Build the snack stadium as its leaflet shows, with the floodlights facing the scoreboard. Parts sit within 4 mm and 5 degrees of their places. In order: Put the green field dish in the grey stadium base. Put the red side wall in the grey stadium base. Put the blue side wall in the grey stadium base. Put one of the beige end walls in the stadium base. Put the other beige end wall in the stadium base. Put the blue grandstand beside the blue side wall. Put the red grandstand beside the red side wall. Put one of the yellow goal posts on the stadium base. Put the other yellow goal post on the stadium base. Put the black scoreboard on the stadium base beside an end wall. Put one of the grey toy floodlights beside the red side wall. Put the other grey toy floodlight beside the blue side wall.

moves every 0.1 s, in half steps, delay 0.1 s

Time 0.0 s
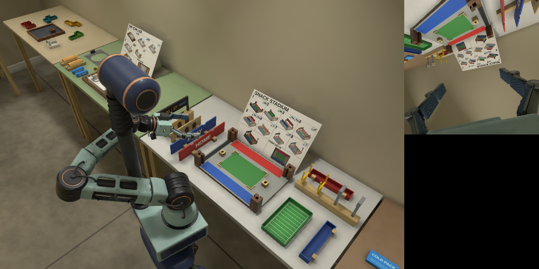C543 R493724507588535532463509593138e398694404

hold
R499500501
R493498501501498501500
R483496503504498501500
R470492504508496503500e509490478
R457488508510494504500e515482469
R446484507511492506500e519480462
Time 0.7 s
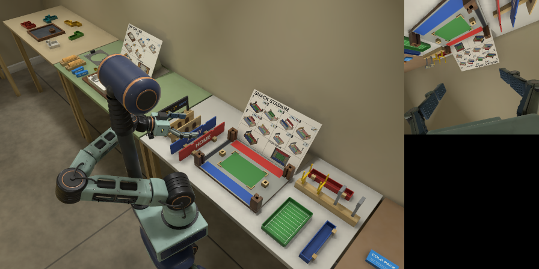C543 R489723508587535535461505592138e399693401

R436480506515490507500e523480455
R424476504517488509500e529476447
R415472501520486512500e536474443
R408468497521486513500e542472440
R401462490524486516500e549468439
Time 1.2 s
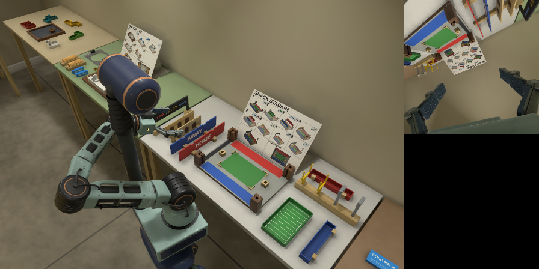C543 R468717509579536550451486586138e409686384

R394458480525484517500e559466437
R390454472525482520500e566464436
R390448464526482525500e572464442
R389444454526482527500e579462446
R394440444528482529500e584462452
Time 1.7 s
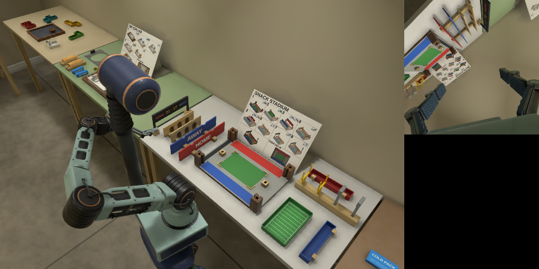C543 R439704501562535570444456571138e427676368

R397436436528482532500e590462461
R402434427525482534500e591462471
R410432421525482537500e592462478
R420430416525482540500e594462485
R428430414520482541500e592464495
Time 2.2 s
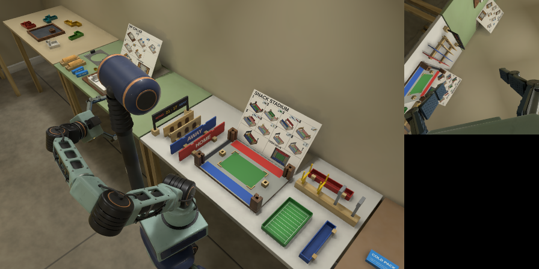C543 R412686481537531588454424546138e453666359

R437428411518482544500e588466504
R447428410516484546500e586468512
R459432412512486544500e579468518
R466434416509486544500e573470524
R473436420508486543500e566474528
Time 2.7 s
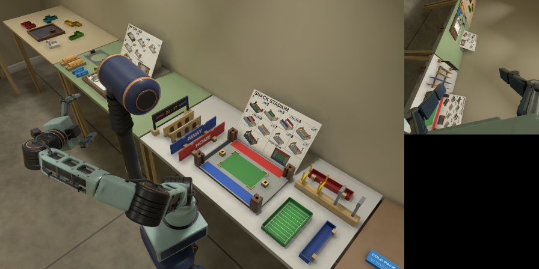C543 R397667457509528596485406529138e475657363

R480440425505488543500e559476529
R487444432503488541500e552478531
R491450439502490537500e545480532
R497456445499490534500e536484532
R498460452498492530500e531486529
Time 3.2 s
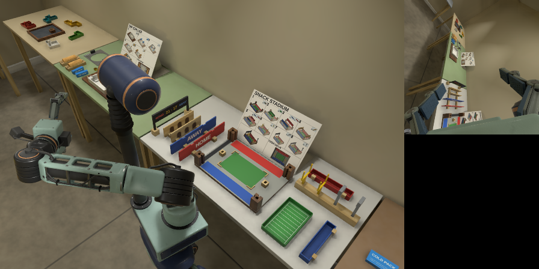C543 R393653439489524596516405526138e487652370

R499464459498492527500e524486527
R501470466497494523500e518488522
R502476473497496520500e514492517
R502482482498498516500e508494514
R500488486498498510500e505496511
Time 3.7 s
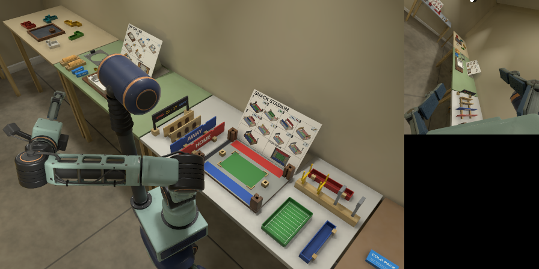C543 R394644428477523595536412530138e494649376

R500494492e503498506
R500498497501500501500e501500501
hold
hold
hold
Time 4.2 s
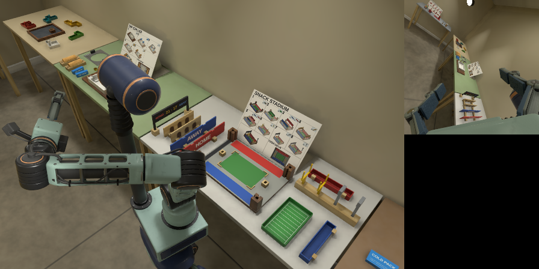C543 R394642426475522594541414531138e495648378

hold
R503496503
R507492504503502497500
R513486507503504494500e499506487
R517480509504506493500e499510482
R524474510506508492500e498510480
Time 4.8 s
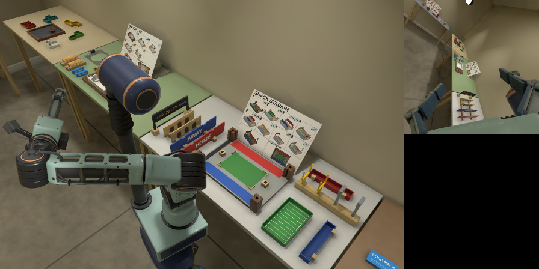C543 R396639428478521595538412528138e494649376

R529470513507510490500e498512477
R535464513509510489500e496516473
R541460511510512485500e494520467
R547454508512514483500e489522463
R554452507512518483500e487526460
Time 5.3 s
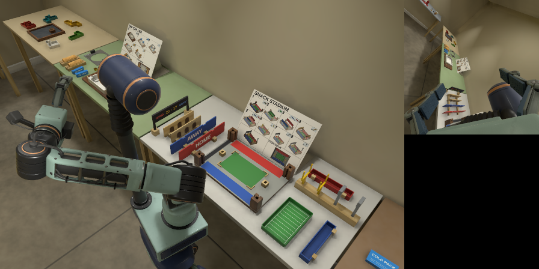C543 R405630431489516598530406518138e494652370

R559452501510520482500e482530459
R573462504502522484500e480532456
R593480510492526494500e478536454
R607494508484528504500e475540454
R610500494480526508500e470544454
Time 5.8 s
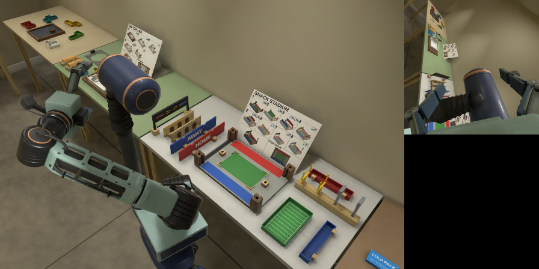C543 R429621433513518598523404515138e488662357

R607504475481522510500e466546453
R603508459483518511500e460550453
R593512444484512512500e453556454
R579516429487506515500e447560457
R566526436486498514500e454552467
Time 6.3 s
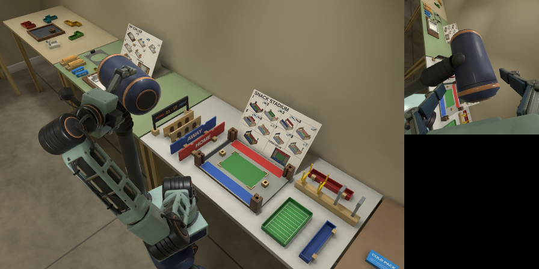C543 R453623423522534592534409525138e481673347

R560538462480488511500e468538478
R553542483477478511500e479526487
R544540482481470515500e482522490
R547526505481480524500e482496504
R561508558474504536500e482446534
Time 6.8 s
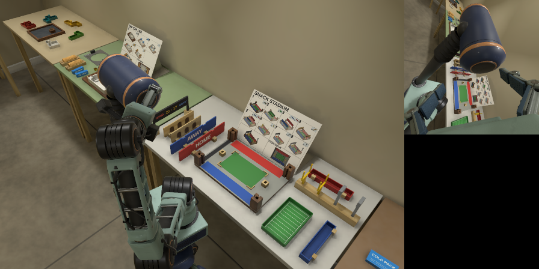C543 R467632414499550587539420546138e473684341

R576506605464524546500e485412559
R586514618461534549500e489406572
R589524603462538547500e494412578
R592532592464540546500e497420581
R592540587465542545500e501426585
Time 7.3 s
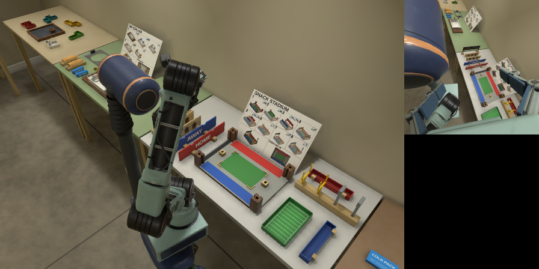C543 R491637442489575565581468550138e471659360

R591548577465544542500e505434586
R591554565467546540500e508440589
R589558555467546538500e511448589
R587562547467546535500
R583564537470546532500
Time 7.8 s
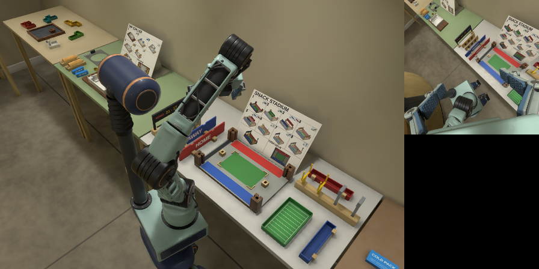C543 R514650458480586546597512519138e473646380

R579566527470546529500
R575568517470546529500
R569566511470544526500
R565564504471544522500
R559560498473542521500
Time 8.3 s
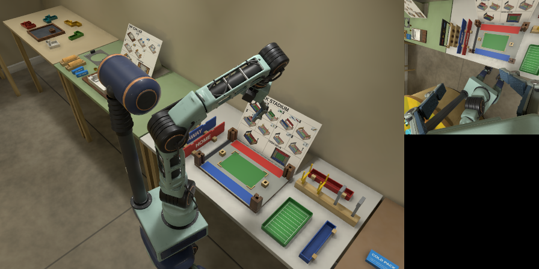C543 R534668463471590531588539471138e480638404

R552558494474540519500
R548554490477536517500
R543550487477534514500
R537546484479532512500
R534542484480530511500
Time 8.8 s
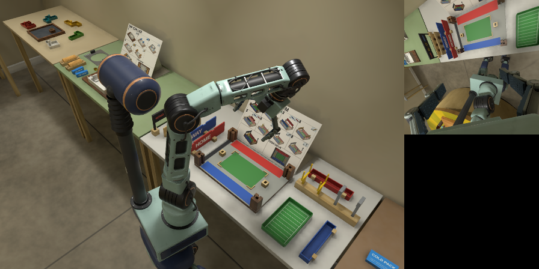C543 R548683461464590522563542435138e489637422

R529536484481528510500e523506541
R526532484483524508500
R520528486487520507500
R517524486489518505500
R513518488490514504500
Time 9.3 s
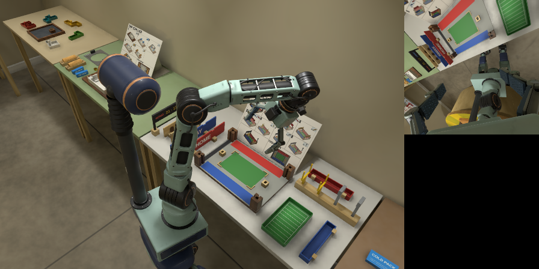C543 R555692457460590518542536416138e496639433

R510514490491510503500
R507510493494508503500
R504506496496506501500
hold
hold
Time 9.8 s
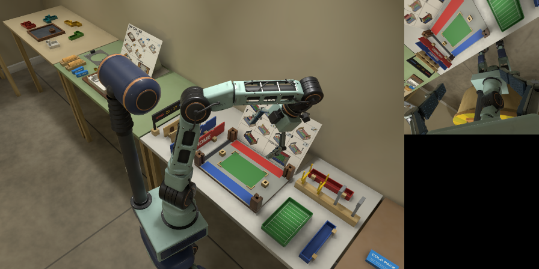C543 R557695455459590516534531411138e499640436

Re500502508
hold
R500500500500500500460
R510512499501498496460
R524532499502496490460
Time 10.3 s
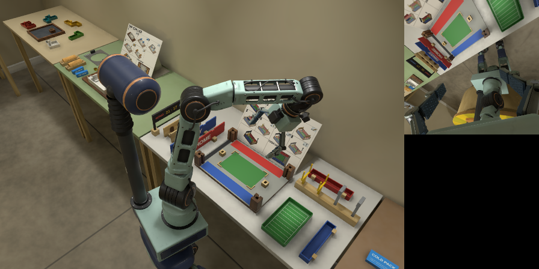C543 R557695455459590516534531411135e498640437

R538558499503496483460
R547580499505494479460
R550590497505492476460
R551596495505492473460
R547596494505494470460
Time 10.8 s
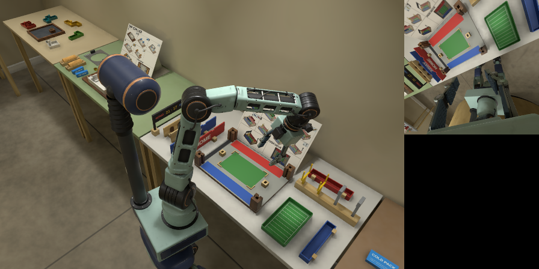C543 R569715454474595518544528415067e499640438

R544598491505494470500
R540598489505492470500e499500501
R537598489503492472500
R531602489503492472500
R529602486506492472500
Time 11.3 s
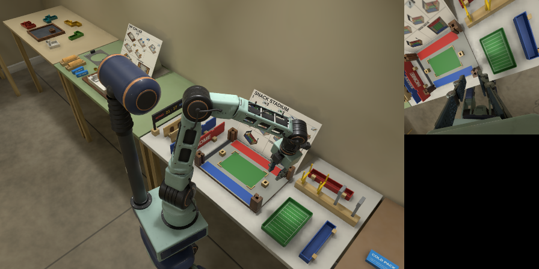C543 R579741452496598521556520419034e500641439

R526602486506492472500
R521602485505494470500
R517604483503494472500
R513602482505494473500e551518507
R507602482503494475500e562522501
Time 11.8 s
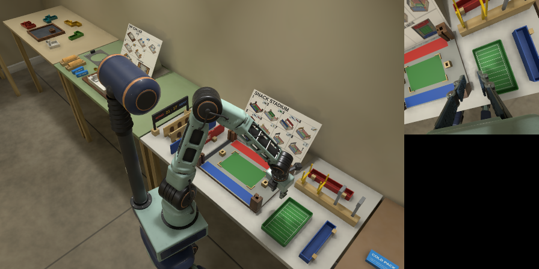C543 R586772448520594528566508425034e511644441

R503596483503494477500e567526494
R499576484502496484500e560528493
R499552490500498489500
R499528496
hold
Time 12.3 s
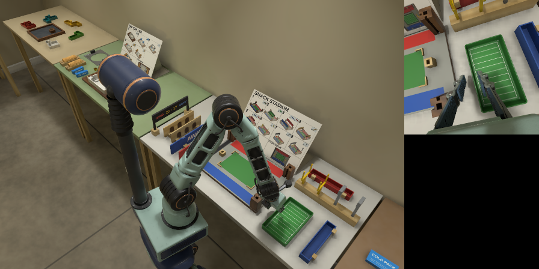C543 R586790445531590530569500427034e524650440

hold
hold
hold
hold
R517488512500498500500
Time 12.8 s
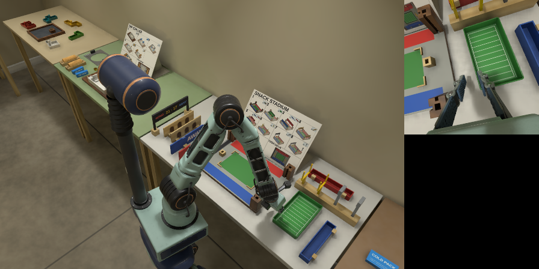C543 R586790445532590530568500427034e525651440

R538478525
R559480538501498499500
R568490545501498499500
R553508535
R529520522500498500500
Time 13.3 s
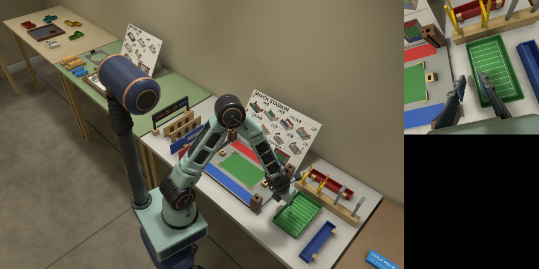C543 R600788454531590531570500429034e528654445

R511514509
hold
hold
hold
R501514499
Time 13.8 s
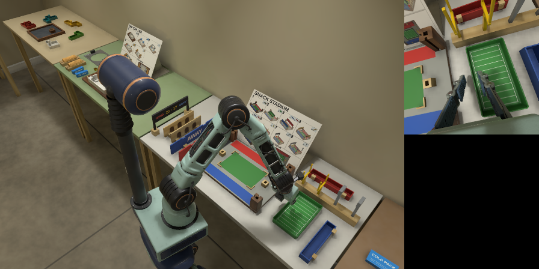C543 R601789455531590531570500429034e530655446

R500528497501500499500
R499536499
R500536500500500500486
R500532500
R500526500
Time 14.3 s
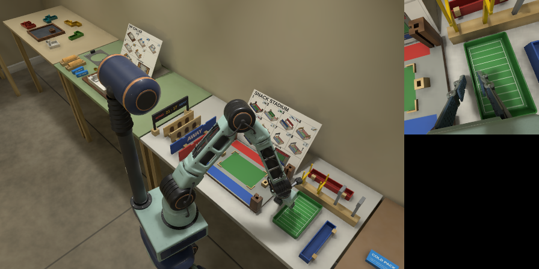C543 R601797455531590532570500429030e535659446

R499514499
R500504500
R500500500
R500500500500500500480
hold
hold
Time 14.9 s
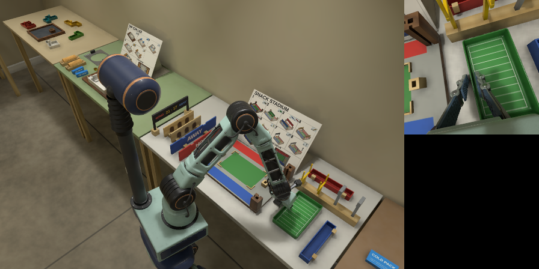C543 R601800455531590532570500429019e537662447

hold
hold
hold
R500498500
R500484500
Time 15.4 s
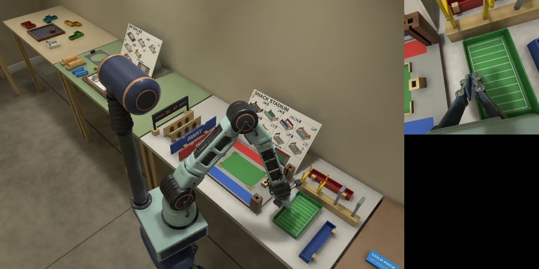C543 R601800455531590532570500429003e537662447

R500468500
R500454500
R500448500
R500456500
R500468500
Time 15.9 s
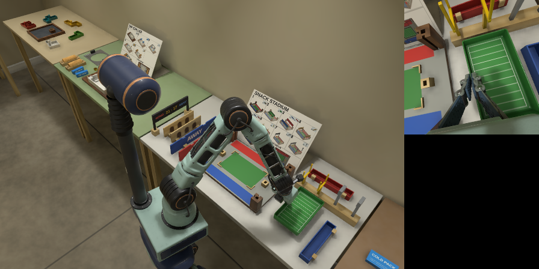C543 R601790455531590532570501429003e531656445

R500484500
hold
hold
R486488494499492499500
R466474491499484499500
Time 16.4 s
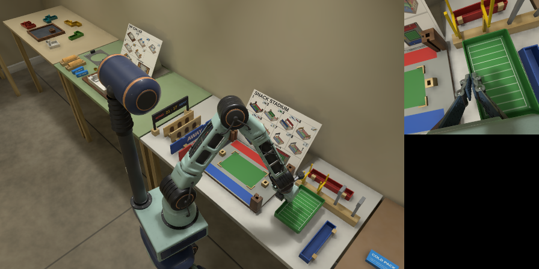C543 R600787454530590532572501431003e528653443

R446460491500476497500
R432454493500468500500e448466475
R426454504499466501500
R426456518497464500500
R429460530499464499500
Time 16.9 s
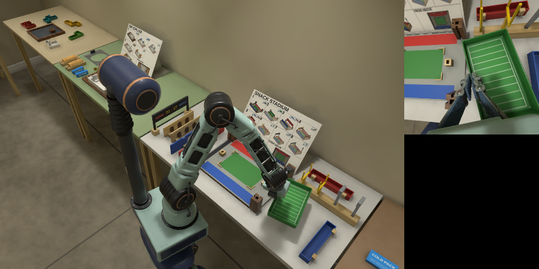C543 R585776454522590539587500450003e517646438

R431464541500464500500
R438472554500464500500
R441478563500462500500
R446484568500462500500
R452492568500464500500
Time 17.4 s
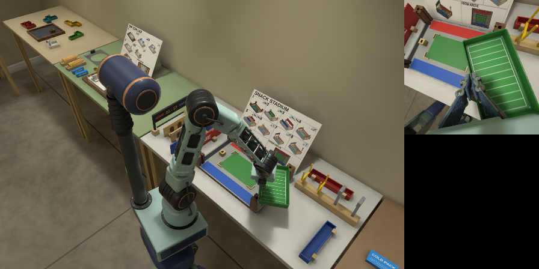C543 R567769467508590543599499483003e504640433

R459502567501466499500
R463508566501466499500
R465514562501464499500
R469518557500464497500
R472524549500466497500
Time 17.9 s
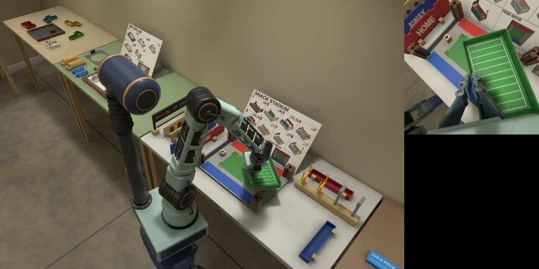C543 R556771485493590543599499517003e505642438

R474526545501466499500e523518541
R475530538501466499500
R477532534501466499500
R478536526501464499500
R480538519501466499500
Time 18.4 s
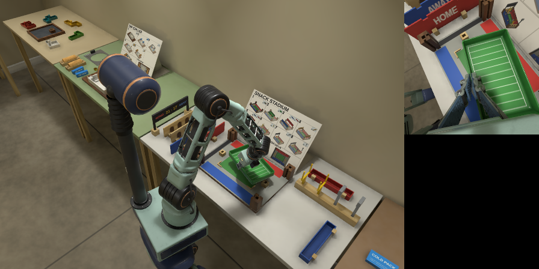C543 R549779496480590539588499548003e512647449

R480538514501468499500
R483536508500472497500
R490534504500482497500
R493530501501492499500
R499516499
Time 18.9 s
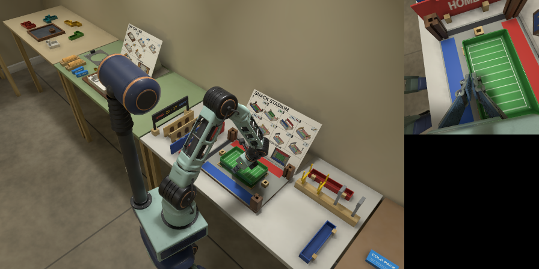C543 R545790499471590533573498568003e519654456

R500504497
hold
R500498500501498499500
hold
hold
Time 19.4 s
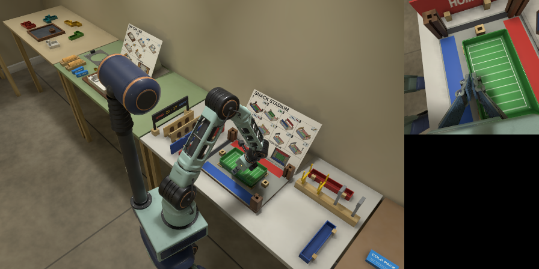C543 R545791499471590533572498569003e521655457

hold
R500500500
R501502499503500500500
R501506499
R500508500
R500510500
R500510500
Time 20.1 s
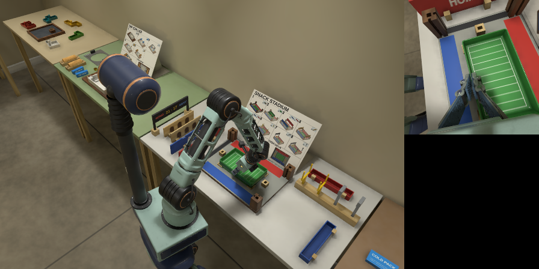C543 R545793499471589534572498569003e522656457

R499510499
R500506497
hold
hold
hold
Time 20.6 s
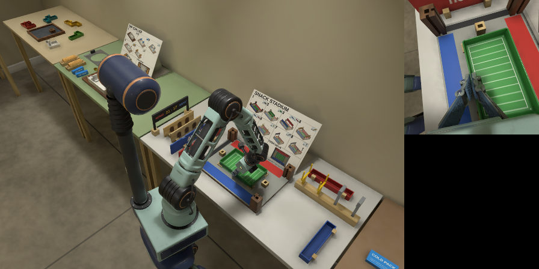C543 R545795499471589535572497569003e524657457

R500498500
hold
hold
R500500500
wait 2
R500492500
R500484500
R500482500
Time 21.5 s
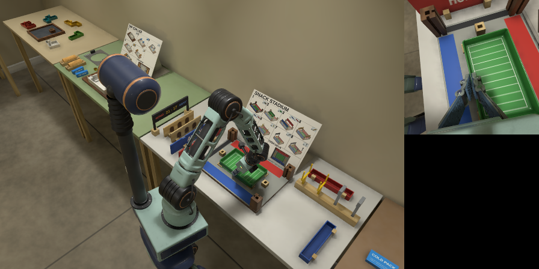C543 R545794499471589534572497569003e523656457

R500486500
R501490501501500499500
hold
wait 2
R501500499
R499502499
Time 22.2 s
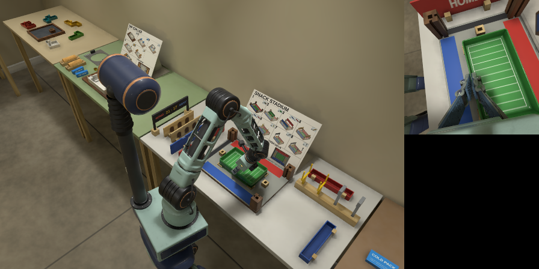C543 R545791499471590534572497569003e521655456

R499506499
R499508499
R500508500
R500510500
R501510499
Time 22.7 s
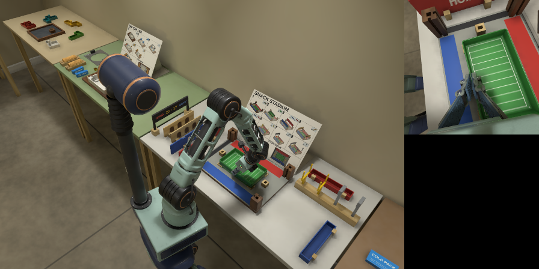C543 R545793499471589534572497569003e523656457

R501506499
R500502500
hold
hold
R499502501500500500510
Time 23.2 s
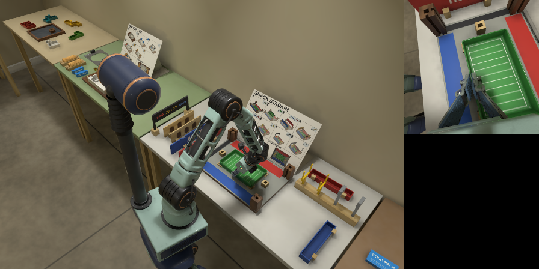C543 R545795499471590534572497569003e524657457

R499502501500500500507
R500500500
hold
R500494500500500500509
R500476500
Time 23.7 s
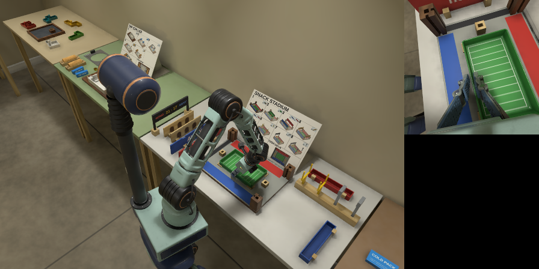C543 R545795499471590534572497569013e523657457

R500456500500502500500
R496448504500504500500
R490452513500510500500
R481468529501520501500
R472480541500530503510
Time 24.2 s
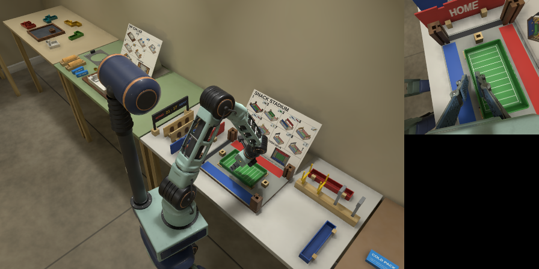C543 R543784501473590536577497564022e516651453

R468488547500534503500
R467488549500536500500
R467490546500536500500
R467488546501536501500e460488499
R468490547501536501500
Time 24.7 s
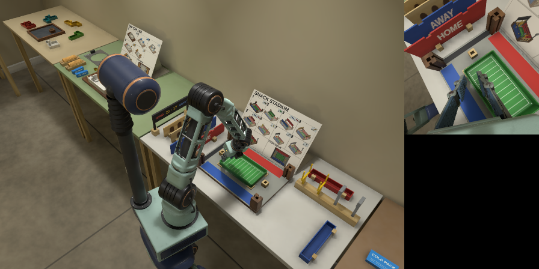C543 R535780513485589543593498536032e507646452

R468492547503536500500
R467492549503536500500
R467490546501536501500
R468490547501536501500
R467492549503536500500
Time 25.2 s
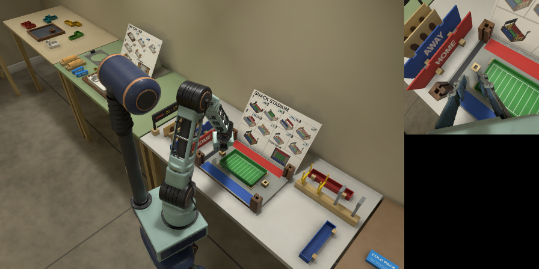C543 R526778526499589546600499503032e498644452

R467492549501536499500
R467494546500536500500
R468494545501532501500
R472494541503530500500
R472496541501532499500e407518534
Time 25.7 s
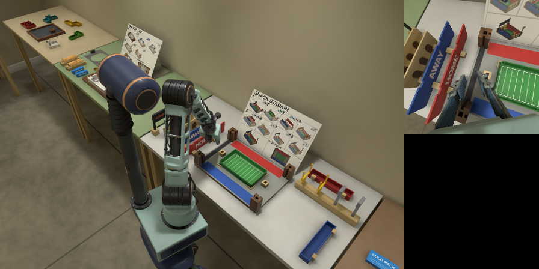C543 R517776539514588545596500471032e485645458

R468496545501534499500e396528536
R468498545503534500500e382540536
R468498545503536500500e371556536
R465500547501536499500e372568532
R467502546501534499500e385576528
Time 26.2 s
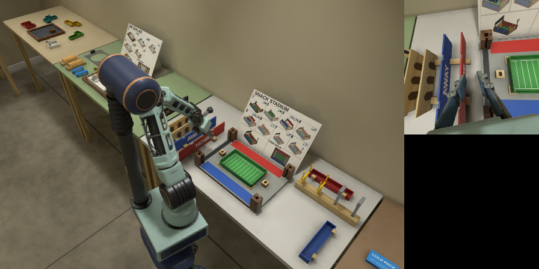C543 R507776552528588538580500440032e449658470

R475506535501528499500
R481512524503518500500
R490512513503510500500
R497508506
hold
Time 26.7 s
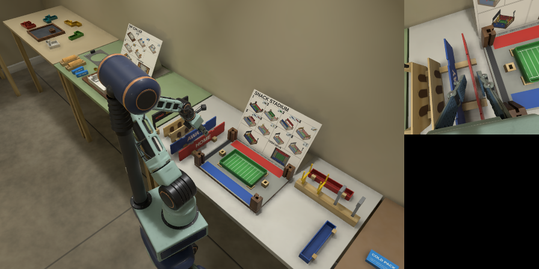C543 R503778557534588534570500428032e436670473

R500500500500500500500
hold
hold
R499516499
R499534499
R499544499
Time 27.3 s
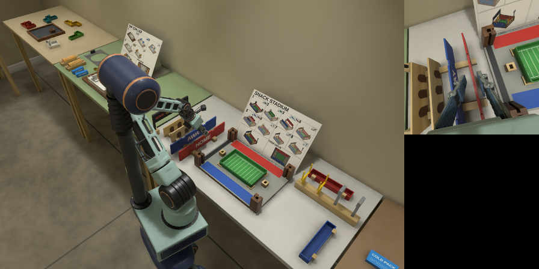C543 R503781557534588534569500428032e436671475

R499546499500500500490
R500542500
R500532500
R500516500
hold
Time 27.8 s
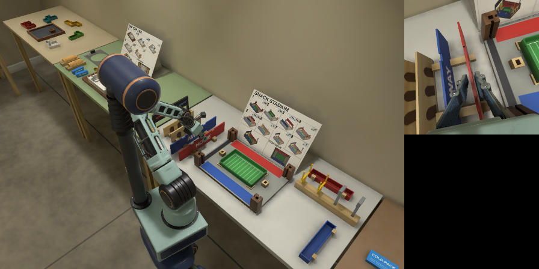C543 R503791557535588534569500428022e438674479

R500500500
R500500500499500501478
hold
hold
hold
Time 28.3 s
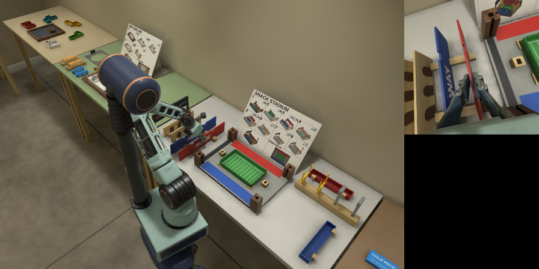C543 R503791557534588533569500428006e438674480

hold
hold
R500498500
R500484500
R500468500
R499456499
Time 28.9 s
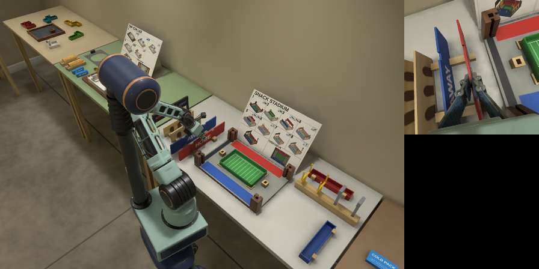C543 R503790557534588533569500428005e438674479

R500452500e483492477
R500460500e485494481
R500470500e490494487
R500484500e496496493
Re499500499
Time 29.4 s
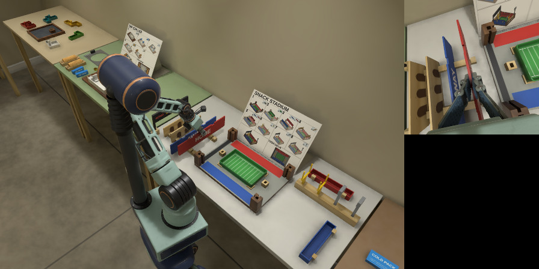C543 R503779557534588533569500428005e435670474

hold
hold
R503474500500498500500
R510448499500494500500
R527428491500484500500
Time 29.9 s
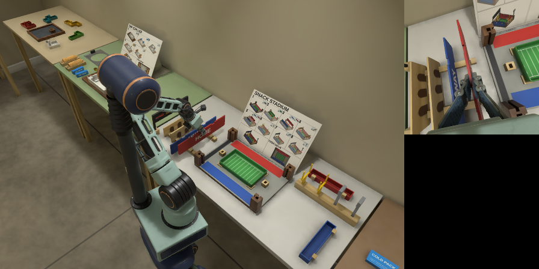C543 R503777557534588533570500428005e435670473

R546426484500474500500
R561438480500468500500
R564456480500464500500
R564468480500462500500
R564476480499462501500
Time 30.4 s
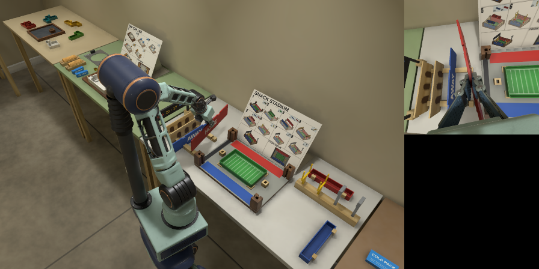C543 R515760553525588541585500448005e456652464

R564482480500464500500
R563486481500464500500e577486487
R561492480500462500500e567494494
R561494480500462500500e562500501
R564496480501462499500e556506510
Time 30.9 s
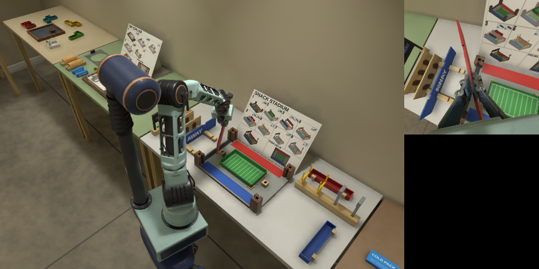C543 R533755548509588547598501481005e480645459

R564500477501462499500
R563504479500462500500
R564506480500462500500
R564508480500464500500
R563510479501464499500
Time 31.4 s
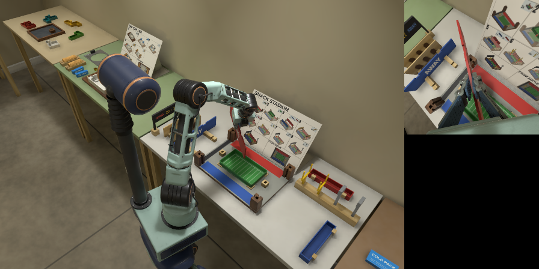C543 R550756542491588548599500517005e496649464

R563510479501464499500
R565514479501464499500
R565516479500462500500
R563520479500464500500e569556528
R558524480501466499500
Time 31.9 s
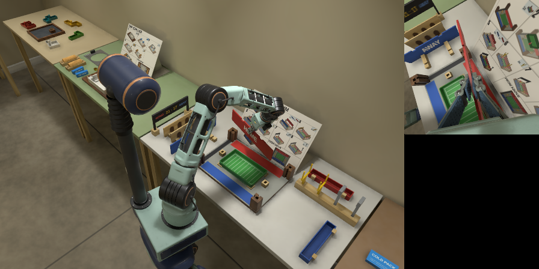C543 R568759536475587542586500550005e515660470

R553528483501468499500
R537530489500480500500
R520530495499490499500
R507518499
R500506500501500499500
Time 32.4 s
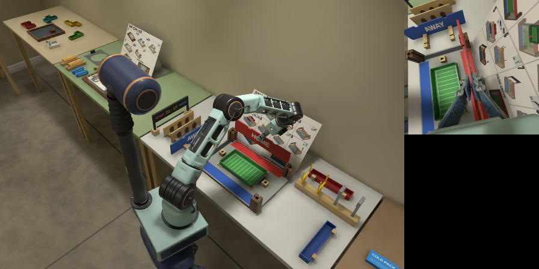C543 R579766533466587535572500569005e528673474

hold
hold
R500502500
R499506499
R499512499
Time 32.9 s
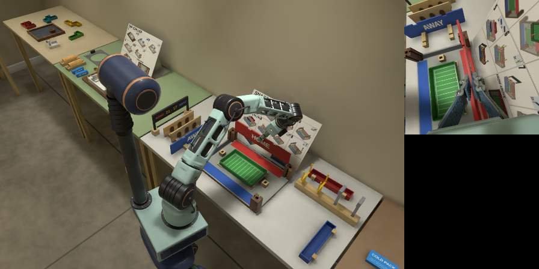C543 R579768533467587535572499569005e529673474

R500516500
R500520500
R499524499499500501500
R500542497
R500560497
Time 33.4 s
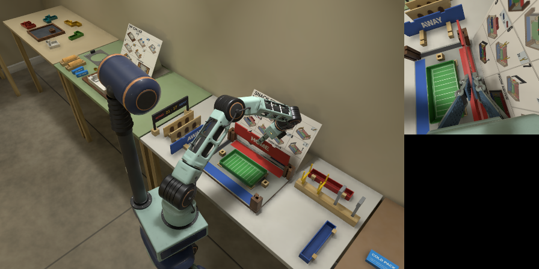C543 R579772532466587535572500569005e530675475

R499560499
R499546499e508524514
R499530499500500500500
R499522499
R499510499
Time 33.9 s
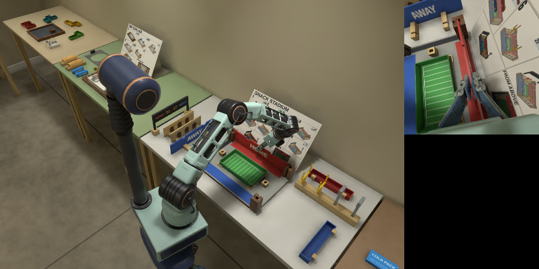C543 R579786532466587535572500569005e533681478

hold
R499500499
hold
R499500499500500500510
R499500499500498500509
hold
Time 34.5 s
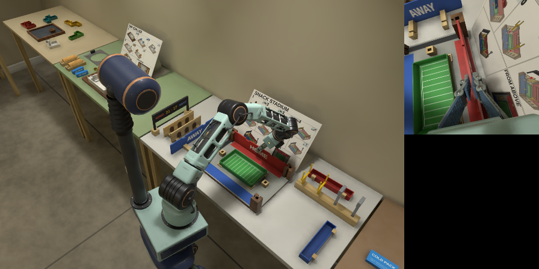C543 R579787532466587535572500569010e533681478

hold
R501496501500500500511
R501476501
R500452500
R497434500500502500500
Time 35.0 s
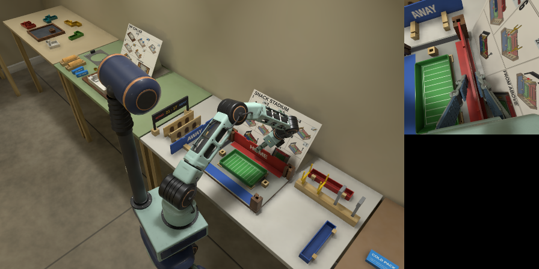C543 R579782532466587535571499570026e532679477

R493430504499504501500
R471444514499514501500
R447462523500526500506e436446497
R432476530500534500500
R427486531500536500500
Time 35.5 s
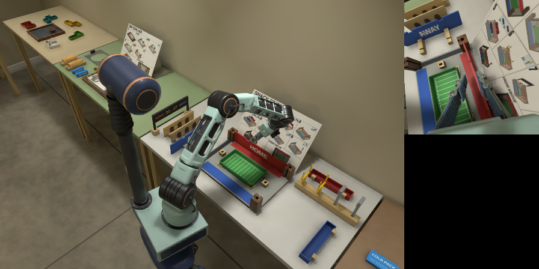C543 R571769536471587540581500559032e523669475

R429494530500536500500
R429496530500536500500
R427496531499538501500
R429498530499536501500
R427502531500536500500
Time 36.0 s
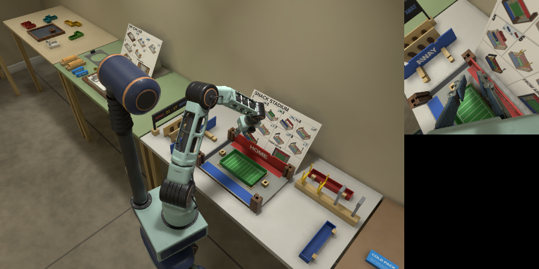C543 R551768544486587547596500527032e504656471

R427504531500536500500e432480490
R427504531500536500500e434486495
R427504531500536500500
R427504531500536500500
R429506530500538500500
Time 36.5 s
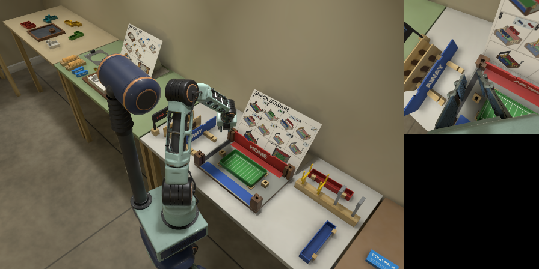C543 R531769553503587549600500493032e487651468

R426510530499538501500
R427510531499536501500
R427510531500538500500
R427512531500538500500e367552520
R427512531500538500500e362570519
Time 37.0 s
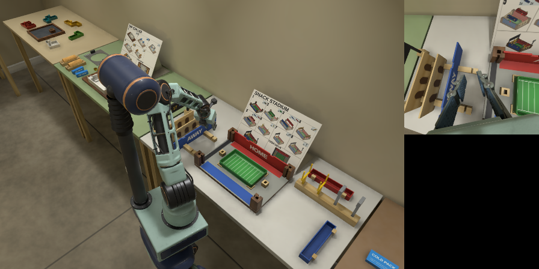C543 R510772561520588543590501456032e456658473

R426514533501538499500
R429516530501536499500
R436520526501532499500e412578507
R452522519500524500500e449554508
R470522512500516500500e480528508
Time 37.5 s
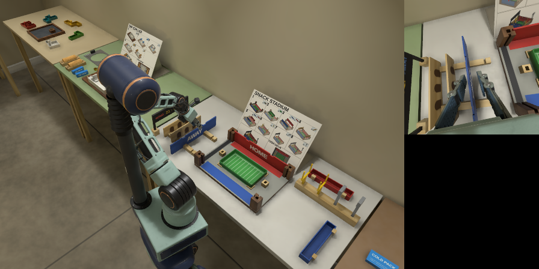C543 R493776568533588535573500432032e431676475

R489514505e496510504
R496504501500502500500e501502501
Re503498500
R500500500
R500504500
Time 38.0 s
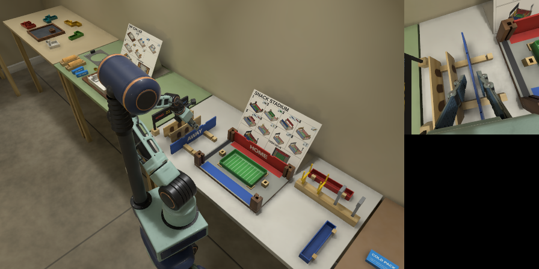C543 R490779569535588533570500428032e428680476

R501516501
R501532501
R501542501
R501546501501500501490
R501540501
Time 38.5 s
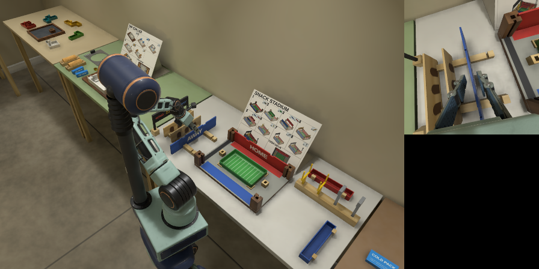C543 R491786569534588533570500428032e429682479

R500532500500500500500
R499518499
hold
R500500500
R500500500500500500478
hold
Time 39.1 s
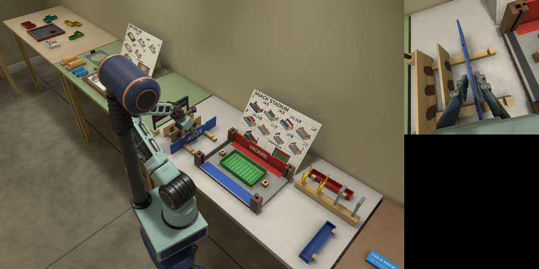C543 R491792569534588534570500428022e429685481

hold
hold
hold
hold
R500496500
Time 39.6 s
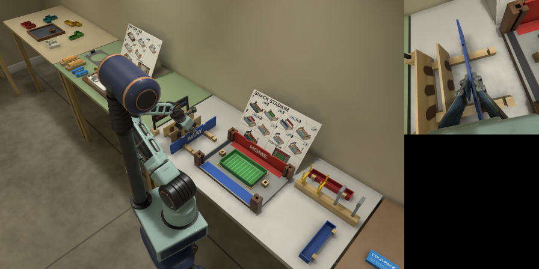C543 R490792569534588533570500428005e429685481

R500484500
R500468500
R500458500e495486486
R501452499e496486484
R500458500e497486486
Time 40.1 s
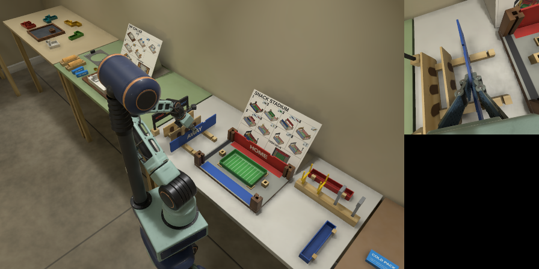C543 R491786570534588534570500428005e429682479

R500470500
R501486501
R500494500
hold
R500500500
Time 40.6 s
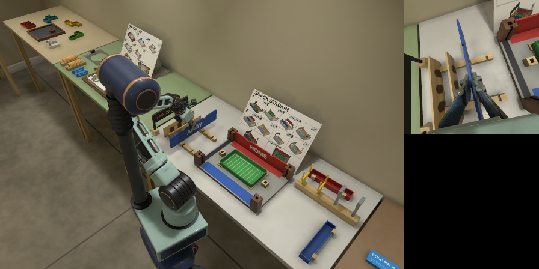C543 R491779570534588533570500428005e429680477

hold
Re517484503
Re532468502
Re541464502
R500500500e541466502
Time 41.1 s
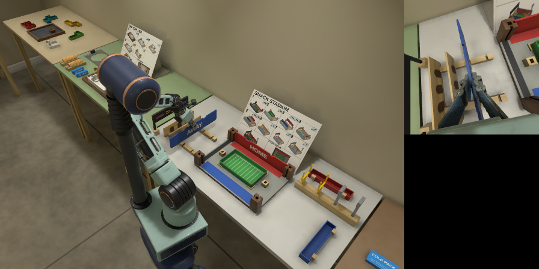C543 R491779570535588534570500428005e432677477

Re540470504
Re540472504
R500486494499498501500e538468494
R503464489499494501500e533460479
R513448471501484501500e540442461
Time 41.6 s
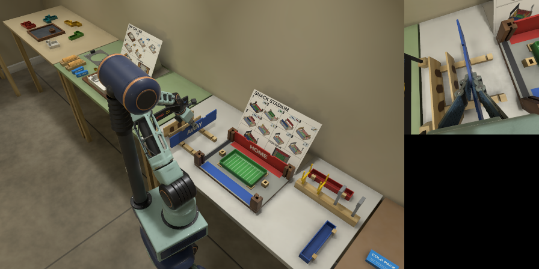C543 R491777569534588534570500429005e442668477

R526444450500474500500e559424443
R535452436500466500500e578420434
R535464433499464501500
R534476434499464501500
R534482434499464501500
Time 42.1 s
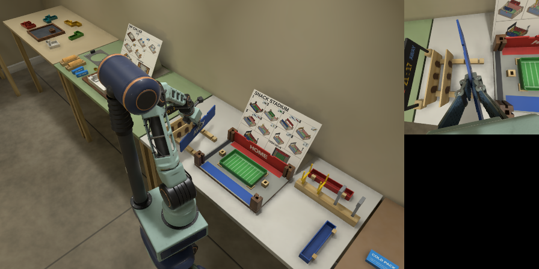C543 R499764553521587544589501455005e465646458

R532486436499466501500
R529488441499468501500
R528490445499470499500
R528492445499470499500
R529494444499470501500
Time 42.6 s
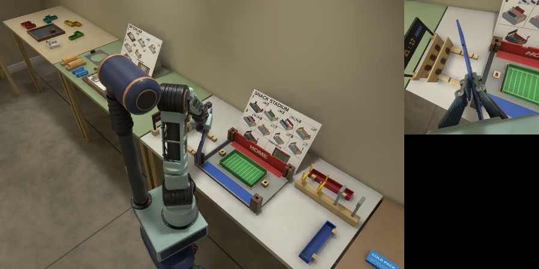C543 R507761538509587548598501481005e482640445

R534496440499468501500
R534498437500466500500
R534498434500464500500
R535500433500462500500
R535502433500462500500
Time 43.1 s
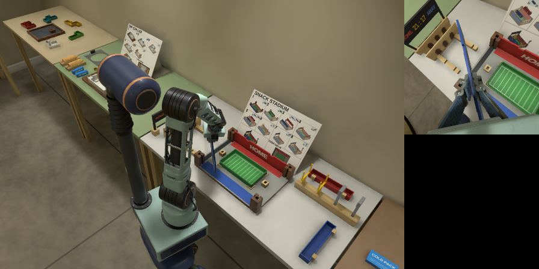C543 R517760519491587548599501516005e489638432

R532502433500462500500
R534504431499462499500
R537508431499462499500
R537510431499464499500
R534512431499464499500
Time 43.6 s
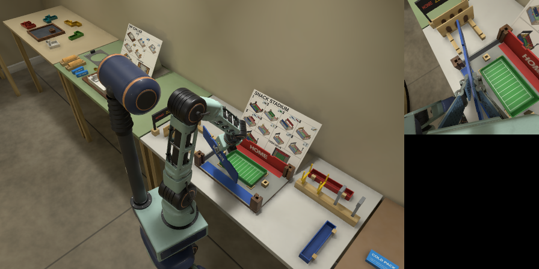C543 R525761503477587544589501546005e493638432

R534516434499464499500
R531520440499466499500
R522526457497476500500
R512528475497488500500e526512525
R506522492499496499500
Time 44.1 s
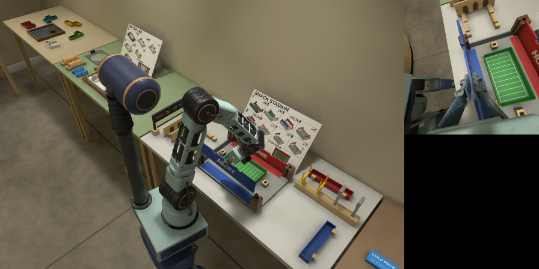C543 R532766488466587535573501569005e502640436

hold
hold
hold
R500502500
R499506499500498500500
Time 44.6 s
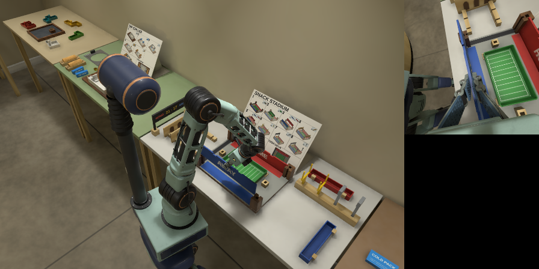C543 R533768487466587535572500569005e504641438

R499510499
R500514500
R500518500
R500526500
R503544500
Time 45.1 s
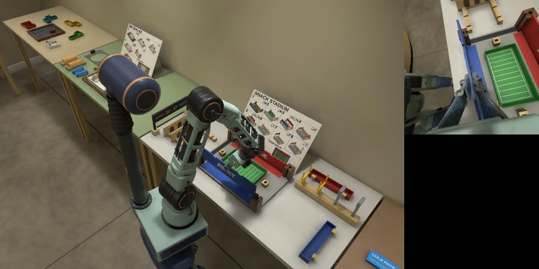C543 R533772487466587535571500570005e506642439

R503560500501500499500
R501558501
R500546500
R501532499
R500520500
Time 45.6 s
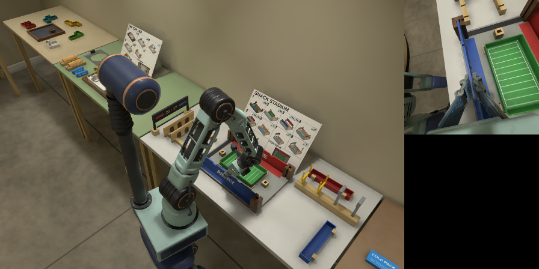C543 R533786487466587535572500570005e516648446

R501510501
hold
hold
R500500500
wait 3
R500500500500500500510
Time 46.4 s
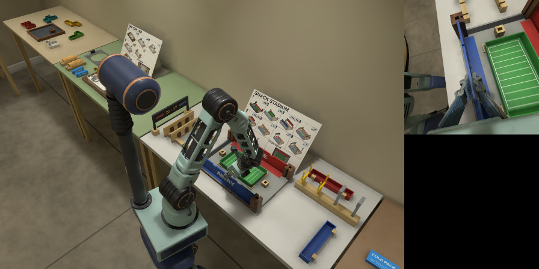C543 R533787487466587535572500570005e518649447

R500500500500500500509
hold
hold
R500492500500500500511
R500470500
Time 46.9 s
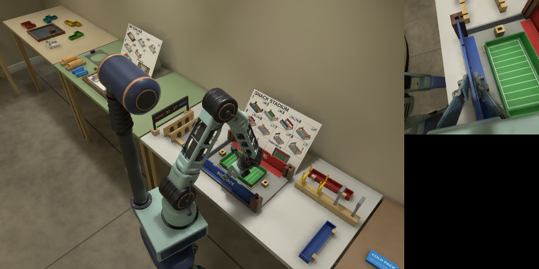C543 R533787487466587535572500570015e518649447

R499446501
R497432503
R490434515500506500500
R475452543501518501500
R458468569501528501506
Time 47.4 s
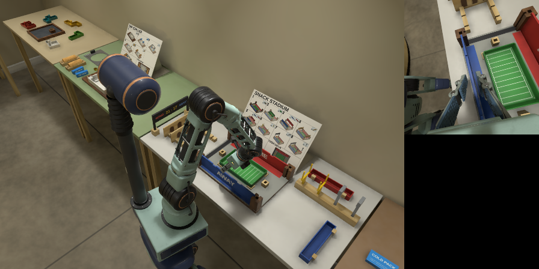C543 R531772490468587537574499567026e507643440

R448480584501534501500
R446488588501536501500
R446494588501538501500
R447496590501538501500
R446498588501538501500
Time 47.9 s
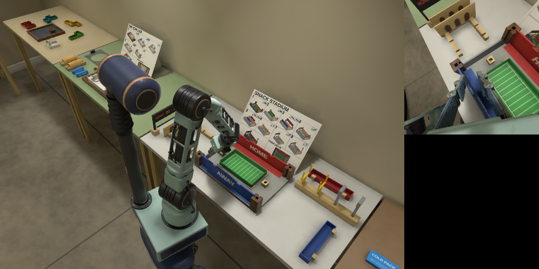C543 R516768515482587546593500536032e495639439

R447500587503538500500
R447502587503538500500
R449502585503536500500
R455502577503532500500
R461502569501528499500
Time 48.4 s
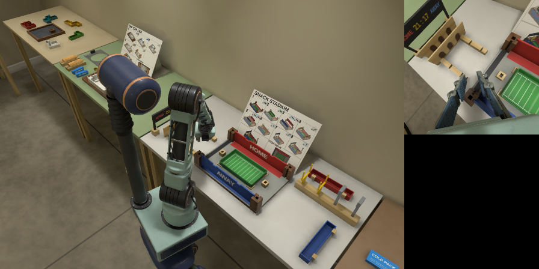C543 R503769536497586551600501506032e491641445

R462500564501526499500
R464502560503526500500
R465504556503524500500e426520541
R462504562501526499500e413530542
R455506571501530499500e389544546
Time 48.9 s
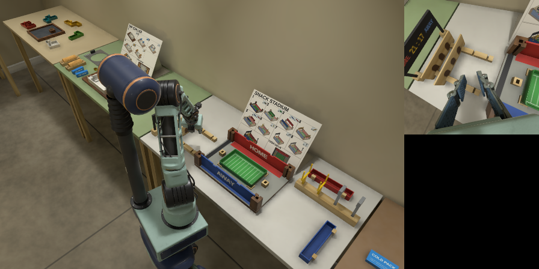C543 R493770552509586550598501482032e474645458

R452508580503534500500
R449508585503538500500
R446510588501538499500
R443512588501538499500
R445514587504538499500
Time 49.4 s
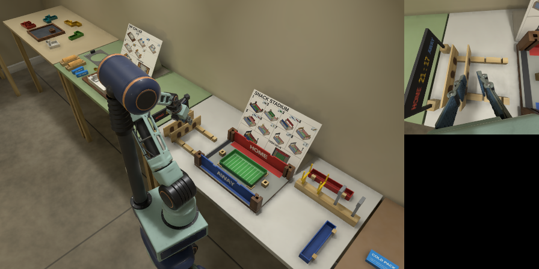C543 R479773575525586544587500451032e441664471

R449518583504534499500
R455520574504530499500
R468522553503522500500
R480520531503512500500
R494508514503506500500
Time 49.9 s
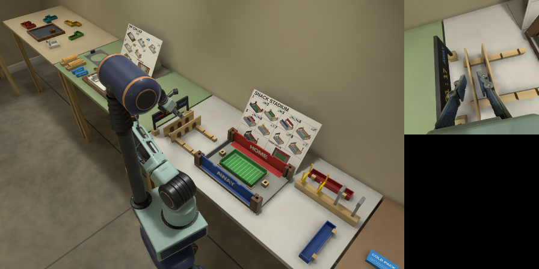C543 R467779593538585536570499428032e426695485

R499502504
hold
hold
R500516500
R500532500500498500500
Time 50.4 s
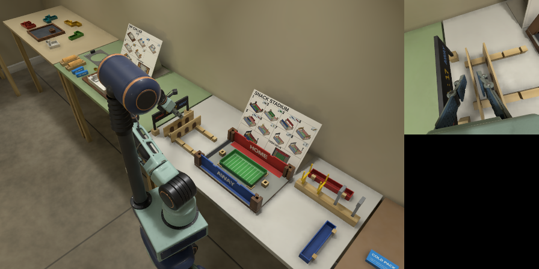C543 R467779594538585537569500428032e426696485

R500542500
R500542500500500500490e494526506
R500540500e494526506
R500532500e498518507
R500518500e500508503
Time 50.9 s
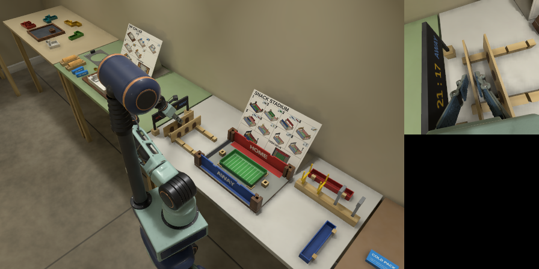C543 R467790594538585537570500428022e425702486

Re500502500
hold
R500500500500500500478
hold
hold
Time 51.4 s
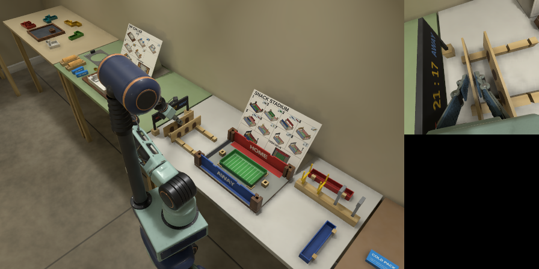C543 R467792594538585537570500428015e425703487

hold
hold
hold
R500496500
R500484500
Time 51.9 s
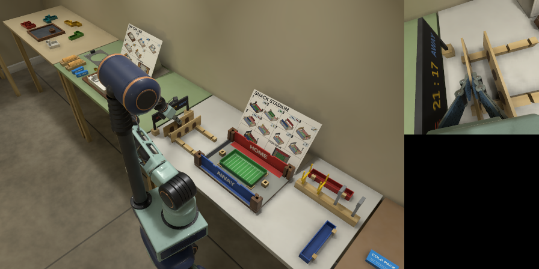C543 R467791594538585537570500428005e425703487

R500468500
R501456499
R501452499
R500458500
R500470500
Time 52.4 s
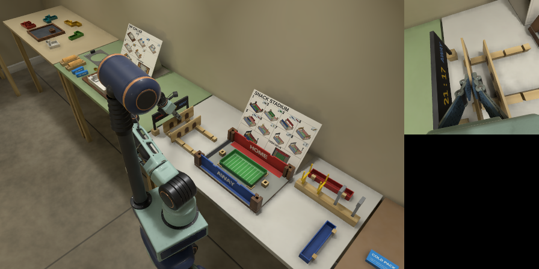C543 R467781594538585537570500428005e426697485

R500484500500500500500
hold
hold
hold
R504480496
R510456490
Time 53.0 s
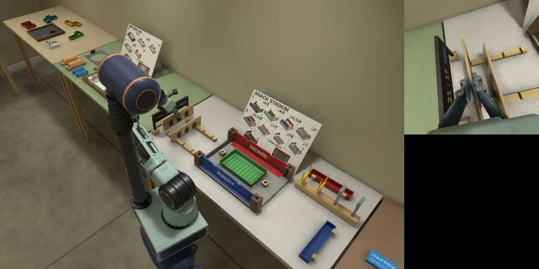C543 R467779594538585537570500428005e426696485

R527440474e502454476
R547438457e505442468
R563448445e518426464
R569462436e528422462
R572476433e528432465
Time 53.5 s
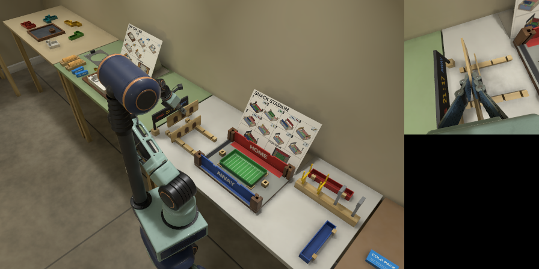C543 R477765585537585538570501429005e428681478

R575482431e526440467
R573486432e527448468
R573492432e533452471
R575498431499502501500e536454474
R575502431
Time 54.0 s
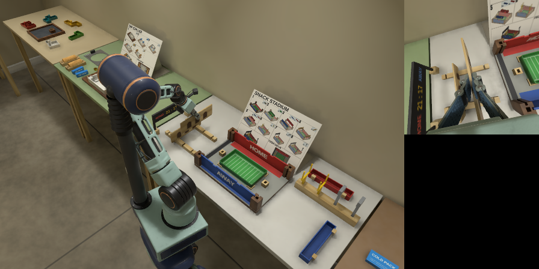C543 R497760567537585538570501429005e437664468

R575508431
R573512432
R568518438
R558524447
R537528467
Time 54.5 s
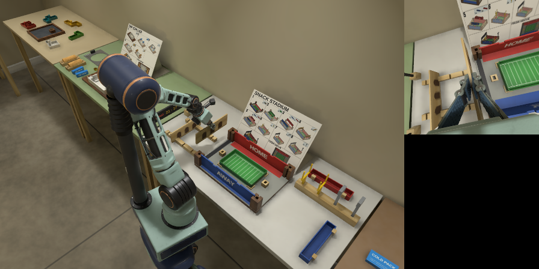C543 R517763549537585538570501428005e450653463

R516528485
R504518496
hold
hold
hold
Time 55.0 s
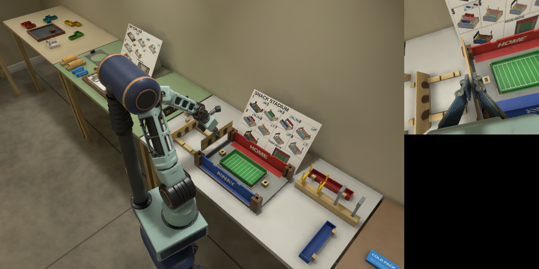C543 R522768544537585537570501428005e455652464

R497502500
R499506499501500499500
R499512499
R500516500
R500520500
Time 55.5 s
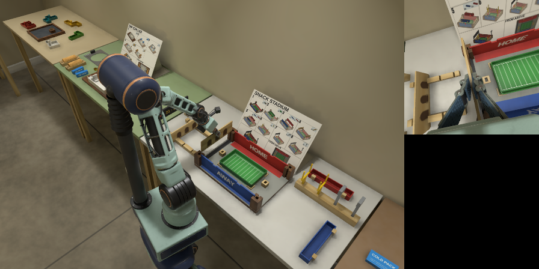C543 R522770544538585538570501428005e456653465

R500524500
R500542500
R500560500
R500558500
R500544500
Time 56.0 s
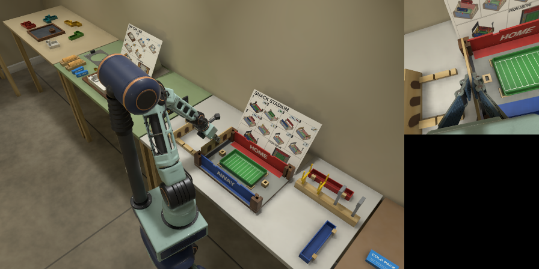C543 R522782544538585537569501428005e458656471

R499530499
R500520500
R500510500
R500502500
hold
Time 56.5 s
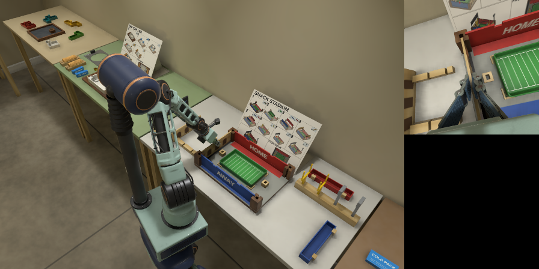C543 R522788544538585538570501428005e462658476

hold
R500500500500500500510
R500500500500500500509
hold
hold
R500488500500500500511
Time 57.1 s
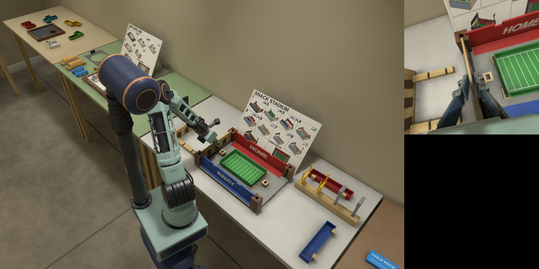C543 R522788544538585538570501428015e462658476

R500466500
R499444501
R497428503
R481432518
R455448540499500501500
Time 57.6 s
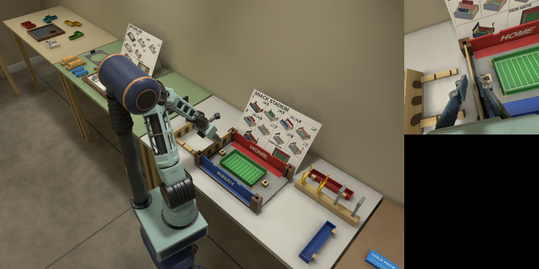C543 R521777544537585538570501428026e458655469

R435472560499500501506
R424488571497500500500e428546517
R421498571497500500500e433554523
R417506572499500501500e446554524
R421512571499500501500e457554527
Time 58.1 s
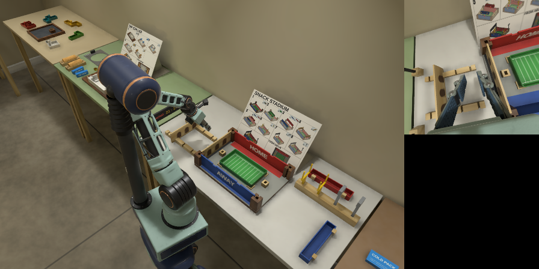C543 R504769559536586536570501428032e441663470

R421516571497500503500e463556530
R425522567e471556531
R431528564500498503500e477556531
R445530550
R465528533
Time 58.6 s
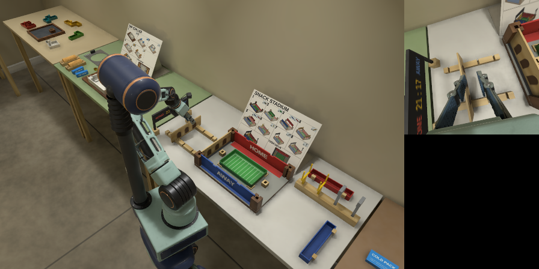C543 R483774578535588533569500428032e431679478

R483520517501500501500
hold
hold
hold
hold
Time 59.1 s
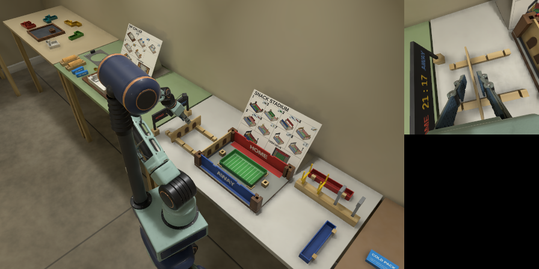C543 R479779582534588534569500428032e430684481

R500516500
R500532500
R501544501
R501544501500500500490
R500542500
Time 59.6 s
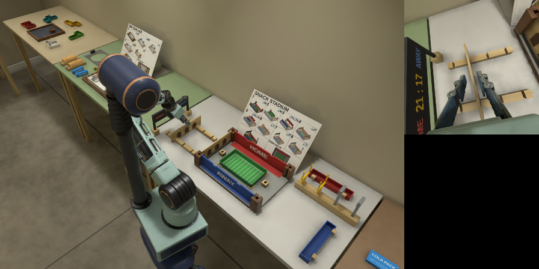C543 R478784582534588534570500428032e430686483

R500532500
R500518500
hold
hold
R499498499500500500478
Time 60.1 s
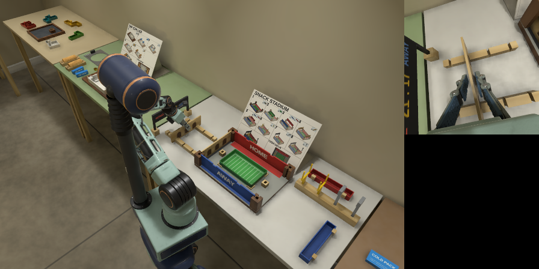C543 R479791582534588534570500428022e430690485

hold
hold
hold
hold
hold
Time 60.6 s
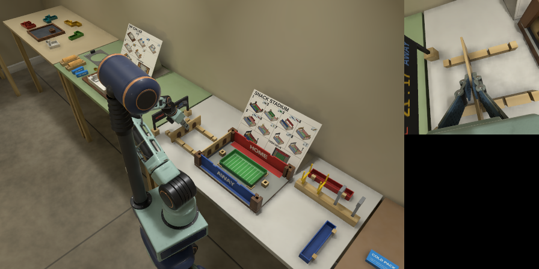C543 R478791582534588534570500428005e430690485

R500498500
R500484500
R500468500
R500456500
R500452500
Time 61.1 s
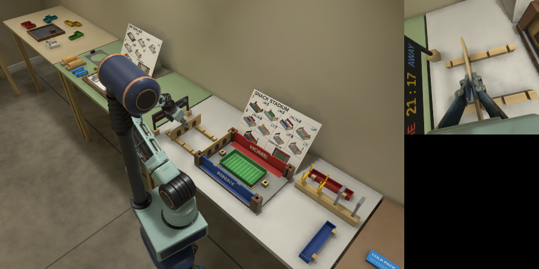C543 R478787582534588534570501428005e430688484

R500460500
R501470501
R501484501
hold
R500500500
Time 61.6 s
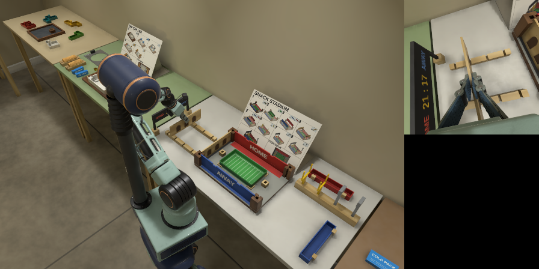C543 R479779582534588534570500428005e431683481

hold
R501496499
R507480493
R517460483
R539450463e512454472
R556452443e518442464
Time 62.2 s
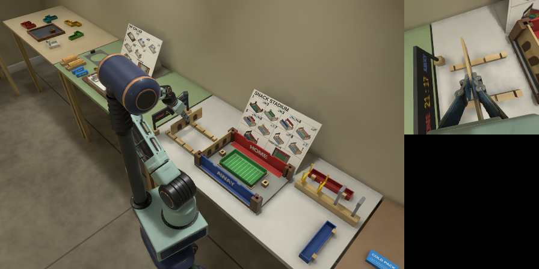C543 R481773580534588534570501428005e431680479

R569460431e526438461
R575468428e533440462
R575476428e536444465
R576480426e537448467
R575486425e543452467
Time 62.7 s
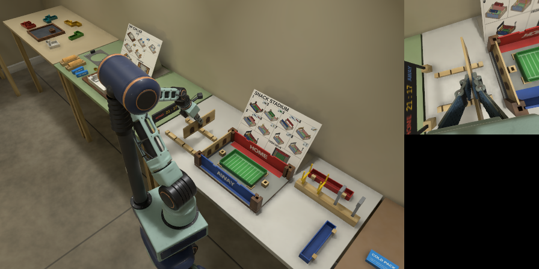C543 R503763559534587535570501429005e442660467

R576488424e549454467
R578488425e552456467
R576490426e553460468
R578494425e557462467
R575494425e559466466
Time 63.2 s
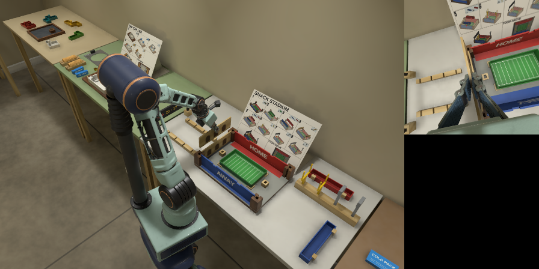C543 R521760541534587535570501429005e453650459

R576496424e562470463
R576498424e562474463
R579498424e563476464
R578498425e562480463
R576500424e559484463
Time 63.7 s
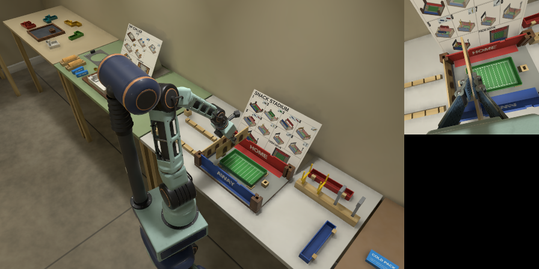C543 R545759518534587535570501428005e475640446

R576502424e557488464
R576502426e553492468
R576504426e547498477
R578506425e541500485
R579508424500500500500e541502494
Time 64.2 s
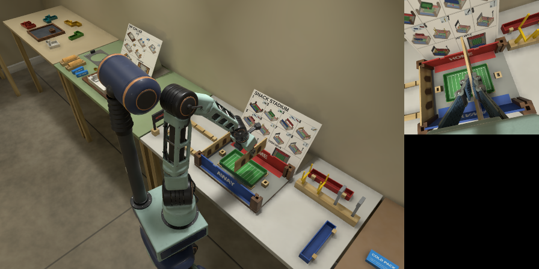C543 R563760500534587535570501428005e486638439

R579510424e541506502
R578512425
R573514429
R565518435
R542524457
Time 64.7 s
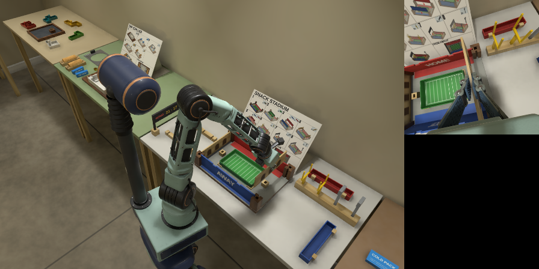C543 R584763480534587535570501429005e498640439

R519526479
R506516494
hold
hold
R499504499
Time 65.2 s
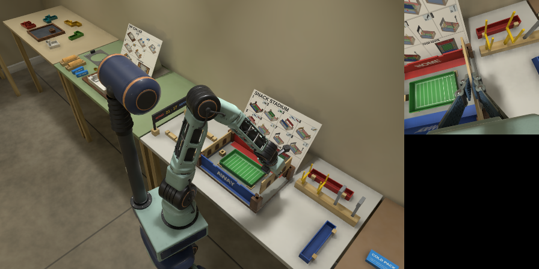C543 R588767476535587535570501429005e505642442

R499508499
R499512499
R500516500
R500520500
R500526500
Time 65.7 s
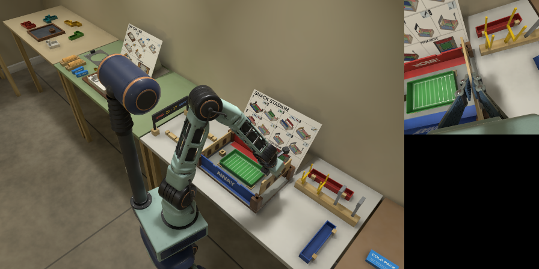C543 R588770476535587535570501428005e506643442

R500542500e529516522
R500560500e542526532
R500558500
R499544499
R499530499
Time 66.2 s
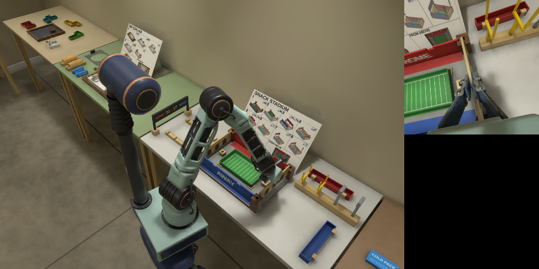C543 R588784476535587535570501428005e517649449

R500522500
R500510500
hold
R500500500
hold
R500500500500500500510
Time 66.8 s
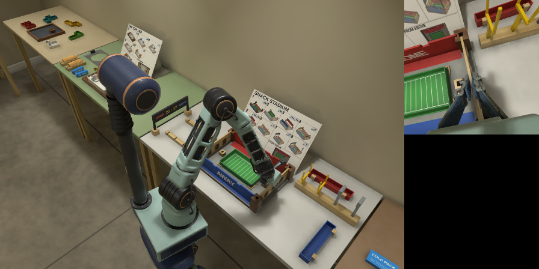C543 R588787476535587535570501428005e518651451

R500500500500500500509
hold
hold
R500496500500500500511
R500476500
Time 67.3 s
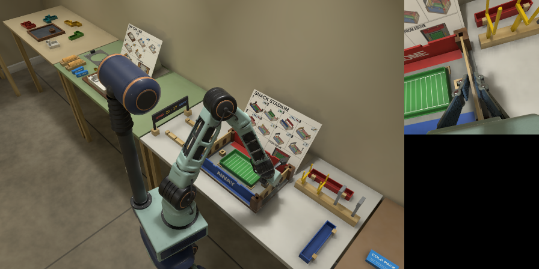C543 R588787476535587535570501428015e519651451

R499452499
R501434496
R506432489
R522450462
R538474433
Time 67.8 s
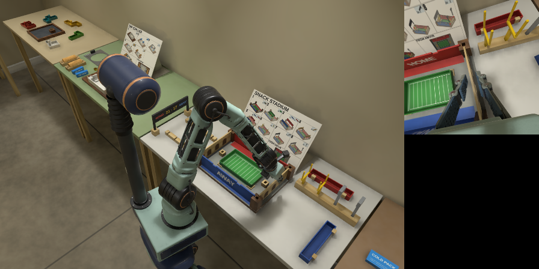C543 R590772472535587535570500429026e509644442

R551496412
R554508403
R554516403
R553520405e561528494
R554524406e565532493
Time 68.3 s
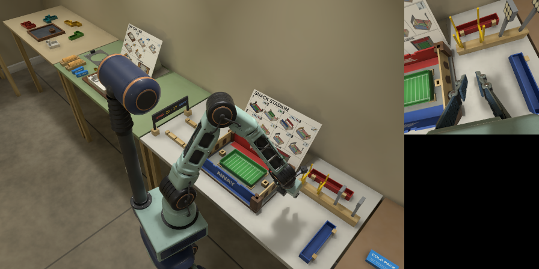C543 R603773449534587535570501429026e519647439

R553528408499502499500e567536486
R550532408e568540479
R550534410e568546473
R548538415e566548470
R542540423
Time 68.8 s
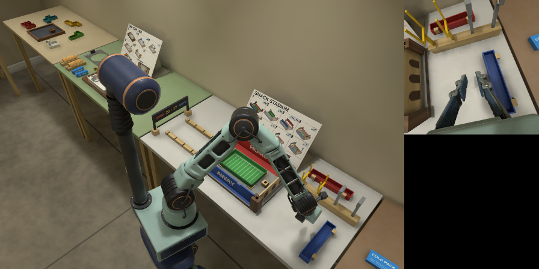C543 R617781424535587535570501428026e537658434

R531536445
R519530468
R507516487
hold
hold
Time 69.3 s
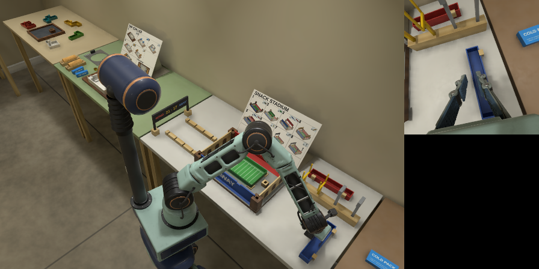C543 R623789414535587534569500428026e548667428

hold
R500514500
R500530500
R501538499
R501540499500500500494
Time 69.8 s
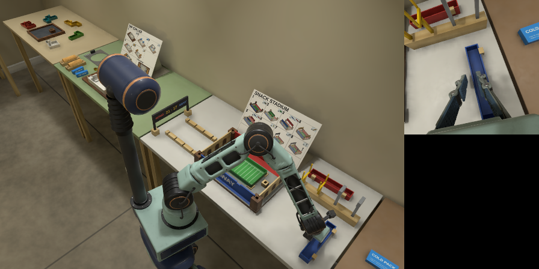C543 R623793414535587534569500428026e550669428

R500536500
R500528500
R500514500
hold
hold
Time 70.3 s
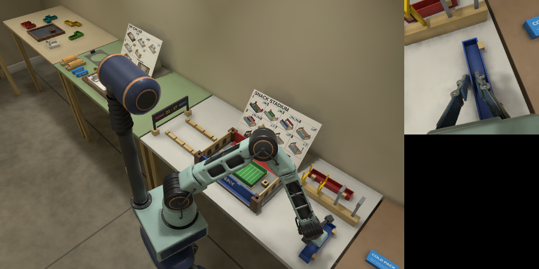C543 R623800414535587534569500428020e553673426

R499500501500500500480
hold
R500500500
hold
hold
hold
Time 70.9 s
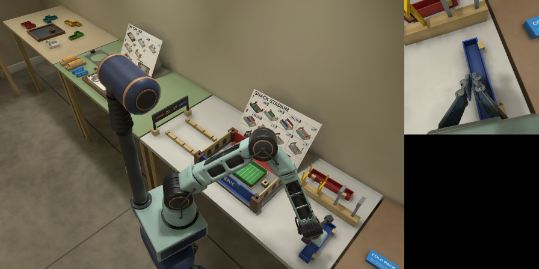C543 R623800414535587534569500428003e553673426

R500496500
R500484500
R500470500e487484510
R500456500e481478512
R500452500
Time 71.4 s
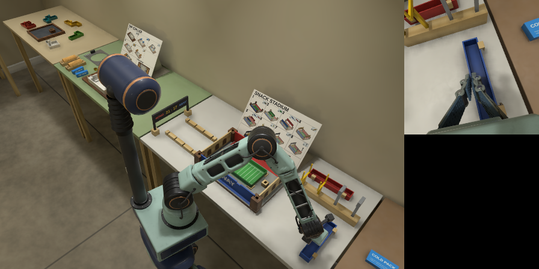C543 R623796414535587534569500428003e551670428

R500458500
R500470500
R500484500
hold
hold
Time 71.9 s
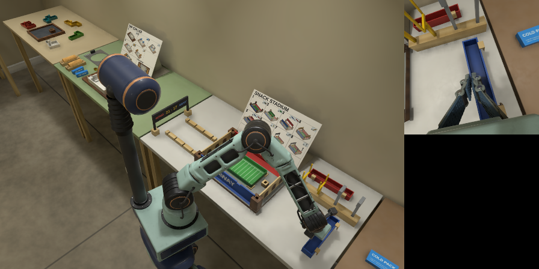C543 R623788414535587534569500428003e547666428

R487490515500508500500
R470480532500516500500
R451470550499526499500
R441468560500532500500
R434468567501536501500
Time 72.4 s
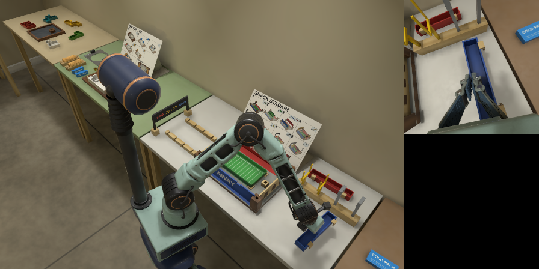C543 R617784420540587530560500420003e539659432

R432472568501536501500
R432472568500536503500
R435474565499534501500
R445480556500530500500
R454484547501524501500e443482507
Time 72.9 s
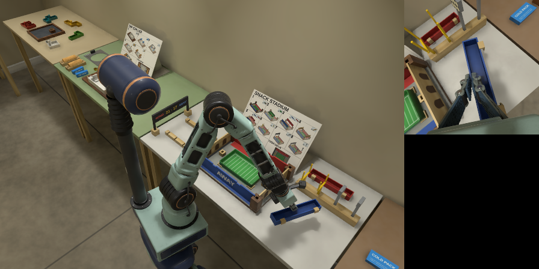C543 R599776438547587515530500405003e514644437

R458486543501522501500e449488522
R464488538500520500500e453494532
R470492532500516500500e457500542
R475492526501514501500e457506553
R475492526501514501500e449510560
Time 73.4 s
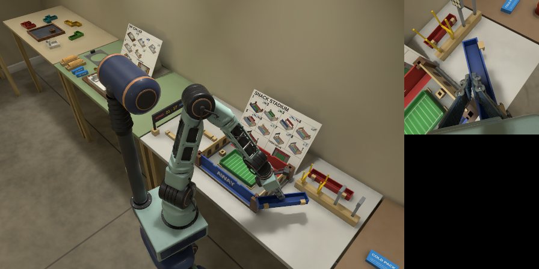C543 R588772449549587505511500401003e500641443

R473490529500516500500e445516564
R467490535500518500500
R461488540500522500500e413536589
R458488546499524499500e401550590
R449486554499528499500e384570593
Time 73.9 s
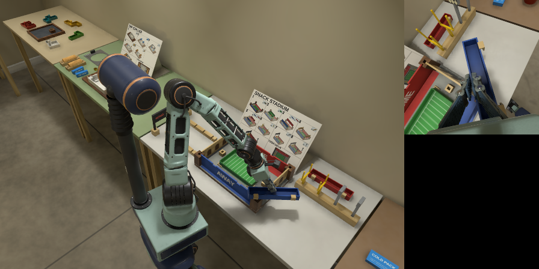C543 R578769458548588497492501400003e477650467

R439484561500534500500e364598598
R434484567500536500500e365614585
R432486571500536500500
R432492568501536501500
R432496568501538501500
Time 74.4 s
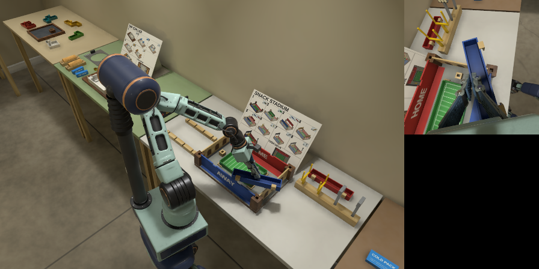C543 R563765474546587483465500406003e449672485

R434502567501538501500
R432508568501538501500
R437524564500534503500
R445542556500530503500e490560521
R464550538503520503500e494548517
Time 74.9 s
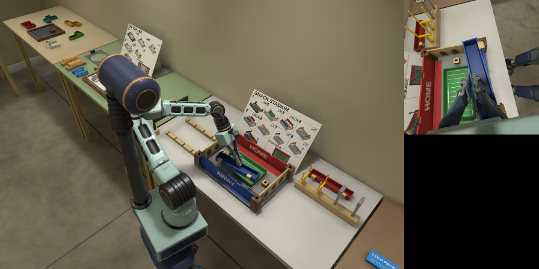C543 R544766491538587468435500424003e434694490

R483546517503508503500e503526511
R497532503e507508507
Re506500503
hold
hold
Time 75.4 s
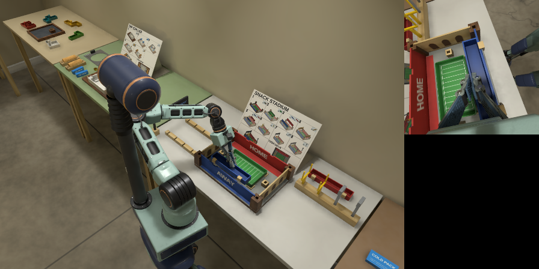C543 R540775496534588466428500430003e434701492

R501502501499502501500
R503508503
R503516503499502501500
R500522500
R499524499
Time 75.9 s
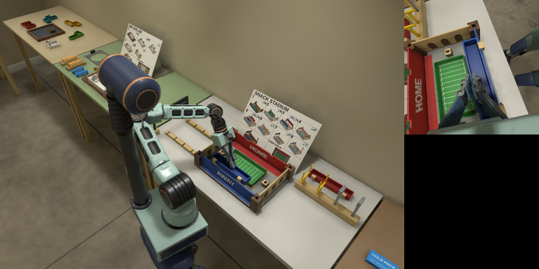C543 R540778497532588464427499431003e435702494

R499524499
R497522500
R500518500
R500516500
R500516500
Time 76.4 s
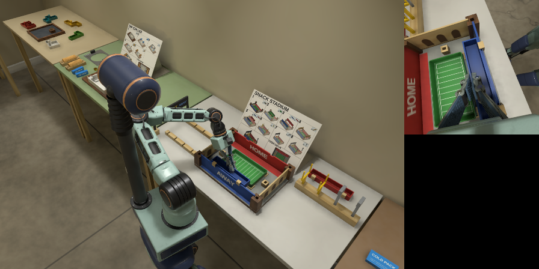C543 R540783496533588464427499431003e435704494

R500514500
R500514500
hold
hold
R500500500500500500500
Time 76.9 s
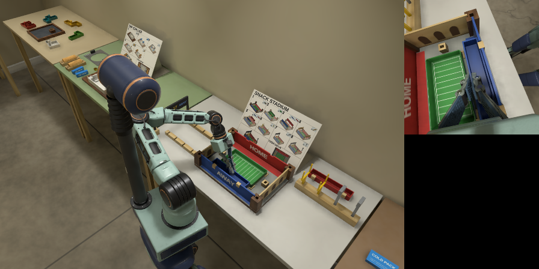C543 R540787496532588464427499431003e436706495

hold
R500500500500500500510
R500500500500500500507
hold
hold
R500498500500500500507
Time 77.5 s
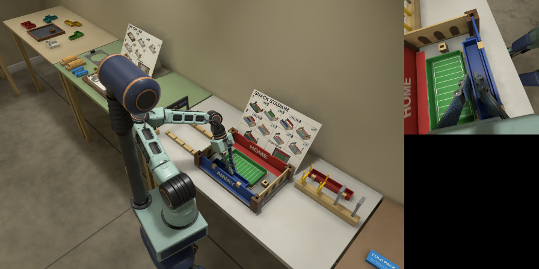C543 R540787496532588464427499431013e436706495

R500484500
R500466500
R500448500e495480491
R500440500
R500450500
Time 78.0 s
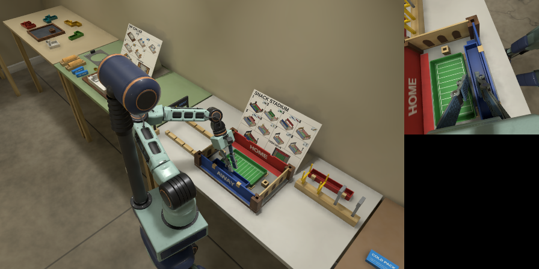C543 R540780496533588464428499431020e435703494

R500464500
R500484500
R500496500
R500500500
hold
hold
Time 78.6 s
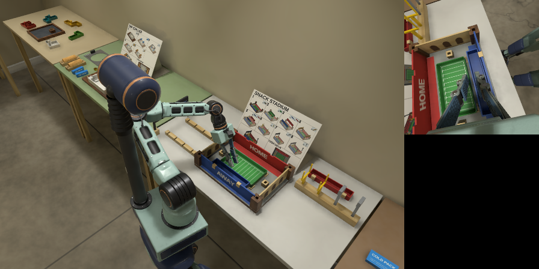C543 R540772496532588464428499431020e435699493

B503497503
B509491508
B516484514
B522477519
B527473524
B531470527
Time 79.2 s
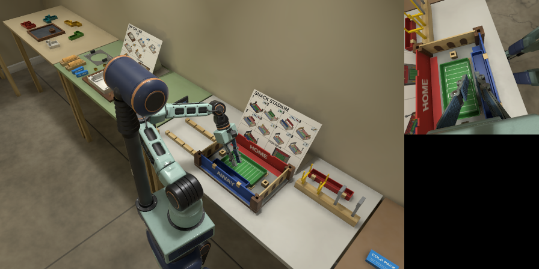C543 R545772497534587465430499428020e440699489

B532468528
B533466529
B533467529
B532469528
B529472525
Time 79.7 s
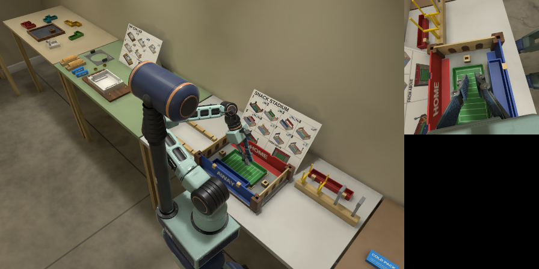C543 R560772498537588469438499421020e457699479

B524476521
B519481517
B512487512
B506494505
hold
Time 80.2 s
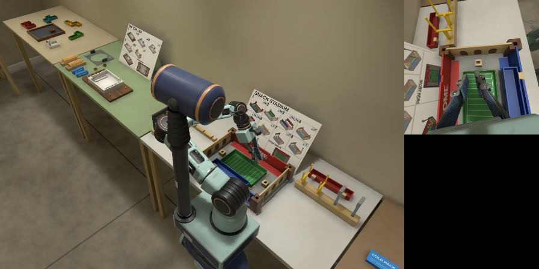C543 R571772501539588472444499417020e469699474

hold
hold
hold
hold
R504480501500500500506
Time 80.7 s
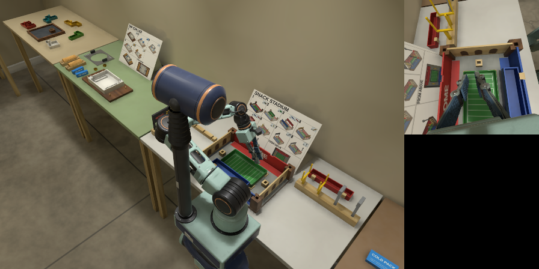C543 R571772501539588472444499417020e469699474

R513458504501500501500
R537444512504502507500
R562444518508502511500
R583458520510504516500
R596474519511504517500e608456549
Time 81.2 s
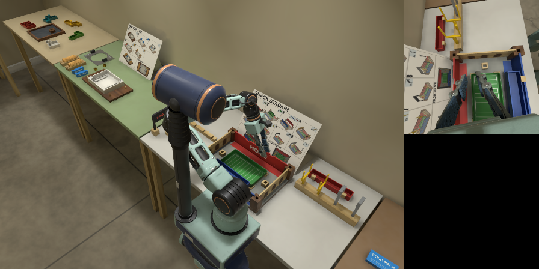C543 R580760504534591476443499418026e478691477

R600490515514504517500e615464545
R600500512515504516500e618468536
R599508507515504516500e621476528
R600514503517504517500e627482522
R599518499517502517500e628488515
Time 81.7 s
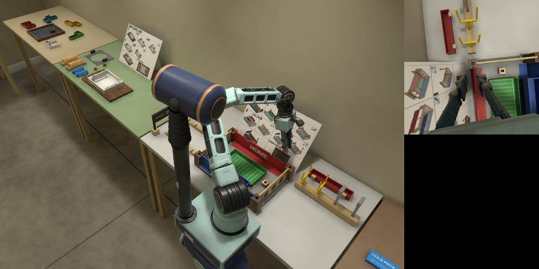C543 R607759507517598486440499420026e510681488

R596520493517502517500e629496507
R596526490518504519500e633506500
R595530486518504519500
R594532482518504519500
R590536478518506519500
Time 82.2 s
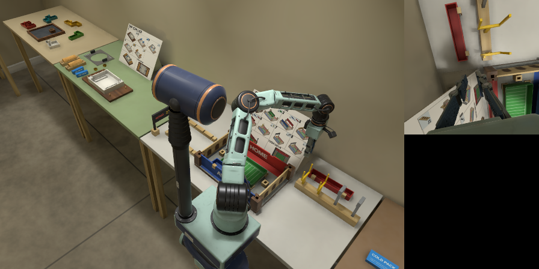C543 R634765504498600500437499422026e546681489

R588542473519506520500
R585546470522504520500e630548456
R581552466522506520500
R571556465521506522500
R563560464521506522500
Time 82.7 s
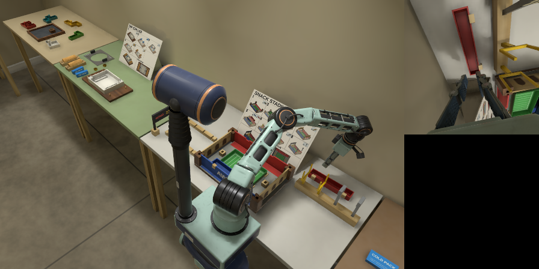C543 R657776496479596518433500425026e582692478

R553562466519506517500
R534550475514504512500
R516536488510502507500
R504520496
R500508500
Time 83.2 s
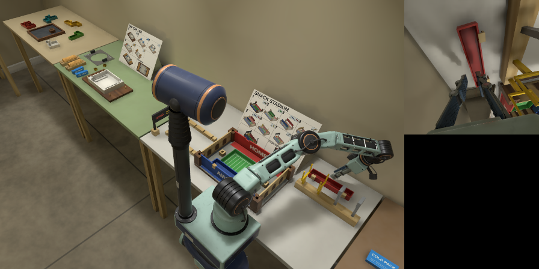C543 R667789489468589531431500428026e604708461

hold
hold
R500516500
R500530500
R499540499
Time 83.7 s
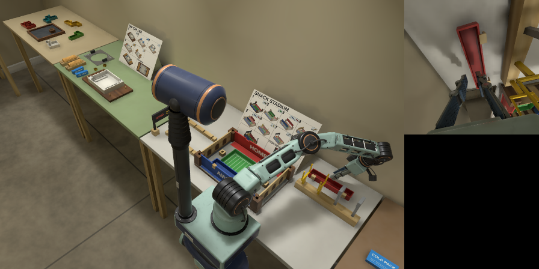C543 R667791489468590531431501428026e604708461

R499540499500500500494
R500536500e499522504
R500530500e497520506
R500516500
hold
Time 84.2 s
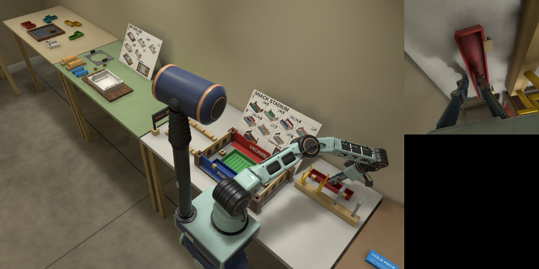C543 R667800489468589531431500428020e605714462

hold
R500500500500500500480
hold
hold
hold
hold
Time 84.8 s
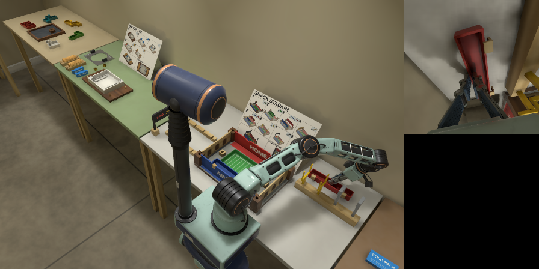C543 R667800489468589531431500428004e605715462

hold
R500496500
R500484500
R500468500
R500456500
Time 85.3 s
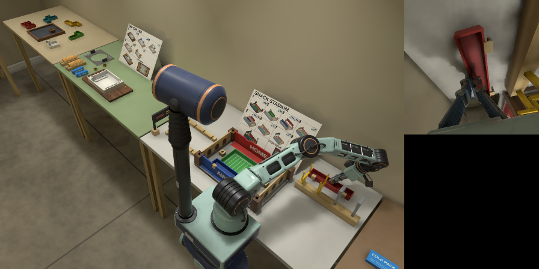C543 R667798489468589531431501428003e605712462

R500452500
R500458500
R500470500
R500484500
R500496500
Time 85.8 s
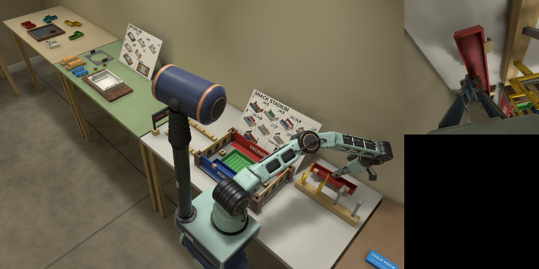C543 R667788489468590531431501428003e604707461

hold
hold
R499476501
R497448500500498500500
R490420501500494500500e486466503
R483406503500490500500
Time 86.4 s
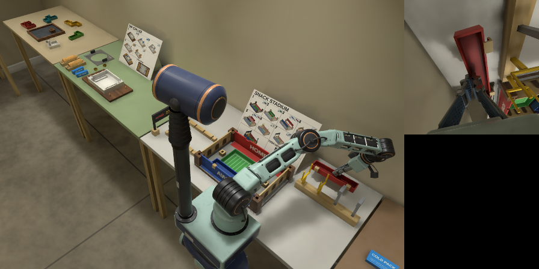C543 R667780489468590531432501427003e602703461

R473400504500482500500
R463400502499474501500
R453414506499468501500
R449430508499464501500e472456502
R446444507500464503500e476456498
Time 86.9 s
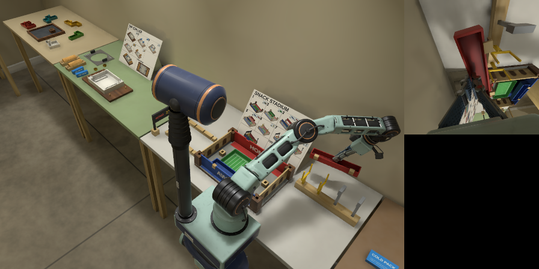C543 R659757490463590524446501416003e597692462

R448454506500464503500e474464502
R450466506500462500500
R449472508500462500500
R449478508499464501500e472472508
R452482508499462501500
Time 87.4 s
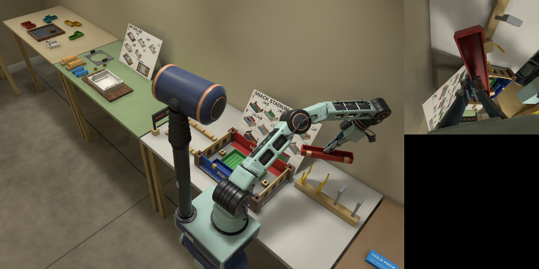C543 R645745492458590510479501402003e589682465

R455486508499462501500
R453490509499464501500
R455494508500464500500
R456494509500464500500
R456496509499462501500
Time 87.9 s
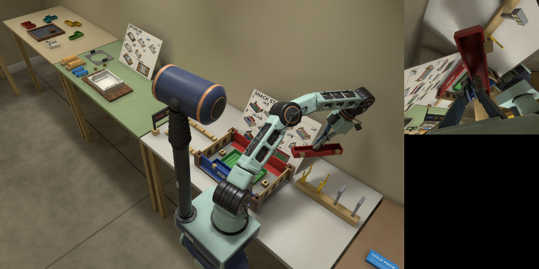C543 R631742494457590493517501401003e577674469

R456500509499462501500
R457502511500464500500
R459502509500464500500
R460504511500462500500
R460506511500464500500
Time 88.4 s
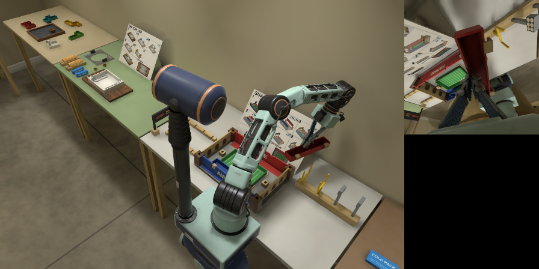C543 R620742497461590480547501412003e569670472

R462506512499464501500
R462508512497464500500e457492513
R462510512499464499500e456490512
R462512512500464500500e457488508
R463512513500464500500
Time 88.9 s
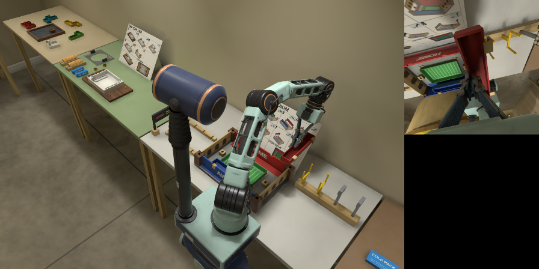C543 R609744500471590467574500433003e558667475

R466514516500462500500
R466514516500462500500
R464514515500464500500
R466516516500464500500
R464518518500464500500
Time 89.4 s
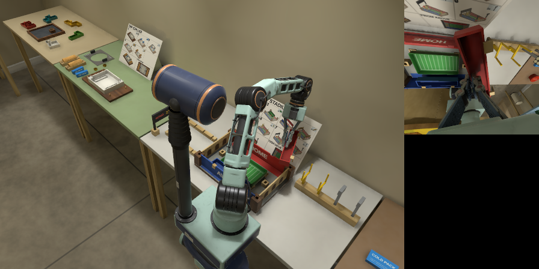C543 R600748504484590460593500463003e548664475

R466518519500464500500
R466518519500464500500
R467520521500464500500
R467522521500462500500
R467522521500464500500
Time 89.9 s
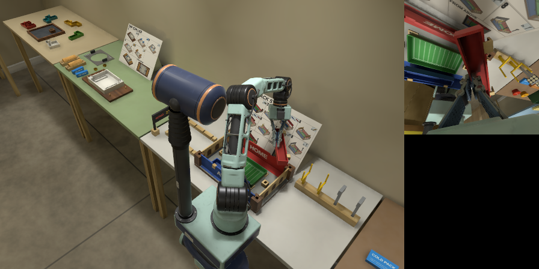C543 R589754510500590456600500500003e537662475

R467522523500464500500
R468524525500464500500e467502504
R466526525500464500500
R466526525500464500500
R467528526500462500500
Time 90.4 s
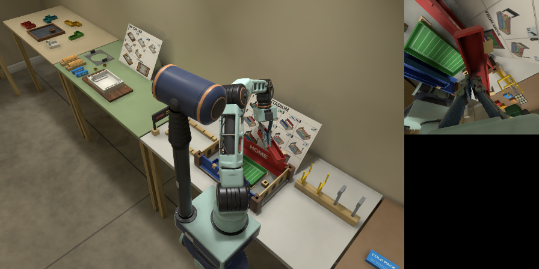C543 R581760515514590458595500531003e531662476

R468530528500462500500
R467530529500464500500
R467532526500466500500
R470536526501468501500
R481536518501478501500
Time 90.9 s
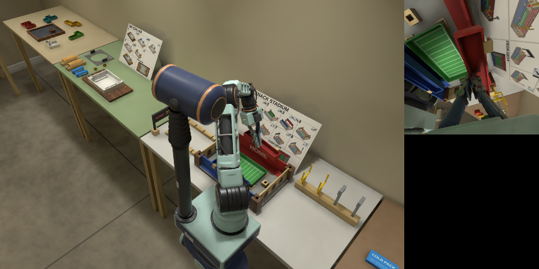C543 R572769523527590465579500561003e524663477

R491532508500490500500
R497518503
hold
hold
R499500499503500500500
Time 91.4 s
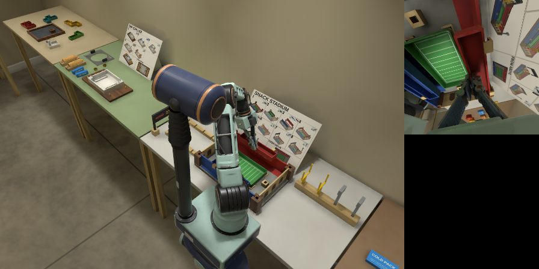C543 R569775525530590468572500569003e523665478

R497502497
R497510497501498501500
R500522497
R503526500500500500500
R503526503
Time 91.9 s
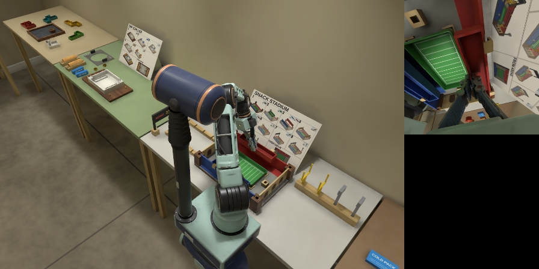C543 R569778525530590469572500570003e523665479

R500522503
R499518501
R500514500e493510507
R501516499
R500516500
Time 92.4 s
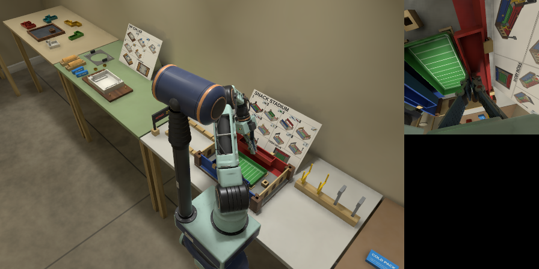C543 R569784525530590469572500570003e522668481

R500514500
hold
R500502500
hold
hold
R500500500500500500510
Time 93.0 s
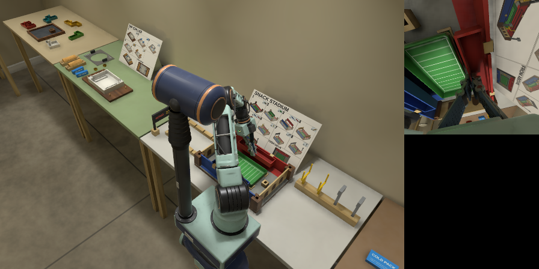C543 R569786525530590469572500570003e522669482

R500500500500500500507
hold
hold
R500492500500500500507
R500474500
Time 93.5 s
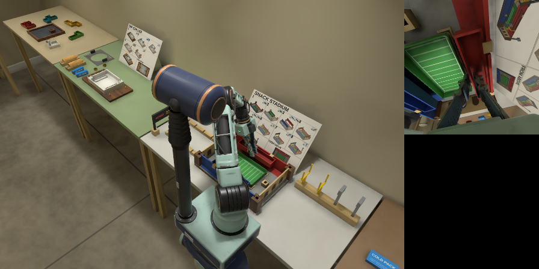C543 R569786525530590469572500570015e522669482

R500456500
R500440500
R500442500
R500456500
R500476500
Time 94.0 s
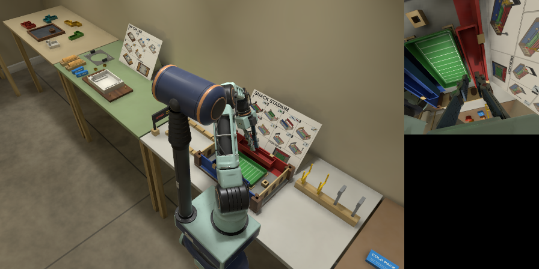C543 R569772525530590470572499570020e523663476

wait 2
R501500499
hold
B499502500
B497505500
R499500501 B495510500
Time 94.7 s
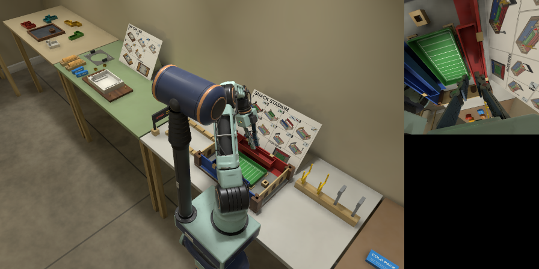C543 R569771525530590469572500570020e522662476

B492516500
B490521500
B487525500
B485528500
B484532500
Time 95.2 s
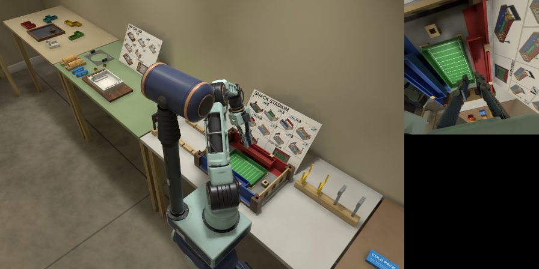C543 R558771529530590469572500570020e509662481

B483535500
B482536499
B481536499
B481536500
B482536500
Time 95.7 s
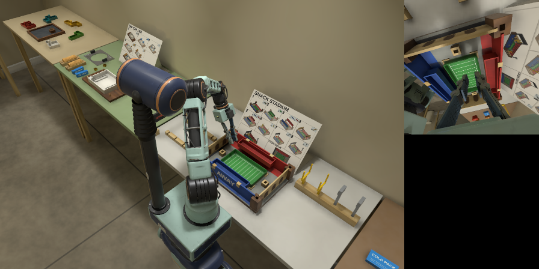C543 R538771536530590469572500569020e489662488

B483534500
B484531500
B486528500
B488524500
B490520500
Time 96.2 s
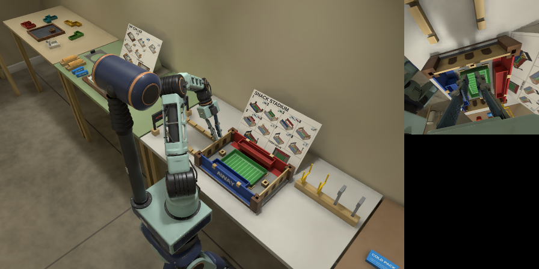C543 R521771542530590469572499570020e474662493

B492515500
B495510500
hold
hold
hold
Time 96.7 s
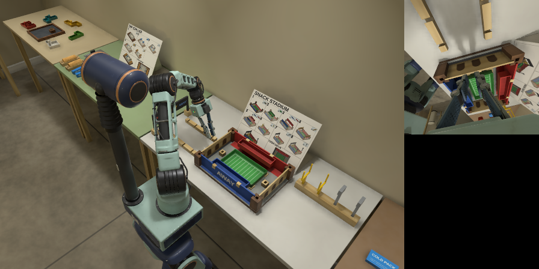C543 R514771545531590469572499570020e467662496

hold
hold
R517488489503506503516
R539476477506514506500
R563466462511522509500
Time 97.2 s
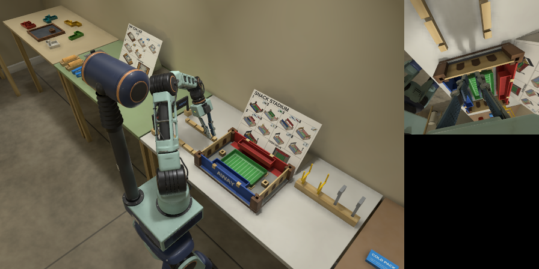C543 R515770545529591469573499568023e468662495

R574462453513526510500
R580460448514530512500
R584460446515532510500
R587462446517532509500
R586464448517530509500e540480464
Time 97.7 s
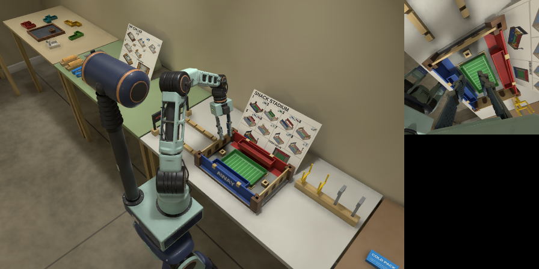C543 R537759531512596477589500545036e484652482

R587466446517530506500e537486467
R586468448517530506500e539488468
R586468448518530505500e540490470
R589470448520532503500e537494472
R587474446518532502500
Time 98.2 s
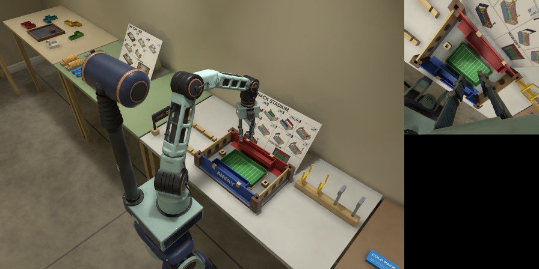C543 R559751518502599490598500521036e492649475

R587476446517532500500
R589476445518530499500
R589480445518530499500
R587484446520532498500
R589486448520532495500
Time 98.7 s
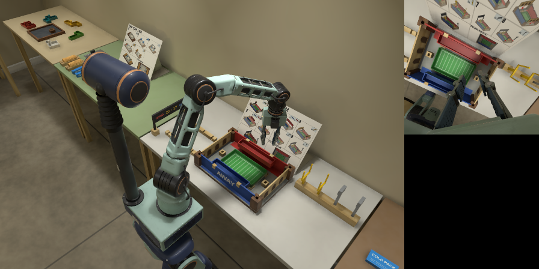C543 R583744503500600507600500491036e503649469

R590488447519532493500
R590492447519532493500
R590500447519532493500e544518488
R589506445517530492500
R590514447517530489500
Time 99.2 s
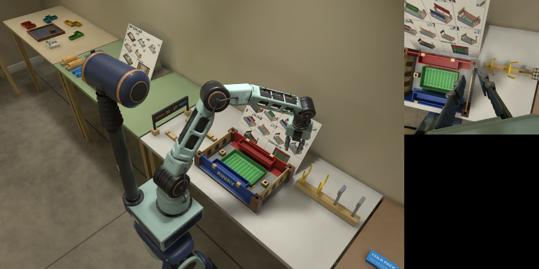C543 R610742487511596525591501459036e519654463

R590522447517532489500
R586534448516532488500
R582548452513528488500
R570566457512524489500
R559580466510520490500e544536494
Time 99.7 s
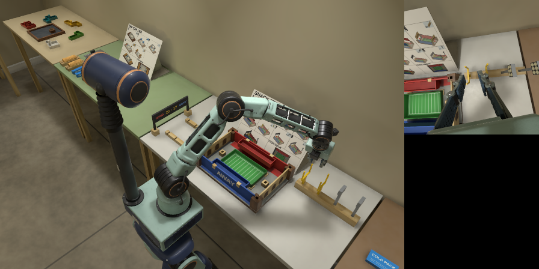C543 R631749474526591533578501437036e530660459

R539588477506516492500
R521588488503510494500
R511572495
R504550499501502499500
R499524501
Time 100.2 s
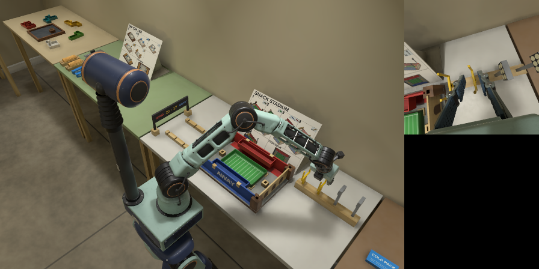C543 R642771468534587534570501428036e540670457

hold
hold
R500516500
R500532500
R500540500
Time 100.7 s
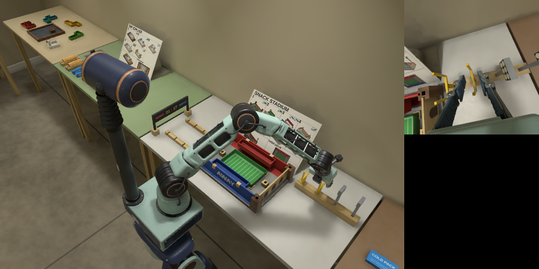C543 R641775468535587534569501428036e541671456

R499542501499500499490
R499538501
R500530500
R500516500
hold
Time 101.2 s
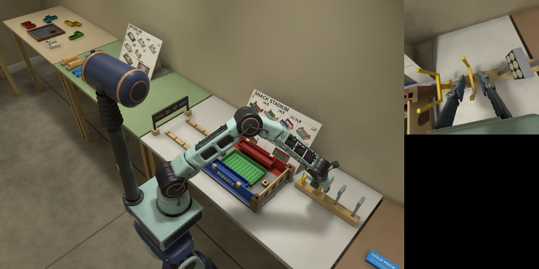C543 R641785468535587534569500428036e545675456

hold
R500500500499500501472
hold
hold
hold
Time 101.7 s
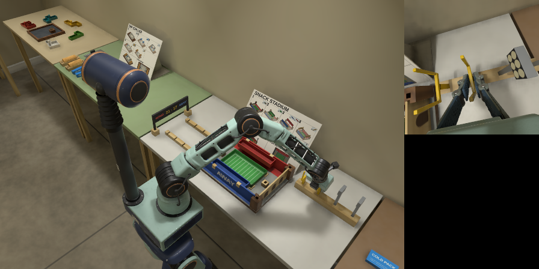C543 R641786468535588533569500428009e545675456

hold
hold
R500496500
R500482500e494494506
R500466500e487488507
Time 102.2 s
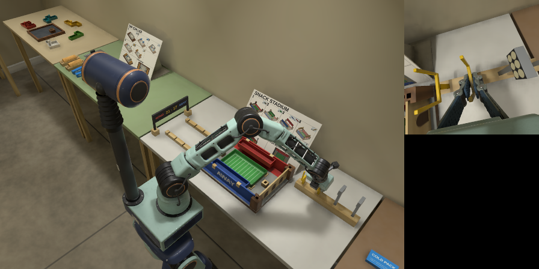C543 R642784468535588533569500428009e544675457

R499454501e484482504
R500448500e483480503
R500454500
R500468500
R500484500
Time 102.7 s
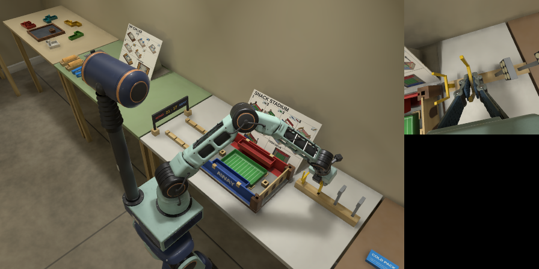C543 R641773468535588533569500428009e541671457

hold
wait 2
R500500500
R500496500
R499478501
R496454501
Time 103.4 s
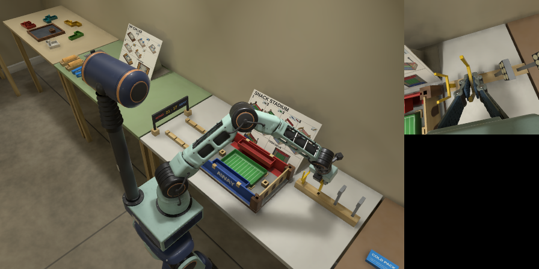C543 R641772468535588533569500428009e540670457

R489428503
R477410505
R460408511
R445416515
R426436518e424444501
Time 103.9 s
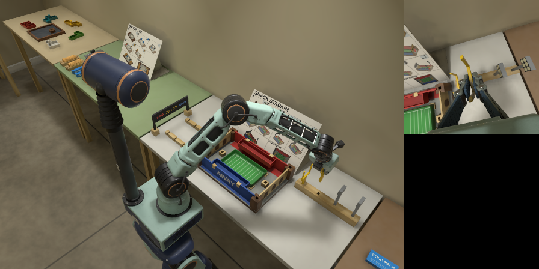C543 R636752469535587533569499428009e530660457

R413456522e418446498
R405482525e417452491
R400500526
R402518525
R405532525
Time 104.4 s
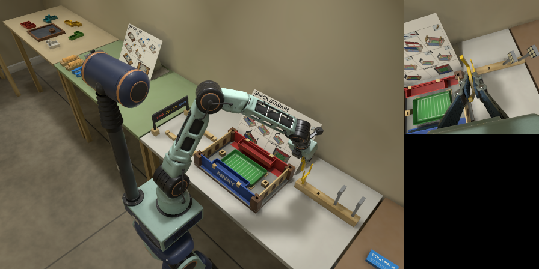C543 R610743476536587533569499428009e504644453

R410544525
R415552524
R422564520
R430574517
R449578513501500501500
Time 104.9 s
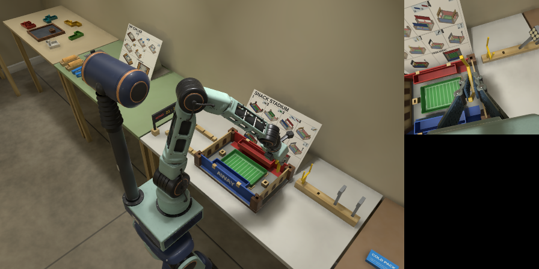C543 R589755481535587533569499428009e495640449

R466576508
R482562504
R493544501
R497522500
hold
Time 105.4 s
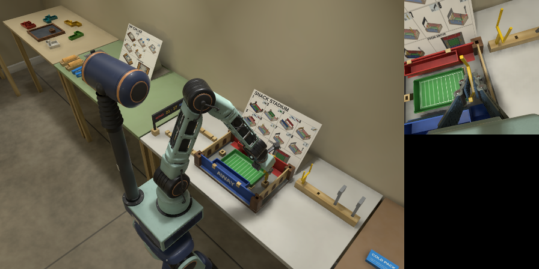C543 R581773484535587534569500428009e502643452

hold
hold
hold
R500502500
R500506500
R500510500e505504511
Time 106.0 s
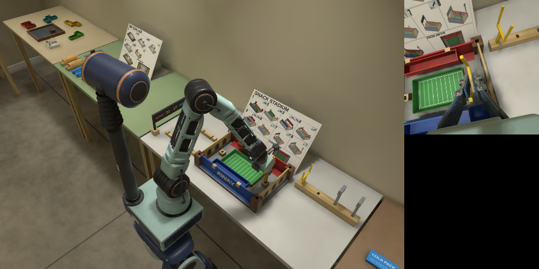C543 R580774484535587534569500428009e503643452

R501510501
R501510501
R500512500
R499512499
R500510500
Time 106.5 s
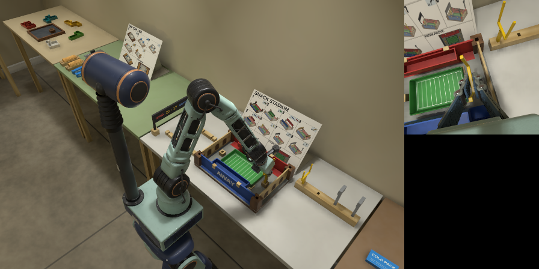C543 R581777484535587534569500428009e505645454

R500510500
R500512500
R500512500
R500512500
R500512500
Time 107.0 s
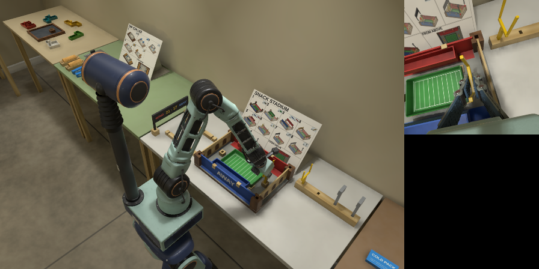C543 R581780484535587534569500428009e508646455

R500510500
R500508500
hold
hold
R500500500499500499510
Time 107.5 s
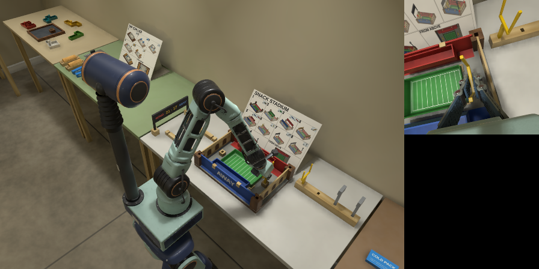C543 R581782484535587534569500428009e509647456

R500500500497500500504
R500500500500500500507
hold
hold
hold
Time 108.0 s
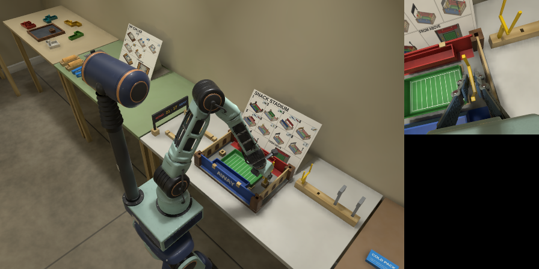C543 R581782484535587534569500428019e509647456

R500500500500500500509
R499486501
R500462503
R501432501
R500406500
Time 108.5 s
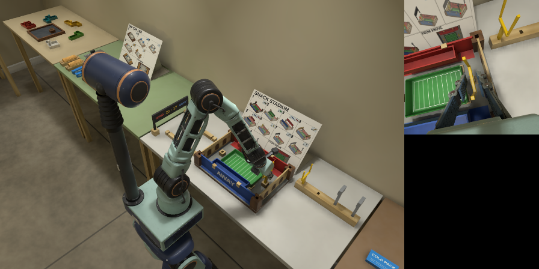C543 R581778484535587534569500428028e506645454

R503404500
R506418500501500501508
R530438499
R564452500
R592468500
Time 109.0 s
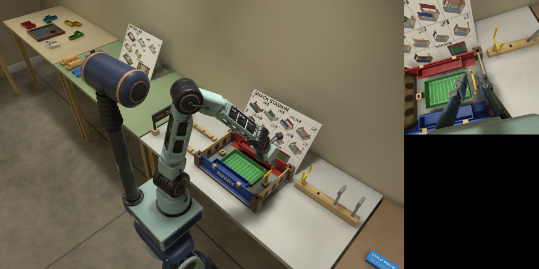C543 R583756484535587534569500428028e492639446

R603480501
R605492499
R606504498
R602526499500500497500
R592550500
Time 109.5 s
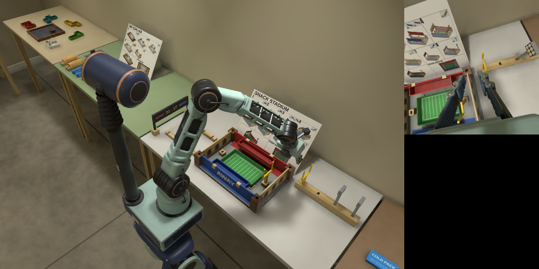C543 R610751483534588534569501428036e510647457

R569570500e573554524
R545582498
R524578499
R508558500
R500532500
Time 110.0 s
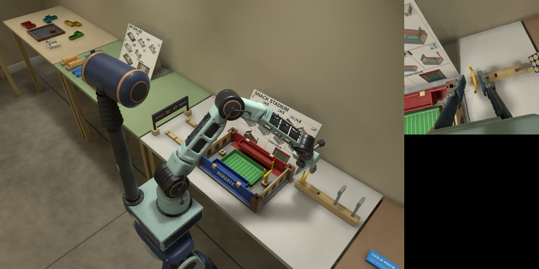C543 R627770483534588534570501428036e529661462

hold
hold
hold
R500502500
R501514501
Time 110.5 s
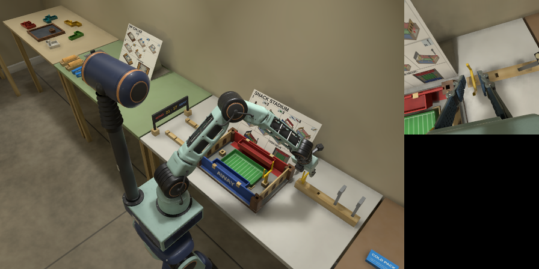C543 R627774483535587534569500428036e530662462

R501530501
R500540500
R499542499500500500490
R500536500
R500530500
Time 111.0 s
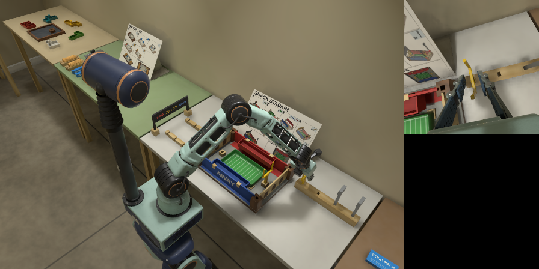C543 R627782483535587534570500428033e534665461

R500518500
hold
hold
R500498500500500500474
hold
hold
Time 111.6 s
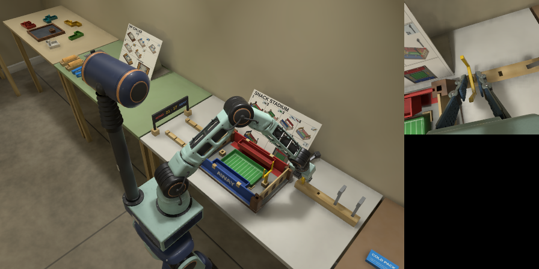C543 R627786483535587534569500428026e536667461

hold
hold
hold
R500498500
R500484500
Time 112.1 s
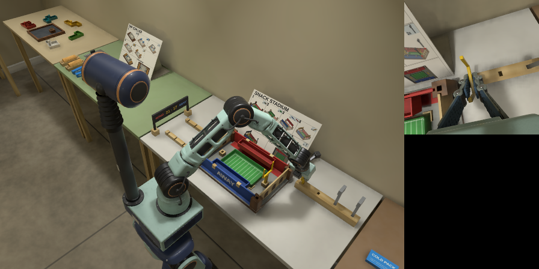C543 R627785483535587534569500428009e536667461

R500466500
R500452500e476482509
R500448500
R499456501
R500468500
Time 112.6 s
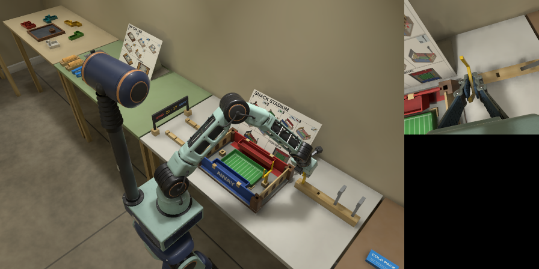C543 R627776483535587534570500428009e531663462

R501484501
hold
hold
R499500499
R499496499
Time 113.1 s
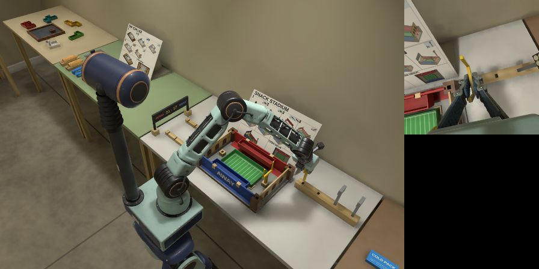C543 R627772483535587534570500428009e530662462

R497476503
R490456507
R469438519
R446432530
R426442541
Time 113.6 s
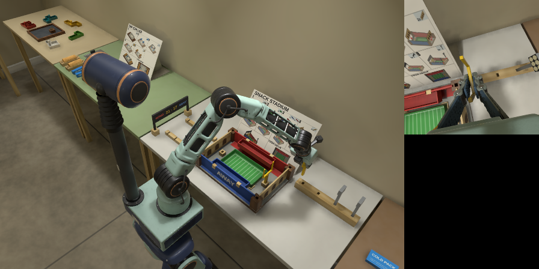C543 R620760487535587534569500428009e520654462

R414462546
R410478551
R407486551
R407496551e436474495
R407502551
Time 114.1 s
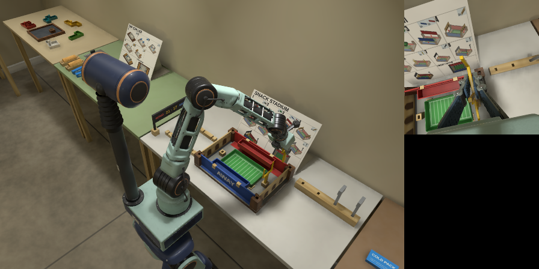C543 R598753499536587534569500428009e503646460

R409506552
R407510551
R409512549
R407516551
R407520551
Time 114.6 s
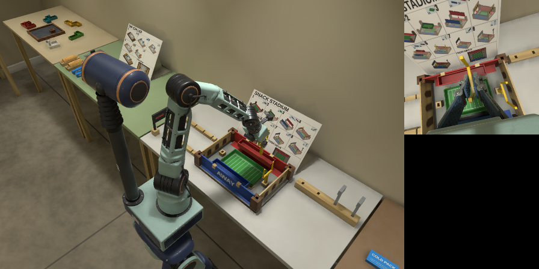C543 R570756514535587534569500428009e486640456

R410520551500500503500
R411524549
R409526549
R409530549
R410532548
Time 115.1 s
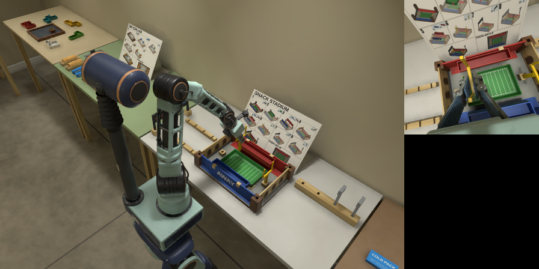C543 R548762526535588534569500428009e479640459

R416536545
R427538540501498501500
R454536525
R477532511
R491518503
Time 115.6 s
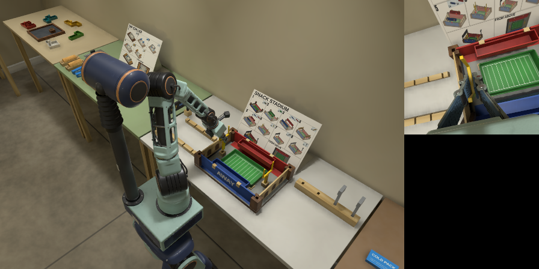C543 R530773536534588534570501428009e469644470

hold
hold
hold
hold
R501504501
R503506500499500499500
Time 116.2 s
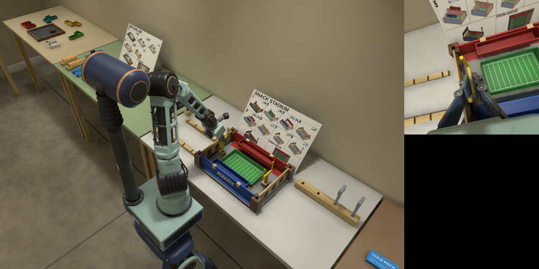C543 R530774536534588534570501428009e470644470

R501510499
R500510500
R501512499
R500512500
R500510500
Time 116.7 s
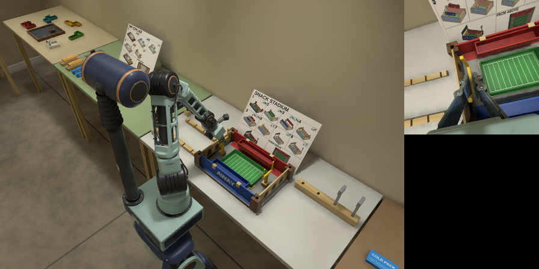C543 R530776536534588534570500428009e471645472

R500510500
R500512500
R500512500
R500512500
R499510499
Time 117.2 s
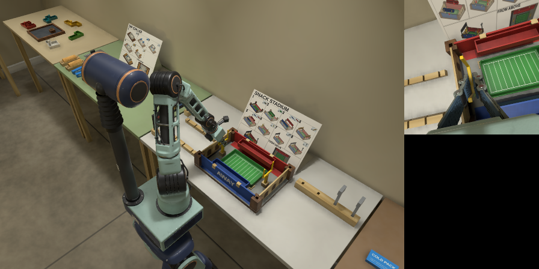C543 R530779536534588534570500428009e473646474

R500510500
R500510500
R500508500
hold
hold
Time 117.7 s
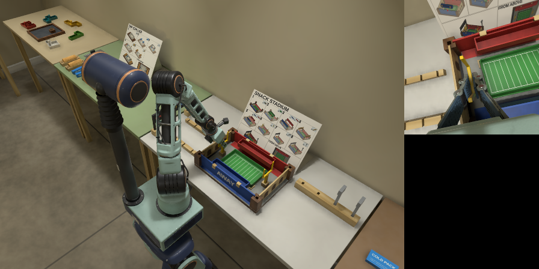C543 R530782536534588534570500428009e475647476

R500500500500500500510
R500500500500500500504
R500500500500500500509
hold
R500500500500500500510
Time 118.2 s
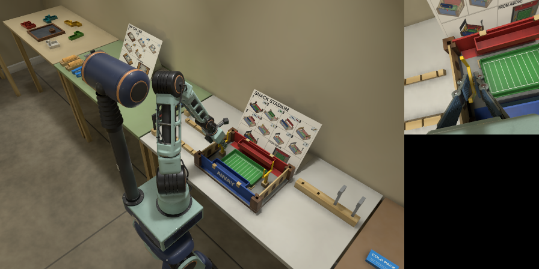C543 R530782536534588534570501428018e475647476

R500486500
R500464500
R499436501
R500414500
R500408500
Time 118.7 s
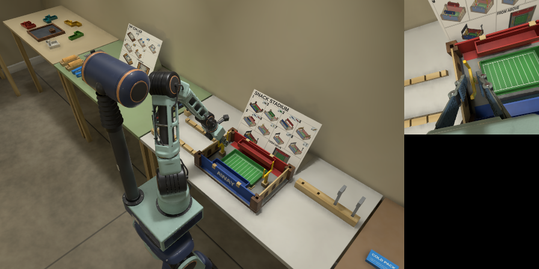C543 R530772536534588534570501429028e467643467

R500416503500502500508
R484442518
R458470543
R438490562500500497500
R428496569
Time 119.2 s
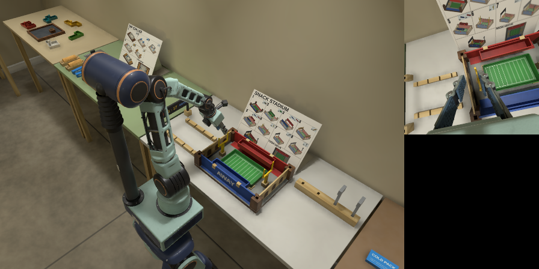C543 R526756540534588534570501428036e459642461

R425498572501500499500
R424498574501500499500
R425500572501500499500
R424500571e440540530
R424502571501500499500e443544530
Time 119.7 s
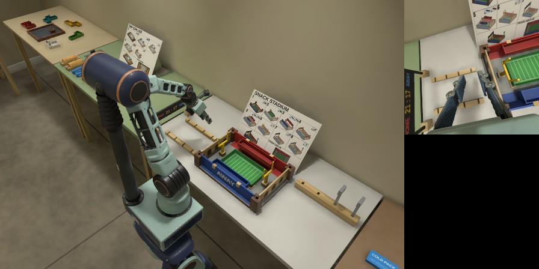C543 R505756559536587534569500428036e443650470

R425502572e453542529
R425502572503498500500e458542529
R425504572504498499500e460544530
R425504572e464548532
R424504574
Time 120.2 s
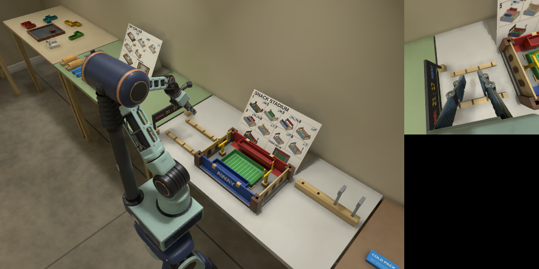C543 R485757579537586535569500428036e429663479

R425508572
R425510572503500500500
R428512569
R434514564
R448516550503498500500
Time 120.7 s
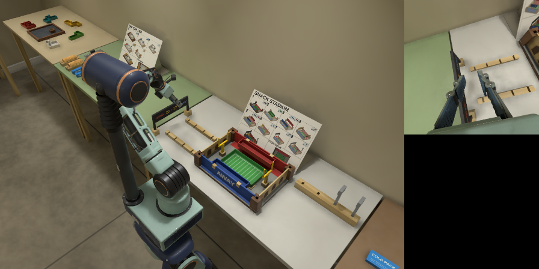C543 R464759598537586535569500428036e423678490

R465518533
R481514518
hold
hold
R500500500501500499500
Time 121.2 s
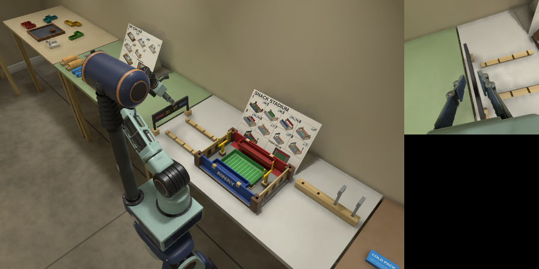C543 R456763606537585536569500428036e422686495

R500500500
R500500500
R500510500
R499526499
R500542500
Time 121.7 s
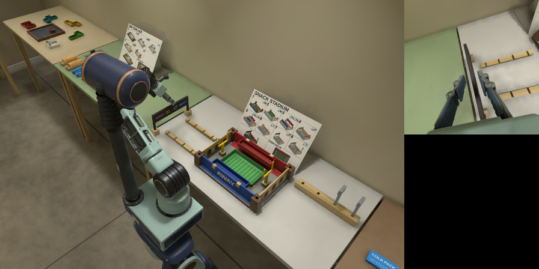C543 R456764606538585537569500428036e422687495

R500546500500500500491
R500544500
R499540499e490522504
R500526500
hold
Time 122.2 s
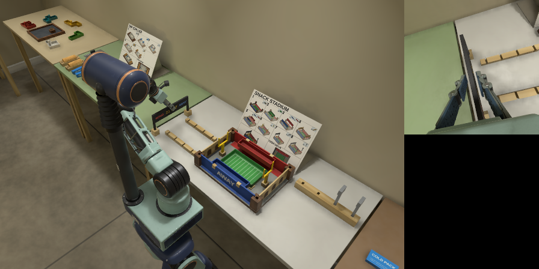C543 R456775606538585536569500428027e420692497

R500500500
R500500500500500500473
hold
R500500500
hold
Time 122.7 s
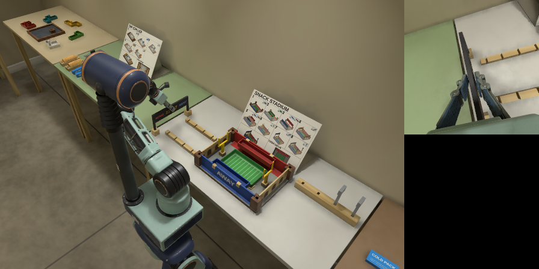C543 R456776606538585536569500428015e420693497

hold
hold
R500496500
R500480500
R500462500
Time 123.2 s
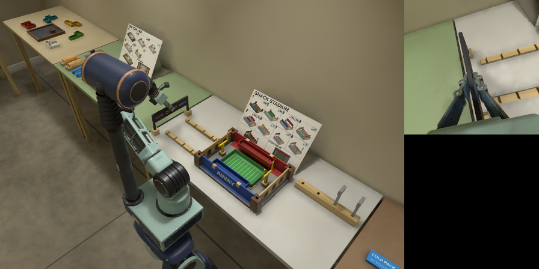C543 R456775606538585536569500428010e420692496

R500450500
R500448500
R500454500
R500468500
R500484500
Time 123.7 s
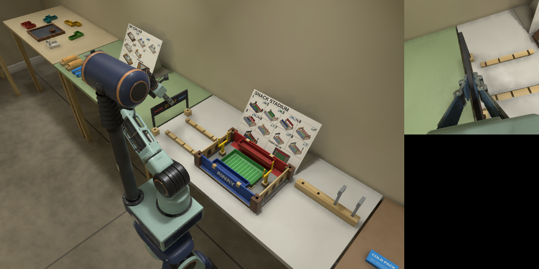C543 R456763606538585536569500428010e421687495

hold
hold
hold
Re507492502
Re521478502
Re532470505
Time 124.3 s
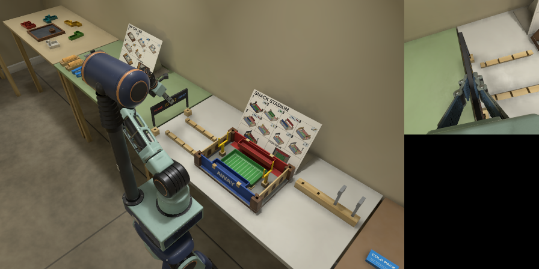C543 R456762606538585536569500428010e422686495

R500500500e537468506
Re538470508
Re541472508
Re541476508
Re541478508
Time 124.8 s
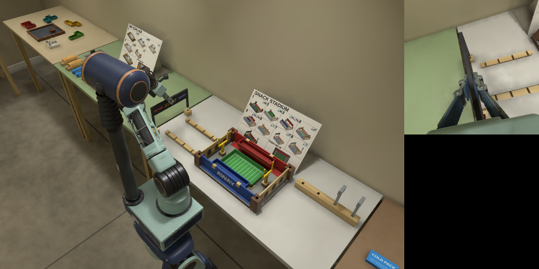C543 R456762606538585537569500428010e432678496

Re541480511
R500500500e541484511
R500500500e544486511
R499502499499498501500e544488511
Re542490512
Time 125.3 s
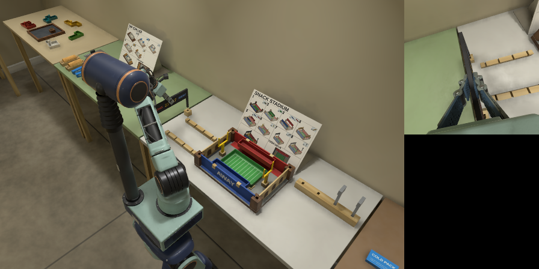C543 R456762606538585537569500428010e443674499

Re542494512
Re544496514
R503498497e541494511
R516490485e531482495
R532484469e524466476
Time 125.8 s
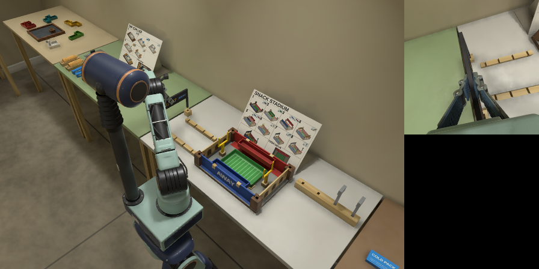C543 R456762606538585537570500428010e454672502

R550478451e529448461
R566478439
R572480433
R575480431
R572480431
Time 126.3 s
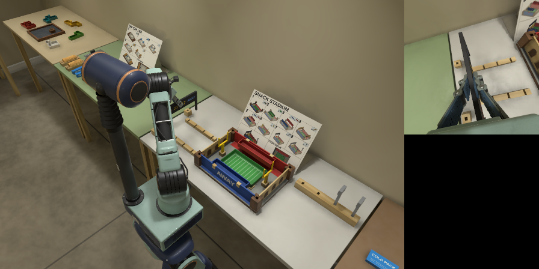C543 R472757591537585538570501429010e462658490

R573482429
R572482431
R573482432
R573484432
R572486431
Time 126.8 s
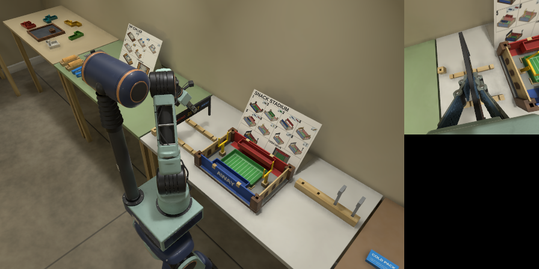C543 R492752572537585538570501429010e470646474

R572486431
R573486432
R573490432
R573494432500502500500
R566498436
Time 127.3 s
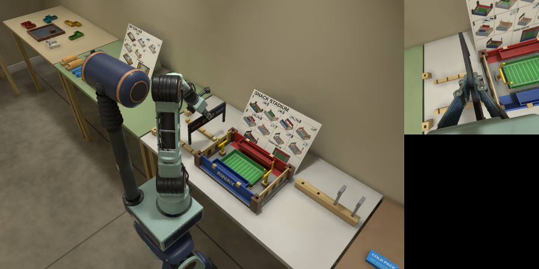C543 R512749554538585537570500429010e476640457

R555506447
R536516468
R513522488
R503514497
R500504500
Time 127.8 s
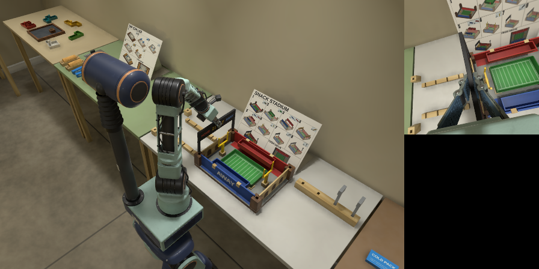C543 R522752544538585537570501428010e478638451

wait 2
R500500500
R501502499
R501506499
R501508499
R499510499
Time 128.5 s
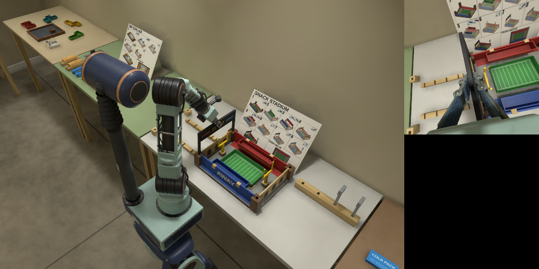C543 R522753544538585537569500428010e478639452

R499510499
R500510500
R500510500
R500512500
R500510500
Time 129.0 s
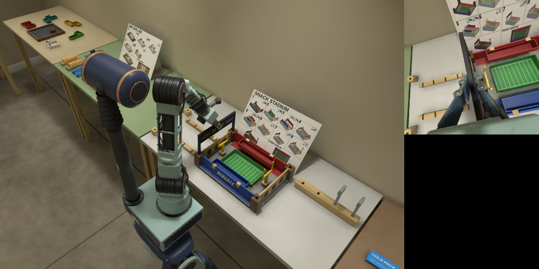C543 R522756544538585537569500428010e478639454

R500510500
R500510500
R500510500
R499510499
R499512499
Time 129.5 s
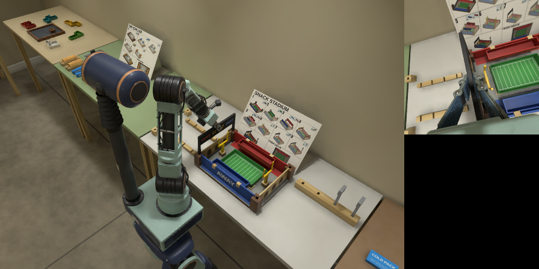C543 R522759544538585537569500428010e478640456

R500512500
R500510500
R500506500
hold
hold
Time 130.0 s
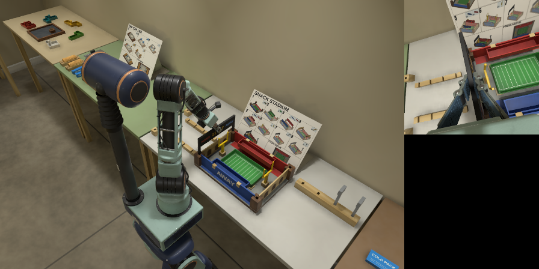C543 R522762544538585537569500428010e478640459

R499502499500500500510
R499502499500500500504
R500500500500500500509
hold
R500500500
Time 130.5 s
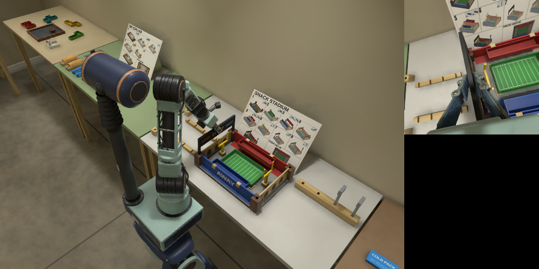C543 R522762544538584538569501428014e478640459

hold
R500500500500500500510
R500484500
R500460500
R501440499
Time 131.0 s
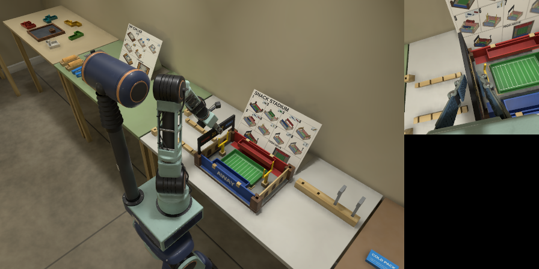C543 R522760544538584537569501428030e478639455

R503430497
R520440486
R546460467500500500510
R572478450
R583488442
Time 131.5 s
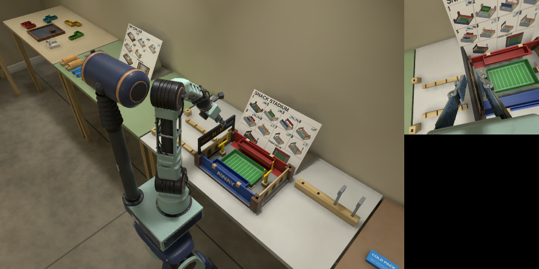C543 R527746540538584538570501428031e478637445

R583492439
R585496438
R587498438
R587500438
R586500439
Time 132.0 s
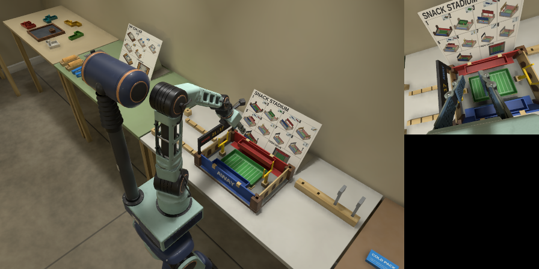C543 R550743524538584538569501428040e479637439

R586502439
R587502438
R586504437
R586504437
R585506438499498499500
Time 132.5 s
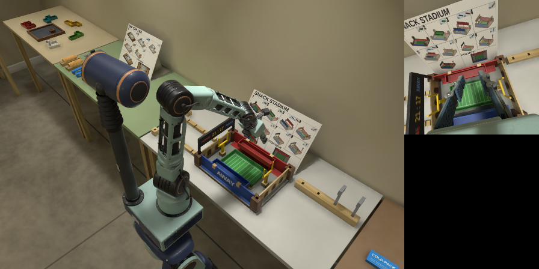C543 R573744507538584538569501428040e484637442

R587506438
R587506438499500499500
R587508438
R583508439
R585508438
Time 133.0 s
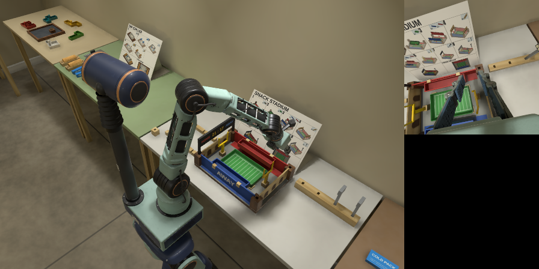C543 R599746489538585538570501429040e501642449

R585506438
R585508438
R583510439
R586510439
R586510439
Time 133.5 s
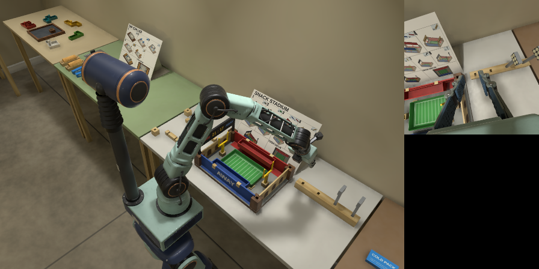C543 R620748473537585538570501429040e516648449

R585510438
R583510439
R586512439
R586514439
R585514438e568570473
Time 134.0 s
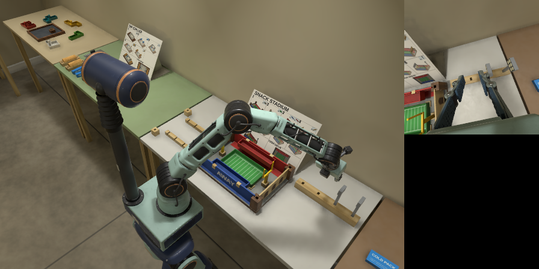C543 R643751457537585538570501429040e536662445

R585514438
R580518442
R576518446500500497500
R560518459
R540518472
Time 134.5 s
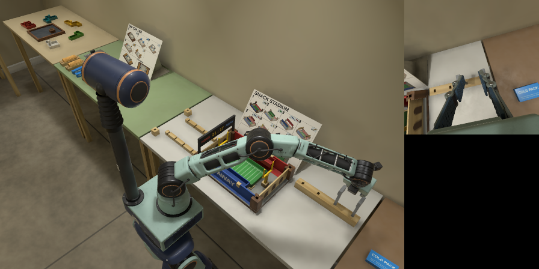C543 R665755440537585538570501429040e554685434

R521510488
hold
hold
hold
hold
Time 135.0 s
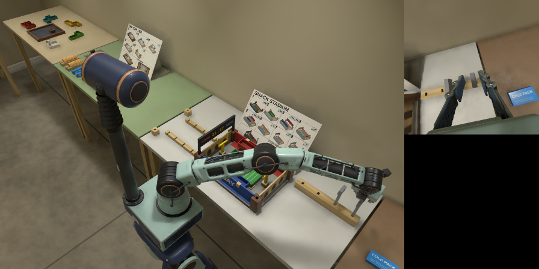C543 R670758437538584538570500429040e558694429

R501500499
R503500500
hold
hold
hold
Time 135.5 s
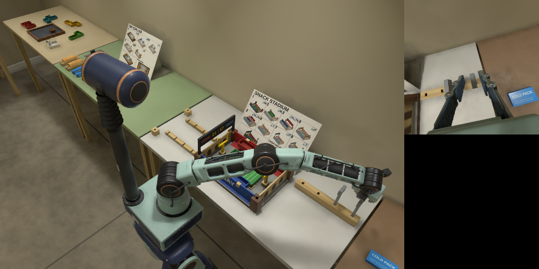C543 R671758437538584538570500429040e558694429

R500516500
R500532500
R500542500
R500544500500502500490
R500540500
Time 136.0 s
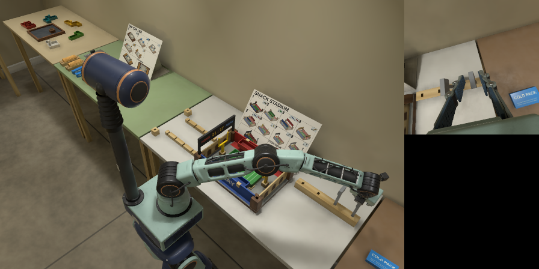C543 R671766436538584538570500428040e559696429

R500532503
R500516500
R500504500
hold
R500500500499500501470
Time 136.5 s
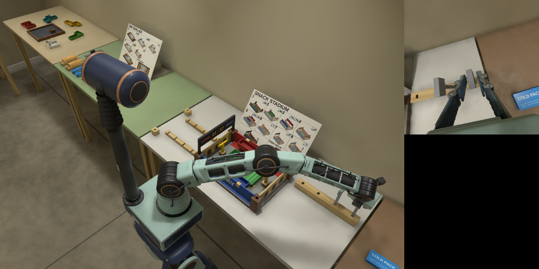C543 R671770437539584537570500428030e559697430

hold
hold
R500500500
hold
hold
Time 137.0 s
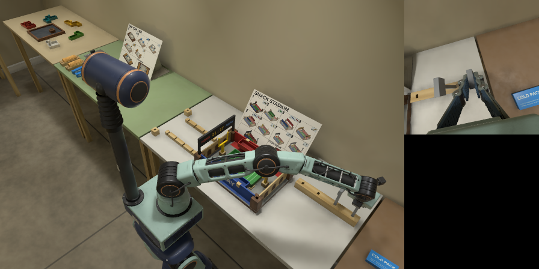C543 R671770437538585537570500428013e560697430

R500498500
R500482500
R500466500
R500452500
R500448500
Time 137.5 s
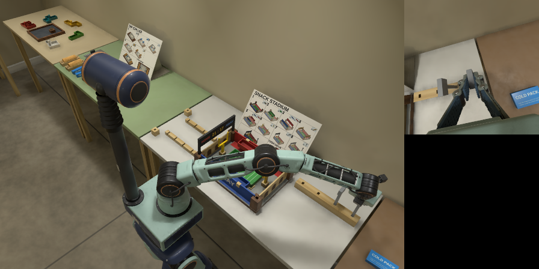C543 R671765437538585537570500428013e559696430

R500454500
R500468500
R500484500
hold
hold
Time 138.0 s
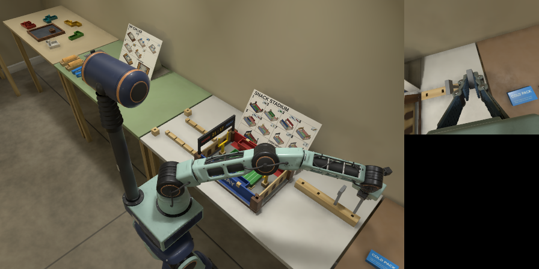C543 R671756437538585537570500428013e558694429

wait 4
R499502499
hold
hold
hold
R499474501
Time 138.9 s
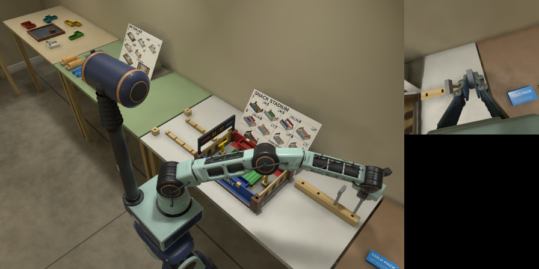C543 R671757437538585537570500428013e558694429

R497446503
R491416505
R486402514
R475398526
R464406538e468436533
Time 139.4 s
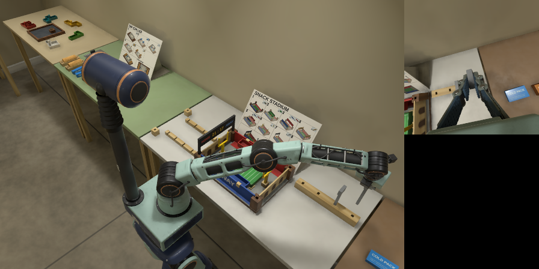C543 R668738439538585537569500428013e556689428

R450420551e451416550
R438436562e435408557
R429458571500500500500e425412558
R424478576e420420555
R424498579e421432548
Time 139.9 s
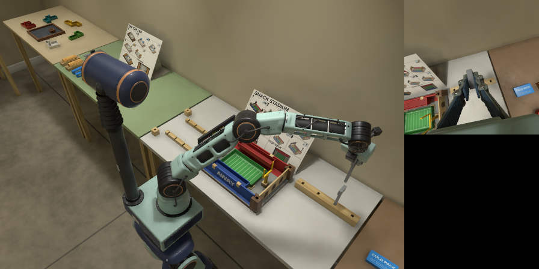C543 R651721457539584537570500428013e537663444

R424510579
R425522575
R425530575
R426538576
R429542574
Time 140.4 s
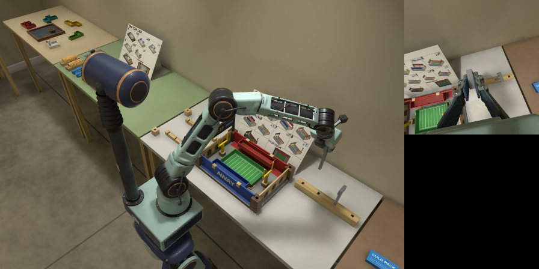C543 R630727478539584537569500428013e517650452

R432548571
R434552567
R438558562
R447558554
R467552535
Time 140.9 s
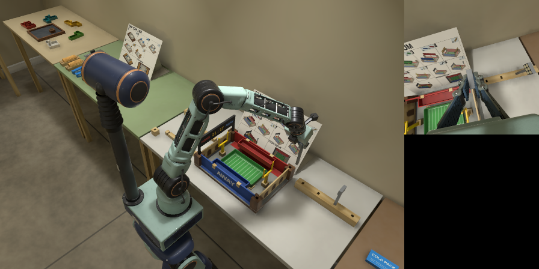C543 R615740494539585537570500428013e509646455

R484538515
R496522504
hold
hold
hold
R500500500
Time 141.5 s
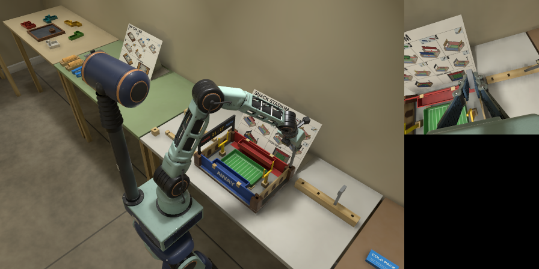C543 R611747498538585537570500428013e509646456

R501502501e500502508
R501506501
R501510501
R500512500
R500510500
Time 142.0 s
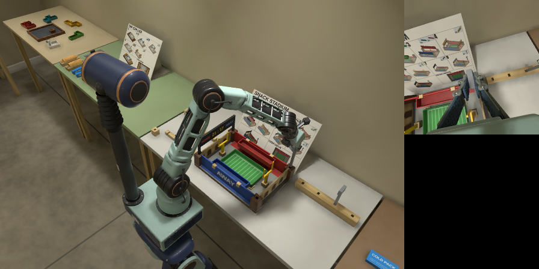C543 R612749498538585537570500428013e509647457

R500510500
R500512500
R500512500
R500512500
R500512500
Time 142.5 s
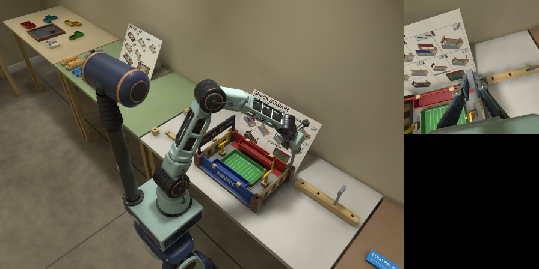C543 R612752498538585537570500428013e510648458

R500512500
R500510500
R500512500
R500512500
R500510500
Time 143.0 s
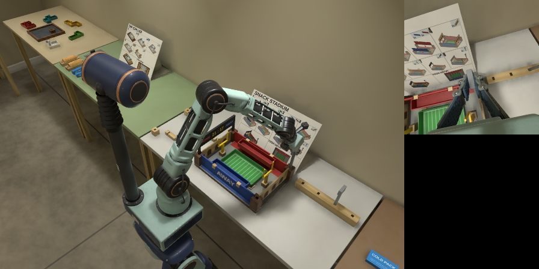C543 R612755498538585537570500428013e512648458

R500510500
R500508500
hold
hold
R500500500500500500510
R500500500500500500504
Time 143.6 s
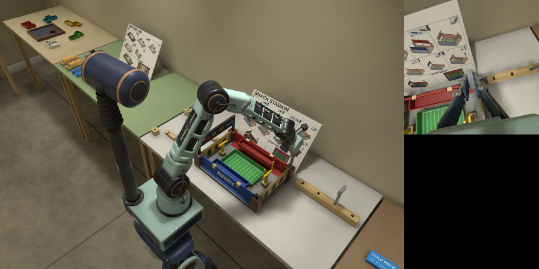C543 R612757498538585537570500428013e513649458

hold
hold
R500500500500500500506
hold
hold
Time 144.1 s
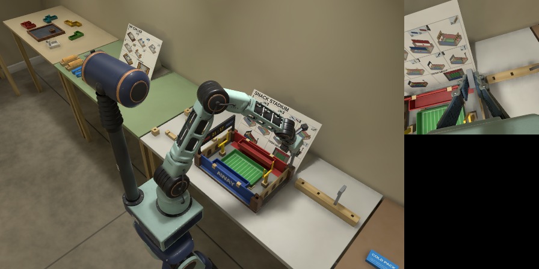C543 R612757498538585537570500428017e513649458

hold
R500494500500500500511
R500474500
R501450499
R501434499
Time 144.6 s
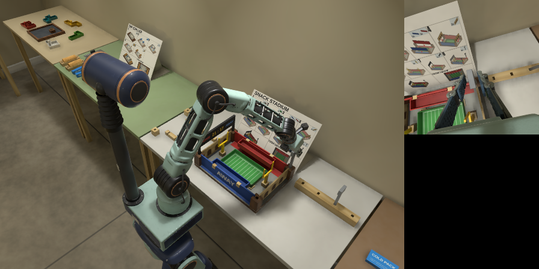C543 R612755498538585537570500428034e512648458

R509436492
R529450472499500501500
R550474449497500503506
R566494433497500506500
R571508429
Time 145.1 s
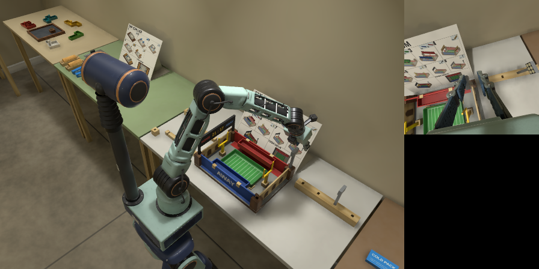C543 R619740490537586536570500428038e514649456

R572516428497500503500e564538497
R571520426497500503500e567542494
R569524431497500503500e568546487
R569528428497500503500e568550481
R568532429
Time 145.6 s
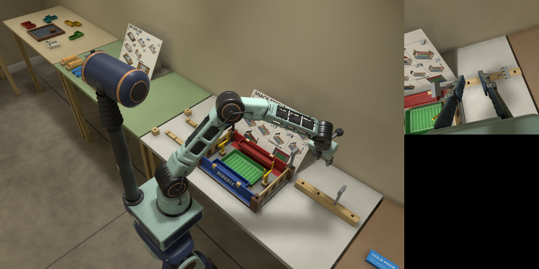C543 R637744472533588534570501428040e529658454

R566536433497500500500
R562538438496500501500
R553538446
R535534464
R517526481
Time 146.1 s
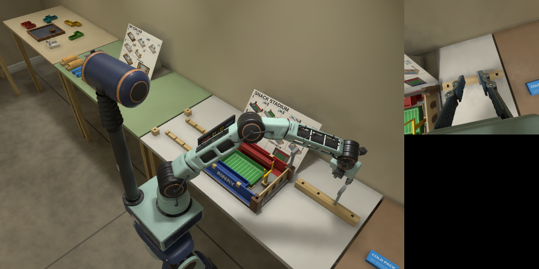C543 R655755454531590532570501429040e548676445

R506512494
hold
hold
R501500501
R503500500499500501500
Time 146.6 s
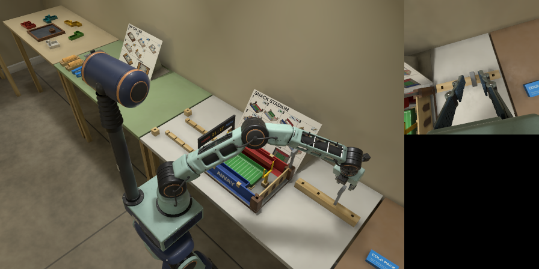C543 R656758452532589532570501429040e549677444

hold
R500500500
R497506500
R500518500
R501532501499502501500
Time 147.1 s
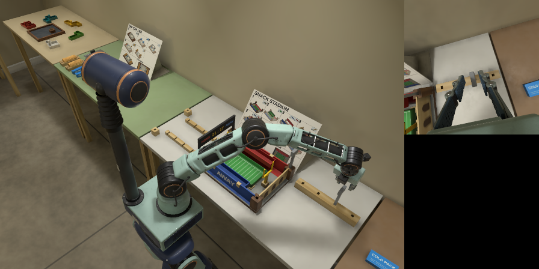C543 R656758452531590531570501429040e549678444

R501542501
R500544500500500500490
R499538499
R500528497
R501514501
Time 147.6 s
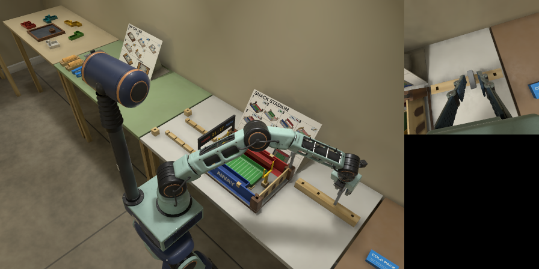C543 R656768452531590531570501428030e551681445

hold
hold
R499500501500500500470
hold
R500500500
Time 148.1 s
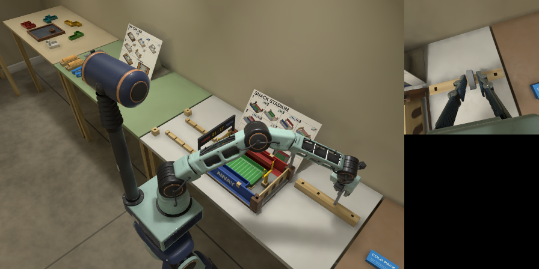C543 R656770452531590531570501428027e552682445

hold
hold
hold
R500494500
R500480500
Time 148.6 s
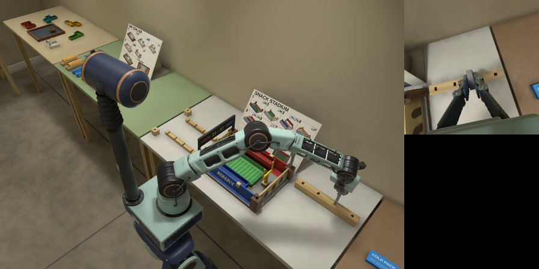C543 R656770452531590531570501428013e552682444

R500462500
R500450500
R500448500
R500458500e493492507
R500472500
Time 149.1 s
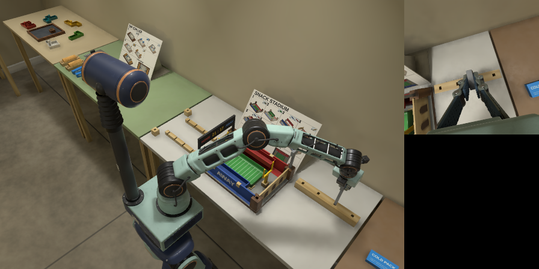C543 R656760452531590531570501428013e550679444

R500486500
hold
hold
hold
hold
Re500504511
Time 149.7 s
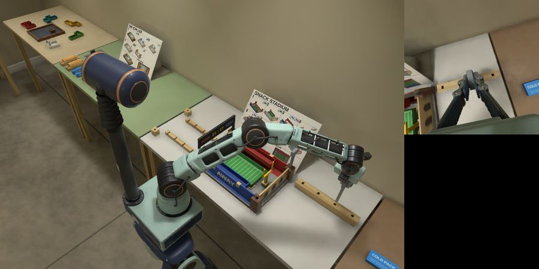C543 R656756452531590531570501428013e549678445

hold
R499500501e501506518
R484494498e487486515
R465488501e470460509
R435478499
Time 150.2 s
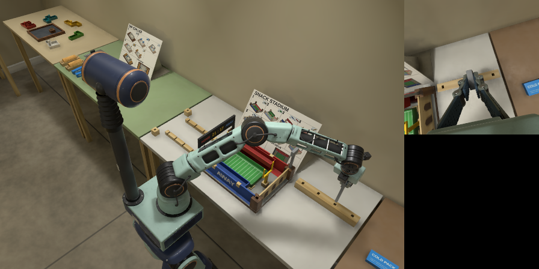C543 R655756453531590531570501428013e549678448

R412478501
R402478502
R401480501
R401482501
R401482501
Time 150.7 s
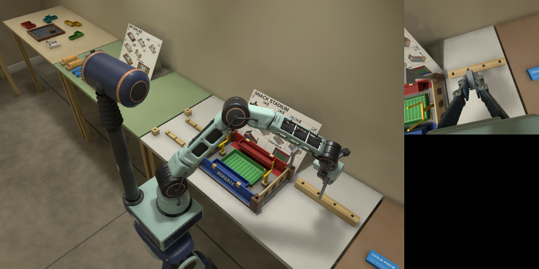C543 R633751453532590531569500428013e530658450

R400482500
R400482500
R400484500
R401486501
R400486500
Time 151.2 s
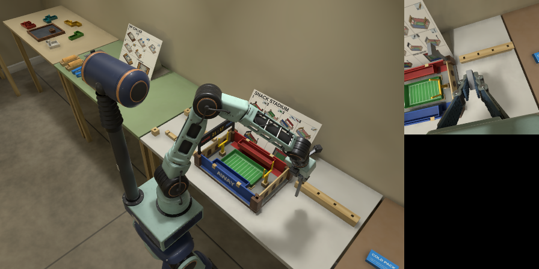C543 R603746453532590531570500428013e501641444

R400488500
R400490500501500501500
R400492500
R407496501e411500428
R417502500e422508428
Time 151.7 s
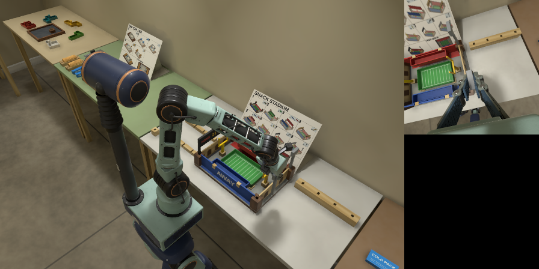C543 R575743453532589531569500428013e474637426

R443514499e456508451
R473522498
R493518501
hold
hold
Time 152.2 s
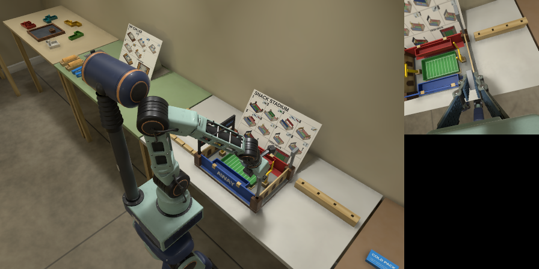C543 R565747453531590531569500428013e469638420

R501500499
hold
hold
R500502500
R503508500499500501500
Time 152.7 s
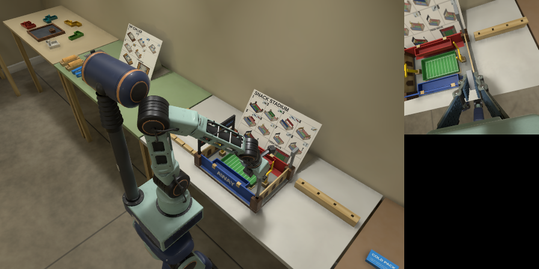C543 R565747453531590531569500428013e469638420

R503510500
R503510500
R499510499
R499512499
R500512500
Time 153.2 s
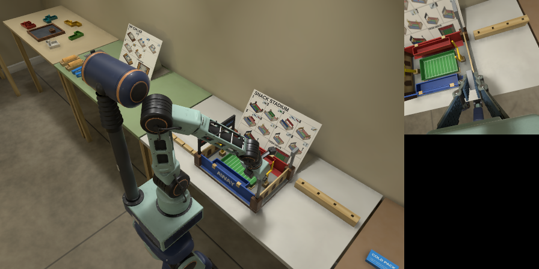C543 R565749453531590530569500428013e471637422

R501512501
R500512500
R500510500
R500510500
R500512500
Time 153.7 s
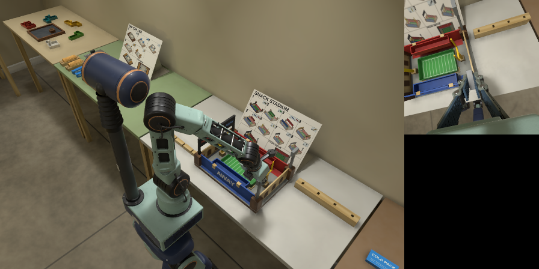C543 R565752453531590530569501428013e474637424

R500512500
R500510500
R500510500
R500512500
R500510500
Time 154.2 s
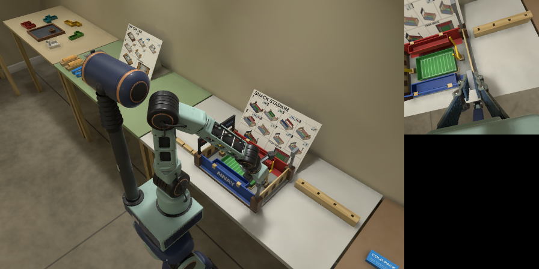C543 R565756453531590530569500428013e477637426

hold
hold
R500502500499500501510
R500502500499500501504
hold
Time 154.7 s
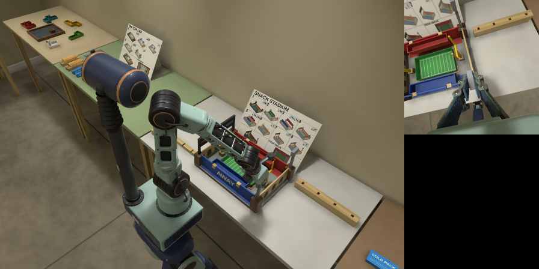C543 R565757453531590530569500428013e477637427

hold
R500500500500500500506
hold
hold
hold
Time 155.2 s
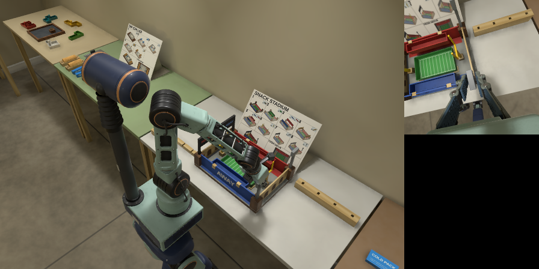C543 R565757453530590530569500428023e477637427

R501496501500500500511
R501478501
R500454500501500499500
R496430496
R492416491500500500526
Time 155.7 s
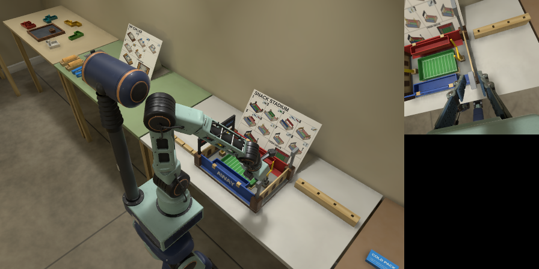C543 R565750453531590530569500428034e473637423

R476420476
R461434463
R460454461
R469474471
R485490487
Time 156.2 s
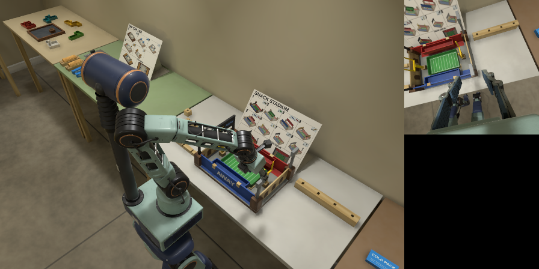C543 R557732445532590530569500428060e452642411

hold
hold
hold
hold
hold
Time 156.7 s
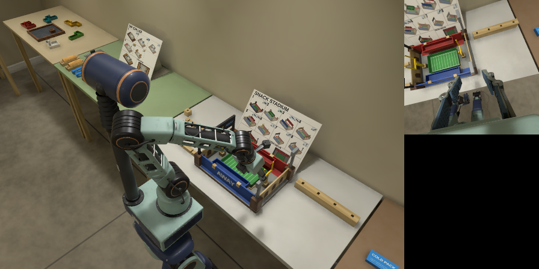C543 R556732444531590530569500428060e452642411

hold
hold
hold
hold
hold
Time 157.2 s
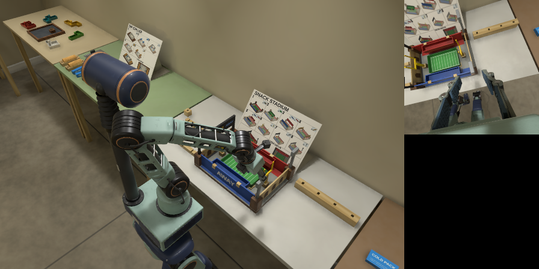C543 R556732444531590530569500428060e452642411

done
